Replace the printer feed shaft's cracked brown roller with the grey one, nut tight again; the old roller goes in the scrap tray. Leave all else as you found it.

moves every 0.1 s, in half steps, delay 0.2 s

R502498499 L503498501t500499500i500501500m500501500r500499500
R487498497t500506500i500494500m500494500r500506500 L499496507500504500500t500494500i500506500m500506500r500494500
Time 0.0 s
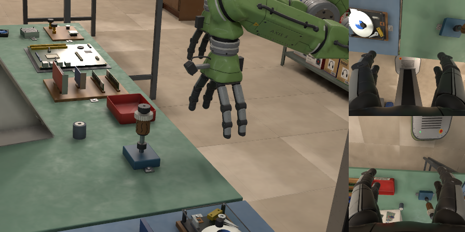C523 R535622633500600500546500411126t518426647i518574647m482574647r482426647e607585643 L534622541500600500454500589126t518574647i518426647m482426647r482574647e609574550

R467498492t500512500i500489500m500489500r500511500 L495494518500508500500t500488500i500512500m500512500r500488500
R439498485t500511500i500489500m500489500r500511500e440484492 L489490532500518500500t500489500i500512500m500512500r500488500
R416500479t500509499i500490499m500490499r500510499e422474487 L484486544500532500500t500491500i500511500m500511500r500489500
R403498474t500506500i500489500m500489500r500511500e410474484 L478484551500548500500t500494500i500511500m500511500r500489500
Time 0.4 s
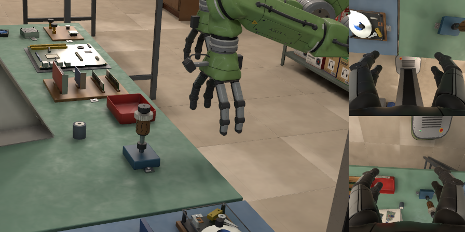C523 R530622632500600500546500411114t518435647i518565647m482565647r482435647e604585643 L533621544500600500457500590114t518565647i518435647m482435647r482565647e608574551

R402496468t500505500i500489500m500489500r500511500 L477482558500562500500t500495500i500511500m500511500r500489500
R416492465t500505500i500488500m500488500r500512500 L477480558501574502500t500495500i500511500m500511500r500489500
R438490464t500507500i500489500m500489500r500511500 L480482554501584502500t500493500i500511500m500511500r500489500
R464492473t500508500i500489500m500489500r500511500 L485484546500590500500t500492500i500511500m500511500r500489500
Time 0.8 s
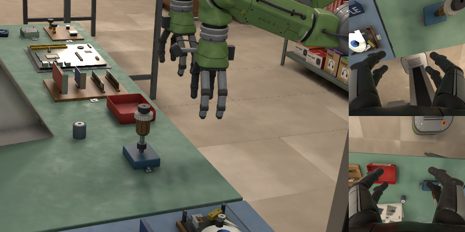C523 R508622626501600500546500411090t518444647i518551647m482551647r482449647e582579639 L527618556500600500500500600090t518556647i518450647m482450647r482550647e604569556

R488494486t500508500i500488500m500488500r500512500 L489486537500590500500t500491500i500512500m500512500r500488500
Rt500508500i500489500m500489500r500511500 L495490522503568501500t500491500i500512500m500512500r500488500
Rt500509500i500495500m500495500r500505500 L500494509503534501500t500491500i500505500m500505500r500495500
Rt500509500i500496500m500496500r500504500 Lt500492500i500505500m500505500r500495500
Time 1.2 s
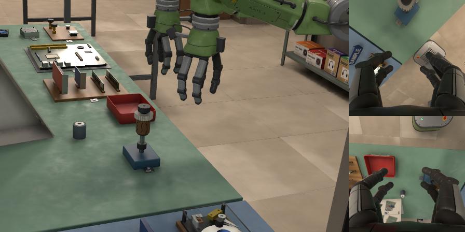C523 R504621623500600500546500411067t518454647i518537647m482537647r482463647e577578637 L524615564500600500556500583066t518545647i518464647m482464647r482536647e601564559

Rt500510500 Lt500490500i500504500m500504500r500496500
Rt500510498i500482496m500482496r500518496 Lt500496499i500509498m500509498r500491498
Rt500502500i500499500m500499500r500501500 Lt500482495i500528491m500528491r500472491
Rt500506499i500495499m500495499r500505499 Lt500496500i500499500m500499500r500501500
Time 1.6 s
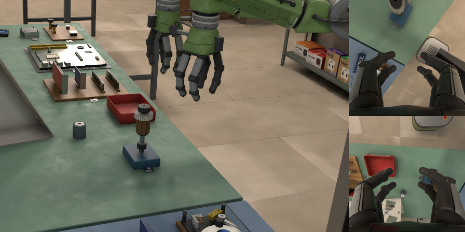C523 R504621623500600500546500411053t518465647i518533647m482533647r482467647e577578637 L524615564500600500559500581051t518535647i518468647m482468647r482532647e600563559

R504496500t500499501i500508502m500508502r500492502 L506498499t500489498i500509498m500509498r500491498
Ri500505501m500505501r500495501 Lt500505502i500486504m500486504r500514504
hold
L504498498
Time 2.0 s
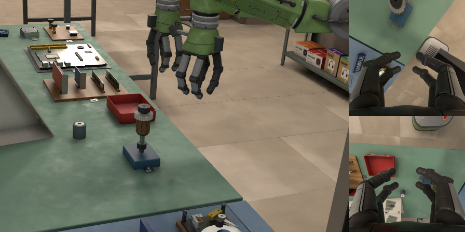C523 R504621623500600500546500411045t518469646i518529646m482529646r482471646e577578637 L524615564500600500559500581029t518525645i518480644m482480644r482520644e601564559

hold
R504498498 B500499500
B503493503
B507482508
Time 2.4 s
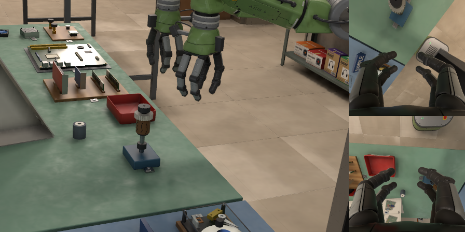C523 R504621623500600500546500411049t518467647i518532647m482532647r482468647e577578637 L524615564500600500559500581044t518530646i518470647m482470647r482530647e601564559

B513470514
B517459519
B520451522
B522447524
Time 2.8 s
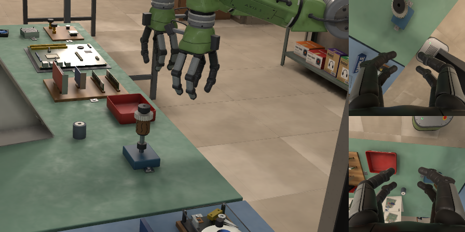C523 R496620624499600500549501413049t518467647i518532647m482532647r482468647e567578642 L518615566499600501556500583044t518530646i518470647m482470647r482530647e593563565

B522447524
B521449524
B519455521
B515463517
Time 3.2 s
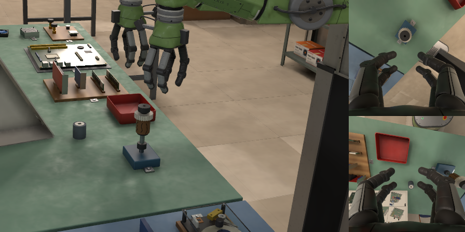C523 R477621630500600500554500416049t518467647i518532647m482532647r482468647e552578649 L503615574500600500551500586044t518530646i518470647m482470647r482530647e582564573

B511474512
B505486507
hold
hold
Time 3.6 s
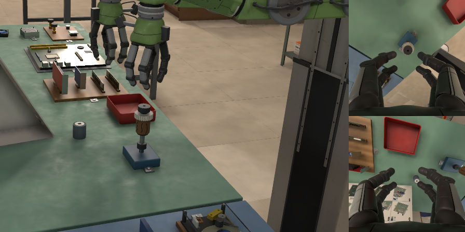C523 R464621631500600500558500419049t518467647i518532647m482532647r482468647e536578656 L493615576500600500547500588044t518530646i518470647m482470647r482530647e571564581

hold
hold
hold
hold
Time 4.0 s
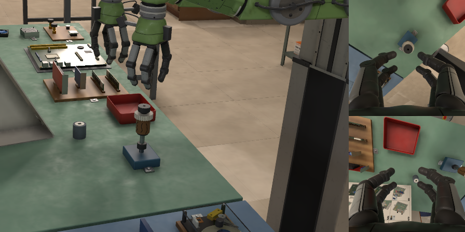C523 R466620630499600500558500419049t518467647i518532647m482532647r482468647e537578656 L495615576500600501547500588044t518530646i518470647m482470647r482530647e571564581

hold
hold
R506496499
hold
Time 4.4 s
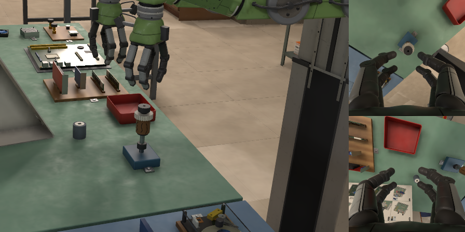C523 R465621631500600500558500419049t518467647i518532647m482532647r482468647e536578656 L493615576500600500547500588044t518530646i518470647m482470647r482530647e570564582

L504502500t500497500i500504500m500504500r500496500
L500516504t500491500i500505500m500505500r500495500
L496536506t500495500i500505500m500505500r500495500
L496552506t500495500i500505500m500505500r500495500
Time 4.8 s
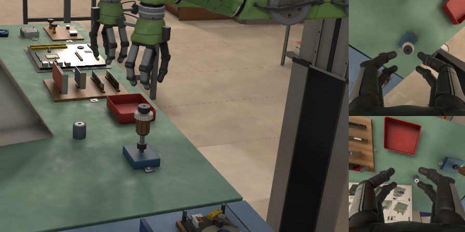C523 R466620631500600500558500419049t518467647i518532647m482532647r482468647e536578656 L494616576500600500547500588038t518527646i518473647m482473647r482527647e570564582

L500558504t500497500i500505500m500505500r500495500
L504552503t500494499i500508498m500508498r500492498
L505540502t500484495i500522492m500522492r500478492
L504526500t500496499i500506498m500506498r500494498
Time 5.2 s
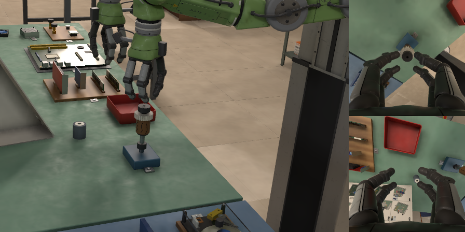C523 R465621631500600500558500419049t518467647i518532647m482532647r482468647e536578656 L493626577501600500547499588028t518521646i518478647m482478647r482522647e570568582

L503516501t500505501i500495502m500495502r500505502
L502506499t500509503
hold
hold
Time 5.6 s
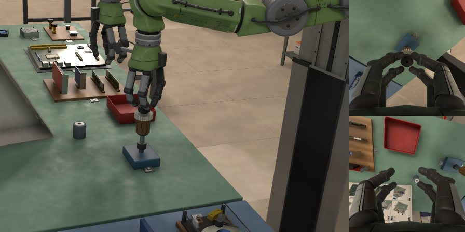C523 R465620631500600500558500419049t518467647i518532647m482532647r482468647e536578656 L493631578500600500547500588017t518518645i518484645m482484645r482516645e570570582

hold
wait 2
L503502501
hold
hold
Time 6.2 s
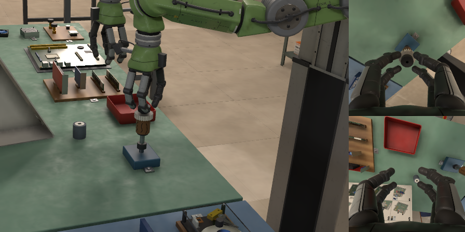C523 R465621631500600500558500419049t518467647i518532647m482532647r482468647e536578656 L493632578500600500547500588025t518520646i518480646m482480646r482520646e571571582

hold
L504504500500496500500t500497500i500503500m500503500r500497500
L506508499500492500500t500495500i500504500m500504500r500496500
L506506499500488500500i500504500m500504500r500496500
L504500498500486500500t500495500i500504500m500504500r500496500
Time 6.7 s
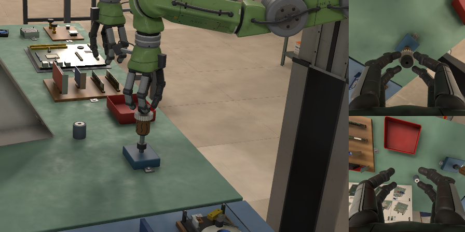C523 R465621631500600500558500419049t518467647i518532647m482532647r482468647e536578656 L493633578500600500545500589022t518519646i518481646m482481646r482519646e571571582

L504498498500482500500t500495500i500504500m500504500r500496500
L502498499500474500500t500495500i500504500m500504500r500496500
L503500501500458500500t500496500i500504500m500504500r500496500
L503500501501440502500t500499500i500502500m500502500r500498500
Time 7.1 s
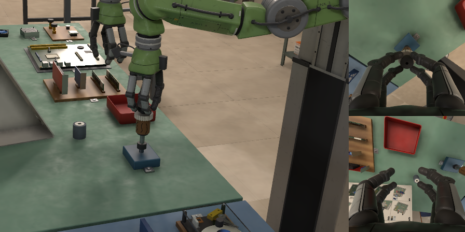C523 R465621631500600500558500419049t518467647i518532647m482532647r482468647e536578656 L493633577500600500535500594011t518513647i518486646m482486646r482514646e571572582

L504498500501416502500t500496498i500506498m500506498r500494498
L504498498500396500500t500493497i500510496m500510496r500490496
L504498498500384500500t500491496i500512495m500513495r500488495
L504498498500382500500i500508496m500511495r500492496
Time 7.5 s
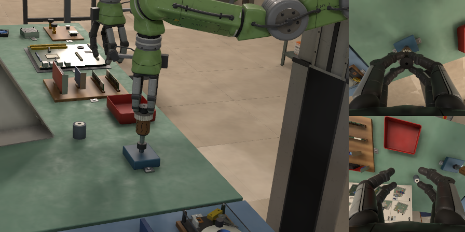C523 R465621631500600500558500419049t518467647i518532647m482532647r482468647e536578656 L494633578500600501487499599004t518510646i518490646m482489646r482510646e571574582

L503496501500382500500t500494498m500508497
L503496501500384500500t500493497i500505498m500510496r500495498
L503496501498382501500t500491497i500506497m500512495r500493497
L504496500500382500500t499494497i500507497m500509496r500493497
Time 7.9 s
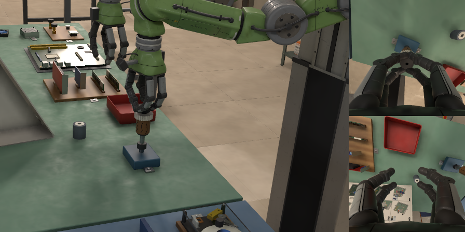C523 R465621631500600500558500419049t518467647i518532647m482532647r482468647e536578656 L493634578500600500418500558000t519507645i518496644m482492645r482504644e571576582

L502496499500382500500t499495498m500509496
L502496499500382500500t499496498i500506497m500507497r500494497
L503496501500382500500t499497499i500504499m500505498r500496499
L504496500500384500500t499499499i500502499m500504498r500498499
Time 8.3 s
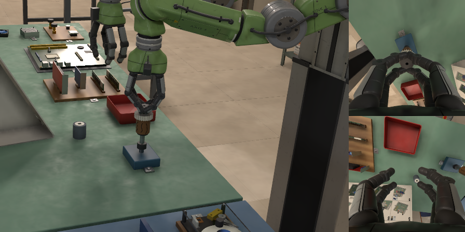C523 R465621631500600500558500419049t518467647i518532647m482532647r482468647e536578656 L493634578500600500402500479000t519505645i518495644m482494645r482505644e571578582

L504496498500384500500t499499500i500501500m500502499r500499500
L502498499500382500500t499500500i500500501m500501500r500499500
L502498499500382500500m500501500r500500501
L504498500500382500500t499500500i500499500m500501500
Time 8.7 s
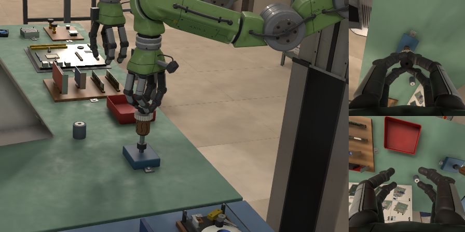C523 R465621631500600500558500419049t518467647i518532647m482532647r482468647e536578656 L493634578500600499449500414000t519506646i518494645m482493645r482506645e570580582

L503498501500384500500t500501500i500499500m500501500r500501500
L503500501500384500500r500501500
L504498498500382500500i500498501m500499500
L504498498500382500500m500499500r500501501
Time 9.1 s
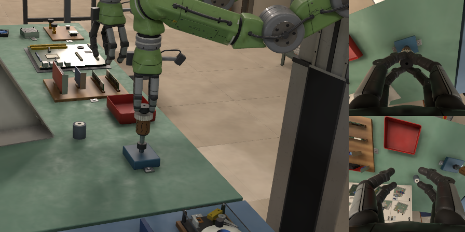C523 R465621631500600500558500419049t518467647i518532647m482532647r482468647e536578656 L493633578500600500529499404000t519507646i518494645m482493646r482506645e570581582

L504498498500382500500
L503498501500384500500
L503500501501384502500
L503500501501384502500
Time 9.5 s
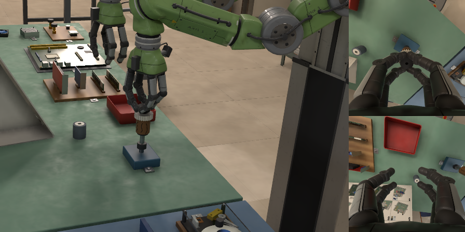C523 R465621631500600500558500419049t518467647i518532647m482532647r482468647e536578656 L494633577501600500590499457000t519507646i518494645m482492646r482507646e569582582

L504500500500384500500r500501500
L502500499500390500500
L502500499500428500500t499500500m500501500
L504500500500470500500t499499500i500501500m500502500r500499500
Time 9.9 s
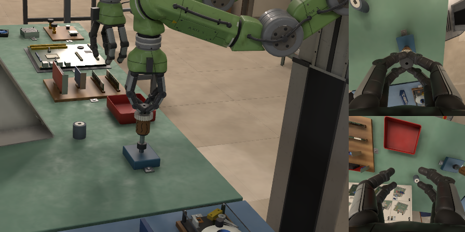C523 R465621631500600500558500419049t518467647i518532647m482532647r482468647e536578656 L494633578501600500593499536000t519508646i518493646m482492646r482507645e570583582

Lt499498499i500502499m500503499r500498499
hold
Li500501500m500502499
L502498499500506500500t500501500i500498500m500499500r500501500
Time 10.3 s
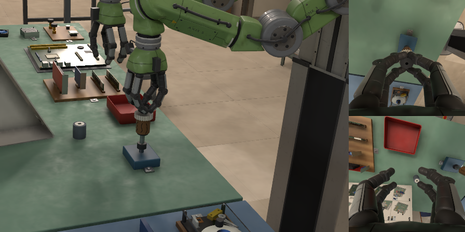C523 R465621631500600500558500419049t518467647i518532647m482532647r482468647e536578656 L494633578500600500583500556000t519508646i518494645m482492646r482507645e570583582

L502498499500512500500t500505501i500494501m500495501r500506501
L502500499501518502500t500508501i500491501m500492501r500509501
L503500501501526502500t500508501i500491502m500491501r500509502
L503498501500542500500i500493501m500493500r500508501
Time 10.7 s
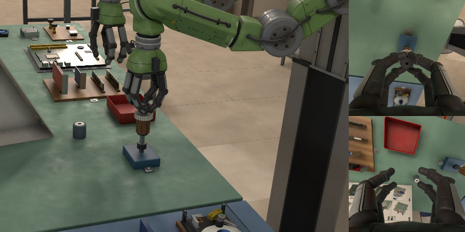C523 R465621631500600500558500419049t518467647i518532647m482532647r482468647e536578656 L493633577500600500587500550006t519512646i518489646m482489646r482510645e570583582

L503498501500562500500i500497500m500497500r500503500
L504498498500586500500t499500500i500499500
L504498498500606500500t500499500m500501500r500499500
L504496498500616500500
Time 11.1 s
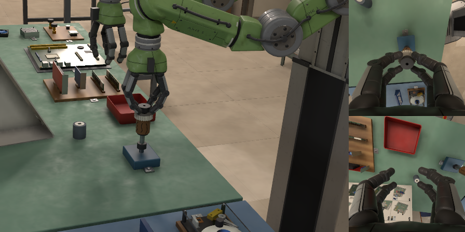C523 R465621631500600500558500419049t518467647i518532647m482532647r482468647e536578656 L493634578501600500600499510017t519517647i518483647m482483646r482517646e570583582

L503498501500618500500i500501500
L503500501500618500500
L502500499500618500500
L502498499500618500500
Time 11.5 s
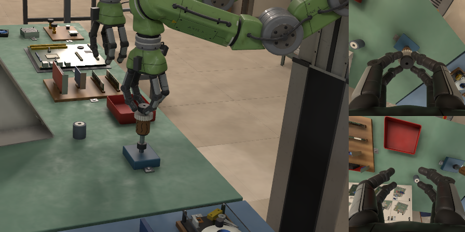C523 R465621631500600500558500419049t518467647i518532647m482532647r482468647e536578656 L494634578501600500575499434016t519516647i518484647m482484646r482516646e570582582

L504498500500618500500
L504498500500618500500
L504498498500618500500
L502498499500618500500
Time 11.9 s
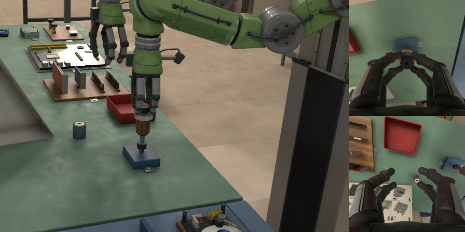C523 R465621631500600500558500419049t518467647i518532647m482532647r482468647e536578656 L493634578501600500511499401015t519516647i518484647m482484646r482516646e570581582

L504498500500616500500
L503498501501618502500
L502498499501618502500
L504498498500618500500
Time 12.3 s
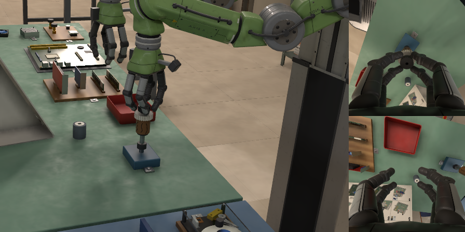C523 R465621631500600500558500419049t518467647i518532647m482532647r482468647e536578656 L493633578500600499427500432015t519516647i518484647m482484646r482516646e570579582

L504498500500618500500
L504498500500618500500
L503500501500618500500
L502498499500618500500
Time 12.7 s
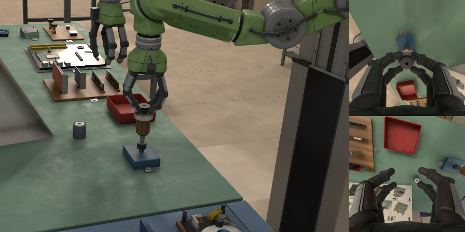C523 R465621631500600500558500419049t518467647i518532647m482532647r482468647e536578656 L494633578500600500400500509015t519516647i518484647m482484646r482516646e571577582

L502498499500618500500
L504498498501618502500
L504498500501618502500
L504498500500618500500
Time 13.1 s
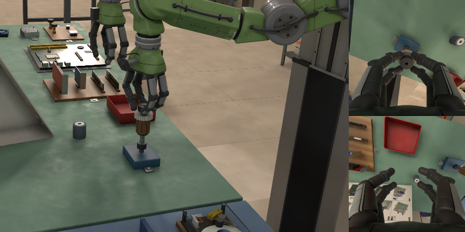C523 R465621631500600500558500419049t518467647i518532647m482532647r482468647e536578656 L493633578500600500440500580015t519516647i518484647m482484646r482516646e571575582

L503498501500618500500
L502500499500618500500
L502498499500610500500
L504498498500572500500
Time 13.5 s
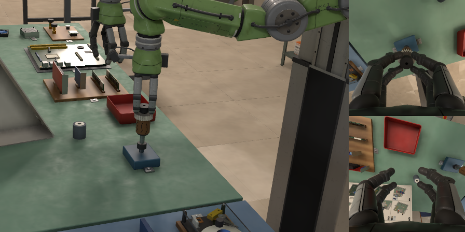C523 R465621631500600500558500419049t518467647i518532647m482532647r482468647e536578656 L493633578500600500508500600015t519516647i518484647m482484646r482516646e571573582

hold
hold
hold
L503498501501494502500t500495500i500505500m500504500r500495500
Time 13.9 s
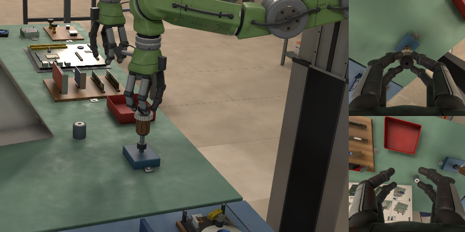C523 R465621631500600500558500419049t518467647i518532647m482532647r482468647e536578656 L494633577500600500549500587015t519516647i518484647m482484646r482516646e571572582

L503498501501488502500
L503498501500482500500t500495500i500505500m500504500r500495500
L502498499500474500500t500499500i500501500m500501500r500499500
L502498499500458500500t500495498i500506498m500506498r500494498
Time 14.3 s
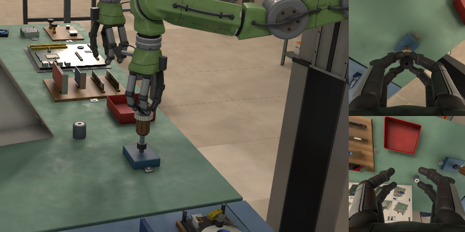C523 R465621631500600500558500419049t518467647i518532647m482532647r482468647e536578656 L494633578500600500542500591007t519511647i518489647m482487647r482512647e571572582

L504498498500438500500t500492496i500511495m500511495r500490495
L504498500500414500500t500495498i500507497m500508497r500493497
L503498501500394500500t500496498i500507497m500507497r500494497
L503498501500386500500t500495498i500507497m500507497r500493497
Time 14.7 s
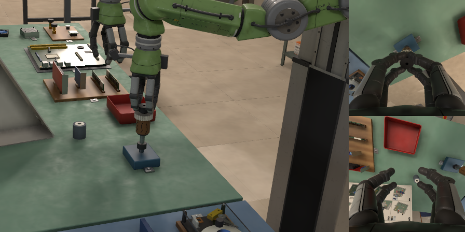C523 R465621631500600500558500419049t518467647i518532647m482532647r482468647e536578656 L493634578500600500510500599000t519508645i518493645m482492645r482508645e571573582

L503496501500382500500t500494497i500509496m500509496r500491496
L503496501500382500500t499493497i500511495m500510496r500490496
L502498499500382500500t499492497i500512495m500511496r500488495
L502496499498382501500i500513494m500512495
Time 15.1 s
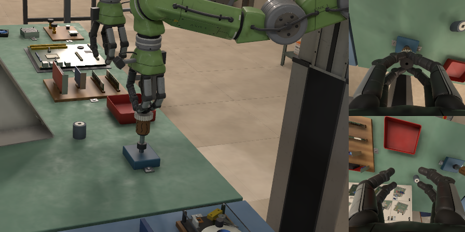C523 R465621631500600500558500419049t518467647i518532647m482532647r482468647e536578656 L493634578500600500435500576000t519507645i518493645m482492644r482507645e571575582

L504496500498382501500t500492496r500488494
L503498501500382500500t500492497r500489495
L502498499500382500500t500493497i500510496m500510496r500490496
L503498501500382500500t499494497i500509496m500508496r500492496
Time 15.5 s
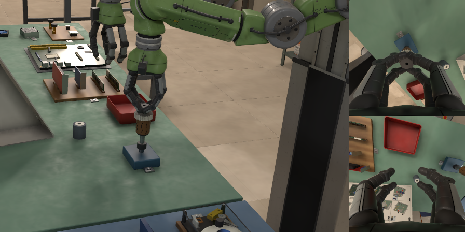C523 R465621631500600500558500419049t518467647i518532647m482532647r482468647e536578656 L493634578500600500400500493000t519506645i518494645m482493645r482506645e571578582

L503498501500382500500t499495498i500508497m500507497r500493497
L503498501500380500500t499497499i500506498m500505498r500495498
L503498501500382500500i500505498
L503498501500382500500t500497499m500504499r500496499
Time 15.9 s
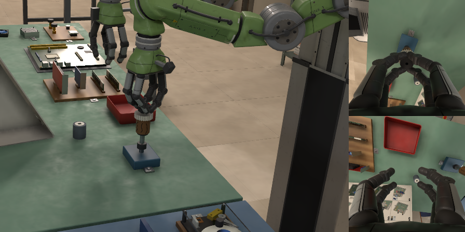C523 R465621631500600500558500419049t518467647i518532647m482532647r482468647e536578656 L493633578500600499439500421000t519507646i518493646m482492645r482507645e570579582

L502498499500382500500t500498499i500503499m500502500r500497499
L502498499500382500500t500499499i500502499m500501500r500498499
L502500499500382500500t500499500i500501500r500499500
L502500499501382502500t499500500m500501500
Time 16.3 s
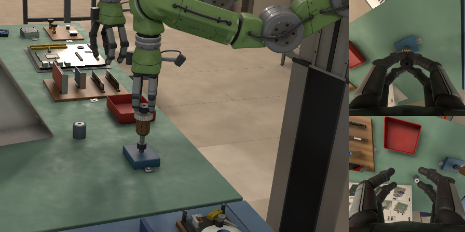C523 R465621631500600500558500419049t518467647i518532647m482532647r482468647e536578656 L493633578501600500507499400000t519507646i518493646m482492646r482507646e570580582

L504500498500380500500r500499500
L504500498500380500500i500500499m500499500r500499500
R502498499 L502500499500382500500i500500499
L504500500500382500500i500499500
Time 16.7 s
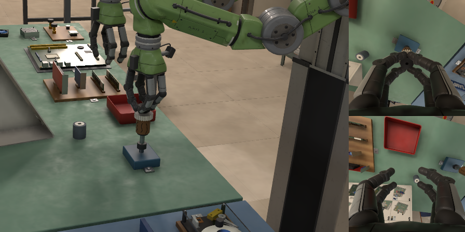C523 R465621631500600500558500419049t518467647i518532647m482532647r482468647e536578656 L493633578501600500585499447000t519508646i518493646m482492646r482508646e569582582

L504500500500382500500
L502500499500382500500t500499500i500502500m500502500r500498499
L502500499500390500500t500498499
L503500501501428502500
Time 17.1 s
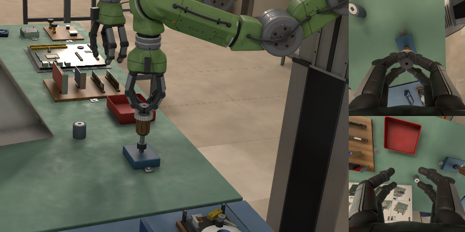C523 R465620631500600500558500419049t518467647i518532647m482532647r482468647e536578656 L494633578501600500599499516000t518508646i518492646m482491646r482507646e569583582

L503500501501470502500t500499500m500501500
Li500501500r500499500
Li500500499m500501500
L503500501500502500500t499500500i500499500m500499500r500500499
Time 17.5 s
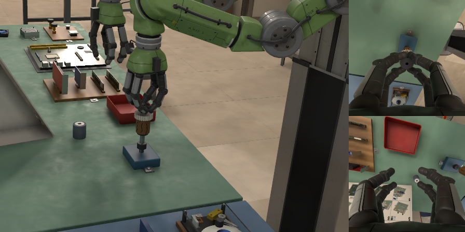C523 R465620631500600500558500419049t518467647i518532647m482532647r482468647e536578656 L493633578500600501583500556000t519508646i518493646m482492646r482508646e570583582

L503500501500508500500t500502500i500498500m500498500r500502500
L503500501500514500500t500505500i500494501m500495501r500505501
L503500501500518500500t500507500i500492501m500493501r500507501
L503500501500524500500t500507500i500492501m500493501r500508501
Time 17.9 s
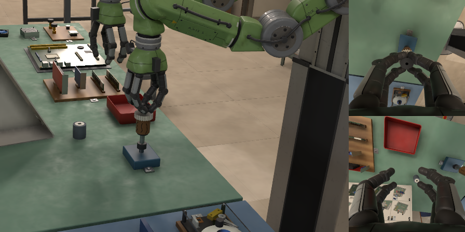C523 R465620631500600500558500419049t518467647i518532647m482532647r482468647e536578656 L493633578500600500585500552002t519510646i518491646m482491646r482509646e570583582

L502498499500542500500t500504500i500494500m500494500r500507500
L504498498500562500500t500501500i500498500m500498500r500503500
L504498498500586500500
L504498500500604500500r500499500
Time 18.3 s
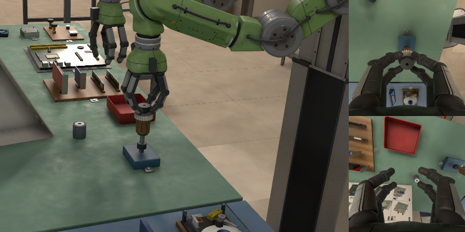C523 R465621631500600500558500419049t518467647i518532647m482532647r482468647e536578656 L493633578501600500597499526017t519516646i518483646m482483646r482517646e569583582

L503498501501616502500
L503498501500618500500
L504498498500618500500
L504498498500618500500
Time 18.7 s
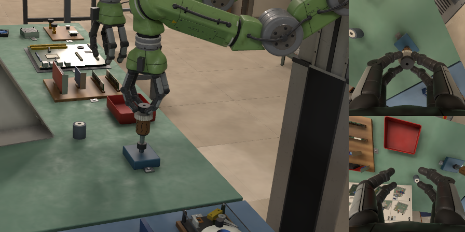C523 R465620631500600500558500419049t518467647i518532647m482532647r482468647e536578656 L493634578500600500591500460016t519516646i518484647m482484646r482516646e570582582

L504500498500618500500
L502498499500618500500
L503498501500618500500
L503498501500618500500
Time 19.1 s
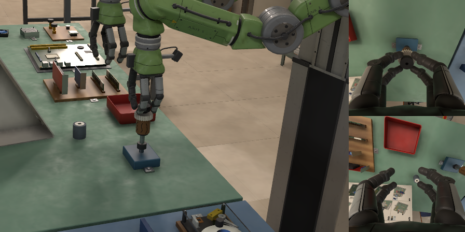C523 R465620631500600500558500419049t518467647i518532647m482532647r482468647e536578656 L493633578501600500532500405016t519516646i518484647m482484646r482516646e570581582

L503498501500618500500
L504498500501618502500
L504498498501618502500
L504498498500618500500
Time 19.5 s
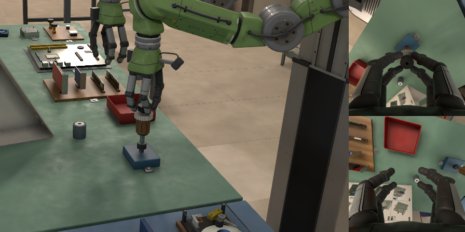C523 R465620631500600500558500419049t518467647i518532647m482532647r482468647e536578656 L493633578501600500451500413016t519516646i518484647m482484646r482516646e570580582

L504500498500618500500
L503500501500618500500
L502498499500618500500
L503498501500618500500
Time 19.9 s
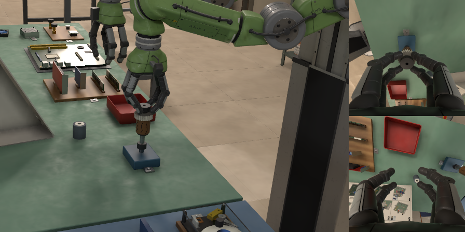C523 R465620631500600500558500419049t518467647i518532647m482532647r482468647e536578656 L494634578500600500403500478016t519516646i518484647m482484646r482516646e570578582

L504498500501618502500
L504498500501618502500
L504498498501618502500
L504500498500618500500
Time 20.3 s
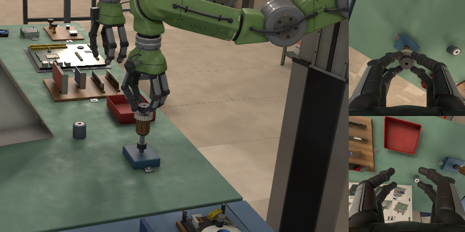C523 R465621631500600500558500419049t518467647i518532647m482532647r482468647e536578656 L493633578500600500418500557016t519516646i518484647m482484646r482516646e571577582

L502498499500618500500
L503498501500618500500
L503498501501618502500
L504498498501610502500
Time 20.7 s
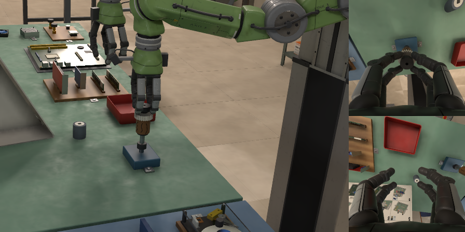C523 R465620631500600500558500419049t518467647i518532647m482532647r482468647e536578656 L493633578500600500488500599016t519516646i518484647m482484646r482516646e571574582

L504498498500572500500
L502498499500530500500
hold
hold
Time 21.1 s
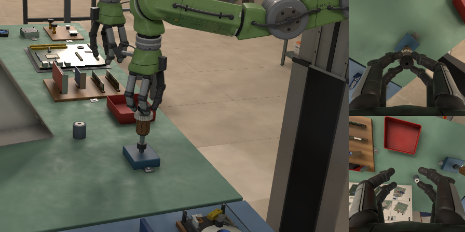C523 R465620631500600500558500419049t518467647i518532647m482532647r482468647e536578656 L494634578500600501548499588016t519516646i518484647m482484646r482516646e571572582

L504498500500494500500t500498500i500503500m500502500r500498500
L504498500500486500500t500496500i500505500m500505500r500496500
L504498500500480500500t500496500i500505500r500495500
L502498499500474500500t500496500i500505500m500505500r500495500
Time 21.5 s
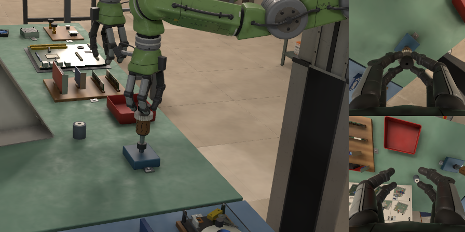C523 R465621631500600500558500419049t518467647i518532647m482532647r482468647e536578656 L494633578500600501545499589012t519514646i518486647m482485647r482514646e571572582

L502498499500458500500t500499500i500503499m500503499r500498499
L503500501500440500500t500495498i500508497m500509497r500492497
L504500500498414501500t500495498
L503498501498394501500t500494498i500508497m500509497r500493497
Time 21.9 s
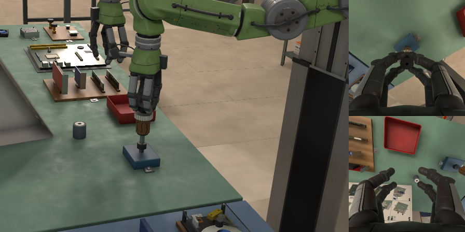C523 R465620631500600500558500419049t518467647i518532647m482532647r482468647e536578656 L493634578500600501518499598003t519510646i518491646m482490646r482509646e571573582

L503498501500384500500t500495498i500508496m500509496r500492497
L503498501501382502500t500494498i500510496m500510496r500490496
L503498501500382500500t500493497i500512495m500512495r500489495
L503496501500382500500t499492497i500513494m500513494r500488495
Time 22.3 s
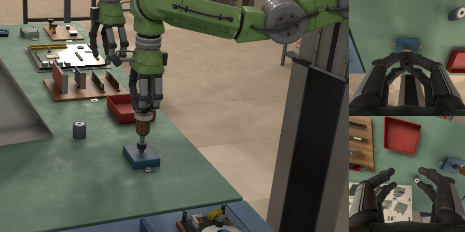C523 R465620631500600500558500419049t518467647i518532647m482532647r482468647e536578656 L493634578500600500452500588000t519508645i518493645m482492645r482507645e571575582

L503496501500382500500i500513494m500513494r500488495
L503498501500382500500i500512495m500512495r500489495
L503498501500382500500t500494497i500510495m500510495r500490496
L503498501500382500500t500495498i500509497m500509497r500492497
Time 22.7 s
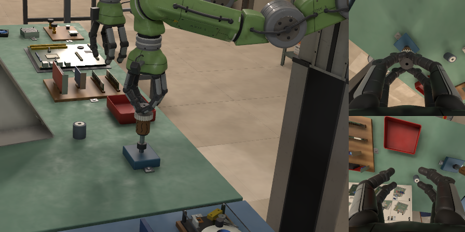C523 R465621631500600500558500419049t518467647i518532647m482532647r482468647e536578656 L494634578500600500403500524000t519507645i518493645m482493645r482506645e571577582

L503498501500382500500t500496499i500507498m500507498r500494498
L502498499500382500500t499497499i500506498m500506498r500495498
L502498499500382500500t499498499i500504498m500505498r500496499
L502498499500382500500i500503498m500503498r500497499
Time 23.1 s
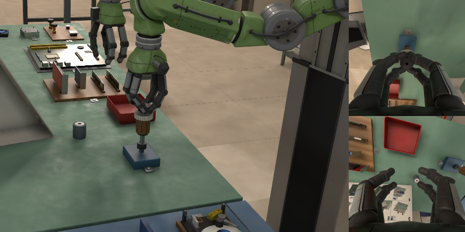C523 R465620631500600500558500419049t518467647i518532647m482532647r482468647e536578656 L493633578500600500423500436000t519507646i518493646m482492646r482507646e570579582

L502500499500382500500t500499499i500502499m500502499r500498499
L502500499500382500500t500499500i500501500r500499500
L503498501500382500500m500502500
L503500501500382500500
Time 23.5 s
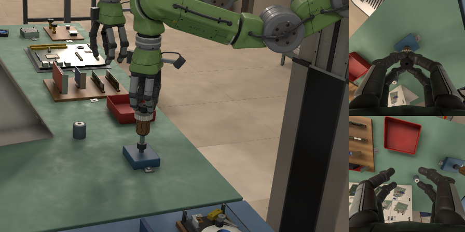C523 R465620631500600500558500419049t518467647i518532647m482532647r482468647e536578656 L493633578500600500486500401000t519508646i518492646m482492646r482507646e570580582

L502500499500380500500
L504500498500382500500t499499499m500501499
L504500498500382500500t499500500i500500499r500499500
L504500498500382500500
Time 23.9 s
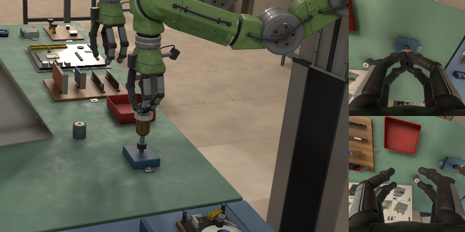C523 R465620631500600500558500419049t518467647i518532647m482532647r482468647e536578656 L493633578500600500571499430000t519508646i518492646m482492646r482508646e570582582

L504500500500380500500t500499500i500501500m500501500
L503500501500382500500
L503500501501382502500
L503500501501390502500
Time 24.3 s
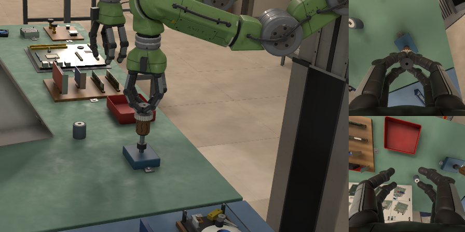C523 R465620631500600500558500419049t518467647i518532647m482532647r482468647e536578656 L493633578501600500600499496000t519508646i518492646m482491646r482508646e569582582

L504500500500428500500
L503500501500470500500
Lt499500500i500500499
hold
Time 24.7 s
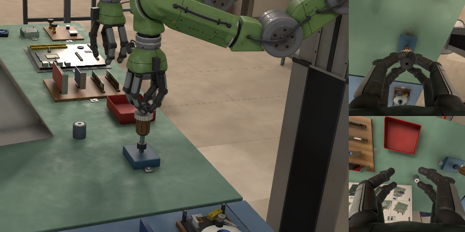C523 R465620631500600500558500419049t518467647i518532647m482532647r482468647e536578656 L493633578500600500583500555000t519508646i518492646m482491647r482508646e569583582

R502494499 L502498499500500500500m500501500
hold
hold
R504498500
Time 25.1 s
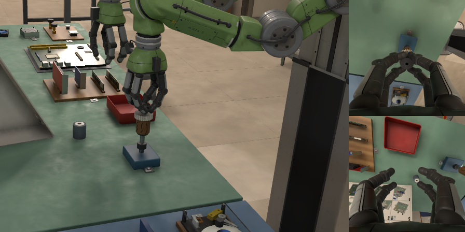C523 R465620631500600500558500419049t518467647i518532647m482532647r482468647e536577656 L493633578501600500583500556000t519508646i518492646m482491647r482508646e569583582

R504494500
hold
hold
hold
hold
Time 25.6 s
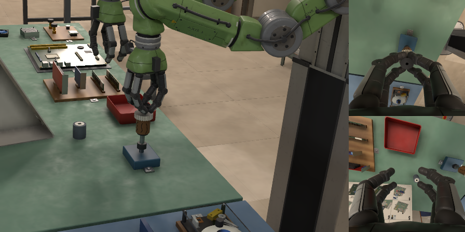C523 R465619631500600500558500419049t518467647i518532647m482532647r482468647e536577656 L493633578501600500583500556000t518508646i518492646m482492647r482508646e569583582

L503500501500506500500t500501500i500499501m500500499r500501500
L503500501501512502500t500504500i500496501m500496500r500504500
L503500501501518502500t500507500i500493501m500493500r500507500
L503500501500526500500i500493500r500507500
L503500501500542500500t500504500i500493500m500495500r500507500
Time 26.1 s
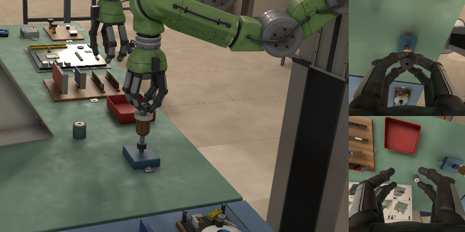C523 R465619631500600500558500419049t518467647i518532647m482532647r482468647e536577656 L493633577500600500586500551004t519511646i518491646m482490646r482509646e569583582

L503498501500560500500i500497500r500504500
L504498500500586500500r500501500
L506500499500606500500
L504500498500616500500
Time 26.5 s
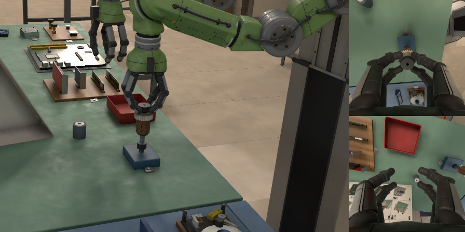C523 R465619631500600500558500419049t518467647i518532647m482532647r482468647e536577656 L493633578500600500598500519016t519516646i518484646m482484646r482517646e570583582

L502498499500618500500
L502498499500618500500
L504498500500618500500
L504498500500618500500
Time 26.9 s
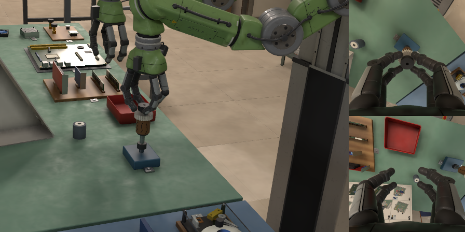C523 R465619631500600500558500419049t518467647i518532647m482532647r482468647e536577656 L493633578500600500581500442016t519516646i518484646m482484646r482516646e570582582

L502498499500618500500
L504498498500618500500
L504498498500618500500
L503498501500618500500
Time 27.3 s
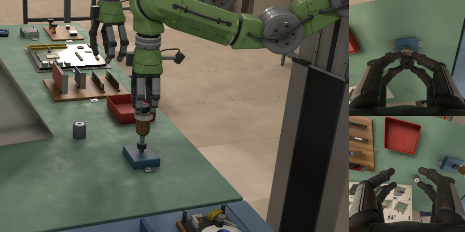C523 R465619631500600500558500419049t518467647i518532647m482532647r482468647e536577656 L493633578500600500511500401016t519516646i518484646m482484646r482516646e570581582

L503498501500618500500
L504498500500618500500
L504498498500618500500
L502498499500618500500
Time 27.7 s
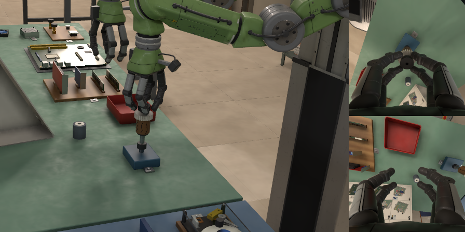C523 R465619631500600500558500419049t518467647i518532647m482532647r482468647e536577656 L493633578500600500434500425016t519516646i518484646m482484646r482516646e570580582

L503498501501618502500
L503498501501618502500
L504498498500618500500
L504498498500618500500
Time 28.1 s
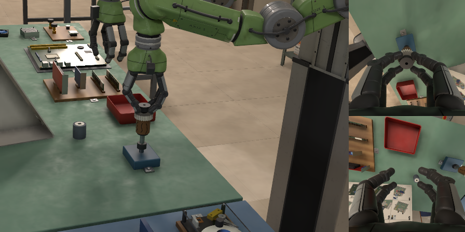C523 R465619631500600500558500419049t518467647i518532647m482532647r482468647e536577656 L493633578500600500400500499016t519516646i518484646m482484646r482516646e570578582

L504498500501618502500
L503498501501616502500
L503498501500618500500
L504498498500618500500
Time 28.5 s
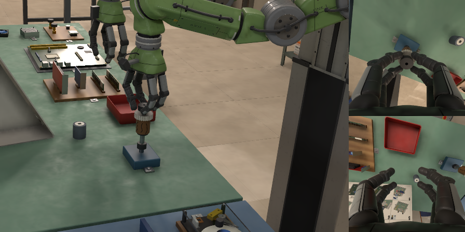C523 R465619631500600500558500419049t518467647i518532647m482532647r482468647e536577656 L493633578500600500432499573016t519516646i518484647m482484646r482516646e571576582

L504498498500618500500
L502498499501618502500
L503498501501610502500
L504498500500572500500
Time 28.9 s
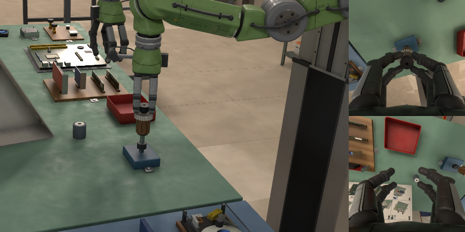C523 R465619631500600500558500419049t518467647i518532647m482532647r482468647e536577656 L493633578500600501519499598016t519516646i518484647m482484646r482516646e571573582

L504498498500528500500
L502498499
hold
Lt500498500i500503500m500502500r500498500
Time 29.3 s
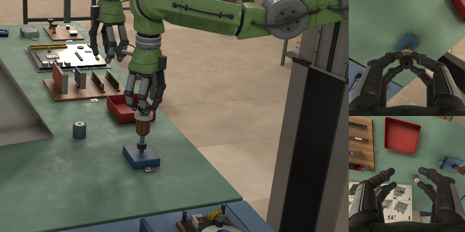C523 R465619631500600500558500419049t518467647i518532647m482532647r482468647e536577656 L494633578500600501549499587016t519516646i518484647m482484646r482516646e571572582

L504498500500494500500t500495500i500505500m500505500r500496500
L504498500500488500500
L502498499500482500500t500495500i500505500m500505500r500496500
L502500499500476500500t500499500i500501500m500501500r500500501
L504500500500458500500t500496498i500506497m500507497r500494498
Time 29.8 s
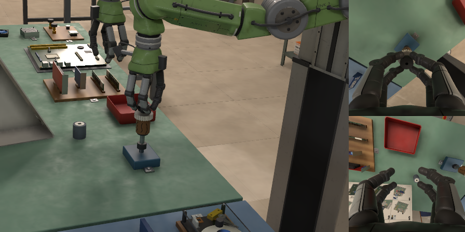C523 R465619631500600500558500419049t518467647i518532647m482532647r482468647e536577656 L493633578500600501545499589009t519512647i518487647m482487647r482513646e571572582

L504500500500438500500t500495498i500508497m500509496r500492497
L503498501500414500500t500494498i500508497m500509497r500492497
L502498499498394501500t500495498i500508497m500509497r500493497
L503496501498384501500t500494497i500509496m500510496r500491496
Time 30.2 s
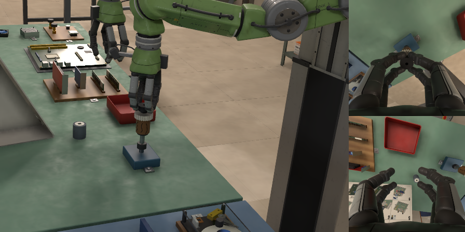C523 R465619631500600500558500419049t518467647i518532647m482532647r482468647e536577656 L493633578500600501518499598001t519509646i518491645m482491645r482509645e571573582

L503496501500382500500t500493497i500511495m500511495r500489495
L503498501501382502500t500492497i500512495m500512495r500488495
L503498501500382500500t499491497i500514494m500514494r500488495
L503496501500382500500i500513494m500513494
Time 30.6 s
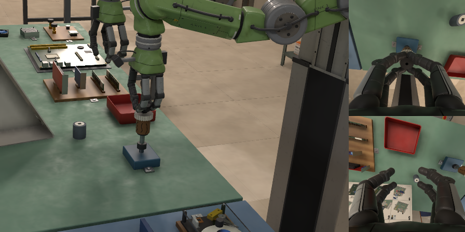C523 R465619631500600500558500419049t518467647i518532647m482532647r482468647e536577656 L493633578500600500435500576000t519507645i518493645m482493645r482507645e571576582

L503498501500382500500t499493497i500511495m500511495r500490496
L503498501500382500500t499495498i500508497m500508497r500493498
L503498501500382500500t500497499i500506498m500506498r500496499
L502498499500382500500t500498499i500504499m500504499r500497499
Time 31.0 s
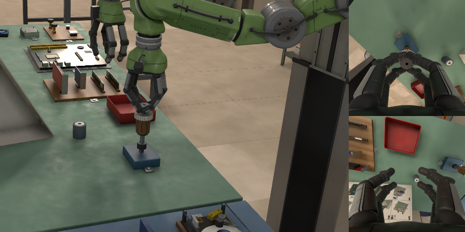C523 R465619631500600500558500419049t518467647i518532647m482532647r482468647e536577656 L494633578500600500400500503000t519506646i518493645m482493645r482507645e571578582

L503498501500382500500t499499499i500503499m500503499r500498499
L502500499500380500500t499500499i500502499m500502499r500499499
L502500499500380500500t499500500r500499500
L502498499500382500500i500501500m500501500
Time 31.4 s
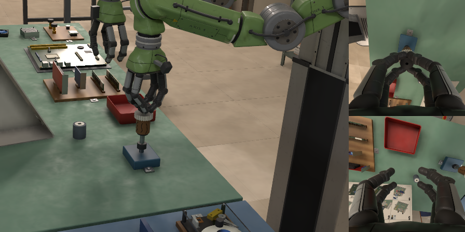C523 R465619631500600500558500419049t518467647i518532647m482532647r482468647e536577656 L493633578500600500423500436000t519507646i518492646m482492646r482507646e570579582

L502498499500382500500t500499500i500502500m500502500
L502500499500382500500m500502499
L502500499500382500500i500501499m500502499
L502500499500382500500t499499500r500500499
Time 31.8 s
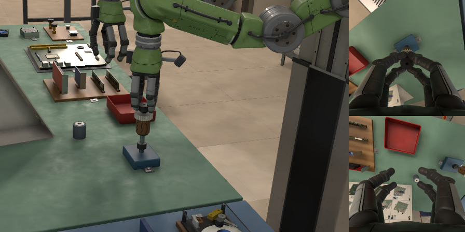C523 R465619631500600500558500419049t518467647i518532647m482532647r482468647e536577656 L493633578500600500496500400000t519508646i518492646m482492646r482508646e570581582

L504500498500382500500t499500500m500501500
L504500498500382500500r500501500
L503500501500382500500i500500501r500500501
L504500500500382500500
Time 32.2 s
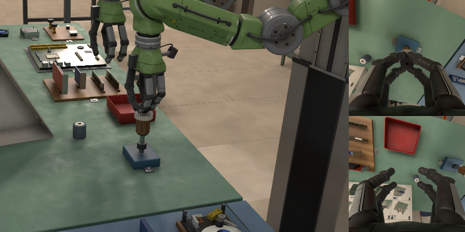C523 R465619631500600500558500419049t518467647i518532647m482532647r482468647e536577656 L493633578500600500571500430000t519508646i518492646m482492646r482508646e570582582

L504500500500382500500
L504500500500382500500m500500499
L504500500500388500500
L503500501501428502500
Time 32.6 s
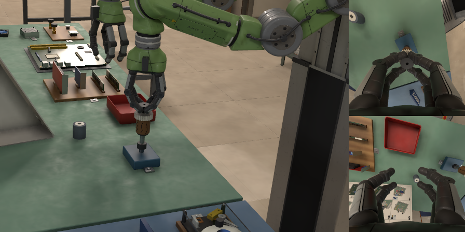C523 R465619631500600500558500419049t518467647i518532647m482532647r482468647e536577656 L493633578501600500599499516000t519509646i518492647m482492646r482508646e569583582

L503500501501470502500t500499500m500501500r500501500
hold
hold
L503500501500508500500t500501500
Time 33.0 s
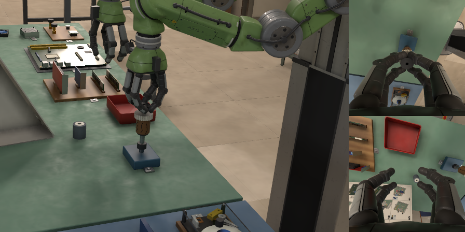C523 R465619631500600500558500419049t518467647i518532647m482532647r482468647e536577656 L493633578500600501583500556000t519508646i518492647m482491646r482508646e570583582

L503500501500514500500t500502500i500498500m500499500r500502500
L503500501500520500500t500505500i500495500m500495500r500505500
L503500501500526500500t499507500i500493500m500493501r500507501
L503500501500542500500t499506500i500493500m500492501r500507501
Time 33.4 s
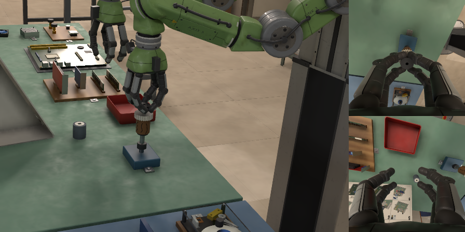C523 R465619631500600500558500419049t518467647i518532647m482532647r482468647e536577656 L493633578500600500586500551002t519509646i518491647m482492646r482509646e570583582

L502498499500560500500i500495500m500494501r500506501
L502498499500582500500t500501500r500502500
L504498498500600500500i500499500m500499500
L504500500500610500500m500501500
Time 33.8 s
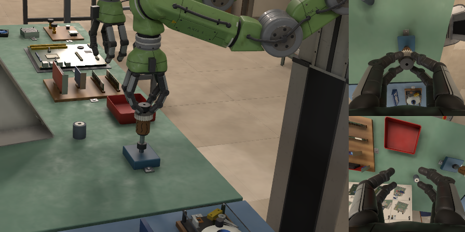C523 R465619631500600500558500419049t518467647i518532647m482532647r482468647e536577656 L493633578501600500598499519016t518516646i518484646m482484647r482516647e569583582

L504498500500610500500
L503498501500610500500
L502498499500610500500
L502498499500612500500
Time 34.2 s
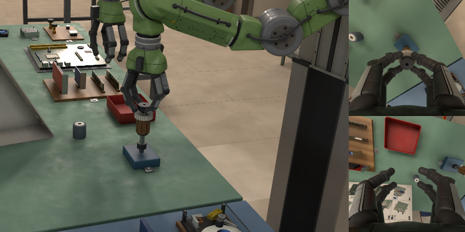C523 R465619631500600500558500419049t518467647i518532647m482532647r482468647e536577656 L494633578501600500584499446016t518516646i518484647m482484647r482516647e570582582

L504498498500612500500
L504498500500610500500
L504500500500610500500
L503500501500612500500
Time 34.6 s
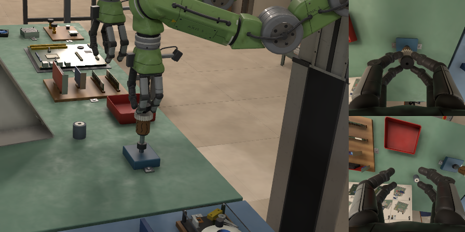C523 R465619631500600500558500419049t518467647i518532647m482532647r482468647e536577656 L493633578501600499521499402016t518516646i518484647m482484647r482516647e570581582

L502498499500612500500
L502498499500610500500
L504500498500610500500
L504498498501610502500
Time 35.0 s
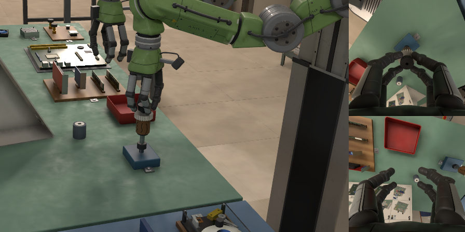C523 R465619631500600500558500419049t518467647i518532647m482532647r482468647e536577656 L493633578500600499454499411016t518516646i518484647m482484647r482516647e570580583

L504498500501612502500
L504498500500610500500
L503498501500610500500
L502498499500610500500
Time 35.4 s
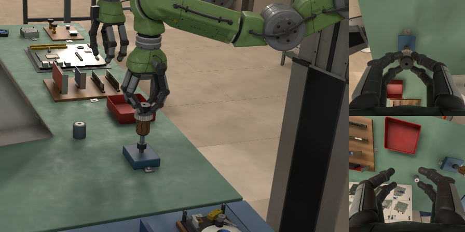C523 R465619631500600500558500419049t518467647i518532647m482532647r482468647e536577656 L493633578500600500405499469016t518516646i518484647m482484647r482516647e571579582

L504500498500612500500
L504500498500612500500
L503498501500604500500
L503498501500566500500
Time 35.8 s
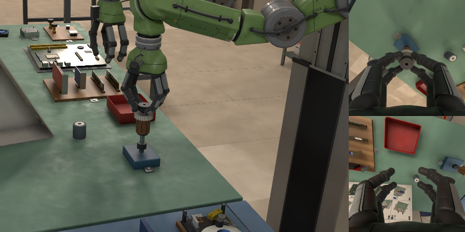C523 R465619631500600500558500419049t518467647i518532647m482532647r482468647e536577656 L493634578500600500416500554016t518516646i518484647m482484647r482516647e571576582

L504498500500528500500
hold
hold
L502498499501492502500t500497500i500503500m500504500r500497500
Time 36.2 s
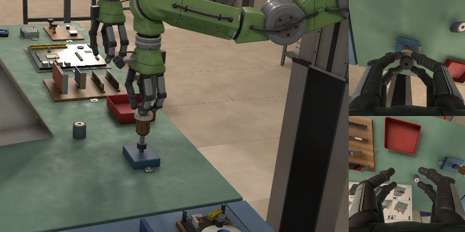C523 R465619631500600500558500419049t518467647i518532647m482532647r482468647e536577656 L493633578500600500443500582016t518516646i518484647m482484647r482516647e571576582

L502498499501486502500t500495500i500505500m500506500r500495500
L502500499500480500500
L504500500500474500500t500496500i500505500m500504500r500495500
L503498501500460500500t500498499i500504498m500505498r500496498
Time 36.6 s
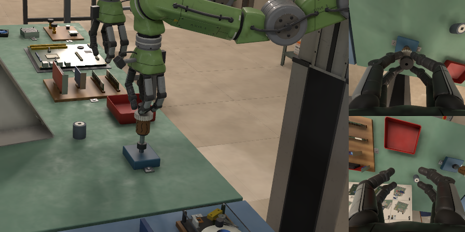C523 R465619631500600500558500419049t518467647i518532647m482532647r482468647e536577656 L493633578500600500439499579010t518512646i518487647m482488647r482513647e571576582

L503498501500440500500t500495497i500509496m500511495r500491496
L503498501500416500500t500494496i500509495m500512494r500490495
L503496501500400500500t500494497i500508496m500511495r500492496
L503496501500392500500i500508496r500491496
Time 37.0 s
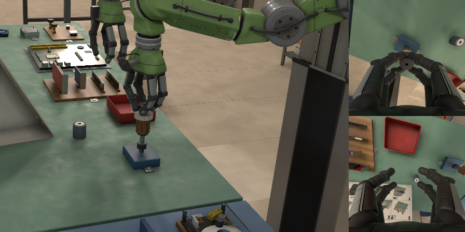C523 R465619631500600500558500419049t518467647i518532647m482532647r482468647e536577656 L493634578500600500420500560004t518510646i518490646m482490647r482510646e571577582

L503496501498390501500t500494498i500510496m500512495r500490496
L503496501498390501500t500493497i500511495m500513494r500488495
L503496501500388500500t500492497i500512495m500514494
L502496499501388502500t500491496i500513494r500486494
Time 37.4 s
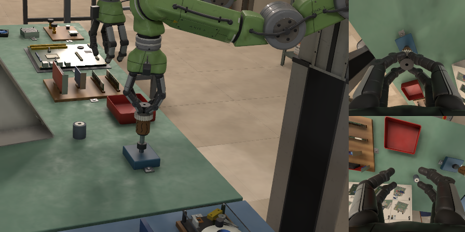C523 R465619631500600500558500419049t518467647i518532647m482532647r482468647e536577656 L493634578500600500400500490003t518509645i518491645m482491646r482510645e571578582

L502496499500388500500
L502496499500388500500i500513494m500513494r500489495
L502496499500390500500i500512495
L502496499500390500500
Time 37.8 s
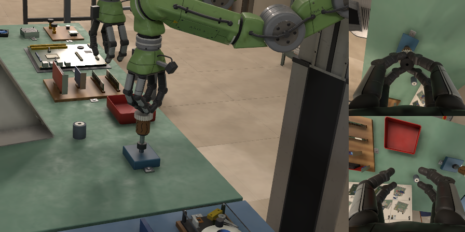C523 R465619631500600500558500419049t518467647i518532647m482532647r482468647e536577656 L494634578500600500437500423000t519507645i518492645m482493645r482507645e570580582

L502494499500390500500
L502494499500390500500
L504494498500388500500
L504494498500388500500
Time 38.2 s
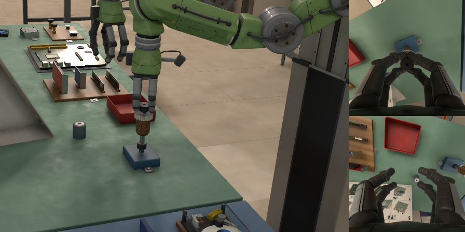C523 R465619631500600500558500419049t518467647i518532647m482532647r482468647e536577656 L493634578501600500519500402000t519508645i518493645m482494645r482507645e570581582

L504494498500388500500
L504494500498390501500
L504492500498390501500
L504492500501390502500
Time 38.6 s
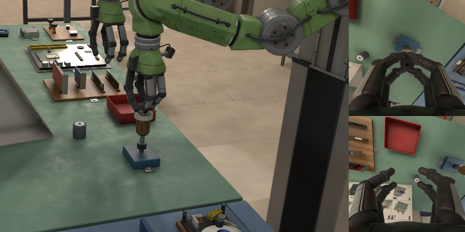C523 R465620631500600500558500419049t518467647i518532647m482532647r482468647e536577656 L493634578501600500583499444000t519507645i518493645m482494645r482507645e570582582

L504492500501388502500
L504496500500388500500t499492497i500512495m500513494r500488495
L504500500500396500500
L503500501500432500500
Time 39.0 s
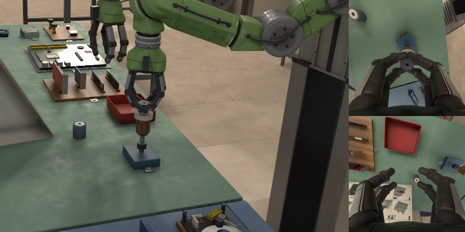C523 R465619631500600500558500419049t518467647i518532647m482532647r482468647e536577656 L493633577500600500600500509000t519507645i518494645m482494645r482507645e570583582

hold
Lt499495498i500508497m500509496r500491497
Lt499497499i500505498m500505497r500495498
R505496497 L504496498t499498500i500504499m500504498r500496499
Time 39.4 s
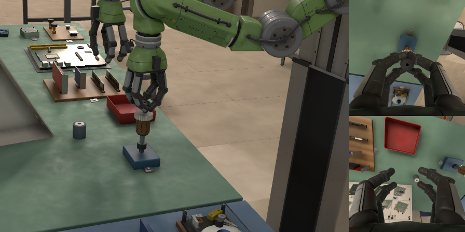C523 R465619631500600500558500419049t518467647i518532647m482532647r482468647e536577656 L493633578500600500583500556000t519507645i518494645m482494645r482507645e569583582

R514498480 L504490498i500503499m500503499r500497499
R524502459 L504480498t499498499i500502499r500498499
R537502435 L507462492i500503499m500503499r500497499
R546500417 L512448479t499499499i500503499m500502499
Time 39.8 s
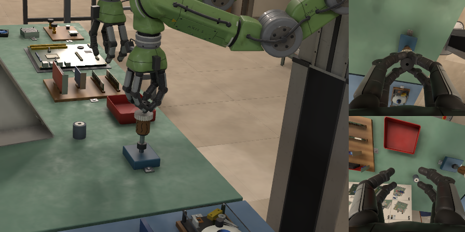C523 R466619630500600500558500419049t518467647i518532647m482532647r482468647e536577655 L493632578500600500583500556000t519507646i518493646m482493646r482507645e569583582

R552498410 L524454453t499499500i500502500m500501499r500498500
R552498407 L535468427t499500500i500501500r500499500
R552498407 L546482408m500502500
R552498407 L550492397
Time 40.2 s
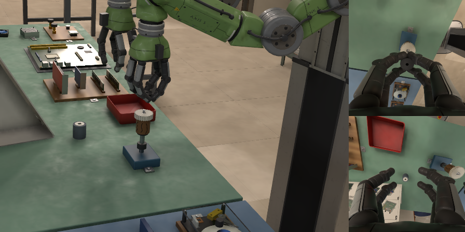C523 R475620612500600500558501419049t518467647i518532647m482532647r482468647e540576650 L496623571500600500583500555000t519508646i518492646m482493646r482507646e571582579

R551500408 L551498395r500500501
R549502409 L551498395i500500499m500501499
R548518416e499504462 L549498396i500499500m500499499
R543534425e500514464 L548502398
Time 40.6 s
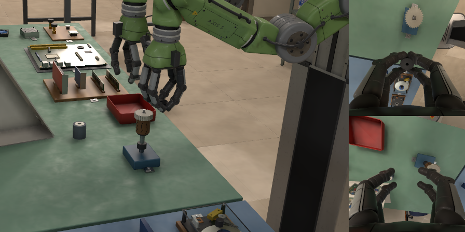C523 R485620593500600501558501419049t518467647i518532647m482532647r482468647e541574643 L506622550500600501583500555000t519508646i518492646m482493647r482508646e577583570

R533546446 L539508416
R521542465 L530512438
R511528486 L518508469t500501500
L507502492
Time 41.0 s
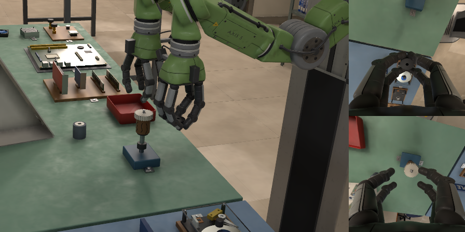C523 R493627579500600501558501419049t518467647i518532647m482532647r482468647e541577637 L514623531500600501583500555000t519508646i518492646m482492646r482508647e580584564

hold
Lt499499500i500502500m500502500r500499499
Lt499498500i500504499m500504499r500497498
Lt499497499r500496498
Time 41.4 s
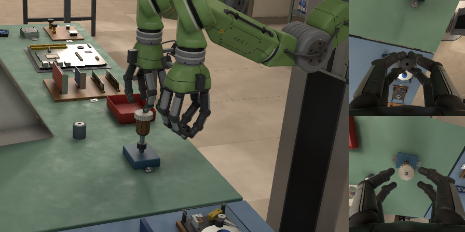C523 R494630577500600500558500419049t518467647i518532647m482532647r482468647e542577637 L515624528500600500583500555001t519509646i518491646m482492646r482508647e580584563

R500502500 Lm500503499r500497499
R501504502 L501498502t500499499i500502499m500501499r500499499
hold
Li500501500r500499500
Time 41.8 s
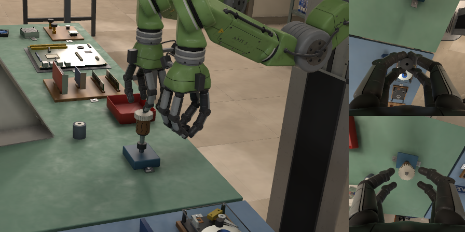C523 R493630577500600500558500419049t518467647i518532647m482532647r482468647e542578637 L515624528500600500583500555000t519508646i518492646m482493646r482508646e580584563

Li500502499
L501498502t499497500i500504499m500504499r500496499
R500504500t500505500i500495500m500495500r500505500 Li500504498
R500522500
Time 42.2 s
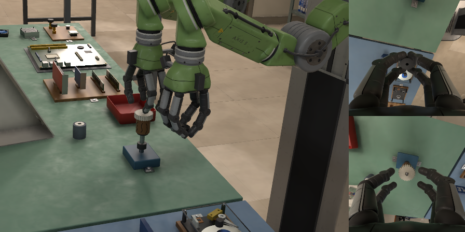C523 R493631578500600500558500419049t518467647i518532647m482532647r482468647e542578638 L515624528500600500583500555001t519508646i518492646m482492646r482508646e580584563

R501534502t500505500i500494500m500494500r500506500 Lt500498499i500503499m500502499r500497499
R504534503t500505500i500494500m500494500r500506500 Lt500499499i500502499r500498499
R503522501t500505500i500494500m500494500r500506500 Lm500501499
Rt500505500i500494500m500494500r500506500 Lt499500500i500501500m500501500r500499500
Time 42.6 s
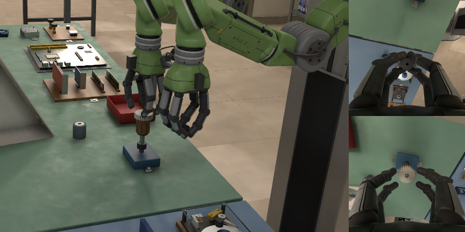C523 R493635577500600500558500419040t518472647i518528647m482528647r482472647e542579638 L515624528500600500583500555000t519508647i518492646m482493646r482508646e580584563

Rt500505500i500494500m500494500r500506500
Rt500501500i500499500m500498500r500501500 Lm500501500
Rt500504499i500493498m500493498r500507498 Lm500500499
Rt500509497i500487495m500487495r500513495
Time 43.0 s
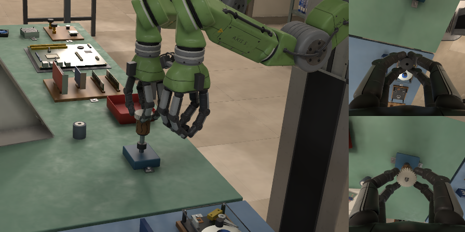C523 R493637577500600500558500419029t518477647i518522647m482522647r482478647e542580638 L515624528500600500583500555001t519508646i518491647m482492646r482508647e580584563

Rt500513495i500482493m500482493r500518493 Lr500500499
hold
Rt500511496m500484494 Lm500500501
Li500501500
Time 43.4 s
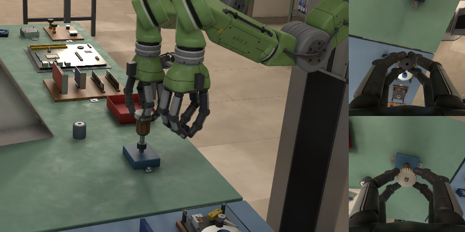C523 R493638577500600500558500419026t519479646i518521646m482520646r482479646e542580638 L515624528500600500583500555001t519508647i518491647m482492646r482508646e580584563

hold
hold
R501490502
R501480502
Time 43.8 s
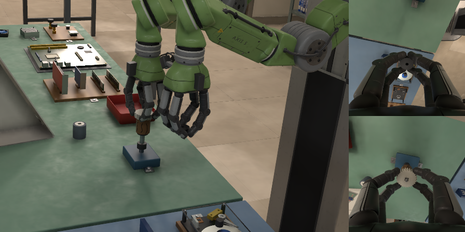C523 R493637577500600500558500419025t519479646i518520646m482520646r482479646e542580638 L515624528500600500583500555001t519508647i518491647m482492646r482508646e580584563

R501468502
R503462505
R503464521
R504476540
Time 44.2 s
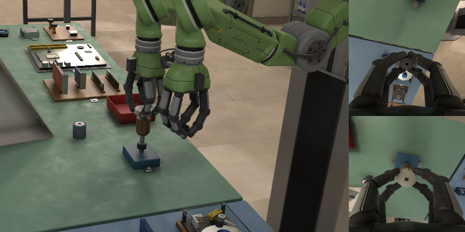C523 R493633577500600500558500419025t519479646i518520646m482520646r482479646e542578638 L515624528500600500583500555001t519508647i518491647m482492646r482508646e580584563

R504492563
R505510578
R504538576
R504562567
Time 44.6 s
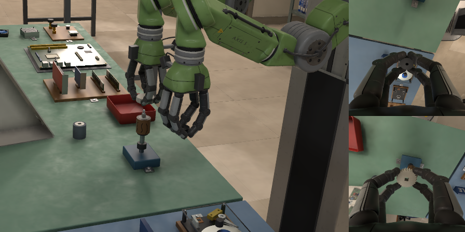C523 R494629586500600500558500419025t519479646i518520646m482520646r482479646e546580646 L515624528500600500583500555001t519508647i518491647m482492646r482508646e580584563

R504582554
R503590543
R502592537
R502592537
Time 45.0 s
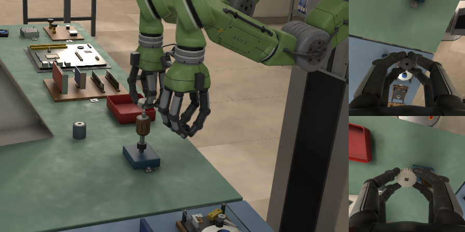C523 R494640598500600500558500419025t519479646i518520646m482520646r482479646e550585652 L515624529500600500583500555001t519508647i518491647m482492646r482508646e580584563

R503582530
R503572521
R503550510
R504530503
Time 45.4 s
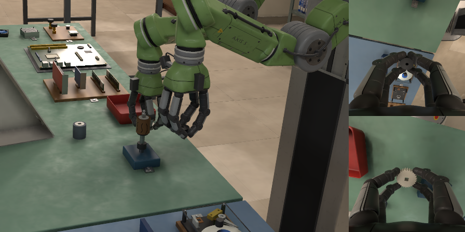C523 R495659605500600500558500419025t519479646i518520646m482520646r482479646e553590656 L515624528500600500583500555001t519508647i518491647m482492646r482508646e580584563

R502514499
R502508499
hold
hold
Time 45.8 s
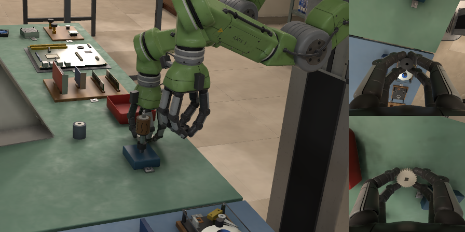C523 R495667606500600500558500419025t519479646i518520646m482520646r482479646e553592656 L515624528500600500583500555001t519508647i518491647m482492646r482508646e580584563

hold
R503502501t499508497i501488496m501488496r501512496
R503504501t500503499i500496499m500496499r500504499
R503502501t500499500i500501500m500501500r500499500
Rt500499500m500501500r500499500
R502498504t500498500i500502500m500502500r500498500
R502490504t500498500i500502500m500502500r500498500
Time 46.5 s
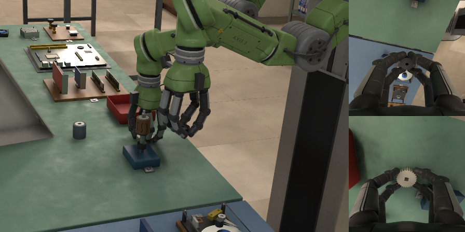C523 R495667606500600500558500419027t519478646i518521646m482521646r482478646e553592656 L515624528500600500583500555001t519508647i518491647m482492646r482508646e580584563

R501476502t500494500i500506500m500507500r500494500
R502462499t500493500i500509500m500508500r500492500
R504450494i500507500
R502442486t499498500
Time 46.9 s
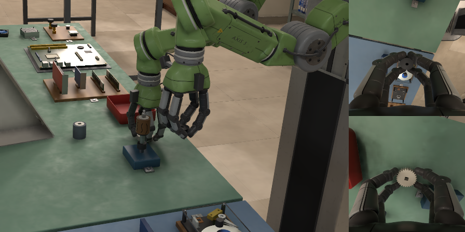C523 R495664606500600500558500419037t519473646i518525646m482526646r482474646e553591656 L515624528500600500583500555001t519508647i518491647m482492646r482508646e580584563

R499426476r500499500
R498414470
R498408465e479476475
R500408460e476472469
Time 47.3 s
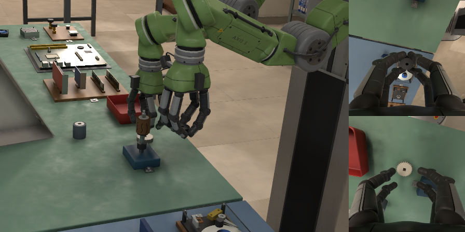C523 R495651603499600500558500419046t518469646i518531646m482531646r482469646e552588654 L515624528500600500583500555001t519508647i518491647m482492646r482508646e580584563

R499414453e473468462
R499424445
R499450434
R499474425
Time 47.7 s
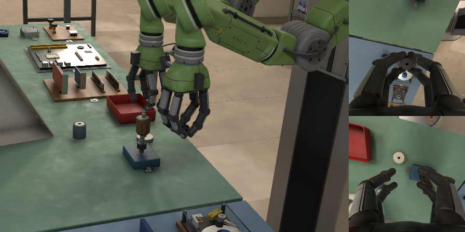C523 R494635595499600500558500419046t518469646i518531646m482531646r482469646e549583650 L515624528500600500583500555001t519508647i518491647m482492646r482508646e580584563

R500498433
R499508449
R501508475
R503502492
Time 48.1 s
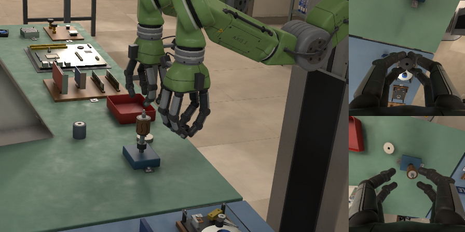C523 R494629581500600500558500419046t518469646i518531646m482531646r482469646e543578640 L515624528500600500583500555001t519508647i518491647m482492646r482508646e580584563

hold
hold
hold
hold
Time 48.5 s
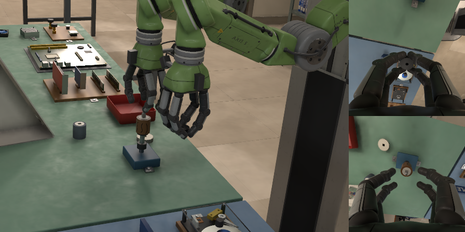C523 R494630577500600500558500419046t518469646i518531646m482531646r482469646e542578637 L515624528500600500583500555001t519508647i518491647m482492646r482508646e580584563

R498520501t500504500i500496500m500496500r500504500
R498542501
R501552502t500504500i500496500m500496500r500504500
R501548502t500504500i500496500m500496500r500504500
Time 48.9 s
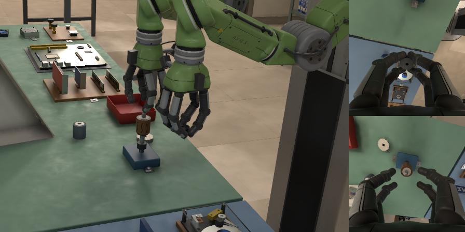C523 R493631577500600500558500419044t518470646i518531646m482530646r482469646e542578637 L515624528500600500583500555001t519508647i518491647m482492646r482508646e580584563

R501534502t500504500i500496500m500496500r500504500
R501520502t500504500i500496500m500496500r500504500
Rt500504500i500496500m500496500r500504500
Rt500504500i500496500m500496500r500504500
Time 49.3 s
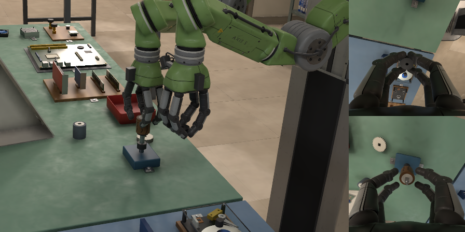C523 R493641577500600500558500419033t518476646i518525646m482525646r482475646e542581638 L515624528500600500583500555001t519508647i518491647m482492646r482508646e580584563

R503498501t500504500i500496500m500496500r500504500
Rt500504500i500496500m500496500r500504500
Rt500504500i500496500m500496500r500504500
Rt500504500i500496500m500496500r500504500
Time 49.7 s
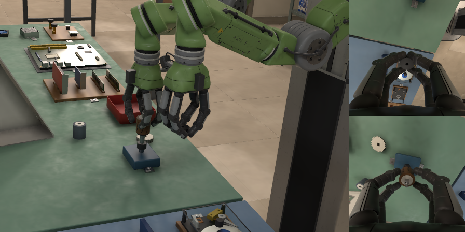C523 R493642577500600500558500419024t518481646i518521646m482520646r482479646e542582638 L515624528500600500583500555001t519508647i518491647m482492646r482508646e580584563

Rt500499500i500496500m500496500r500504500
Ri500501500m500496500r500504500
Ri500501500m500496500r500504500
Rm500496500r500499500
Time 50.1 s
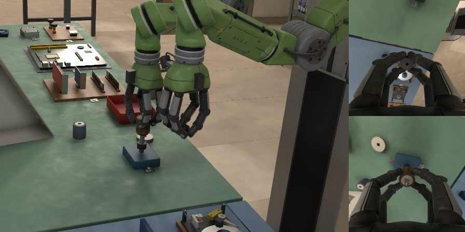C523 R493642577500600500558500419018t518483647i518517646m482516646r482484646e542582638 L515624528500600500583500555001t519508647i518491647m482492646r482508646e580584563

Rt500503499i500495499m500497499r500503499
Rt500507498i500490497m500492497r500508497
R501498502t500509497i500488496m500490495r500512495
R501488502
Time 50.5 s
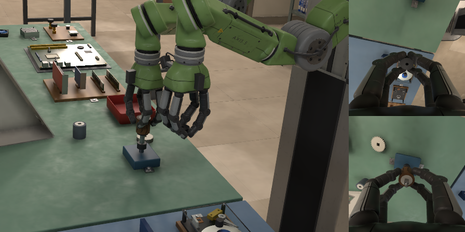C523 R493642577500600500558500419018t518482646i518517646m482513646r482485646e542582638 L515624528500600500583500555001t519508647i518491647m482492646r482508646e580584563

R501474502r500510496
R501458502r500509497
R503444501
R501430502
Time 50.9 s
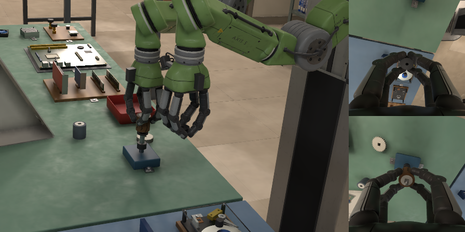C523 R493640577500600500558500419015t518484646i518515646m482512645r482487645e542581638 L515624528500600500583500555001t519508647i518491647m482492646r482508646e580584563

R501426506
R498442528t500508497i500488495m500490496r500510496
R493466553500498500500t500509497i500486495m500489496r500512496
R488486584502496499500t500510496i500485494m500487495r500513495
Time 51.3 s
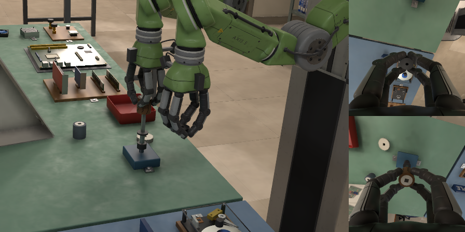C523 R493627578499600500558500419015t518484646i518515646m482512645r482487645e542576638 L515624528500600500583500555001t519508647i518491647m482492646r482508646e580584563

R483494606502496499500e518516554
R482498618500496500500e521518556
R482500618500496500500e524516553
R482500618502496499500e523512547
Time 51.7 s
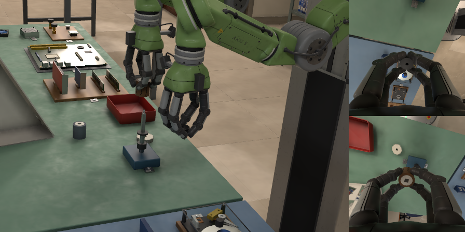C523 R490623596500600500560500420014t519484646i518515646m482511645r482488646e546578649 L515624528500600500583500555001t519508647i518491647m482492646r482508646e580584563

R482500618502496499500e520510541
R481504616e520512537
R481510616503496501500e519516531 Le497498499
R482532609
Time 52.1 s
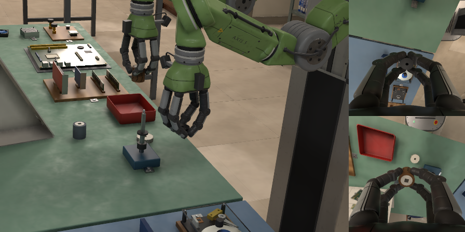C523 R486623620500600499562499422014t519484646i518515646m482511645r482488646e551581659 L515624528500600500583500555001t519508647i518491647m482492646r482508646e580584563

R486556598502496499500
R489580581
R490592565501496502500
R493588544
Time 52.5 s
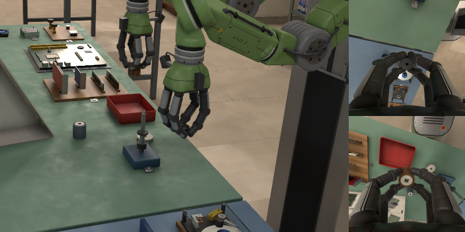C523 R483629639500600499564499423014t519484646i518515646m482511645r482488646e554585663 L515624528500600500583500555001t519508647i518491647m482492646r482508646e580584563

R497570526501496502500
R499540512
hold
hold
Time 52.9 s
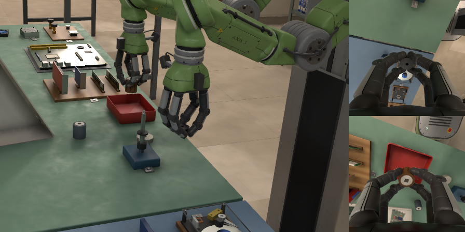C523 R481646649501600499566499425014t519484646i518515646m482511645r482488646e557592664 L515624528500600500583500555001t519508647i518491647m482492646r482508646e580584563

R504498500501500502500t499506498i501490496m501493498r501508497
Ri501490496m501493498r501508497
Ri501490496m501493497r501508497
R500502500i501489496m501492497r501508497
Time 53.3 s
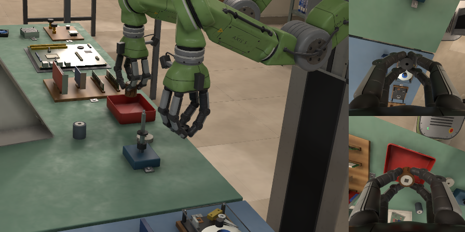C523 R481648649500600500566500425014t519484646i518515646m482512646r482488646e557592664 L515624528500600500583500555001t519508647i518491647m482492646r482508646e580584563

R500522500
R503546501
R503558501
R503556501t500508497i501488495m501491496r501509496
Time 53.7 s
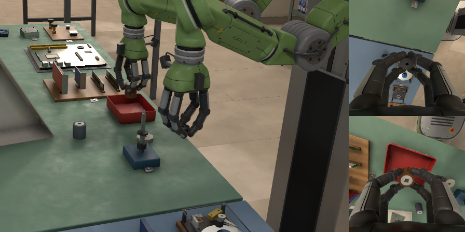C523 R481651649500600500566500425015t518484646i518515646m482512646r482488646e557593664 L515624528500600500583500555001t519508647i518491647m482492646r482508646e580584563

R502538499t500509496i501486494m501489495r501511495
R503520501t500510496i501485494m501487495r501513495
R503506501t500508497i501487495m501490496r501510496
Rt500506497i501490496m501493497r501507497
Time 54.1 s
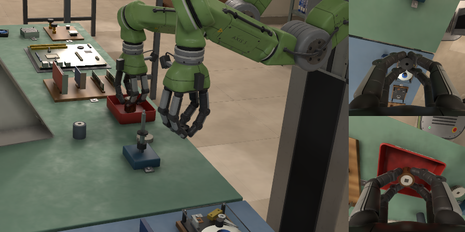C523 R481661649500600500566500425014t519484646i518515646m482512645r482488646e557595664 L515624528500600500583500555001t519508647i518491647m482492646r482508646e580584563

Ri501490496m501493497r501507497
Ri501490496m501493497r501508497
Rt499505498i501492497m501495498r501506498
R502502499t500502499i500497499m500498499r500502499
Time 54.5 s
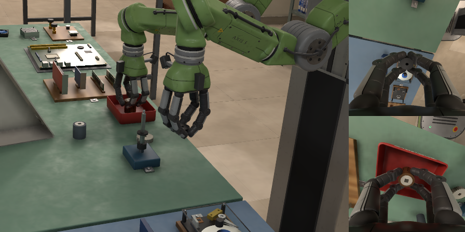C523 R481662649500600500566500425015t519484645i518515646m482512646r482487646e557595664 L515624528500600500583500555001t519508647i518491647m482492646r482508646e580584563

Rt500499500i500501500m500501500r500499500
Rt500499500i500501500m500501500r500499500
Rt500498500i500502500m500502500r500498500
Rt500498500i500503500m500503500r500498500
Rt500494500i500506500m500508500r500492500
R501498502t500487501i500512501m500515501r500484501
R501492502t500490501i500510501r500486501
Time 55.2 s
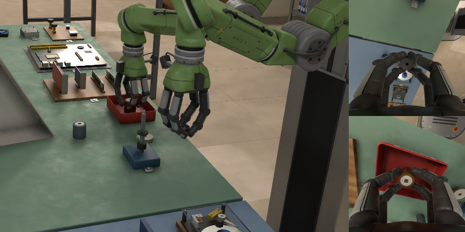C523 R481662649500600500566500425021t519481646i518518646m482515646r482485646e557595664 L515624528500600500583500555001t519508647i518491647m482492646r482508646e580584563

R503484501t500495501r500492501
R503476501
R502466499
R499460498
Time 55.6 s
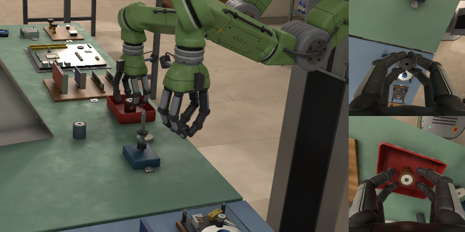C523 R481660649500600500566500425042t519470647i518528647m482528646r482471647e558595664 L515624528500600500583500555001t519508647i518491647m482492646r482508646e580584563

R488464481
R477472462
R461484439500498500500
R449492423
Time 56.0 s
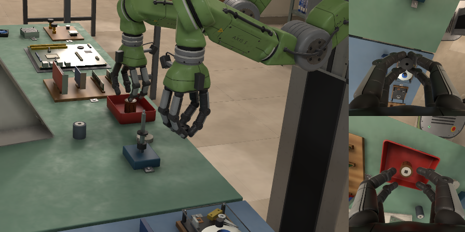C523 R480653647499600500566500425042t519471647i518529647m482529646r482471647e556593664 L515624529500600500583500555001t519508647i518491647m482492646r482508646e580584563

R441498413500498500500
R441498411500498500500
R443498412
R443496412498498501500
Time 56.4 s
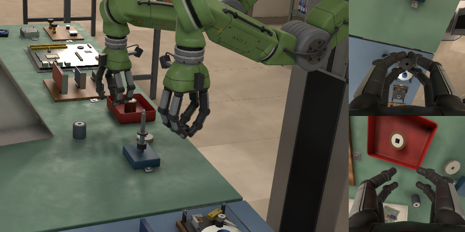C523 R467652629500600501567500426042t519471647i518529647m482529646r482471647e540590656 L515624528500600500583500555001t519508647i518491647m482492646r482508646e580584563

R444498414498496501500
R446498417
R456506433
R468510449499498503500
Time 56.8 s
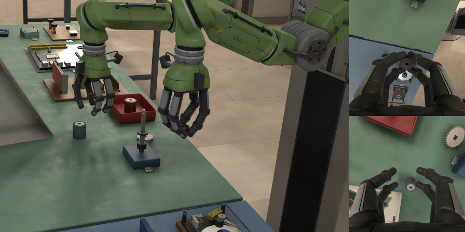C523 R455652611501600501569500427042t519471647i518529647m482529646r482471647e524583646 L515624528500600500583500555001t519508647i518491647m482492646r482508646e580584563

R485508474
hold
R504498503498500501500
hold
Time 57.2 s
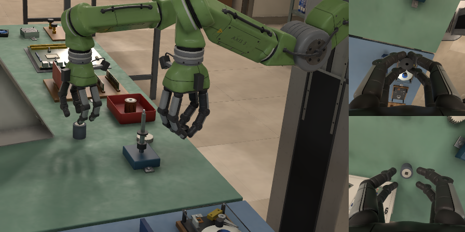C523 R450654604500600501569500428042t519471647i518529647m482529646r482471647e518579641 L515624528500600500583500555001t519508647i518491647m482492646r482508646e580584563

R504502503t500503500i500497500m500497500r500503500
R501522502t500505500i500495500m500495500r500506500
R501540502t500505500
R502542504t500505500i500495500m500495500r500506500
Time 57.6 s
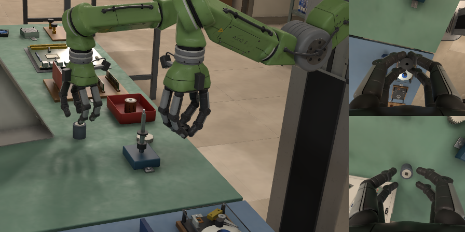C523 R451654604500600500569500428039t519472647i518527647m482527646r482472647e518580641 L515624529500600500583500555001t519508647i518491647m482492646r482508646e580584563

R504530503t500505500i500495500m500495500r500506500
R503516501t500505500i500495500m500495500r500506500
Rt500505500i500495500m500495500r500506500
Rt500505500i500495500m500495500r500506500
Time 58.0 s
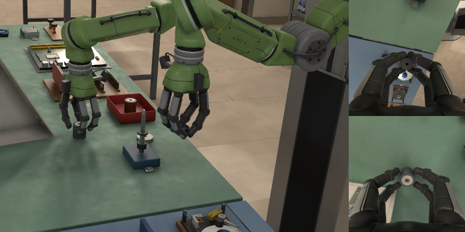C523 R450662604500600500569500428025t519480647i518521647m482521646r482480647e517580640 L515624528500600500583500555001t519508647i518491647m482492646r482508646e580584563

Rt500505500i500495500m500495500r500506500
Rt500505500i500495500m500495500r500506500
Rt500505500i500499500m500495500r500501499
Rt500503498i500495498m500495498r500506497
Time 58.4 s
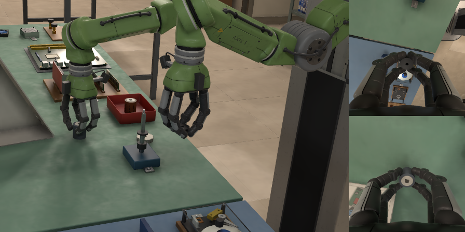C523 R450662604500600500569500428016t519485647i518517647m482516647r482485647e517580640 L515624528500600500583500555001t519508647i518491647m482492646r482508646e580584563

Rt500507496i500488495m500489495r500512494
Rt499511494i500482492m500484492r500518492
Rm500485493
Rt499510496m500486494
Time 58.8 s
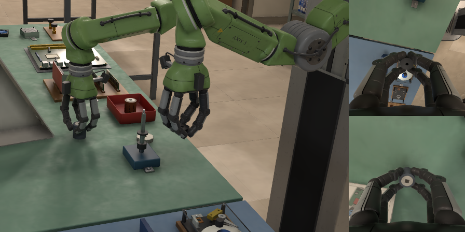C523 R450663604500600500569500428012t519487646i518515646m482514646r482487646e517580640 L515624528500600500583500555001t519508647i518491647m482492646r482508646e580584563

Ri500485494r500516494
hold
hold
R503486501
R504472500
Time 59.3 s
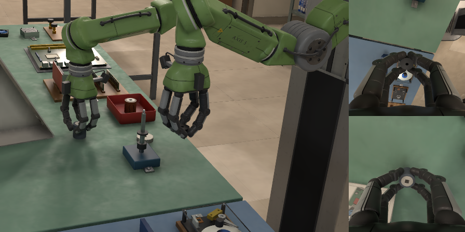C523 R450663604500600500569500428011t519487646i518514646m482514646r482487646e517580640 L515624528500600500583500555001t519508647i518491647m482492646r482508646e580584563

R509456496500502500500
R520440490500504500500
R531422482500506500500
R542408477500506500500
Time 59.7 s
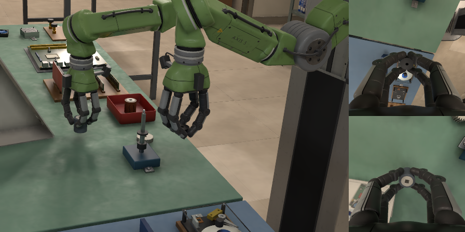C523 R452655603500600500569500427011t519487646i518514646m482514646r482487646e520580641 L515624528500600500583500555001t519508647i518491647m482492646r482508646e580584563

R547400473500506500500e526490494
R550400471501506497500e521486492
R557406465501506497500
R565418459
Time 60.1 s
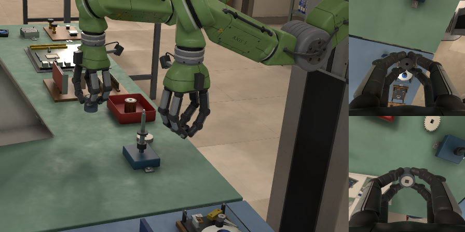C523 R461635598499600500565500424011t519487646i518514646m482514646r482487646e526579641 L515624528500600500583500555001t519508647i518491647m482492646r482508646e580584563

R579444452501504497500
R590466447501506497500
R597486443500506500500
R594496442500506500500
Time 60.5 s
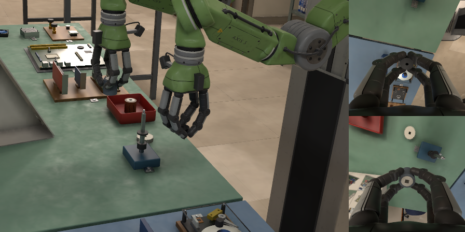C523 R473624590499600500563500422011t519487646i518514646m482514646r482487646e531576639 L515624528500600500583500555001t519508647i518491647m482492646r482508646e580584563

R581508451499506498500
R560514464
R533514481499504498500
R513512496
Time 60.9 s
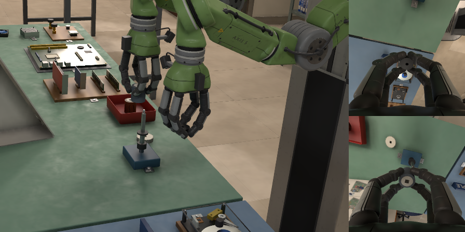C523 R492624578499600500560500420011t519487646i518514646m482514646r482487646e541576637 L515624528500600500583500555001t519508647i518491647m482492646r482508646e580584563

R503508501
R501504502
hold
hold
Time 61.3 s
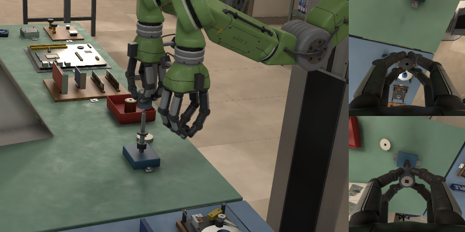C523 R493626577500600500559500419011t519487646i518514646m482514646r482487646e541577637 L515624528500600500583500555001t519508647i518491647m482492646r482508646e580584563

hold
R503502501
R503506501500498500500
R502508504
R502508504
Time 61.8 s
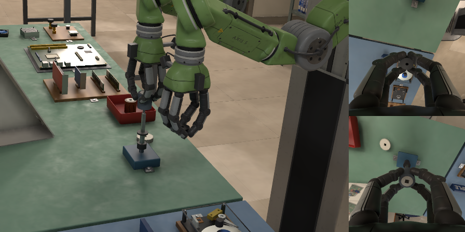C523 R493627577500600500559500419011t519487646i518514646m482514646r482487646e541577637 L515624528500600500583500555001t519508647i518491647m482492646r482508646e580584563

R503510501
R503510501
R501510502
R501510502
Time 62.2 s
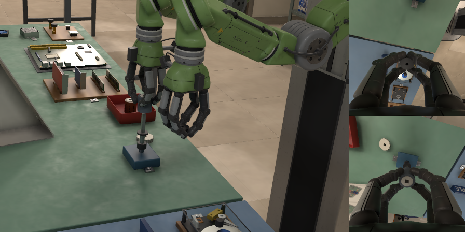C523 R493629577500600500559500420011t519487646i518514646m482514646r482487646e542578637 L515624528500600500583500555001t519508647i518491647m482492646r482508646e580584563

R503510501
R503508501
R503508501
hold
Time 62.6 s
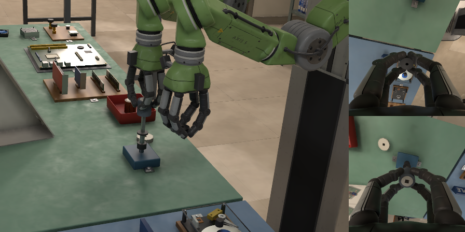C523 R493631577500600500559500420011t519487646i518514646m482514646r482487646e542579638 L515624528500600500583500555001t519508647i518491647m482492646r482508646e580584563

hold
hold
R501508502
R501518502
R501530502
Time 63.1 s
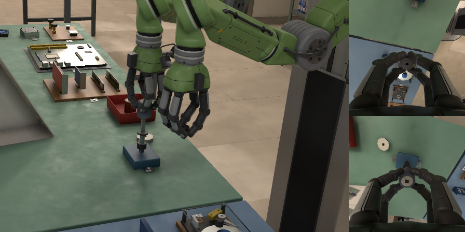C523 R493632577500600500560500420011t519487646i518514646m482514646r482487646e542579638 L515624528500600500583500555001t519508647i518491647m482492646r482508646e580584563

R503534501
R504534503
R504530503
R502522504
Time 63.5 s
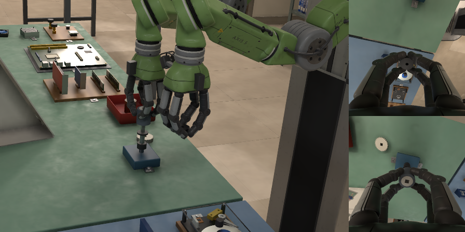C523 R493638577500600500559500420011t519487646i518514646m482514646r482487646e542581638 L515624528500600500583500555001t519508647i518491647m482492646r482508646e580584563

R503514501
hold
hold
hold
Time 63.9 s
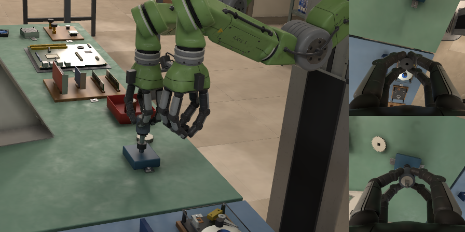C523 R493643577500600500560500420011t519487646i518514646m482514646r482487646e542583638 L515624528500600500583500555001t519508647i518491647m482492646r482508646e580584563

Rt500507497i500488495m500489496r500512495
R501502502t500502499i500496499m500496499r500504499
Rt500499500i500501500m500501500r500499500
Rt500499500i500501500m500501500r500499500
Rt500498500i500502500m500502500r500498500
Rt500498500i500502500m500502500r500498500
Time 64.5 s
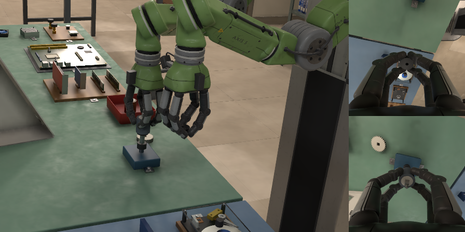C523 R493643577500600500560500420014t519486646i518516646m482515646r482486646e542583638 L515624528500600500583500555001t519508647i518491647m482492646r482508646e580584563

R504498503t499494500i500506500m500506500r500493500
R504494503t499486500i500513500m500514500r500485500
R501486502t499483500i500517500m500520500r500481499
R501480502t500488500i500512500m500513500r500487500
R501470502i500506500m500506500r500494500
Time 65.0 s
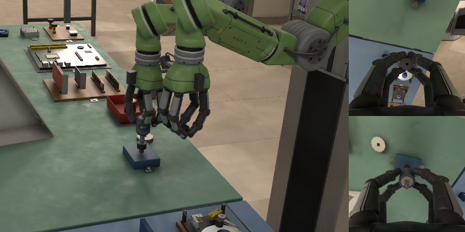C523 R494643578500600500560500420027t518479646i518522646m482521646r482479646e542583638 L515624528500600500583500555001t519508647i518491647m482492646r482508646e580584563

R503462501t500499501
R501454502
R503450505
R502458526
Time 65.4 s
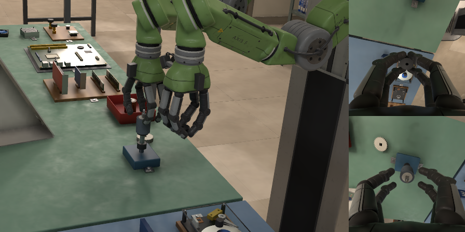C523 R494636578500600500560500420050t518467646i518533646m482534646r482467646e542580638 L515624528500600500583500555001t519508647i518491647m482492646r482508646e580584563

R504474554e512506530
R504498581e522520549
R505520596e531526558
R506554589502502499500e532534556 Le497498499
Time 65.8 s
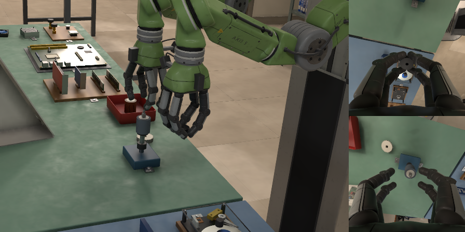C523 R494629582499600500560500420050t518467647i518533646m482534646r482467646e543580641 L515624528500600500583500555001t519508647i518491647m482492646r482508646e580584563

R506586571
R504606554
R503608543
R503594530501502502500
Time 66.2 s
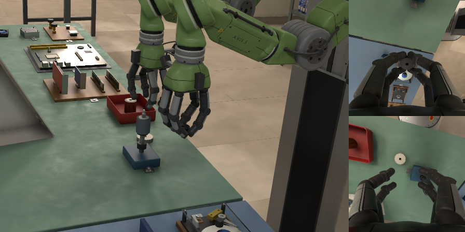C523 R495642601500600500559500419050t518467647i518533646m482534646r482467646e551589654 L515624529500600500583500555001t519508647i518491647m482492646r482508646e580584563

R503574519
R503540510
R503514505498500501500
hold
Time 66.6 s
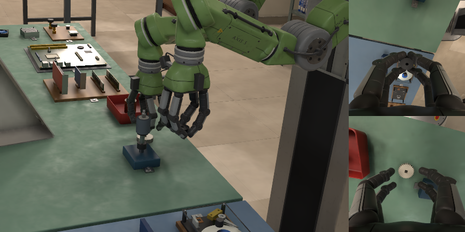C523 R495660607500600501558501419050t518467647i518533646m482534646r482467646e554593657 L515624528500600500583500555001t519508647i518491647m482492646r482508646e580584563

hold
R501516497t500503500i500498501m500498501r500502501
R499532498t500506500i500496501m500496501r500504501
R500534500m500496500r500505500
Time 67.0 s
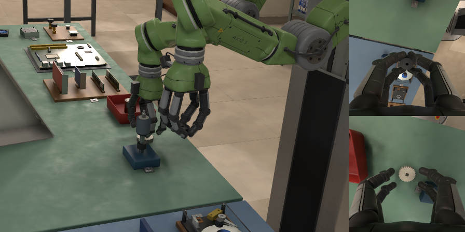C523 R495661607500600500558500419050t518467647i518533646m482534646r482467646e554593657 L515624528500600500583500555001t519508647i518491647m482492646r482508646e580584563

R500524500t500506500i500495500m500495500r500506500
R503512501t500506500i500494500m500495500r500506500
Rt500506500i500494500m500495500r500505500
Rt500506500i500494500m500495500r500505500
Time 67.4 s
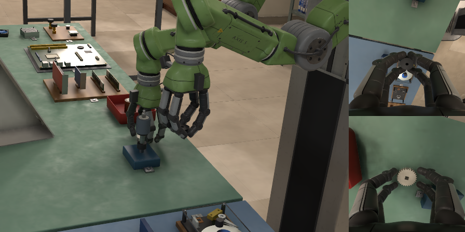C523 R495667606500600500558500419040t518473647i518529647m482530647r482471647e553594656 L515624528500600500583500555001t519508647i518491647m482492646r482508646e580584563

Rt500506500i500494500m500495500r500506500
Rt500501500i500494500m500495500r500505500
Ri500499500m500500499r500505500
Rt500505499i500495499m500496499r500504499
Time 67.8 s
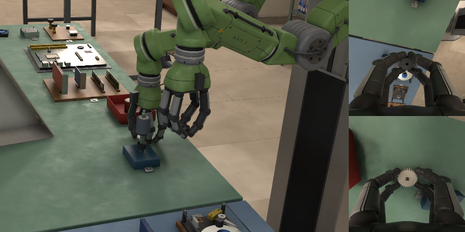C523 R495667606500600500558500419028t518480647i518524647m482525647r482477647e553594656 L515624528500600500583500555001t519508647i518491647m482492646r482508646e580584563

Rt500510497i500489497m500489497r500510497
Rt500514495i500483494m500482495r500516494
Rt500513495i500481493m500481494r500517494
Rm500482494r500516494
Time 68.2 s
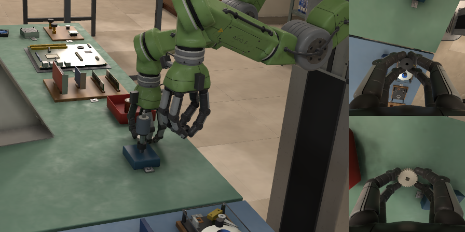C523 R495667606500600500558500419026t518481647i518523647m482524647r482479647e553594656 L515624528500600500583500555001t519508647i518491647m482492646r482508646e580584563

Rm500483494
hold
R503488501
R503476501
R500458496500498500500
R501444488500496500500
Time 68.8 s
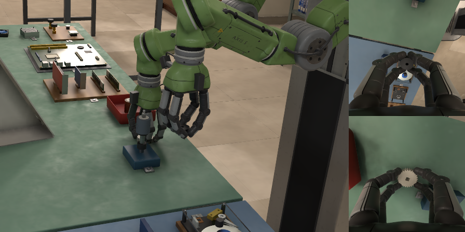C523 R495666606500600500558500419024t519482647i518522646m482523646r482480646e553594657 L515624528500600500583500555001t519508647i518491647m482492646r482508646e580584563

R499424476500494500500
R500410469500494500500
R498402465500494500500
R499400462500494500500
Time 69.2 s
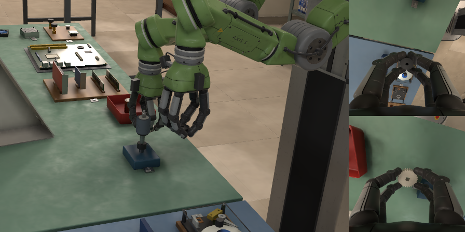C523 R495656604500600500560500420024t519482647i518522646m482523646r482480646e553592656 L515624528500600500583500555001t519508647i518491647m482492646r482508646e580584563

R498404456502492499500
R499414447502492499500
R497438435499494498500
R499466425499494498500
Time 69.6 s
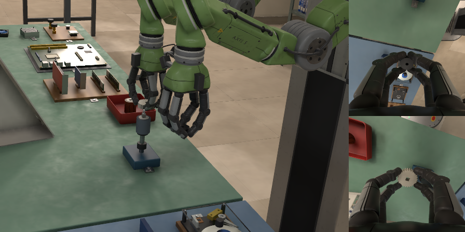C523 R494636596499600500564500423024t519482647i518522646m482523646r482480646e549585650 L515624528500600500583500555001t519508647i518491647m482492646r482508646e580584563

R499492429500494500500
R499508445500494500500
R500514469
R500512491
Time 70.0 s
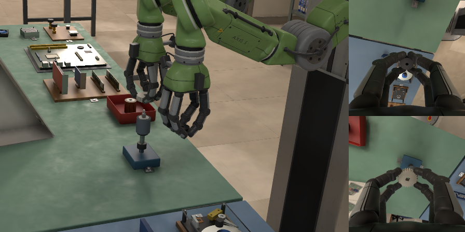C523 R493628582500600500567500426024t519482647i518522646m482523646r482480646e542579640 L515624528500600500583500555001t519508647i518491647m482492646r482508646e580584563

R502508504
hold
R501500502
hold
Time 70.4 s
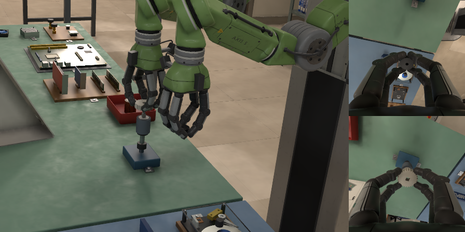C523 R493631578500600500568500427024t519482647i518522646m482523646r482480646e541579637 L515624528500600500583500555001t519508647i518491647m482492646r482508646e580584563

hold
hold
hold
R504502503
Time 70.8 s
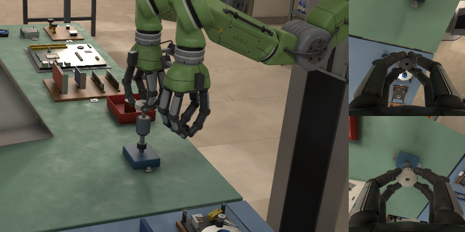C523 R493631578500600500568500427024t519482647i518522646m482523646r482480646e541579637 L515624528500600500583500555001t519508647i518491647m482492646r482508646e580584563

R504506503
R504510503
R501510502
R501510502
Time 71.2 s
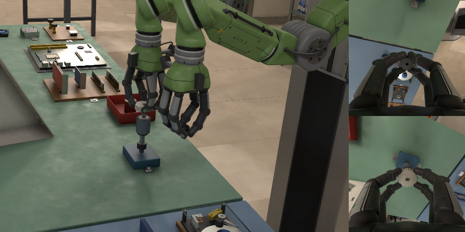C523 R493632578500600500568500427024t519482647i518522646m482523646r482480646e541580637 L515624528500600500583500555001t519508647i518491647m482492646r482508646e580584563

R501510502
R503508501
R503508501
R503508501
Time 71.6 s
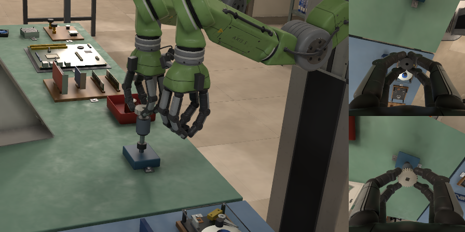C523 R493634578500600500568500427024t519482647i518522646m482523646r482480646e541580638 L515624528500600500583500555001t519508647i518491647m482492646r482508646e580584563

R502510504
R503512501i501483495m501483495r501516494
R503512501
hold
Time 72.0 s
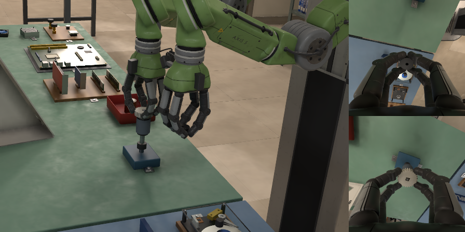C523 R493636578500600500568500427024t519482647i518522646m482522646r482480646e542581638 L515624529500600500583500555001t519508647i518491647m482492646r482508646e580584563

hold
R503500501
hold
Rt499509497i501487496m501487496r501512496
Rt500503499i500496499m500496499r500504499
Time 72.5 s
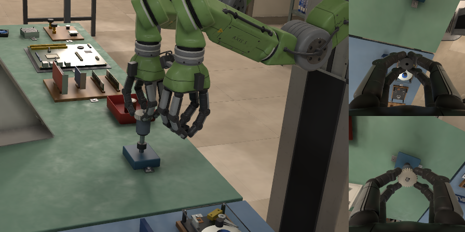C523 R493637578500600500568500427024t519482647i518522647m482523646r482480646e542582638 L515624528500600500583500555001t519508647i518491647m482492646r482508646e580584563

R503502501t500499500i500501500m500501500r500499500
Rt500499500i500501500m500501500r500499500
R501500502t500499500i500502500m500502500r500499500
R501494502t500498500i500502500m500502500r500498500
R501490502t500493500i500506500m500506500r500495500
R503484501t500486499i500511500m500511500r500489500
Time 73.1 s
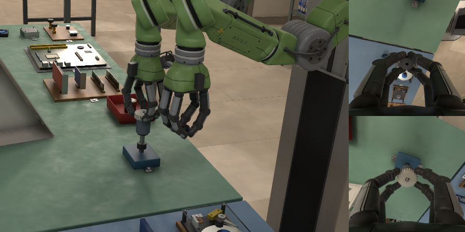C523 R493637578500600500568500427030t519479647i518525647m482525647r482477647e542582638 L515624528500600500583500555001t519508647i518491647m482492646r482508646e580584563

R503480501r500489500
R501472502i500505500m500505500
R502466504t500498500 L501498506
R497454508r500499500e495488498 L494498523
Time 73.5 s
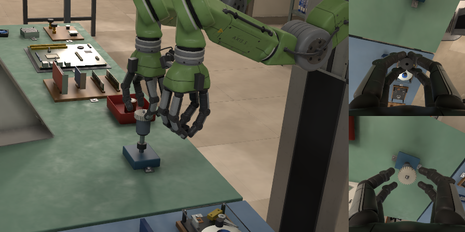C523 R493634578500600500568500427052t519466646i518534647m482534647r482468647e542581638 L515624528500600500583500555001t519508647i518491647m482492646r482508646e580584563

R492448520e494486501 L482498545
R478452542e493488512 L471498568
R467462565e494492525 L464498585
R459478585 L460498595
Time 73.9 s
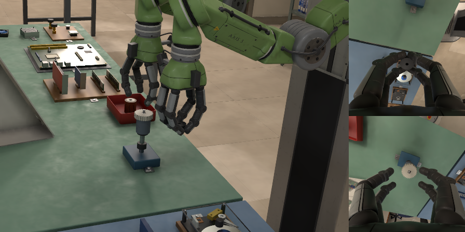C523 R491624581500600500568500427053t519465646i518534647m482535647r482466647e541578639 L512624536500600500583500555001t519508647i518491647m482492646r482508646e579584566

R453490595 L459498598
R451498600 L457496599
R450500598 L458498596
R450500598 L459502594
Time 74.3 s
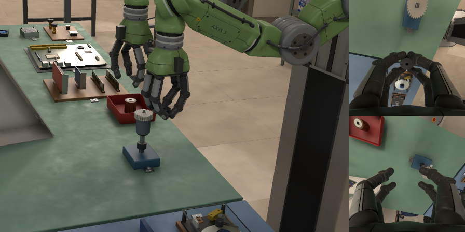C523 R482621600500600499568499427053t519465646i518534647m482535647r482466647e540578647 L503624556500600500583500555001t519508647i518491647m482492646r482508646e575583574

R449498596 L464508589
R452500597 L470520575
R455502594 L478530555
R465506578 L490528529
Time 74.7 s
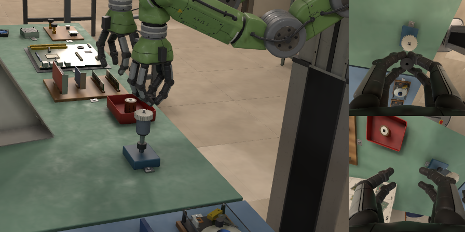C523 R471621620500600499568499427053t519465646i518534647m482535647r482466647e538579653 L495626574501600500583500556001t519508647i518491647m482492646r482508646e569582581

R474510555e486516512 L498516510e499500503
R487508529 L504506500e502498499
L505502497e501498497
Le501500497
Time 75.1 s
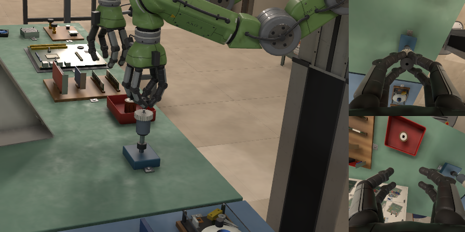C523 R465623632500600500568499427053t519465646i518534647m482535647r482466647e536580656 L493630578501600500583500556001t519508647i518491647m482492646r482508646e569582582

L504500498
hold
hold
L503500501
L504504500
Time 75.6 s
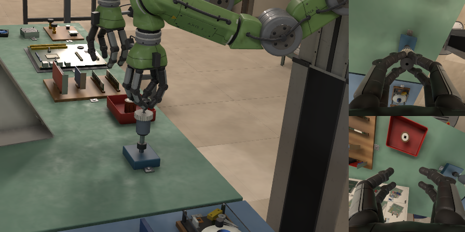C523 R465623633500600500568500427053t519465646i518534647m482535647r482466647e536581656 L493630578500600500583500555001t519508647i518491647m482492646r482508646e569582582

L504506500
L504508498
L502508499
L502508499
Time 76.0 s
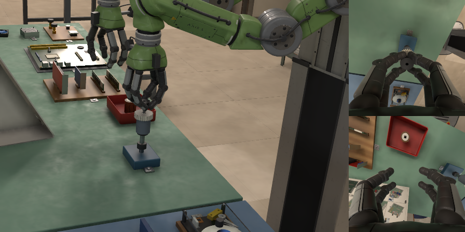C523 R465624633500600500568500427053t519465646i518534647m482535647r482466647e536581656 L493632578500600500583500555001t519508647i518491647m482492646r482508646e569583582

L503506501
L504506500
R502498499
hold
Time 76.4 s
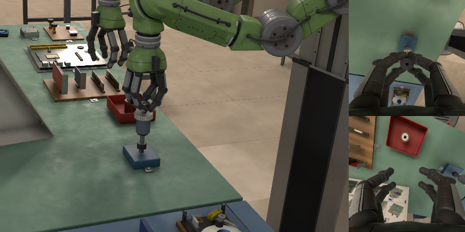C523 R465623633500600500568500427053t519465646i518534647m482535647r482466647e536581656 L493633578500600500583500555001t519508646i518492647m482492646r482508645e569583582

hold
hold
L503500501500518500500
L503500501500542500500
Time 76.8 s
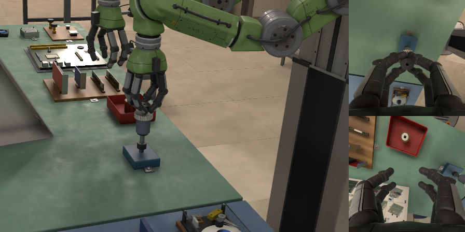C523 R465623632500600500568500427053t519465646i518534647m482535647r482466647e536581656 L493633577500600500583500555001t519508646i518492647m482492647r482509646e570583582

L503500501500574500500
L503500501500598500500
L503500501500612500500
L503500501500614500500
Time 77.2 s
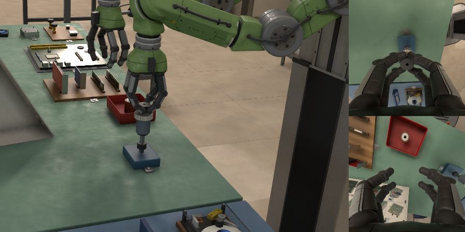C523 R465623633500600500568500427053t519465646i518534647m482535647r482466647e536581656 L493633578500600500599500512000t519508646i518492647m482492647r482509646e570582582

L503500501500614500500
L503500501500614500500
L503500501500614500500
L502500499500614500500
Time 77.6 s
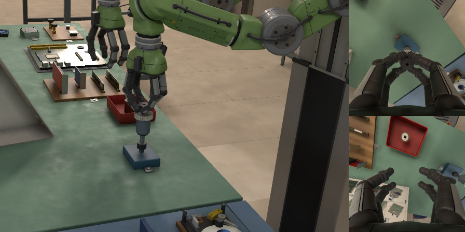C523 R465623633500600500568500427053t519465646i518534647m482535647r482466647e536581656 L493633578500600500584500445000t519508646i518492647m482492646r482509646e570582582

L502500499500614500500
L502500499500614500500
L502500499500614500500
L502500499500614500500
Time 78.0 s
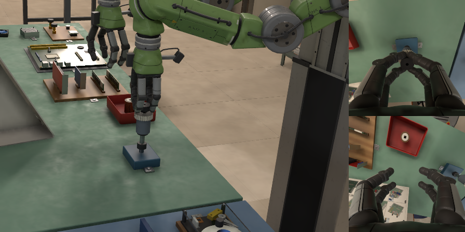C523 R465623633500600500568500427053t519465646i518534647m482535647r482466647e536581656 L493633578501600500518500402000t519508646i518492647m482492646r482509646e570581582

L500500500501614502500
L500500500499614503500
L500500500499614503500
L501500502500614500500
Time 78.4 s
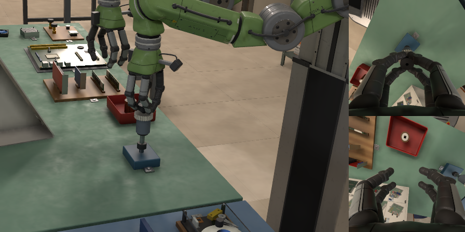C523 R465623632500600500568500427053t519465646i518534647m482535647r482466647e536581656 L493634578500600500434500425001t519507646i518491647m482492647r482509646e570579582

L501500502500614500500
L500500500500614500500
L503498501500616500500
L503500501500614500500e500498500
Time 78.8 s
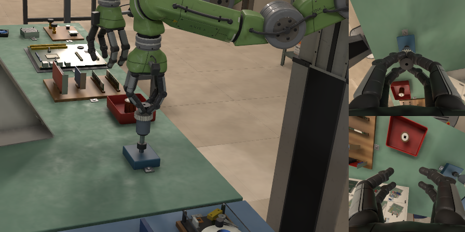C523 R465623632500600500568500427053t519465646i518534647m482535647r482466647e536581656 L493634578500600500400500496001t519507646i518491647m482491647r482509646e570577582

L503500501501614502500
L502498499501614502500
L502498499500614500500
L503498501500614500500
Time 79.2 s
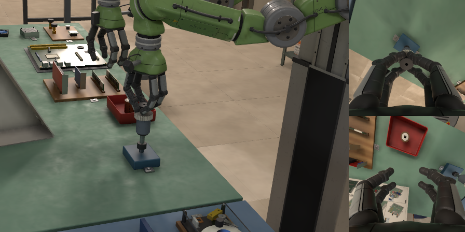C523 R465623632500600500568500427053t519465646i518534647m482535647r482466647e536582656 L493634578500600500421500561001t519507646i518491647m482491647r482509646e571577582

L501500502500614500500
L500500500501614502500
L502498499501614502500
L502498499500606500500
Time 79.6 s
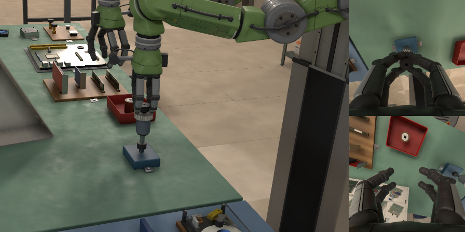C523 R465623633500600500568500427053t519465646i518534647m482535647r482466647e536581656 L493634578500600500490500599001t519507646i518491647m482491647r482509646e571575582

L500498500500568500500
L500498500500528500500
hold
hold
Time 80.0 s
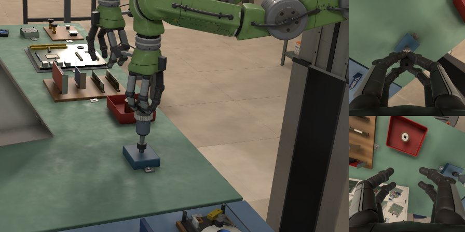C523 R465623632500600500568500427053t519465646i518534647m482535647r482466647e536581656 L493634578500600500549500587001t518508646i518491647m482492647r482509646e570572582

L501498502500494500500t500501500i500501499r500499500
L501498502500488500500t500503500i500499499m500498499r500501500
L503498501501480502500t500506501i500496500m500495500r500504501
L503498501501472502500t500507501i500493500m500493500r500507501
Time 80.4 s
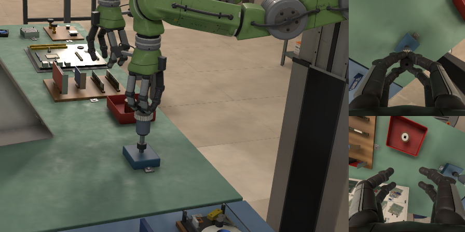C523 R465623632500600500568500427053t519465646i518534647m482535647r482466647e536581656 L493634578501600500546499589002t519508646i518491647m482491647r482509646e570572582

L500498500500456500500t500505500r500507501
L500498500500438500500i500494500m500495500r500506500
L503498501500414500500i500498500m500498500r500503500
L504498500500394500500r500501500
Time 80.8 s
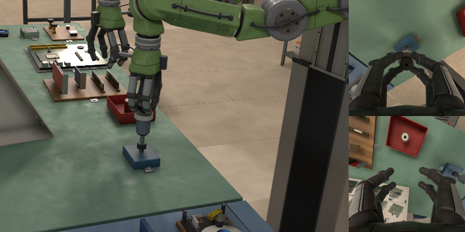C523 R465623633500600500568500427053t519465646i518534647m482535647r482466647e536581656 L493634578500600501518499598015t519515647i518484647m482485647r482515647e570573582

L504498498500384500500
L504498498500382500500
L504498498498382501500
L503498501498382501500
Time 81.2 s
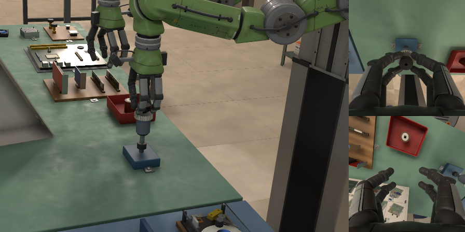C523 R465623633500600500568500427053t519465646i518534647m482535647r482466647e536581656 L493634578500600501452499588016t519515646i518484647m482484647r482517647e570575582

L503498501500382500500
L503498501500382500500
L504498498500382500500
L504498500500382500500
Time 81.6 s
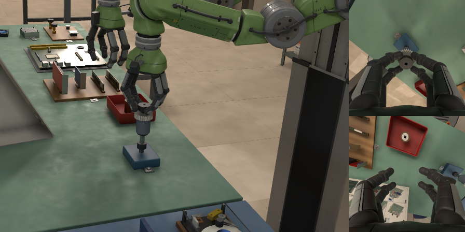C523 R465623633500600500568500427053t519465646i518534647m482535647r482466647e536581656 L493633578500600500401500513016t519515646i518484647m482484647r482516647e570578582

L504498498500382500500
L503498501500382500500
L502498499500382500500
L502498499500382500500
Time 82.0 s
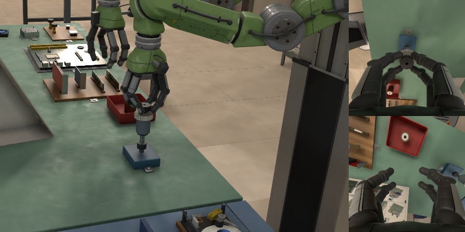C523 R465623633500600500568500427053t519465646i518534647m482535647r482466647e536581656 L493633578500600500423500436016t519515646i518484647m482484647r482516647e570580582

L502498499500382500500
L504498500500382500500
L504498500500382500500
L502498499500382500500
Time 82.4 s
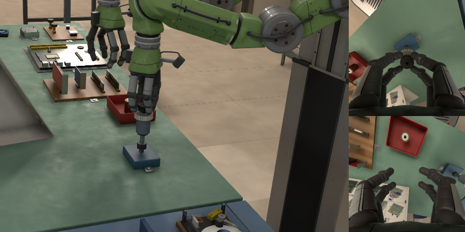C523 R465623633500600500568500427053t519465646i518534647m482535647r482466647e536581656 L493633578501600500496500400016t519515646i518484647m482484647r482516647e570581582

L502498499500382500500
L504498498500382500500
L504498500500382500500
L504498500500382500500
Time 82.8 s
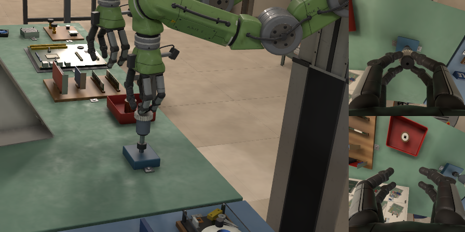C523 R465623633500600500568500427053t519465646i518534647m482535647r482466647e536581656 L493633578501600500572499430016t519515646i518484647m482484647r482516647e569582582

L503498501500382500500
L502498499498382501500
L502498499498382501500
L504498500501390502500
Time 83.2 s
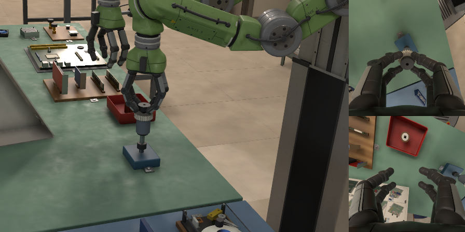C523 R465623633500600500568500427053t519465646i518534647m482535647r482466647e536581656 L493633578501600500600499496016t519515646i518484647m482484647r482516647e569583582

L504498500501428502500
L504498498500470500500
hold
hold
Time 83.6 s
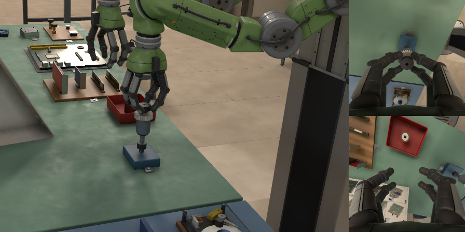C523 R465623633500600500568500427053t519465646i518534647m482535647r482466647e536581656 L493633578500600500583500556016t519515646i518484647m482484647r482516647e569584582

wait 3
L504498500
hold
hold
L504498498
hold
L504498498500502500500t500495500i500505500m500505500r500495500
L503498501500508500500
L503498501500516500500t500495500i500505500m500505500r500495500
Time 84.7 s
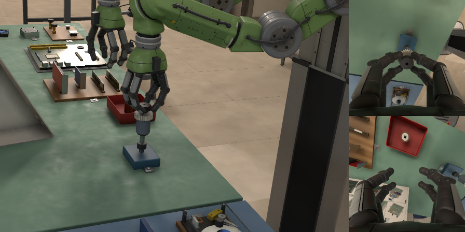C523 R465623633500600500568500427053t519465646i518534647m482535647r482466647e536581656 L493633578501600500583499556016t519515646i518484647m482484647r482516647e569584582

L503498501501522502500t500499499i500502499m500502499r500498499
L504498498501532502500t500496498i500507497m500507497r500493497
L504498498500550500500t500493497i500511495m500511495r500488495
L502498499500574500500
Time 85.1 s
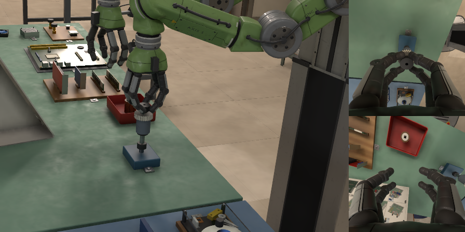C523 R465623633500600500568500427053t519465646i518534647m482535647r482466647e536581656 L493633578500600501589500545006t519510646i518488646m482489646r482513647e569583582

L503498501500596500500t500494498i500509496m500509496r500490496
L503496501500612500500i500509497
L503496501500618500500t499494498i500510496m500510496r500490496
L503496501501618502500t499493497i500512495m500511495r500488495
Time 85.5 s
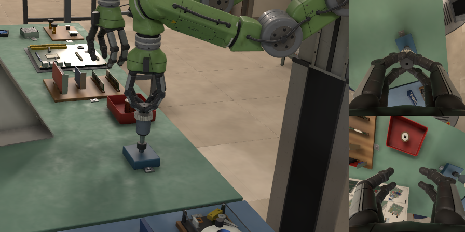C523 R465623632500600500568500427053t519465646i518534647m482535647r482466647e536581656 L493633578501600500600499490000t519507645i518492645m482493644r482508645e569583582

L504498500501618502500t499492496i500513494m500512494r500487494
L504498500500618500500m500511495
L503496501500618500500t500493497i500511495r500489495
L503496501500618500500t500494498i500510496m500509496r500490496
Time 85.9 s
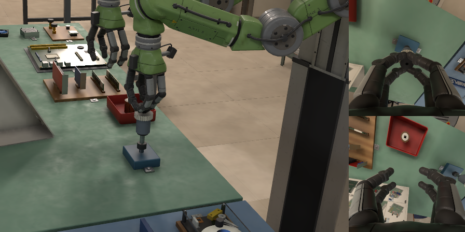C523 R465623633500600500568500427053t519465646i518534647m482535647r482466647e536581656 L493633578500600500560500420000t519506645i518493645m482494644r482507645e570582582

L504496500500620500500
L504496498498620501500t499495498i500509497m500508497r500491497
L502498499501618502500t499497499i500507498m500506498r500493498
L504498500501618502500t499499499i500505498m500504499r500495498
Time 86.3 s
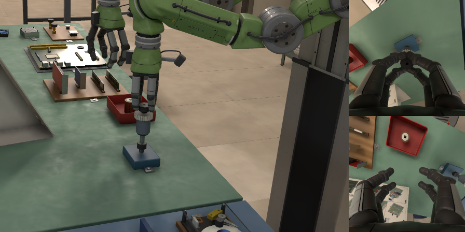C523 R465623633500600500568500427053t519465646i518534647m482535647r482466647e536581656 L493633578501600500480500402000t519505645i518493645m482494645r482507645e570581582

L504498500500618500500t499500500i500504499m500503499r500497499
L502498499500618500500t499500500i500503499m500502499r500497499
L502498499500618500500t499500500i500502500m500501500r500498500
L502498499500618500500i500501500r500499500
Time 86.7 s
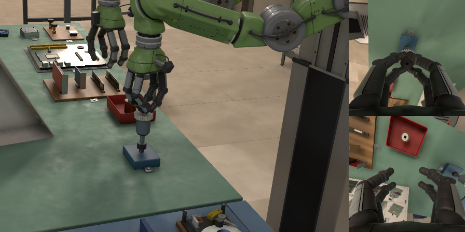C523 R465623633500600500568500427053t519465646i518534647m482535647r482466647e536581656 L494633578500600500409500458000t519507646i518493646m482493646r482508646e570579582

L503498501500618500500t500501500m500501500
L503498501501620502500i500501499
L502500499501618502500m500500499
L502500499500618500500r500499500
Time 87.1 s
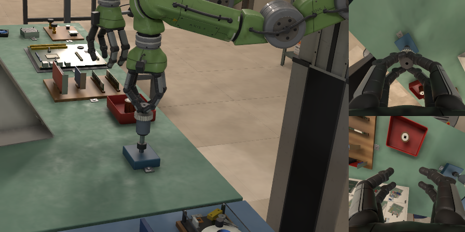C523 R465623633500600500568500427053t519465646i518534647m482535647r482466647e536581656 L494633578500600500404500529000t519507646i518492646m482493646r482508646e570578582

L502498499500618500500i500501500
L502498499500618500500m500500501r500500499
L504498498501618502500
L502498499501618502500m500501500
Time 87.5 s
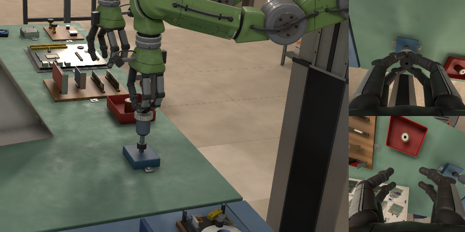C523 R465623633500600500568500427053t519465646i518534647m482535647r482466647e536581656 L493633578500600500457500590000t519507646i518491646m482492646r482508646e570575582

L502498499500618500500
L503498501500594500500m500499500
L503498501500550500500m500499500r500499500
Lt499500500i500502499m500500499r500498500
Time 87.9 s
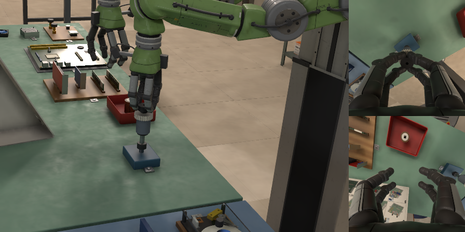C523 R465623632500600500568500427053t519465646i518534647m482535647r482466647e536581656 L493633577500600500537500593000t519508646i518491646m482493646r482509646e571573582

Lm500501500
hold
L503498501500496500500i500501500m500501500
L502498499500492500500t500504501i500498500m500497500r500502500
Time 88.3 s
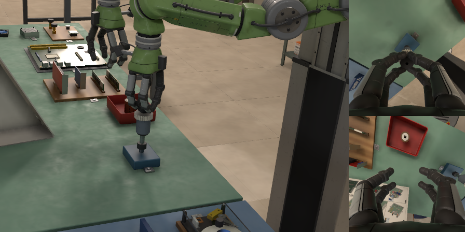C523 R465623633500600500568500427053t519465646i518534647m482535647r482466647e536581656 L493633578500600500549500587000t519508646i518492646m482493646r482508646e571572582

L502498499500486500500t500507500i500494500m500493500r500506500
L503498501500480500500t500508501i500493501m500492501r500508501
L503498501500466500500i500492501m500492501r500508501
L504500500500450500500i500496500m500496500r500506500
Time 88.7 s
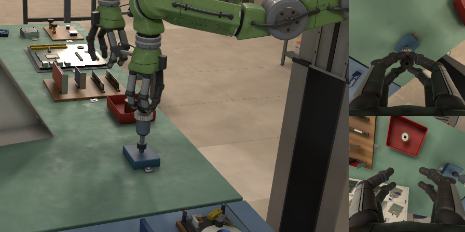C523 R465623633500600500568500427053t519465646i518534647m482535647r482466647e536581656 L493633578500600500540500592010t519514646i518488646m482488646r482512646e571573582

L504500498500426500500r500502500
L504500498501404502500
L504498498501388502500r500499500
L504498500500382500500
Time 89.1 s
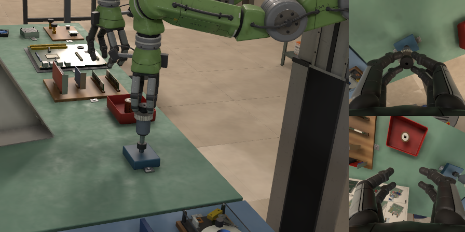C523 R465623633500600500568500427053t519465646i518534647m482535647r482466647e536581656 L493633578500600501492499600016t519516647i518484646m482484646r482517647e571574582

L503498501499382498500
L503498501500382500500
L502498499500382500500
L504500498500382500500
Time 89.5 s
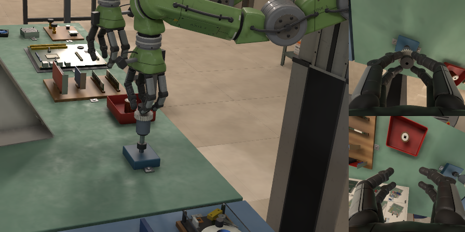C523 R465623633500600500568500427053t519465646i518534647m482535647r482466647e536581656 L493633578500600500428500569017t519516647i518484646m482484646r482516647e571576582

L504498498500382500500
L503498501500382500500
L503498501500382500500
L503500501500382500500
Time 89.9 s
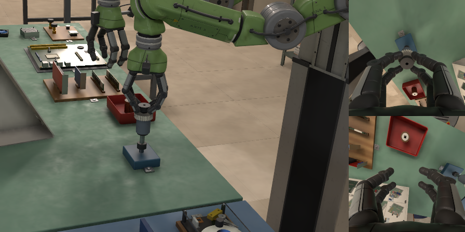C523 R465623633500600500568500427053t519465646i518534647m482535647r482466647e536581656 L493633577499600500400500493017t519516647i518484646m482484646r482516647e571578582

L502498499500382500500
L502498499500382500500
L504498500500382500500
L504498500500382500500
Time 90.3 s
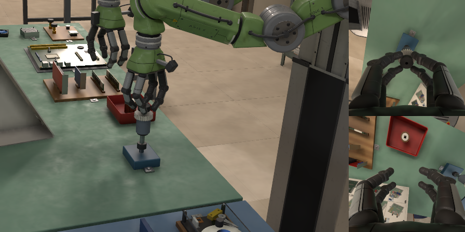C523 R465623633500600500568500427053t519465646i518534647m482535647r482466647e536581656 L493633578500600500438500421017t519516647i518484646m482484646r482516647e570580582

L504498498500382500500
L504500498500382500500
L502498499500382500500
L503498501500382500500
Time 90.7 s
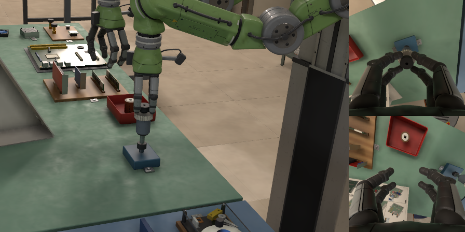C523 R465623633500600500568500427053t519465646i518534647m482535647r482466647e536581656 L494633577500600499527499404017t519516647i518484646m482484646r482516647e570582582

L503498501500382500500
L503498501500382500500
L504498498501382502500
L504498498501382502500
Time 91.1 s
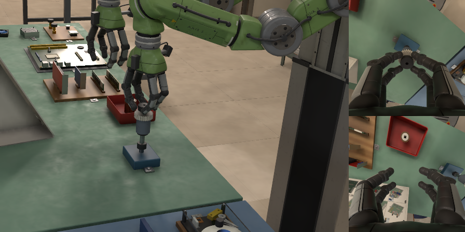C523 R465623633500600500568500427053t519465646i518534647m482535647r482466647e536581656 L493633578501600500590499456017t519516647i518484646m482484646r482516647e569582582

L504498498500382500500
L502498499500382500500
L503500501500406500500
L504500500500450500500
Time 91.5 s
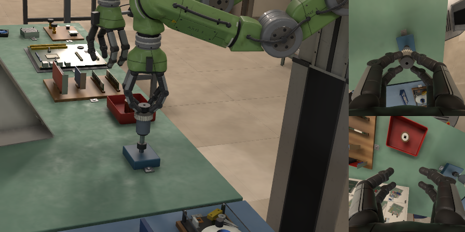C523 R465623633500600500568500427053t519465646i518534647m482535647r482466647e536581656 L493633577500600500593499536017t519516647i518484646m482484646r482516647e569583582

hold
hold
hold
L503498501501506502500t500494500i500504500m500504500r500495500
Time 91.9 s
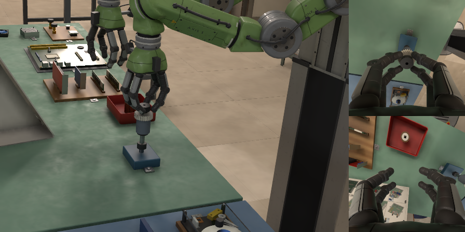C523 R465623633500600500568500427053t519465646i518534647m482535647r482466647e536581656 L494633577501600500583499556017t519516647i518484646m482484646r482516647e569584582

L503498501501512502500
L502498499500520500500t500494499i500504500m500504500r500495500
L504498498500526500500t500497500i500504500m500505500r500496500
L502498499500542500500t500498499i500502499m500503499r500496499
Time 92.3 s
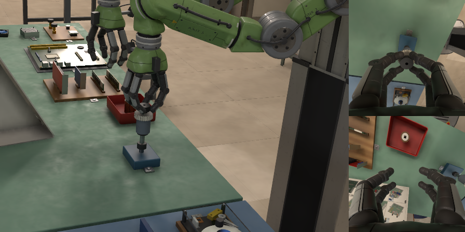C523 R465623633500600500568500427053t519465646i518534647m482535647r482466647e536581656 L493633578500600501587500549008t519511647i518487646m482487646r482513647e570584582

L502498499500560500500t500494498i500508497m500507497r500491496
L502498499500586500500t500493497i500510496m500509496r500489495
L504498500500606500500t499493497i500510496m500509496r500489495
L504496500500616500500m500509496r500490496
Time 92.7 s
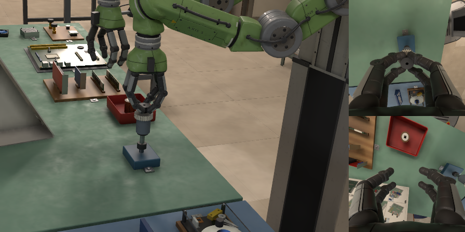C523 R465623633500600500568500427053t519465646i518534647m482535647r482466647e536581656 L493633577501600500599499510000t519507646i518491645m482492645r482508645e569583582

L503496501500618500500t499494497i500509496r500490496
L502496499501618502500i500510496m500509496r500490496
L503496501501618502500i500509496
L504496500500618500500t500495498i500508497m500508497r500491496
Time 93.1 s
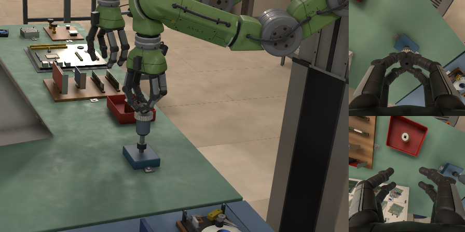C523 R465623633500600500568500427053t519465646i518534647m482535647r482466647e536581656 L493633578501600500581499442000t519506645i518492645m482493645r482507645e569582582

L503496501500620500500i500507497m500507497r500492496
L503496501500620500500t499496498m500506497r500493497
L504496500500618500500t499497498i500506498m500505498r500494497
L504496500500618500500t499498499i500505499m500504499r500495498
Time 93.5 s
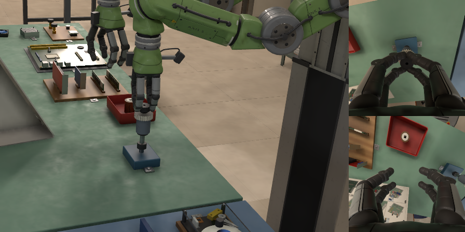C523 R465623632500600500568500427053t519465646i518534647m482535647r482466647e536581656 L493633578501600500501500400000t519506645i518492645m482493645r482507645e570581582

L504496498500618500500i500504499m500503499
L504496498501618502500m500504498
L502498499501618502500m500503498r500495498
L502498499500618500500t499498499i500503499m500503499r500496499
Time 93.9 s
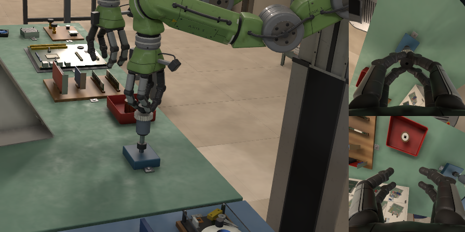C523 R465623633500600500568500427053t519465646i518534647m482535647r482466647e536581656 L493633578501600500434500425000t519507646i518492646m482492645r482508645e570580582

L502496499498618501500t499499499i500502499m500502499r500497499
L504496500501618502500
L504498500501618502500i500502499m500502499r500498499
L502498499500618500500i500503499m500503499r500496499
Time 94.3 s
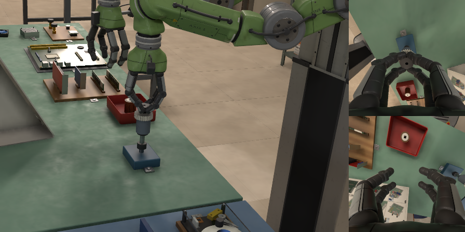C523 R465623633500600500568500427053t519465646i518534647m482535647r482466647e536581656 L494633578500600500400500509000t519507646i518491646m482492645r482508646e571578582

L502496499500618500500t500496499i500506498m500505498r500493497
L502496499500618500500t500495498i500507497m500507497r500492496
L504496498501618502500
L504496498501618502500t499497499i500505498m500505498r500495498
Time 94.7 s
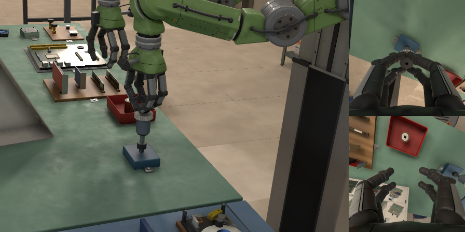C523 R465623633500600500568500427053t519465646i518534647m482535647r482466647e536581656 L493633578500600500439500580000t519506646i518492645m482492645r482507646e571576582

L502496499500618500500t499499500i500503499m500503499r500496499
L503496501500618500500i500502499m500502499r500497499
L503496501500612500500t500500499i500501500m500501500r500498499
L502498499501572502500i500501500m500501500
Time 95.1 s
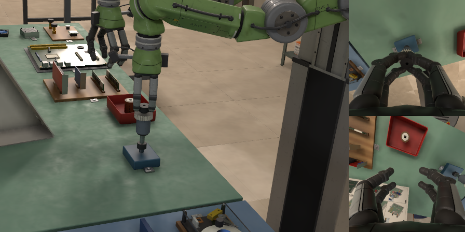C523 R465623633500600500568500427053t519465646i518534647m482535647r482466647e536581656 L493633577500600500508500600000t519507646i518492646m482492645r482508646e571574582

L502498499500530500500t499500500m500500501r500499499
L503496501m500501499r500498499
L503496501500500500500t499497499i500504498m500504498r500494498
Lm500503498r500495498
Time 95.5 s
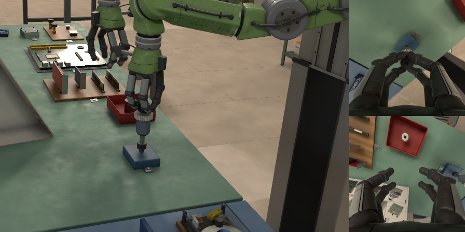C523 R465623633500600500568500427053t519465646i518534647m482535647r482466647e536581656 L493633577501600500549499587000t519507646i518492646m482492646r482509646e570572582

L504496500501494502500t500500499i500501499m500501499r500498499
L503496501500488500500t500505500i500496500m500496500r500504500
L503496501500482500500t500508501i500493501m500492501r500508501
L503496501500474500500t499508501i500492501m500492501r500508501
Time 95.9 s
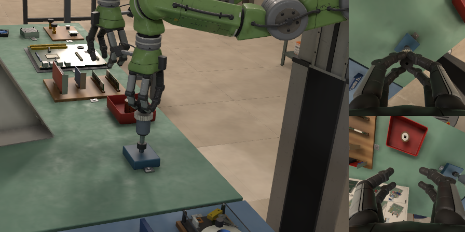C523 R465623632500600500568500427053t519465646i518534647m482535647r482466647e536581656 L494633578500600501547499588000t519508646i518492646m482492645r482508646e571573582

L504498498500458500500i500494501m500493501r500507501
L504500498500438500500t500502500i500497500m500497500r500503500
L504500498500414500500r500501500
L504500500500394500500m500501500r500499500
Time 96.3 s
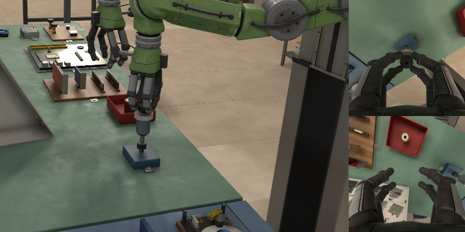C523 R465623633500600500568500427053t519465646i518534647m482535647r482466647e536581656 L493633578500600501524499597016t518516647i518484646m482483646r482516647e571573582

L504500500500384500500i500501500
L503500501498382501500
L502498499498382501500
L503498501500382500500
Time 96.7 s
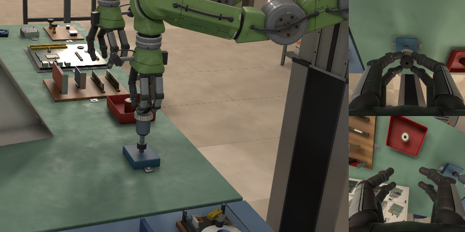C523 R465623633500600500568500427053t519465646i518534647m482535647r482466647e536581656 L494633578500600500452500588016t519516646i518484646m482484646r482516647e571575582

L504498500500382500500
L504498498500384500500
L502498499500384500500
L502500499500382500500
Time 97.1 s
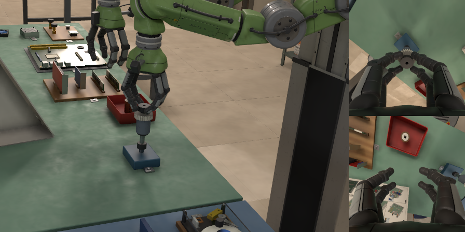C523 R465623633500600500568500427053t519465646i518534647m482535647r482466647e536581656 L494633578500600500401500514016t519516646i518484646m482484646r482516647e571578582

L503500501500382500500
L504498500500382500500
L504498500500382500500
L504498498500382500500
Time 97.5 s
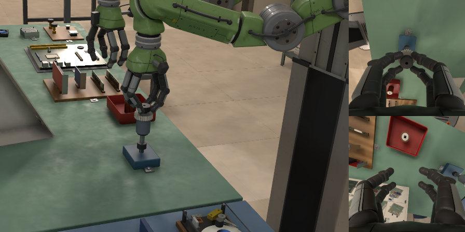C523 R465623633500600500568500427053t519465646i518534647m482535647r482466647e536581656 L493633578500600500423500436016t519516646i518484646m482484646r482516647e570580582

L502498499500382500500
L502498499500382500500
L503498501500382500500
L503498501500382500500
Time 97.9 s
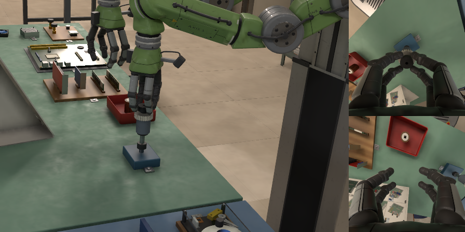C523 R465623633500600500568500427053t519465646i518534647m482535647r482466647e536581656 L493633578501600500496500400016t519516646i518484646m482484646r482516647e570581582

L504498498500382500500
L504500498500382500500
L502498499500382500500
L503498501500382500500
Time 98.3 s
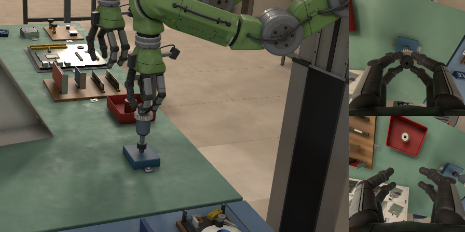C523 R465623633500600500568500427053t519465646i518534647m482535647r482466647e536581656 L493633577501600500571500430016t519516646i518484646m482484646r482516647e569582582

L504498500500382500500
L504498500500382500500
L504498498498382501500
L504498498498390501500
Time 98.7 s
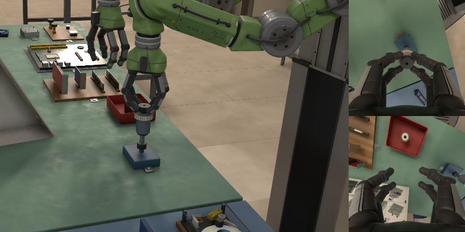C523 R465623633500600500568500427053t519465646i518534647m482535647r482466647e536581656 L493633578501600501600499496016t519516646i518484646m482484646r482516647e569583582

L503500501500428500500
L503498501501470502500
hold
hold
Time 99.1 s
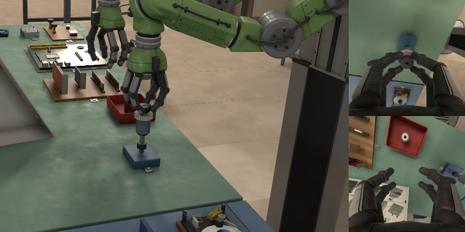C523 R465623633500600500568500427053t519465646i518534647m482535647r482466647e536581656 L493633578500600500583500556016t519516646i518484646m482484646r482516647e569584582

L502498499500508500500t500498500i500502500m500502500r500497500
L502498499500514500500t500495500i500504500m500505500r500495500
L502498499500518500500r500495500
L504498500500524500500t500495500i500504500m500505500r500496500
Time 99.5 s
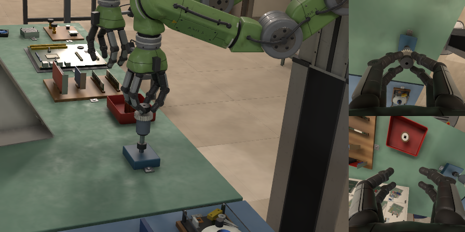C523 R465623633500600500568500427053t519465646i518534647m482535647r482466647e536581656 L493633578500600500585500553014t519515646i518485646m482485646r482515647e570584582

L504498500500542500500t500499499i500502499m500502499r500496498
L502498499500562500500t500495498i500508497m500508497r500490496
L502498499500586500500t500492497i500512495m500512495r500486494
L503498501500606500500
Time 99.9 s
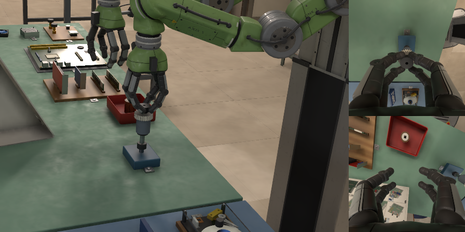C523 R465623633500600500568500427053t519465646i518534647m482535647r482466647e536581656 L494633578500600500595500532005t519510646i518489646m482490646r482511646e570584582

L503498501500616500500
L503498501500618500500t499493497i500511495m500511495r500488495
L504498500500618500500i500512495m500512495r500487494
L504498500500618500500
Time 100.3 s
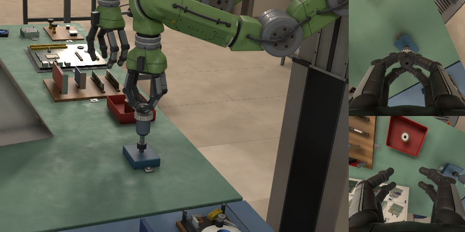C523 R465623632500600500568500427053t519465646i518534647m482535647r482466647e536581656 L493633578501600500587499451000t519507645i518492645m482493645r482507645e569582582

L503498501500618500500i500511496m500510495r500488495
L503498501500618500500t500494498i500510496m500509496r500489496
L504496498500620500500t500495498i500508497m500508497r500490496
L504498498500618500500t500496498i500507497m500507497r500492496
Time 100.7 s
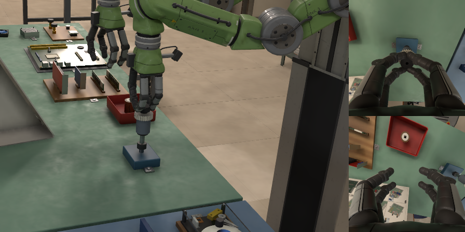C523 R465623633500600500568500427053t519465646i518534647m482535647r482466647e536581656 L493633578501600499532499405000t519507645i518493645m482494645r482507645e570582582

L504498498500618500500t499497499i500506498m500505498r500494498
L504498498500618500500t499498500i500504499m500504499r500496499
L504498498500618500500t499499500i500503499m500502499r500497499
L502498499500618500500i500502500r500498499
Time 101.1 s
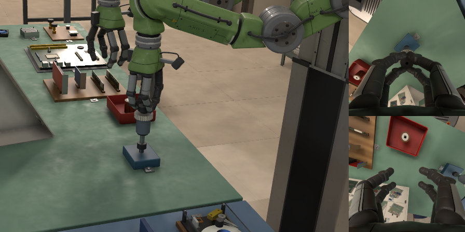C523 R465623633500600500568500427053t519465646i518534647m482535647r482466647e536581656 L493633578500600499451500413000t519507646i518492646m482493645r482507646e570581582

L502498499500618500500t500500499m500501499
L504498498500618500500m500501500r500499500
L504498500501618502500t500501500i500502499m500501500
L502498499501618502500
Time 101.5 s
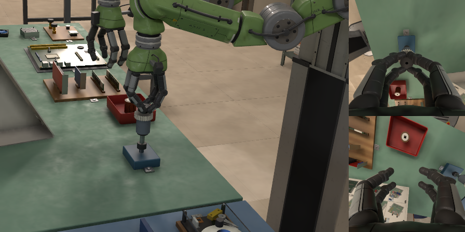C523 R465623633500600500568500427053t519465646i518534647m482535647r482466647e536581656 L493633578500600499403500477000t519507646i518491646m482492646r482508646e570579582

L502498499500620500500i500501500
L502498499500620500500r500499499
L502498499500618500500m500500499
L502498499500618500500m500500499
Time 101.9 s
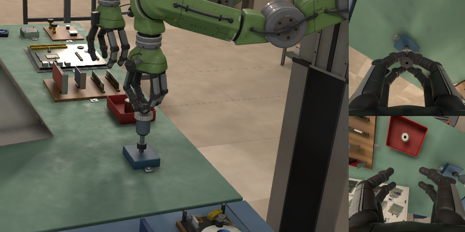C523 R465623633500600500568500427053t519465646i518534647m482535647r482466647e536581656 L494633578500600500418500557001t519508646i518491646m482492646r482508647e571577582

L502498499500618500500m500499500r500499500
L502498499501618502500m500500501
L502498499501618502500t499500500m500501500
L503498501500610500500
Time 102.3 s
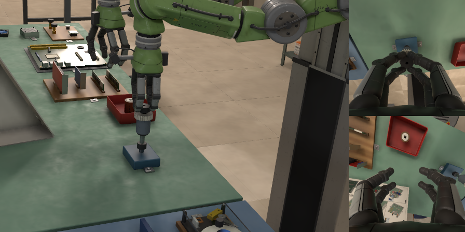C523 R465623633500600500568500427053t519465646i518534647m482535647r482466647e536581656 L493633578500600500487500599001t519508646i518491647m482492646r482509646e571575582

L503498501500572500500
L503498501500530500500
hold
hold
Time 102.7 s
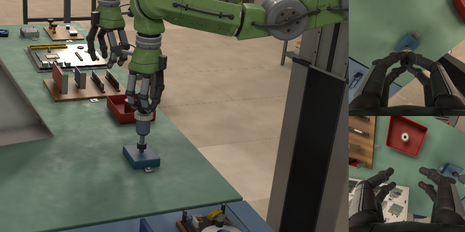C523 R465623632500600500568500427053t519465646i518534647m482535647r482466647e536581656 L493633577500600500548500588001t519508646i518491647m482492646r482509647e571573582

L503498501500494500500m500499500
L502498499500488500500t500502500i500499499m500498500r500501499
L502498499500482500500t500505501i500495500m500495501r500505500
L502498499500474500500t500507500i500493500m500493500r500507500
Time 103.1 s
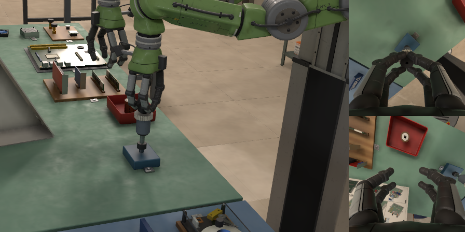C523 R465623632500600500568500427053t519465646i518534647m482535647r482466647e536581656 L493633578500600500547500588001t519508646i518491647m482492646r482508647e571573582

L503498501500458500500t500506501i500493501m500493501r500507501
L504500500500440500500t500504500m500495500r500506500
L504500500500418500500t500501500m500498500r500504500
L504500498500400500500r500501500
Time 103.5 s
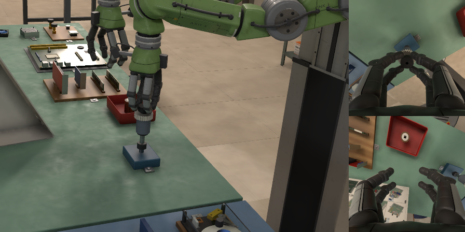C523 R465623633500600500568500427053t519465646i518534647m482535647r482466647e536581656 L493633578500600500518500598015t519516647i518485647m482484647r482515647e571574582

L504500498501394502500
L502500499501392502500r500499500
L503500501500392500500
L503498501500392500500
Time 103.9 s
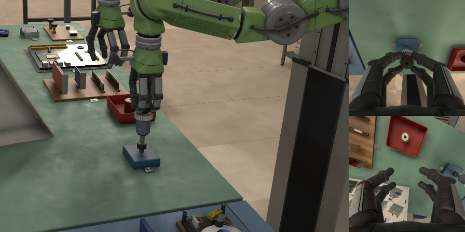C523 R465623633500600500568500427053t519465646i518534647m482535647r482466647e536581656 L493633577499600501449499586016t519516647i518484647m482484647r482517647e571576582

L504498500500392500500
L504500500500390500500
L504500498500390500500
L502500499500392500500
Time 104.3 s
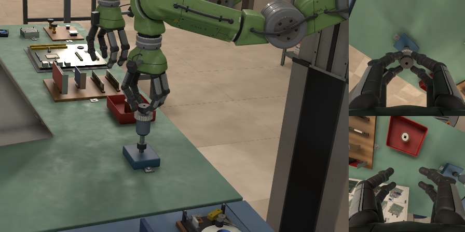C523 R465623633500600500568500427053t519465646i518534647m482535647r482466647e536581656 L494633578499600500406499535016t519516647i518484647m482484647r482516646e571578582

L502498499500392500500
L503500501500392500500
L503498501500392500500
L504500500500392500500
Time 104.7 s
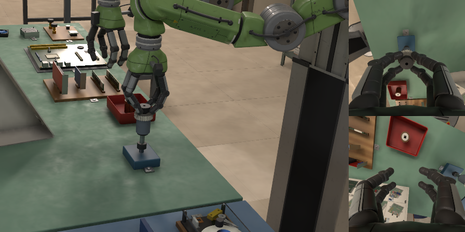C523 R465623633500600500568500427053t519465646i518534647m482535647r482466647e536581656 L493633577500600500412499452016t519516647i518484647m482484647r482516646e571580582

L504500498500392500500
L502498499500392500500
L502498499500390500500
L504500500500392500500
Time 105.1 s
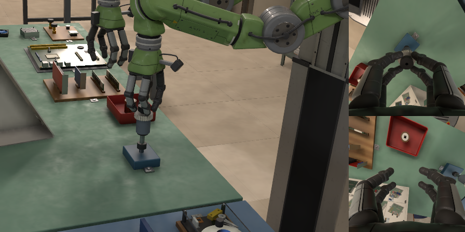C523 R465623633500600500568500427053t519465646i518534647m482535647r482466647e536581656 L493634577500600499462499408016t519516647i518484647m482484647r482516646e570581582

L504500500500392500500
L502498499500392500500
L502500499500392500500
L502498499501398502500
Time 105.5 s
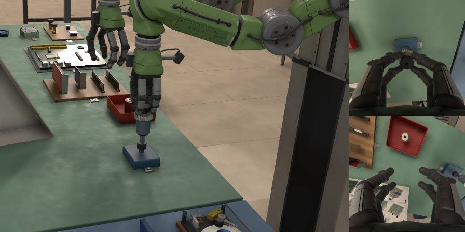C523 R465623633500600500568500427053t519465646i518534647m482535647r482466647e536581656 L493634578501600499537499407016t519516647i518484647m482484647r482516646e570582582

L504498500501434502500
L504500500500472500500
hold
hold
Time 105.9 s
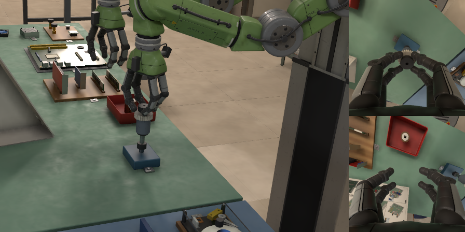C523 R465623633500600500568500427053t519465646i518534647m482535647r482466647e536581656 L494634577501600500582500443016t519516647i518484647m482484647r482516646e570583582

L504498500500508500500t500497500i500503500m500503500r500497500
L504498498500514500500t500495500i500505500m500505500r500495500
L502498499500518500500t500495500i500506500
L502498499501524502500t500495500i500506500m500505500r500495500
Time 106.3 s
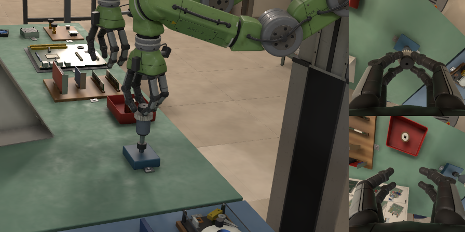C523 R465623633500600500568500427053t519465646i518534647m482535647r482466647e536581656 L494634578501600500580499440013t519514647i518485647m482485647r482515647e570583582

L503498501501542502500t499500500i500506500m500505500r500495500
L504498500500562500500i500501500m500505500r500495500
L504498498500582500500t500495498i500508496m500506497r500494497
L504500498500598500500t500486494i500519490m500516491r500483491
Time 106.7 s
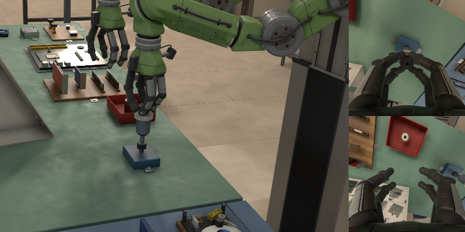C523 R465623633500600500568500427053t519465646i518534647m482535647r482466647e536581656 L493634578500600500564500423006t519511647i518490648m482490647r482511647e570583582

L504498498500604500500t500481491i500527485m500523487r500476486
L504498500500608500500t500482491i500529483m500524486r500475486
L503496501500608500500t499483491i500528483m500525485r500476486
L503494501500608500500t499482489i500529482m500527483r500474484
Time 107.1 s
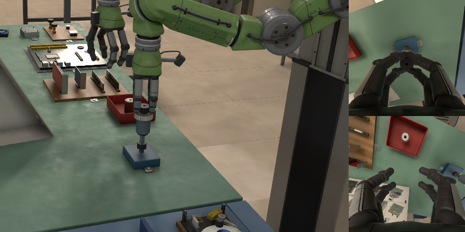C523 R465624633500600500568500427053t519465646i518534647m482535647r482466647e536581656 L493634578501600500492500400000t519506645i518494645m482494645r482506644e570581582

L504494498501606502500
L504494498501606502500
L504494498499608503500
L504494498499608503500
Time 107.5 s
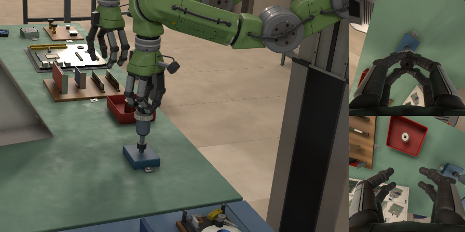C523 R465623633500600500568500427053t519465646i518534647m482535647r482466647e536581656 L493634578501600500432501427000t520504644i518495645m482497644r482503643e570580582

L503494496501608502500
L501494497500608500500
L501494497500608500500
L502494499501608502500
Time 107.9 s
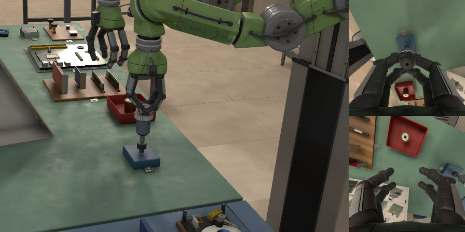C523 R465623633500600500568500427053t519465646i518534647m482535647r482466647e536581656 L494635578500600500400500494000t520504644i518495645m482498644r482503643e571579582

L502494499501608502500
L502492499501608502500
L502492499500608500500
L502494499500604500500
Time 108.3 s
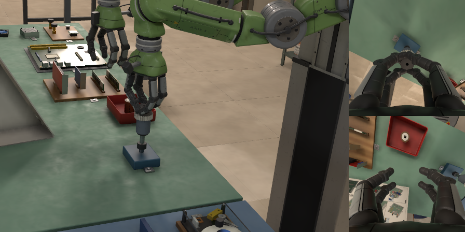C523 R465623632500600500568500427053t519465646i518534647m482535647r482466647e536581656 L494635578500600500424500564000t520504644i518495645m482498644r482503643e571578582

L500492500501588502500
L500492500501570502500
L501492502501552502500
L503494501500538500500t498490495i500532481m500519487r500470483
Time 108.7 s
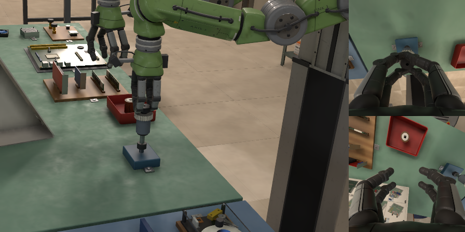C523 R465623632500600500568500427053t519465646i518534647m482535647r482466647e536581656 L494634577500600500485500599000t520498641i518492646m482501642r482508645e571575582

L501494502500522500500t498491495m500519487
L501496502t498491495i500533480
Li500534479r500468481
Lt498490495m500520487
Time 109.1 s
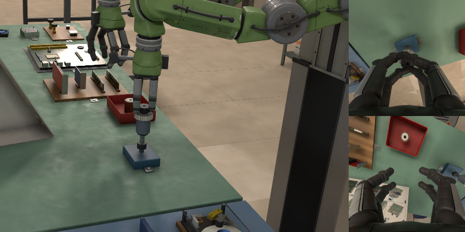C523 R465623632500600500568500427053t519465646i518534647m482535647r482466647e536581656 L494634577500600500502500600000t520497641i518490647m482502642r482510646e571575582

Lt499491495i500534479m500519487
Lt499502500i500521488m500507495r500480489
L501496502t499524505i500495497m500481503r500506498
L501494502t499536506i500475499m500463504r500525500
L500492504t499538507i500473500m500460505r500526501
L504494509t499542504i500477501m500467502r500524500
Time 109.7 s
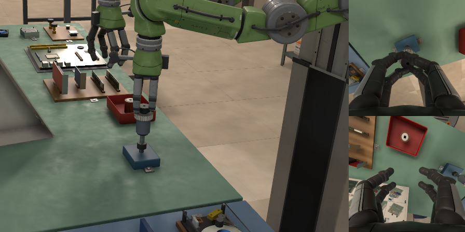C523 R465623632500600500568500427053t519465646i518534647m482535647r482466647e536581656 L494634577500600500502500600000t521498640i518490647m482500642r482511646e571575582

L504492504t498515500m500487500r500511500
L504486500t499503500m500497500r500503500
L505484497t499495500
L505476497t500496500
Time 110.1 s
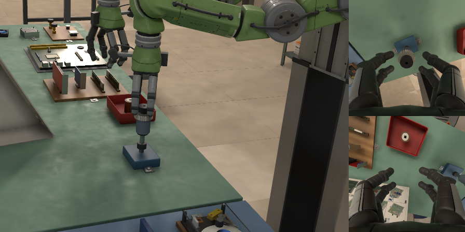C523 R465623633500600500568500427053t519465646i518534647m482535647r482466647e536582656 L493632578500600500502500600063t519542646i518463646m482461646r482538646e571574582

L505468497m500501500
L511452495
L525442488
L549444473
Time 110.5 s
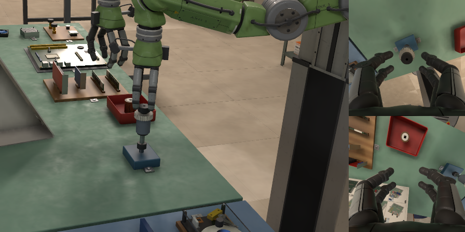C523 R465623632500600500568500427053t519465646i518534647m482535647r482466647e536581656 L494627577500600500502500600059t518538646i518462646m482462647r482538647e571572582

L574458459
L591472449e573490486
L594482447e580478490
L584488454e568476493
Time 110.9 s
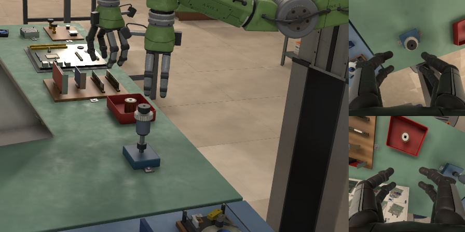C523 R465624633500600500568500427053t519465646i518534647m482535647r482466647e536581656 L502617573499600500502500600059t518538646i518462646m482462647r482538647e578571581

L566492466
L537496480
hold
hold
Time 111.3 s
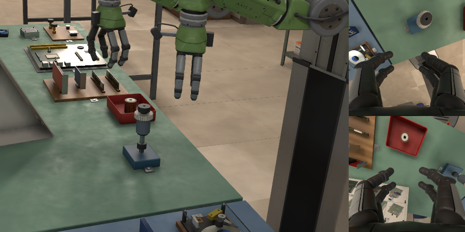C523 R465623632500600500568500427053t519465646i518534647m482535647r482466647e535581656 L519614563499600500502500600059t518538646i518462646m482462647r482538647e594568579

hold
hold
hold
hold
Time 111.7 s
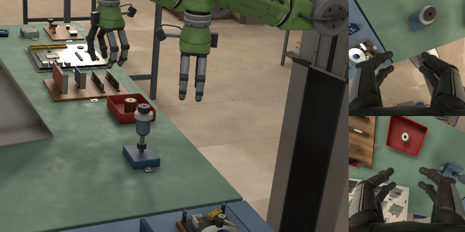C523 R465624632500600500568500427053t519465646i518534647m482535647r482466647e536581656 L519614562500600500502500600059t518538646i518462646m482462647r482538647e593568579

L504498500
hold
hold
hold
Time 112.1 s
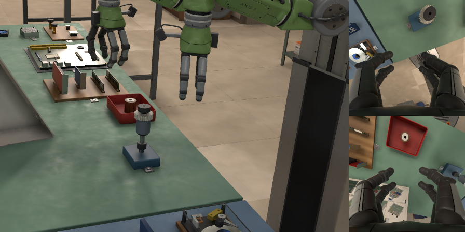C523 R465623633500600500568500427053t519465646i518534647m482535647r482466647e536581656 L520614562500600500502500600059t518538646i518462646m482462647r482538647e593568579

hold
hold
hold
hold
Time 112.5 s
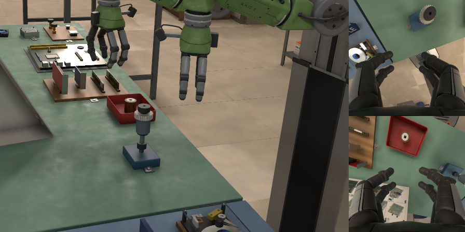C523 R465623632500600500568500427053t519465646i518534647m482535647r482466647e536581656 L520614562500600500502500600059t518538646i518462646m482462647r482538647e594568579

hold
hold
hold
hold
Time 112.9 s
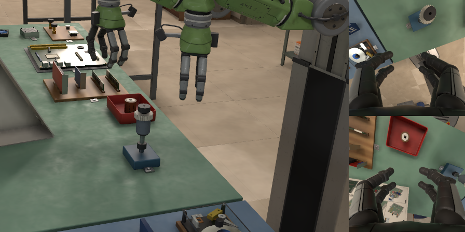C523 R465623632500600500568500427053t519465646i518534647m482535647r482466647e536581656 L520614562500600500502500600059t518538646i518462646m482462647r482538647e594568579

done
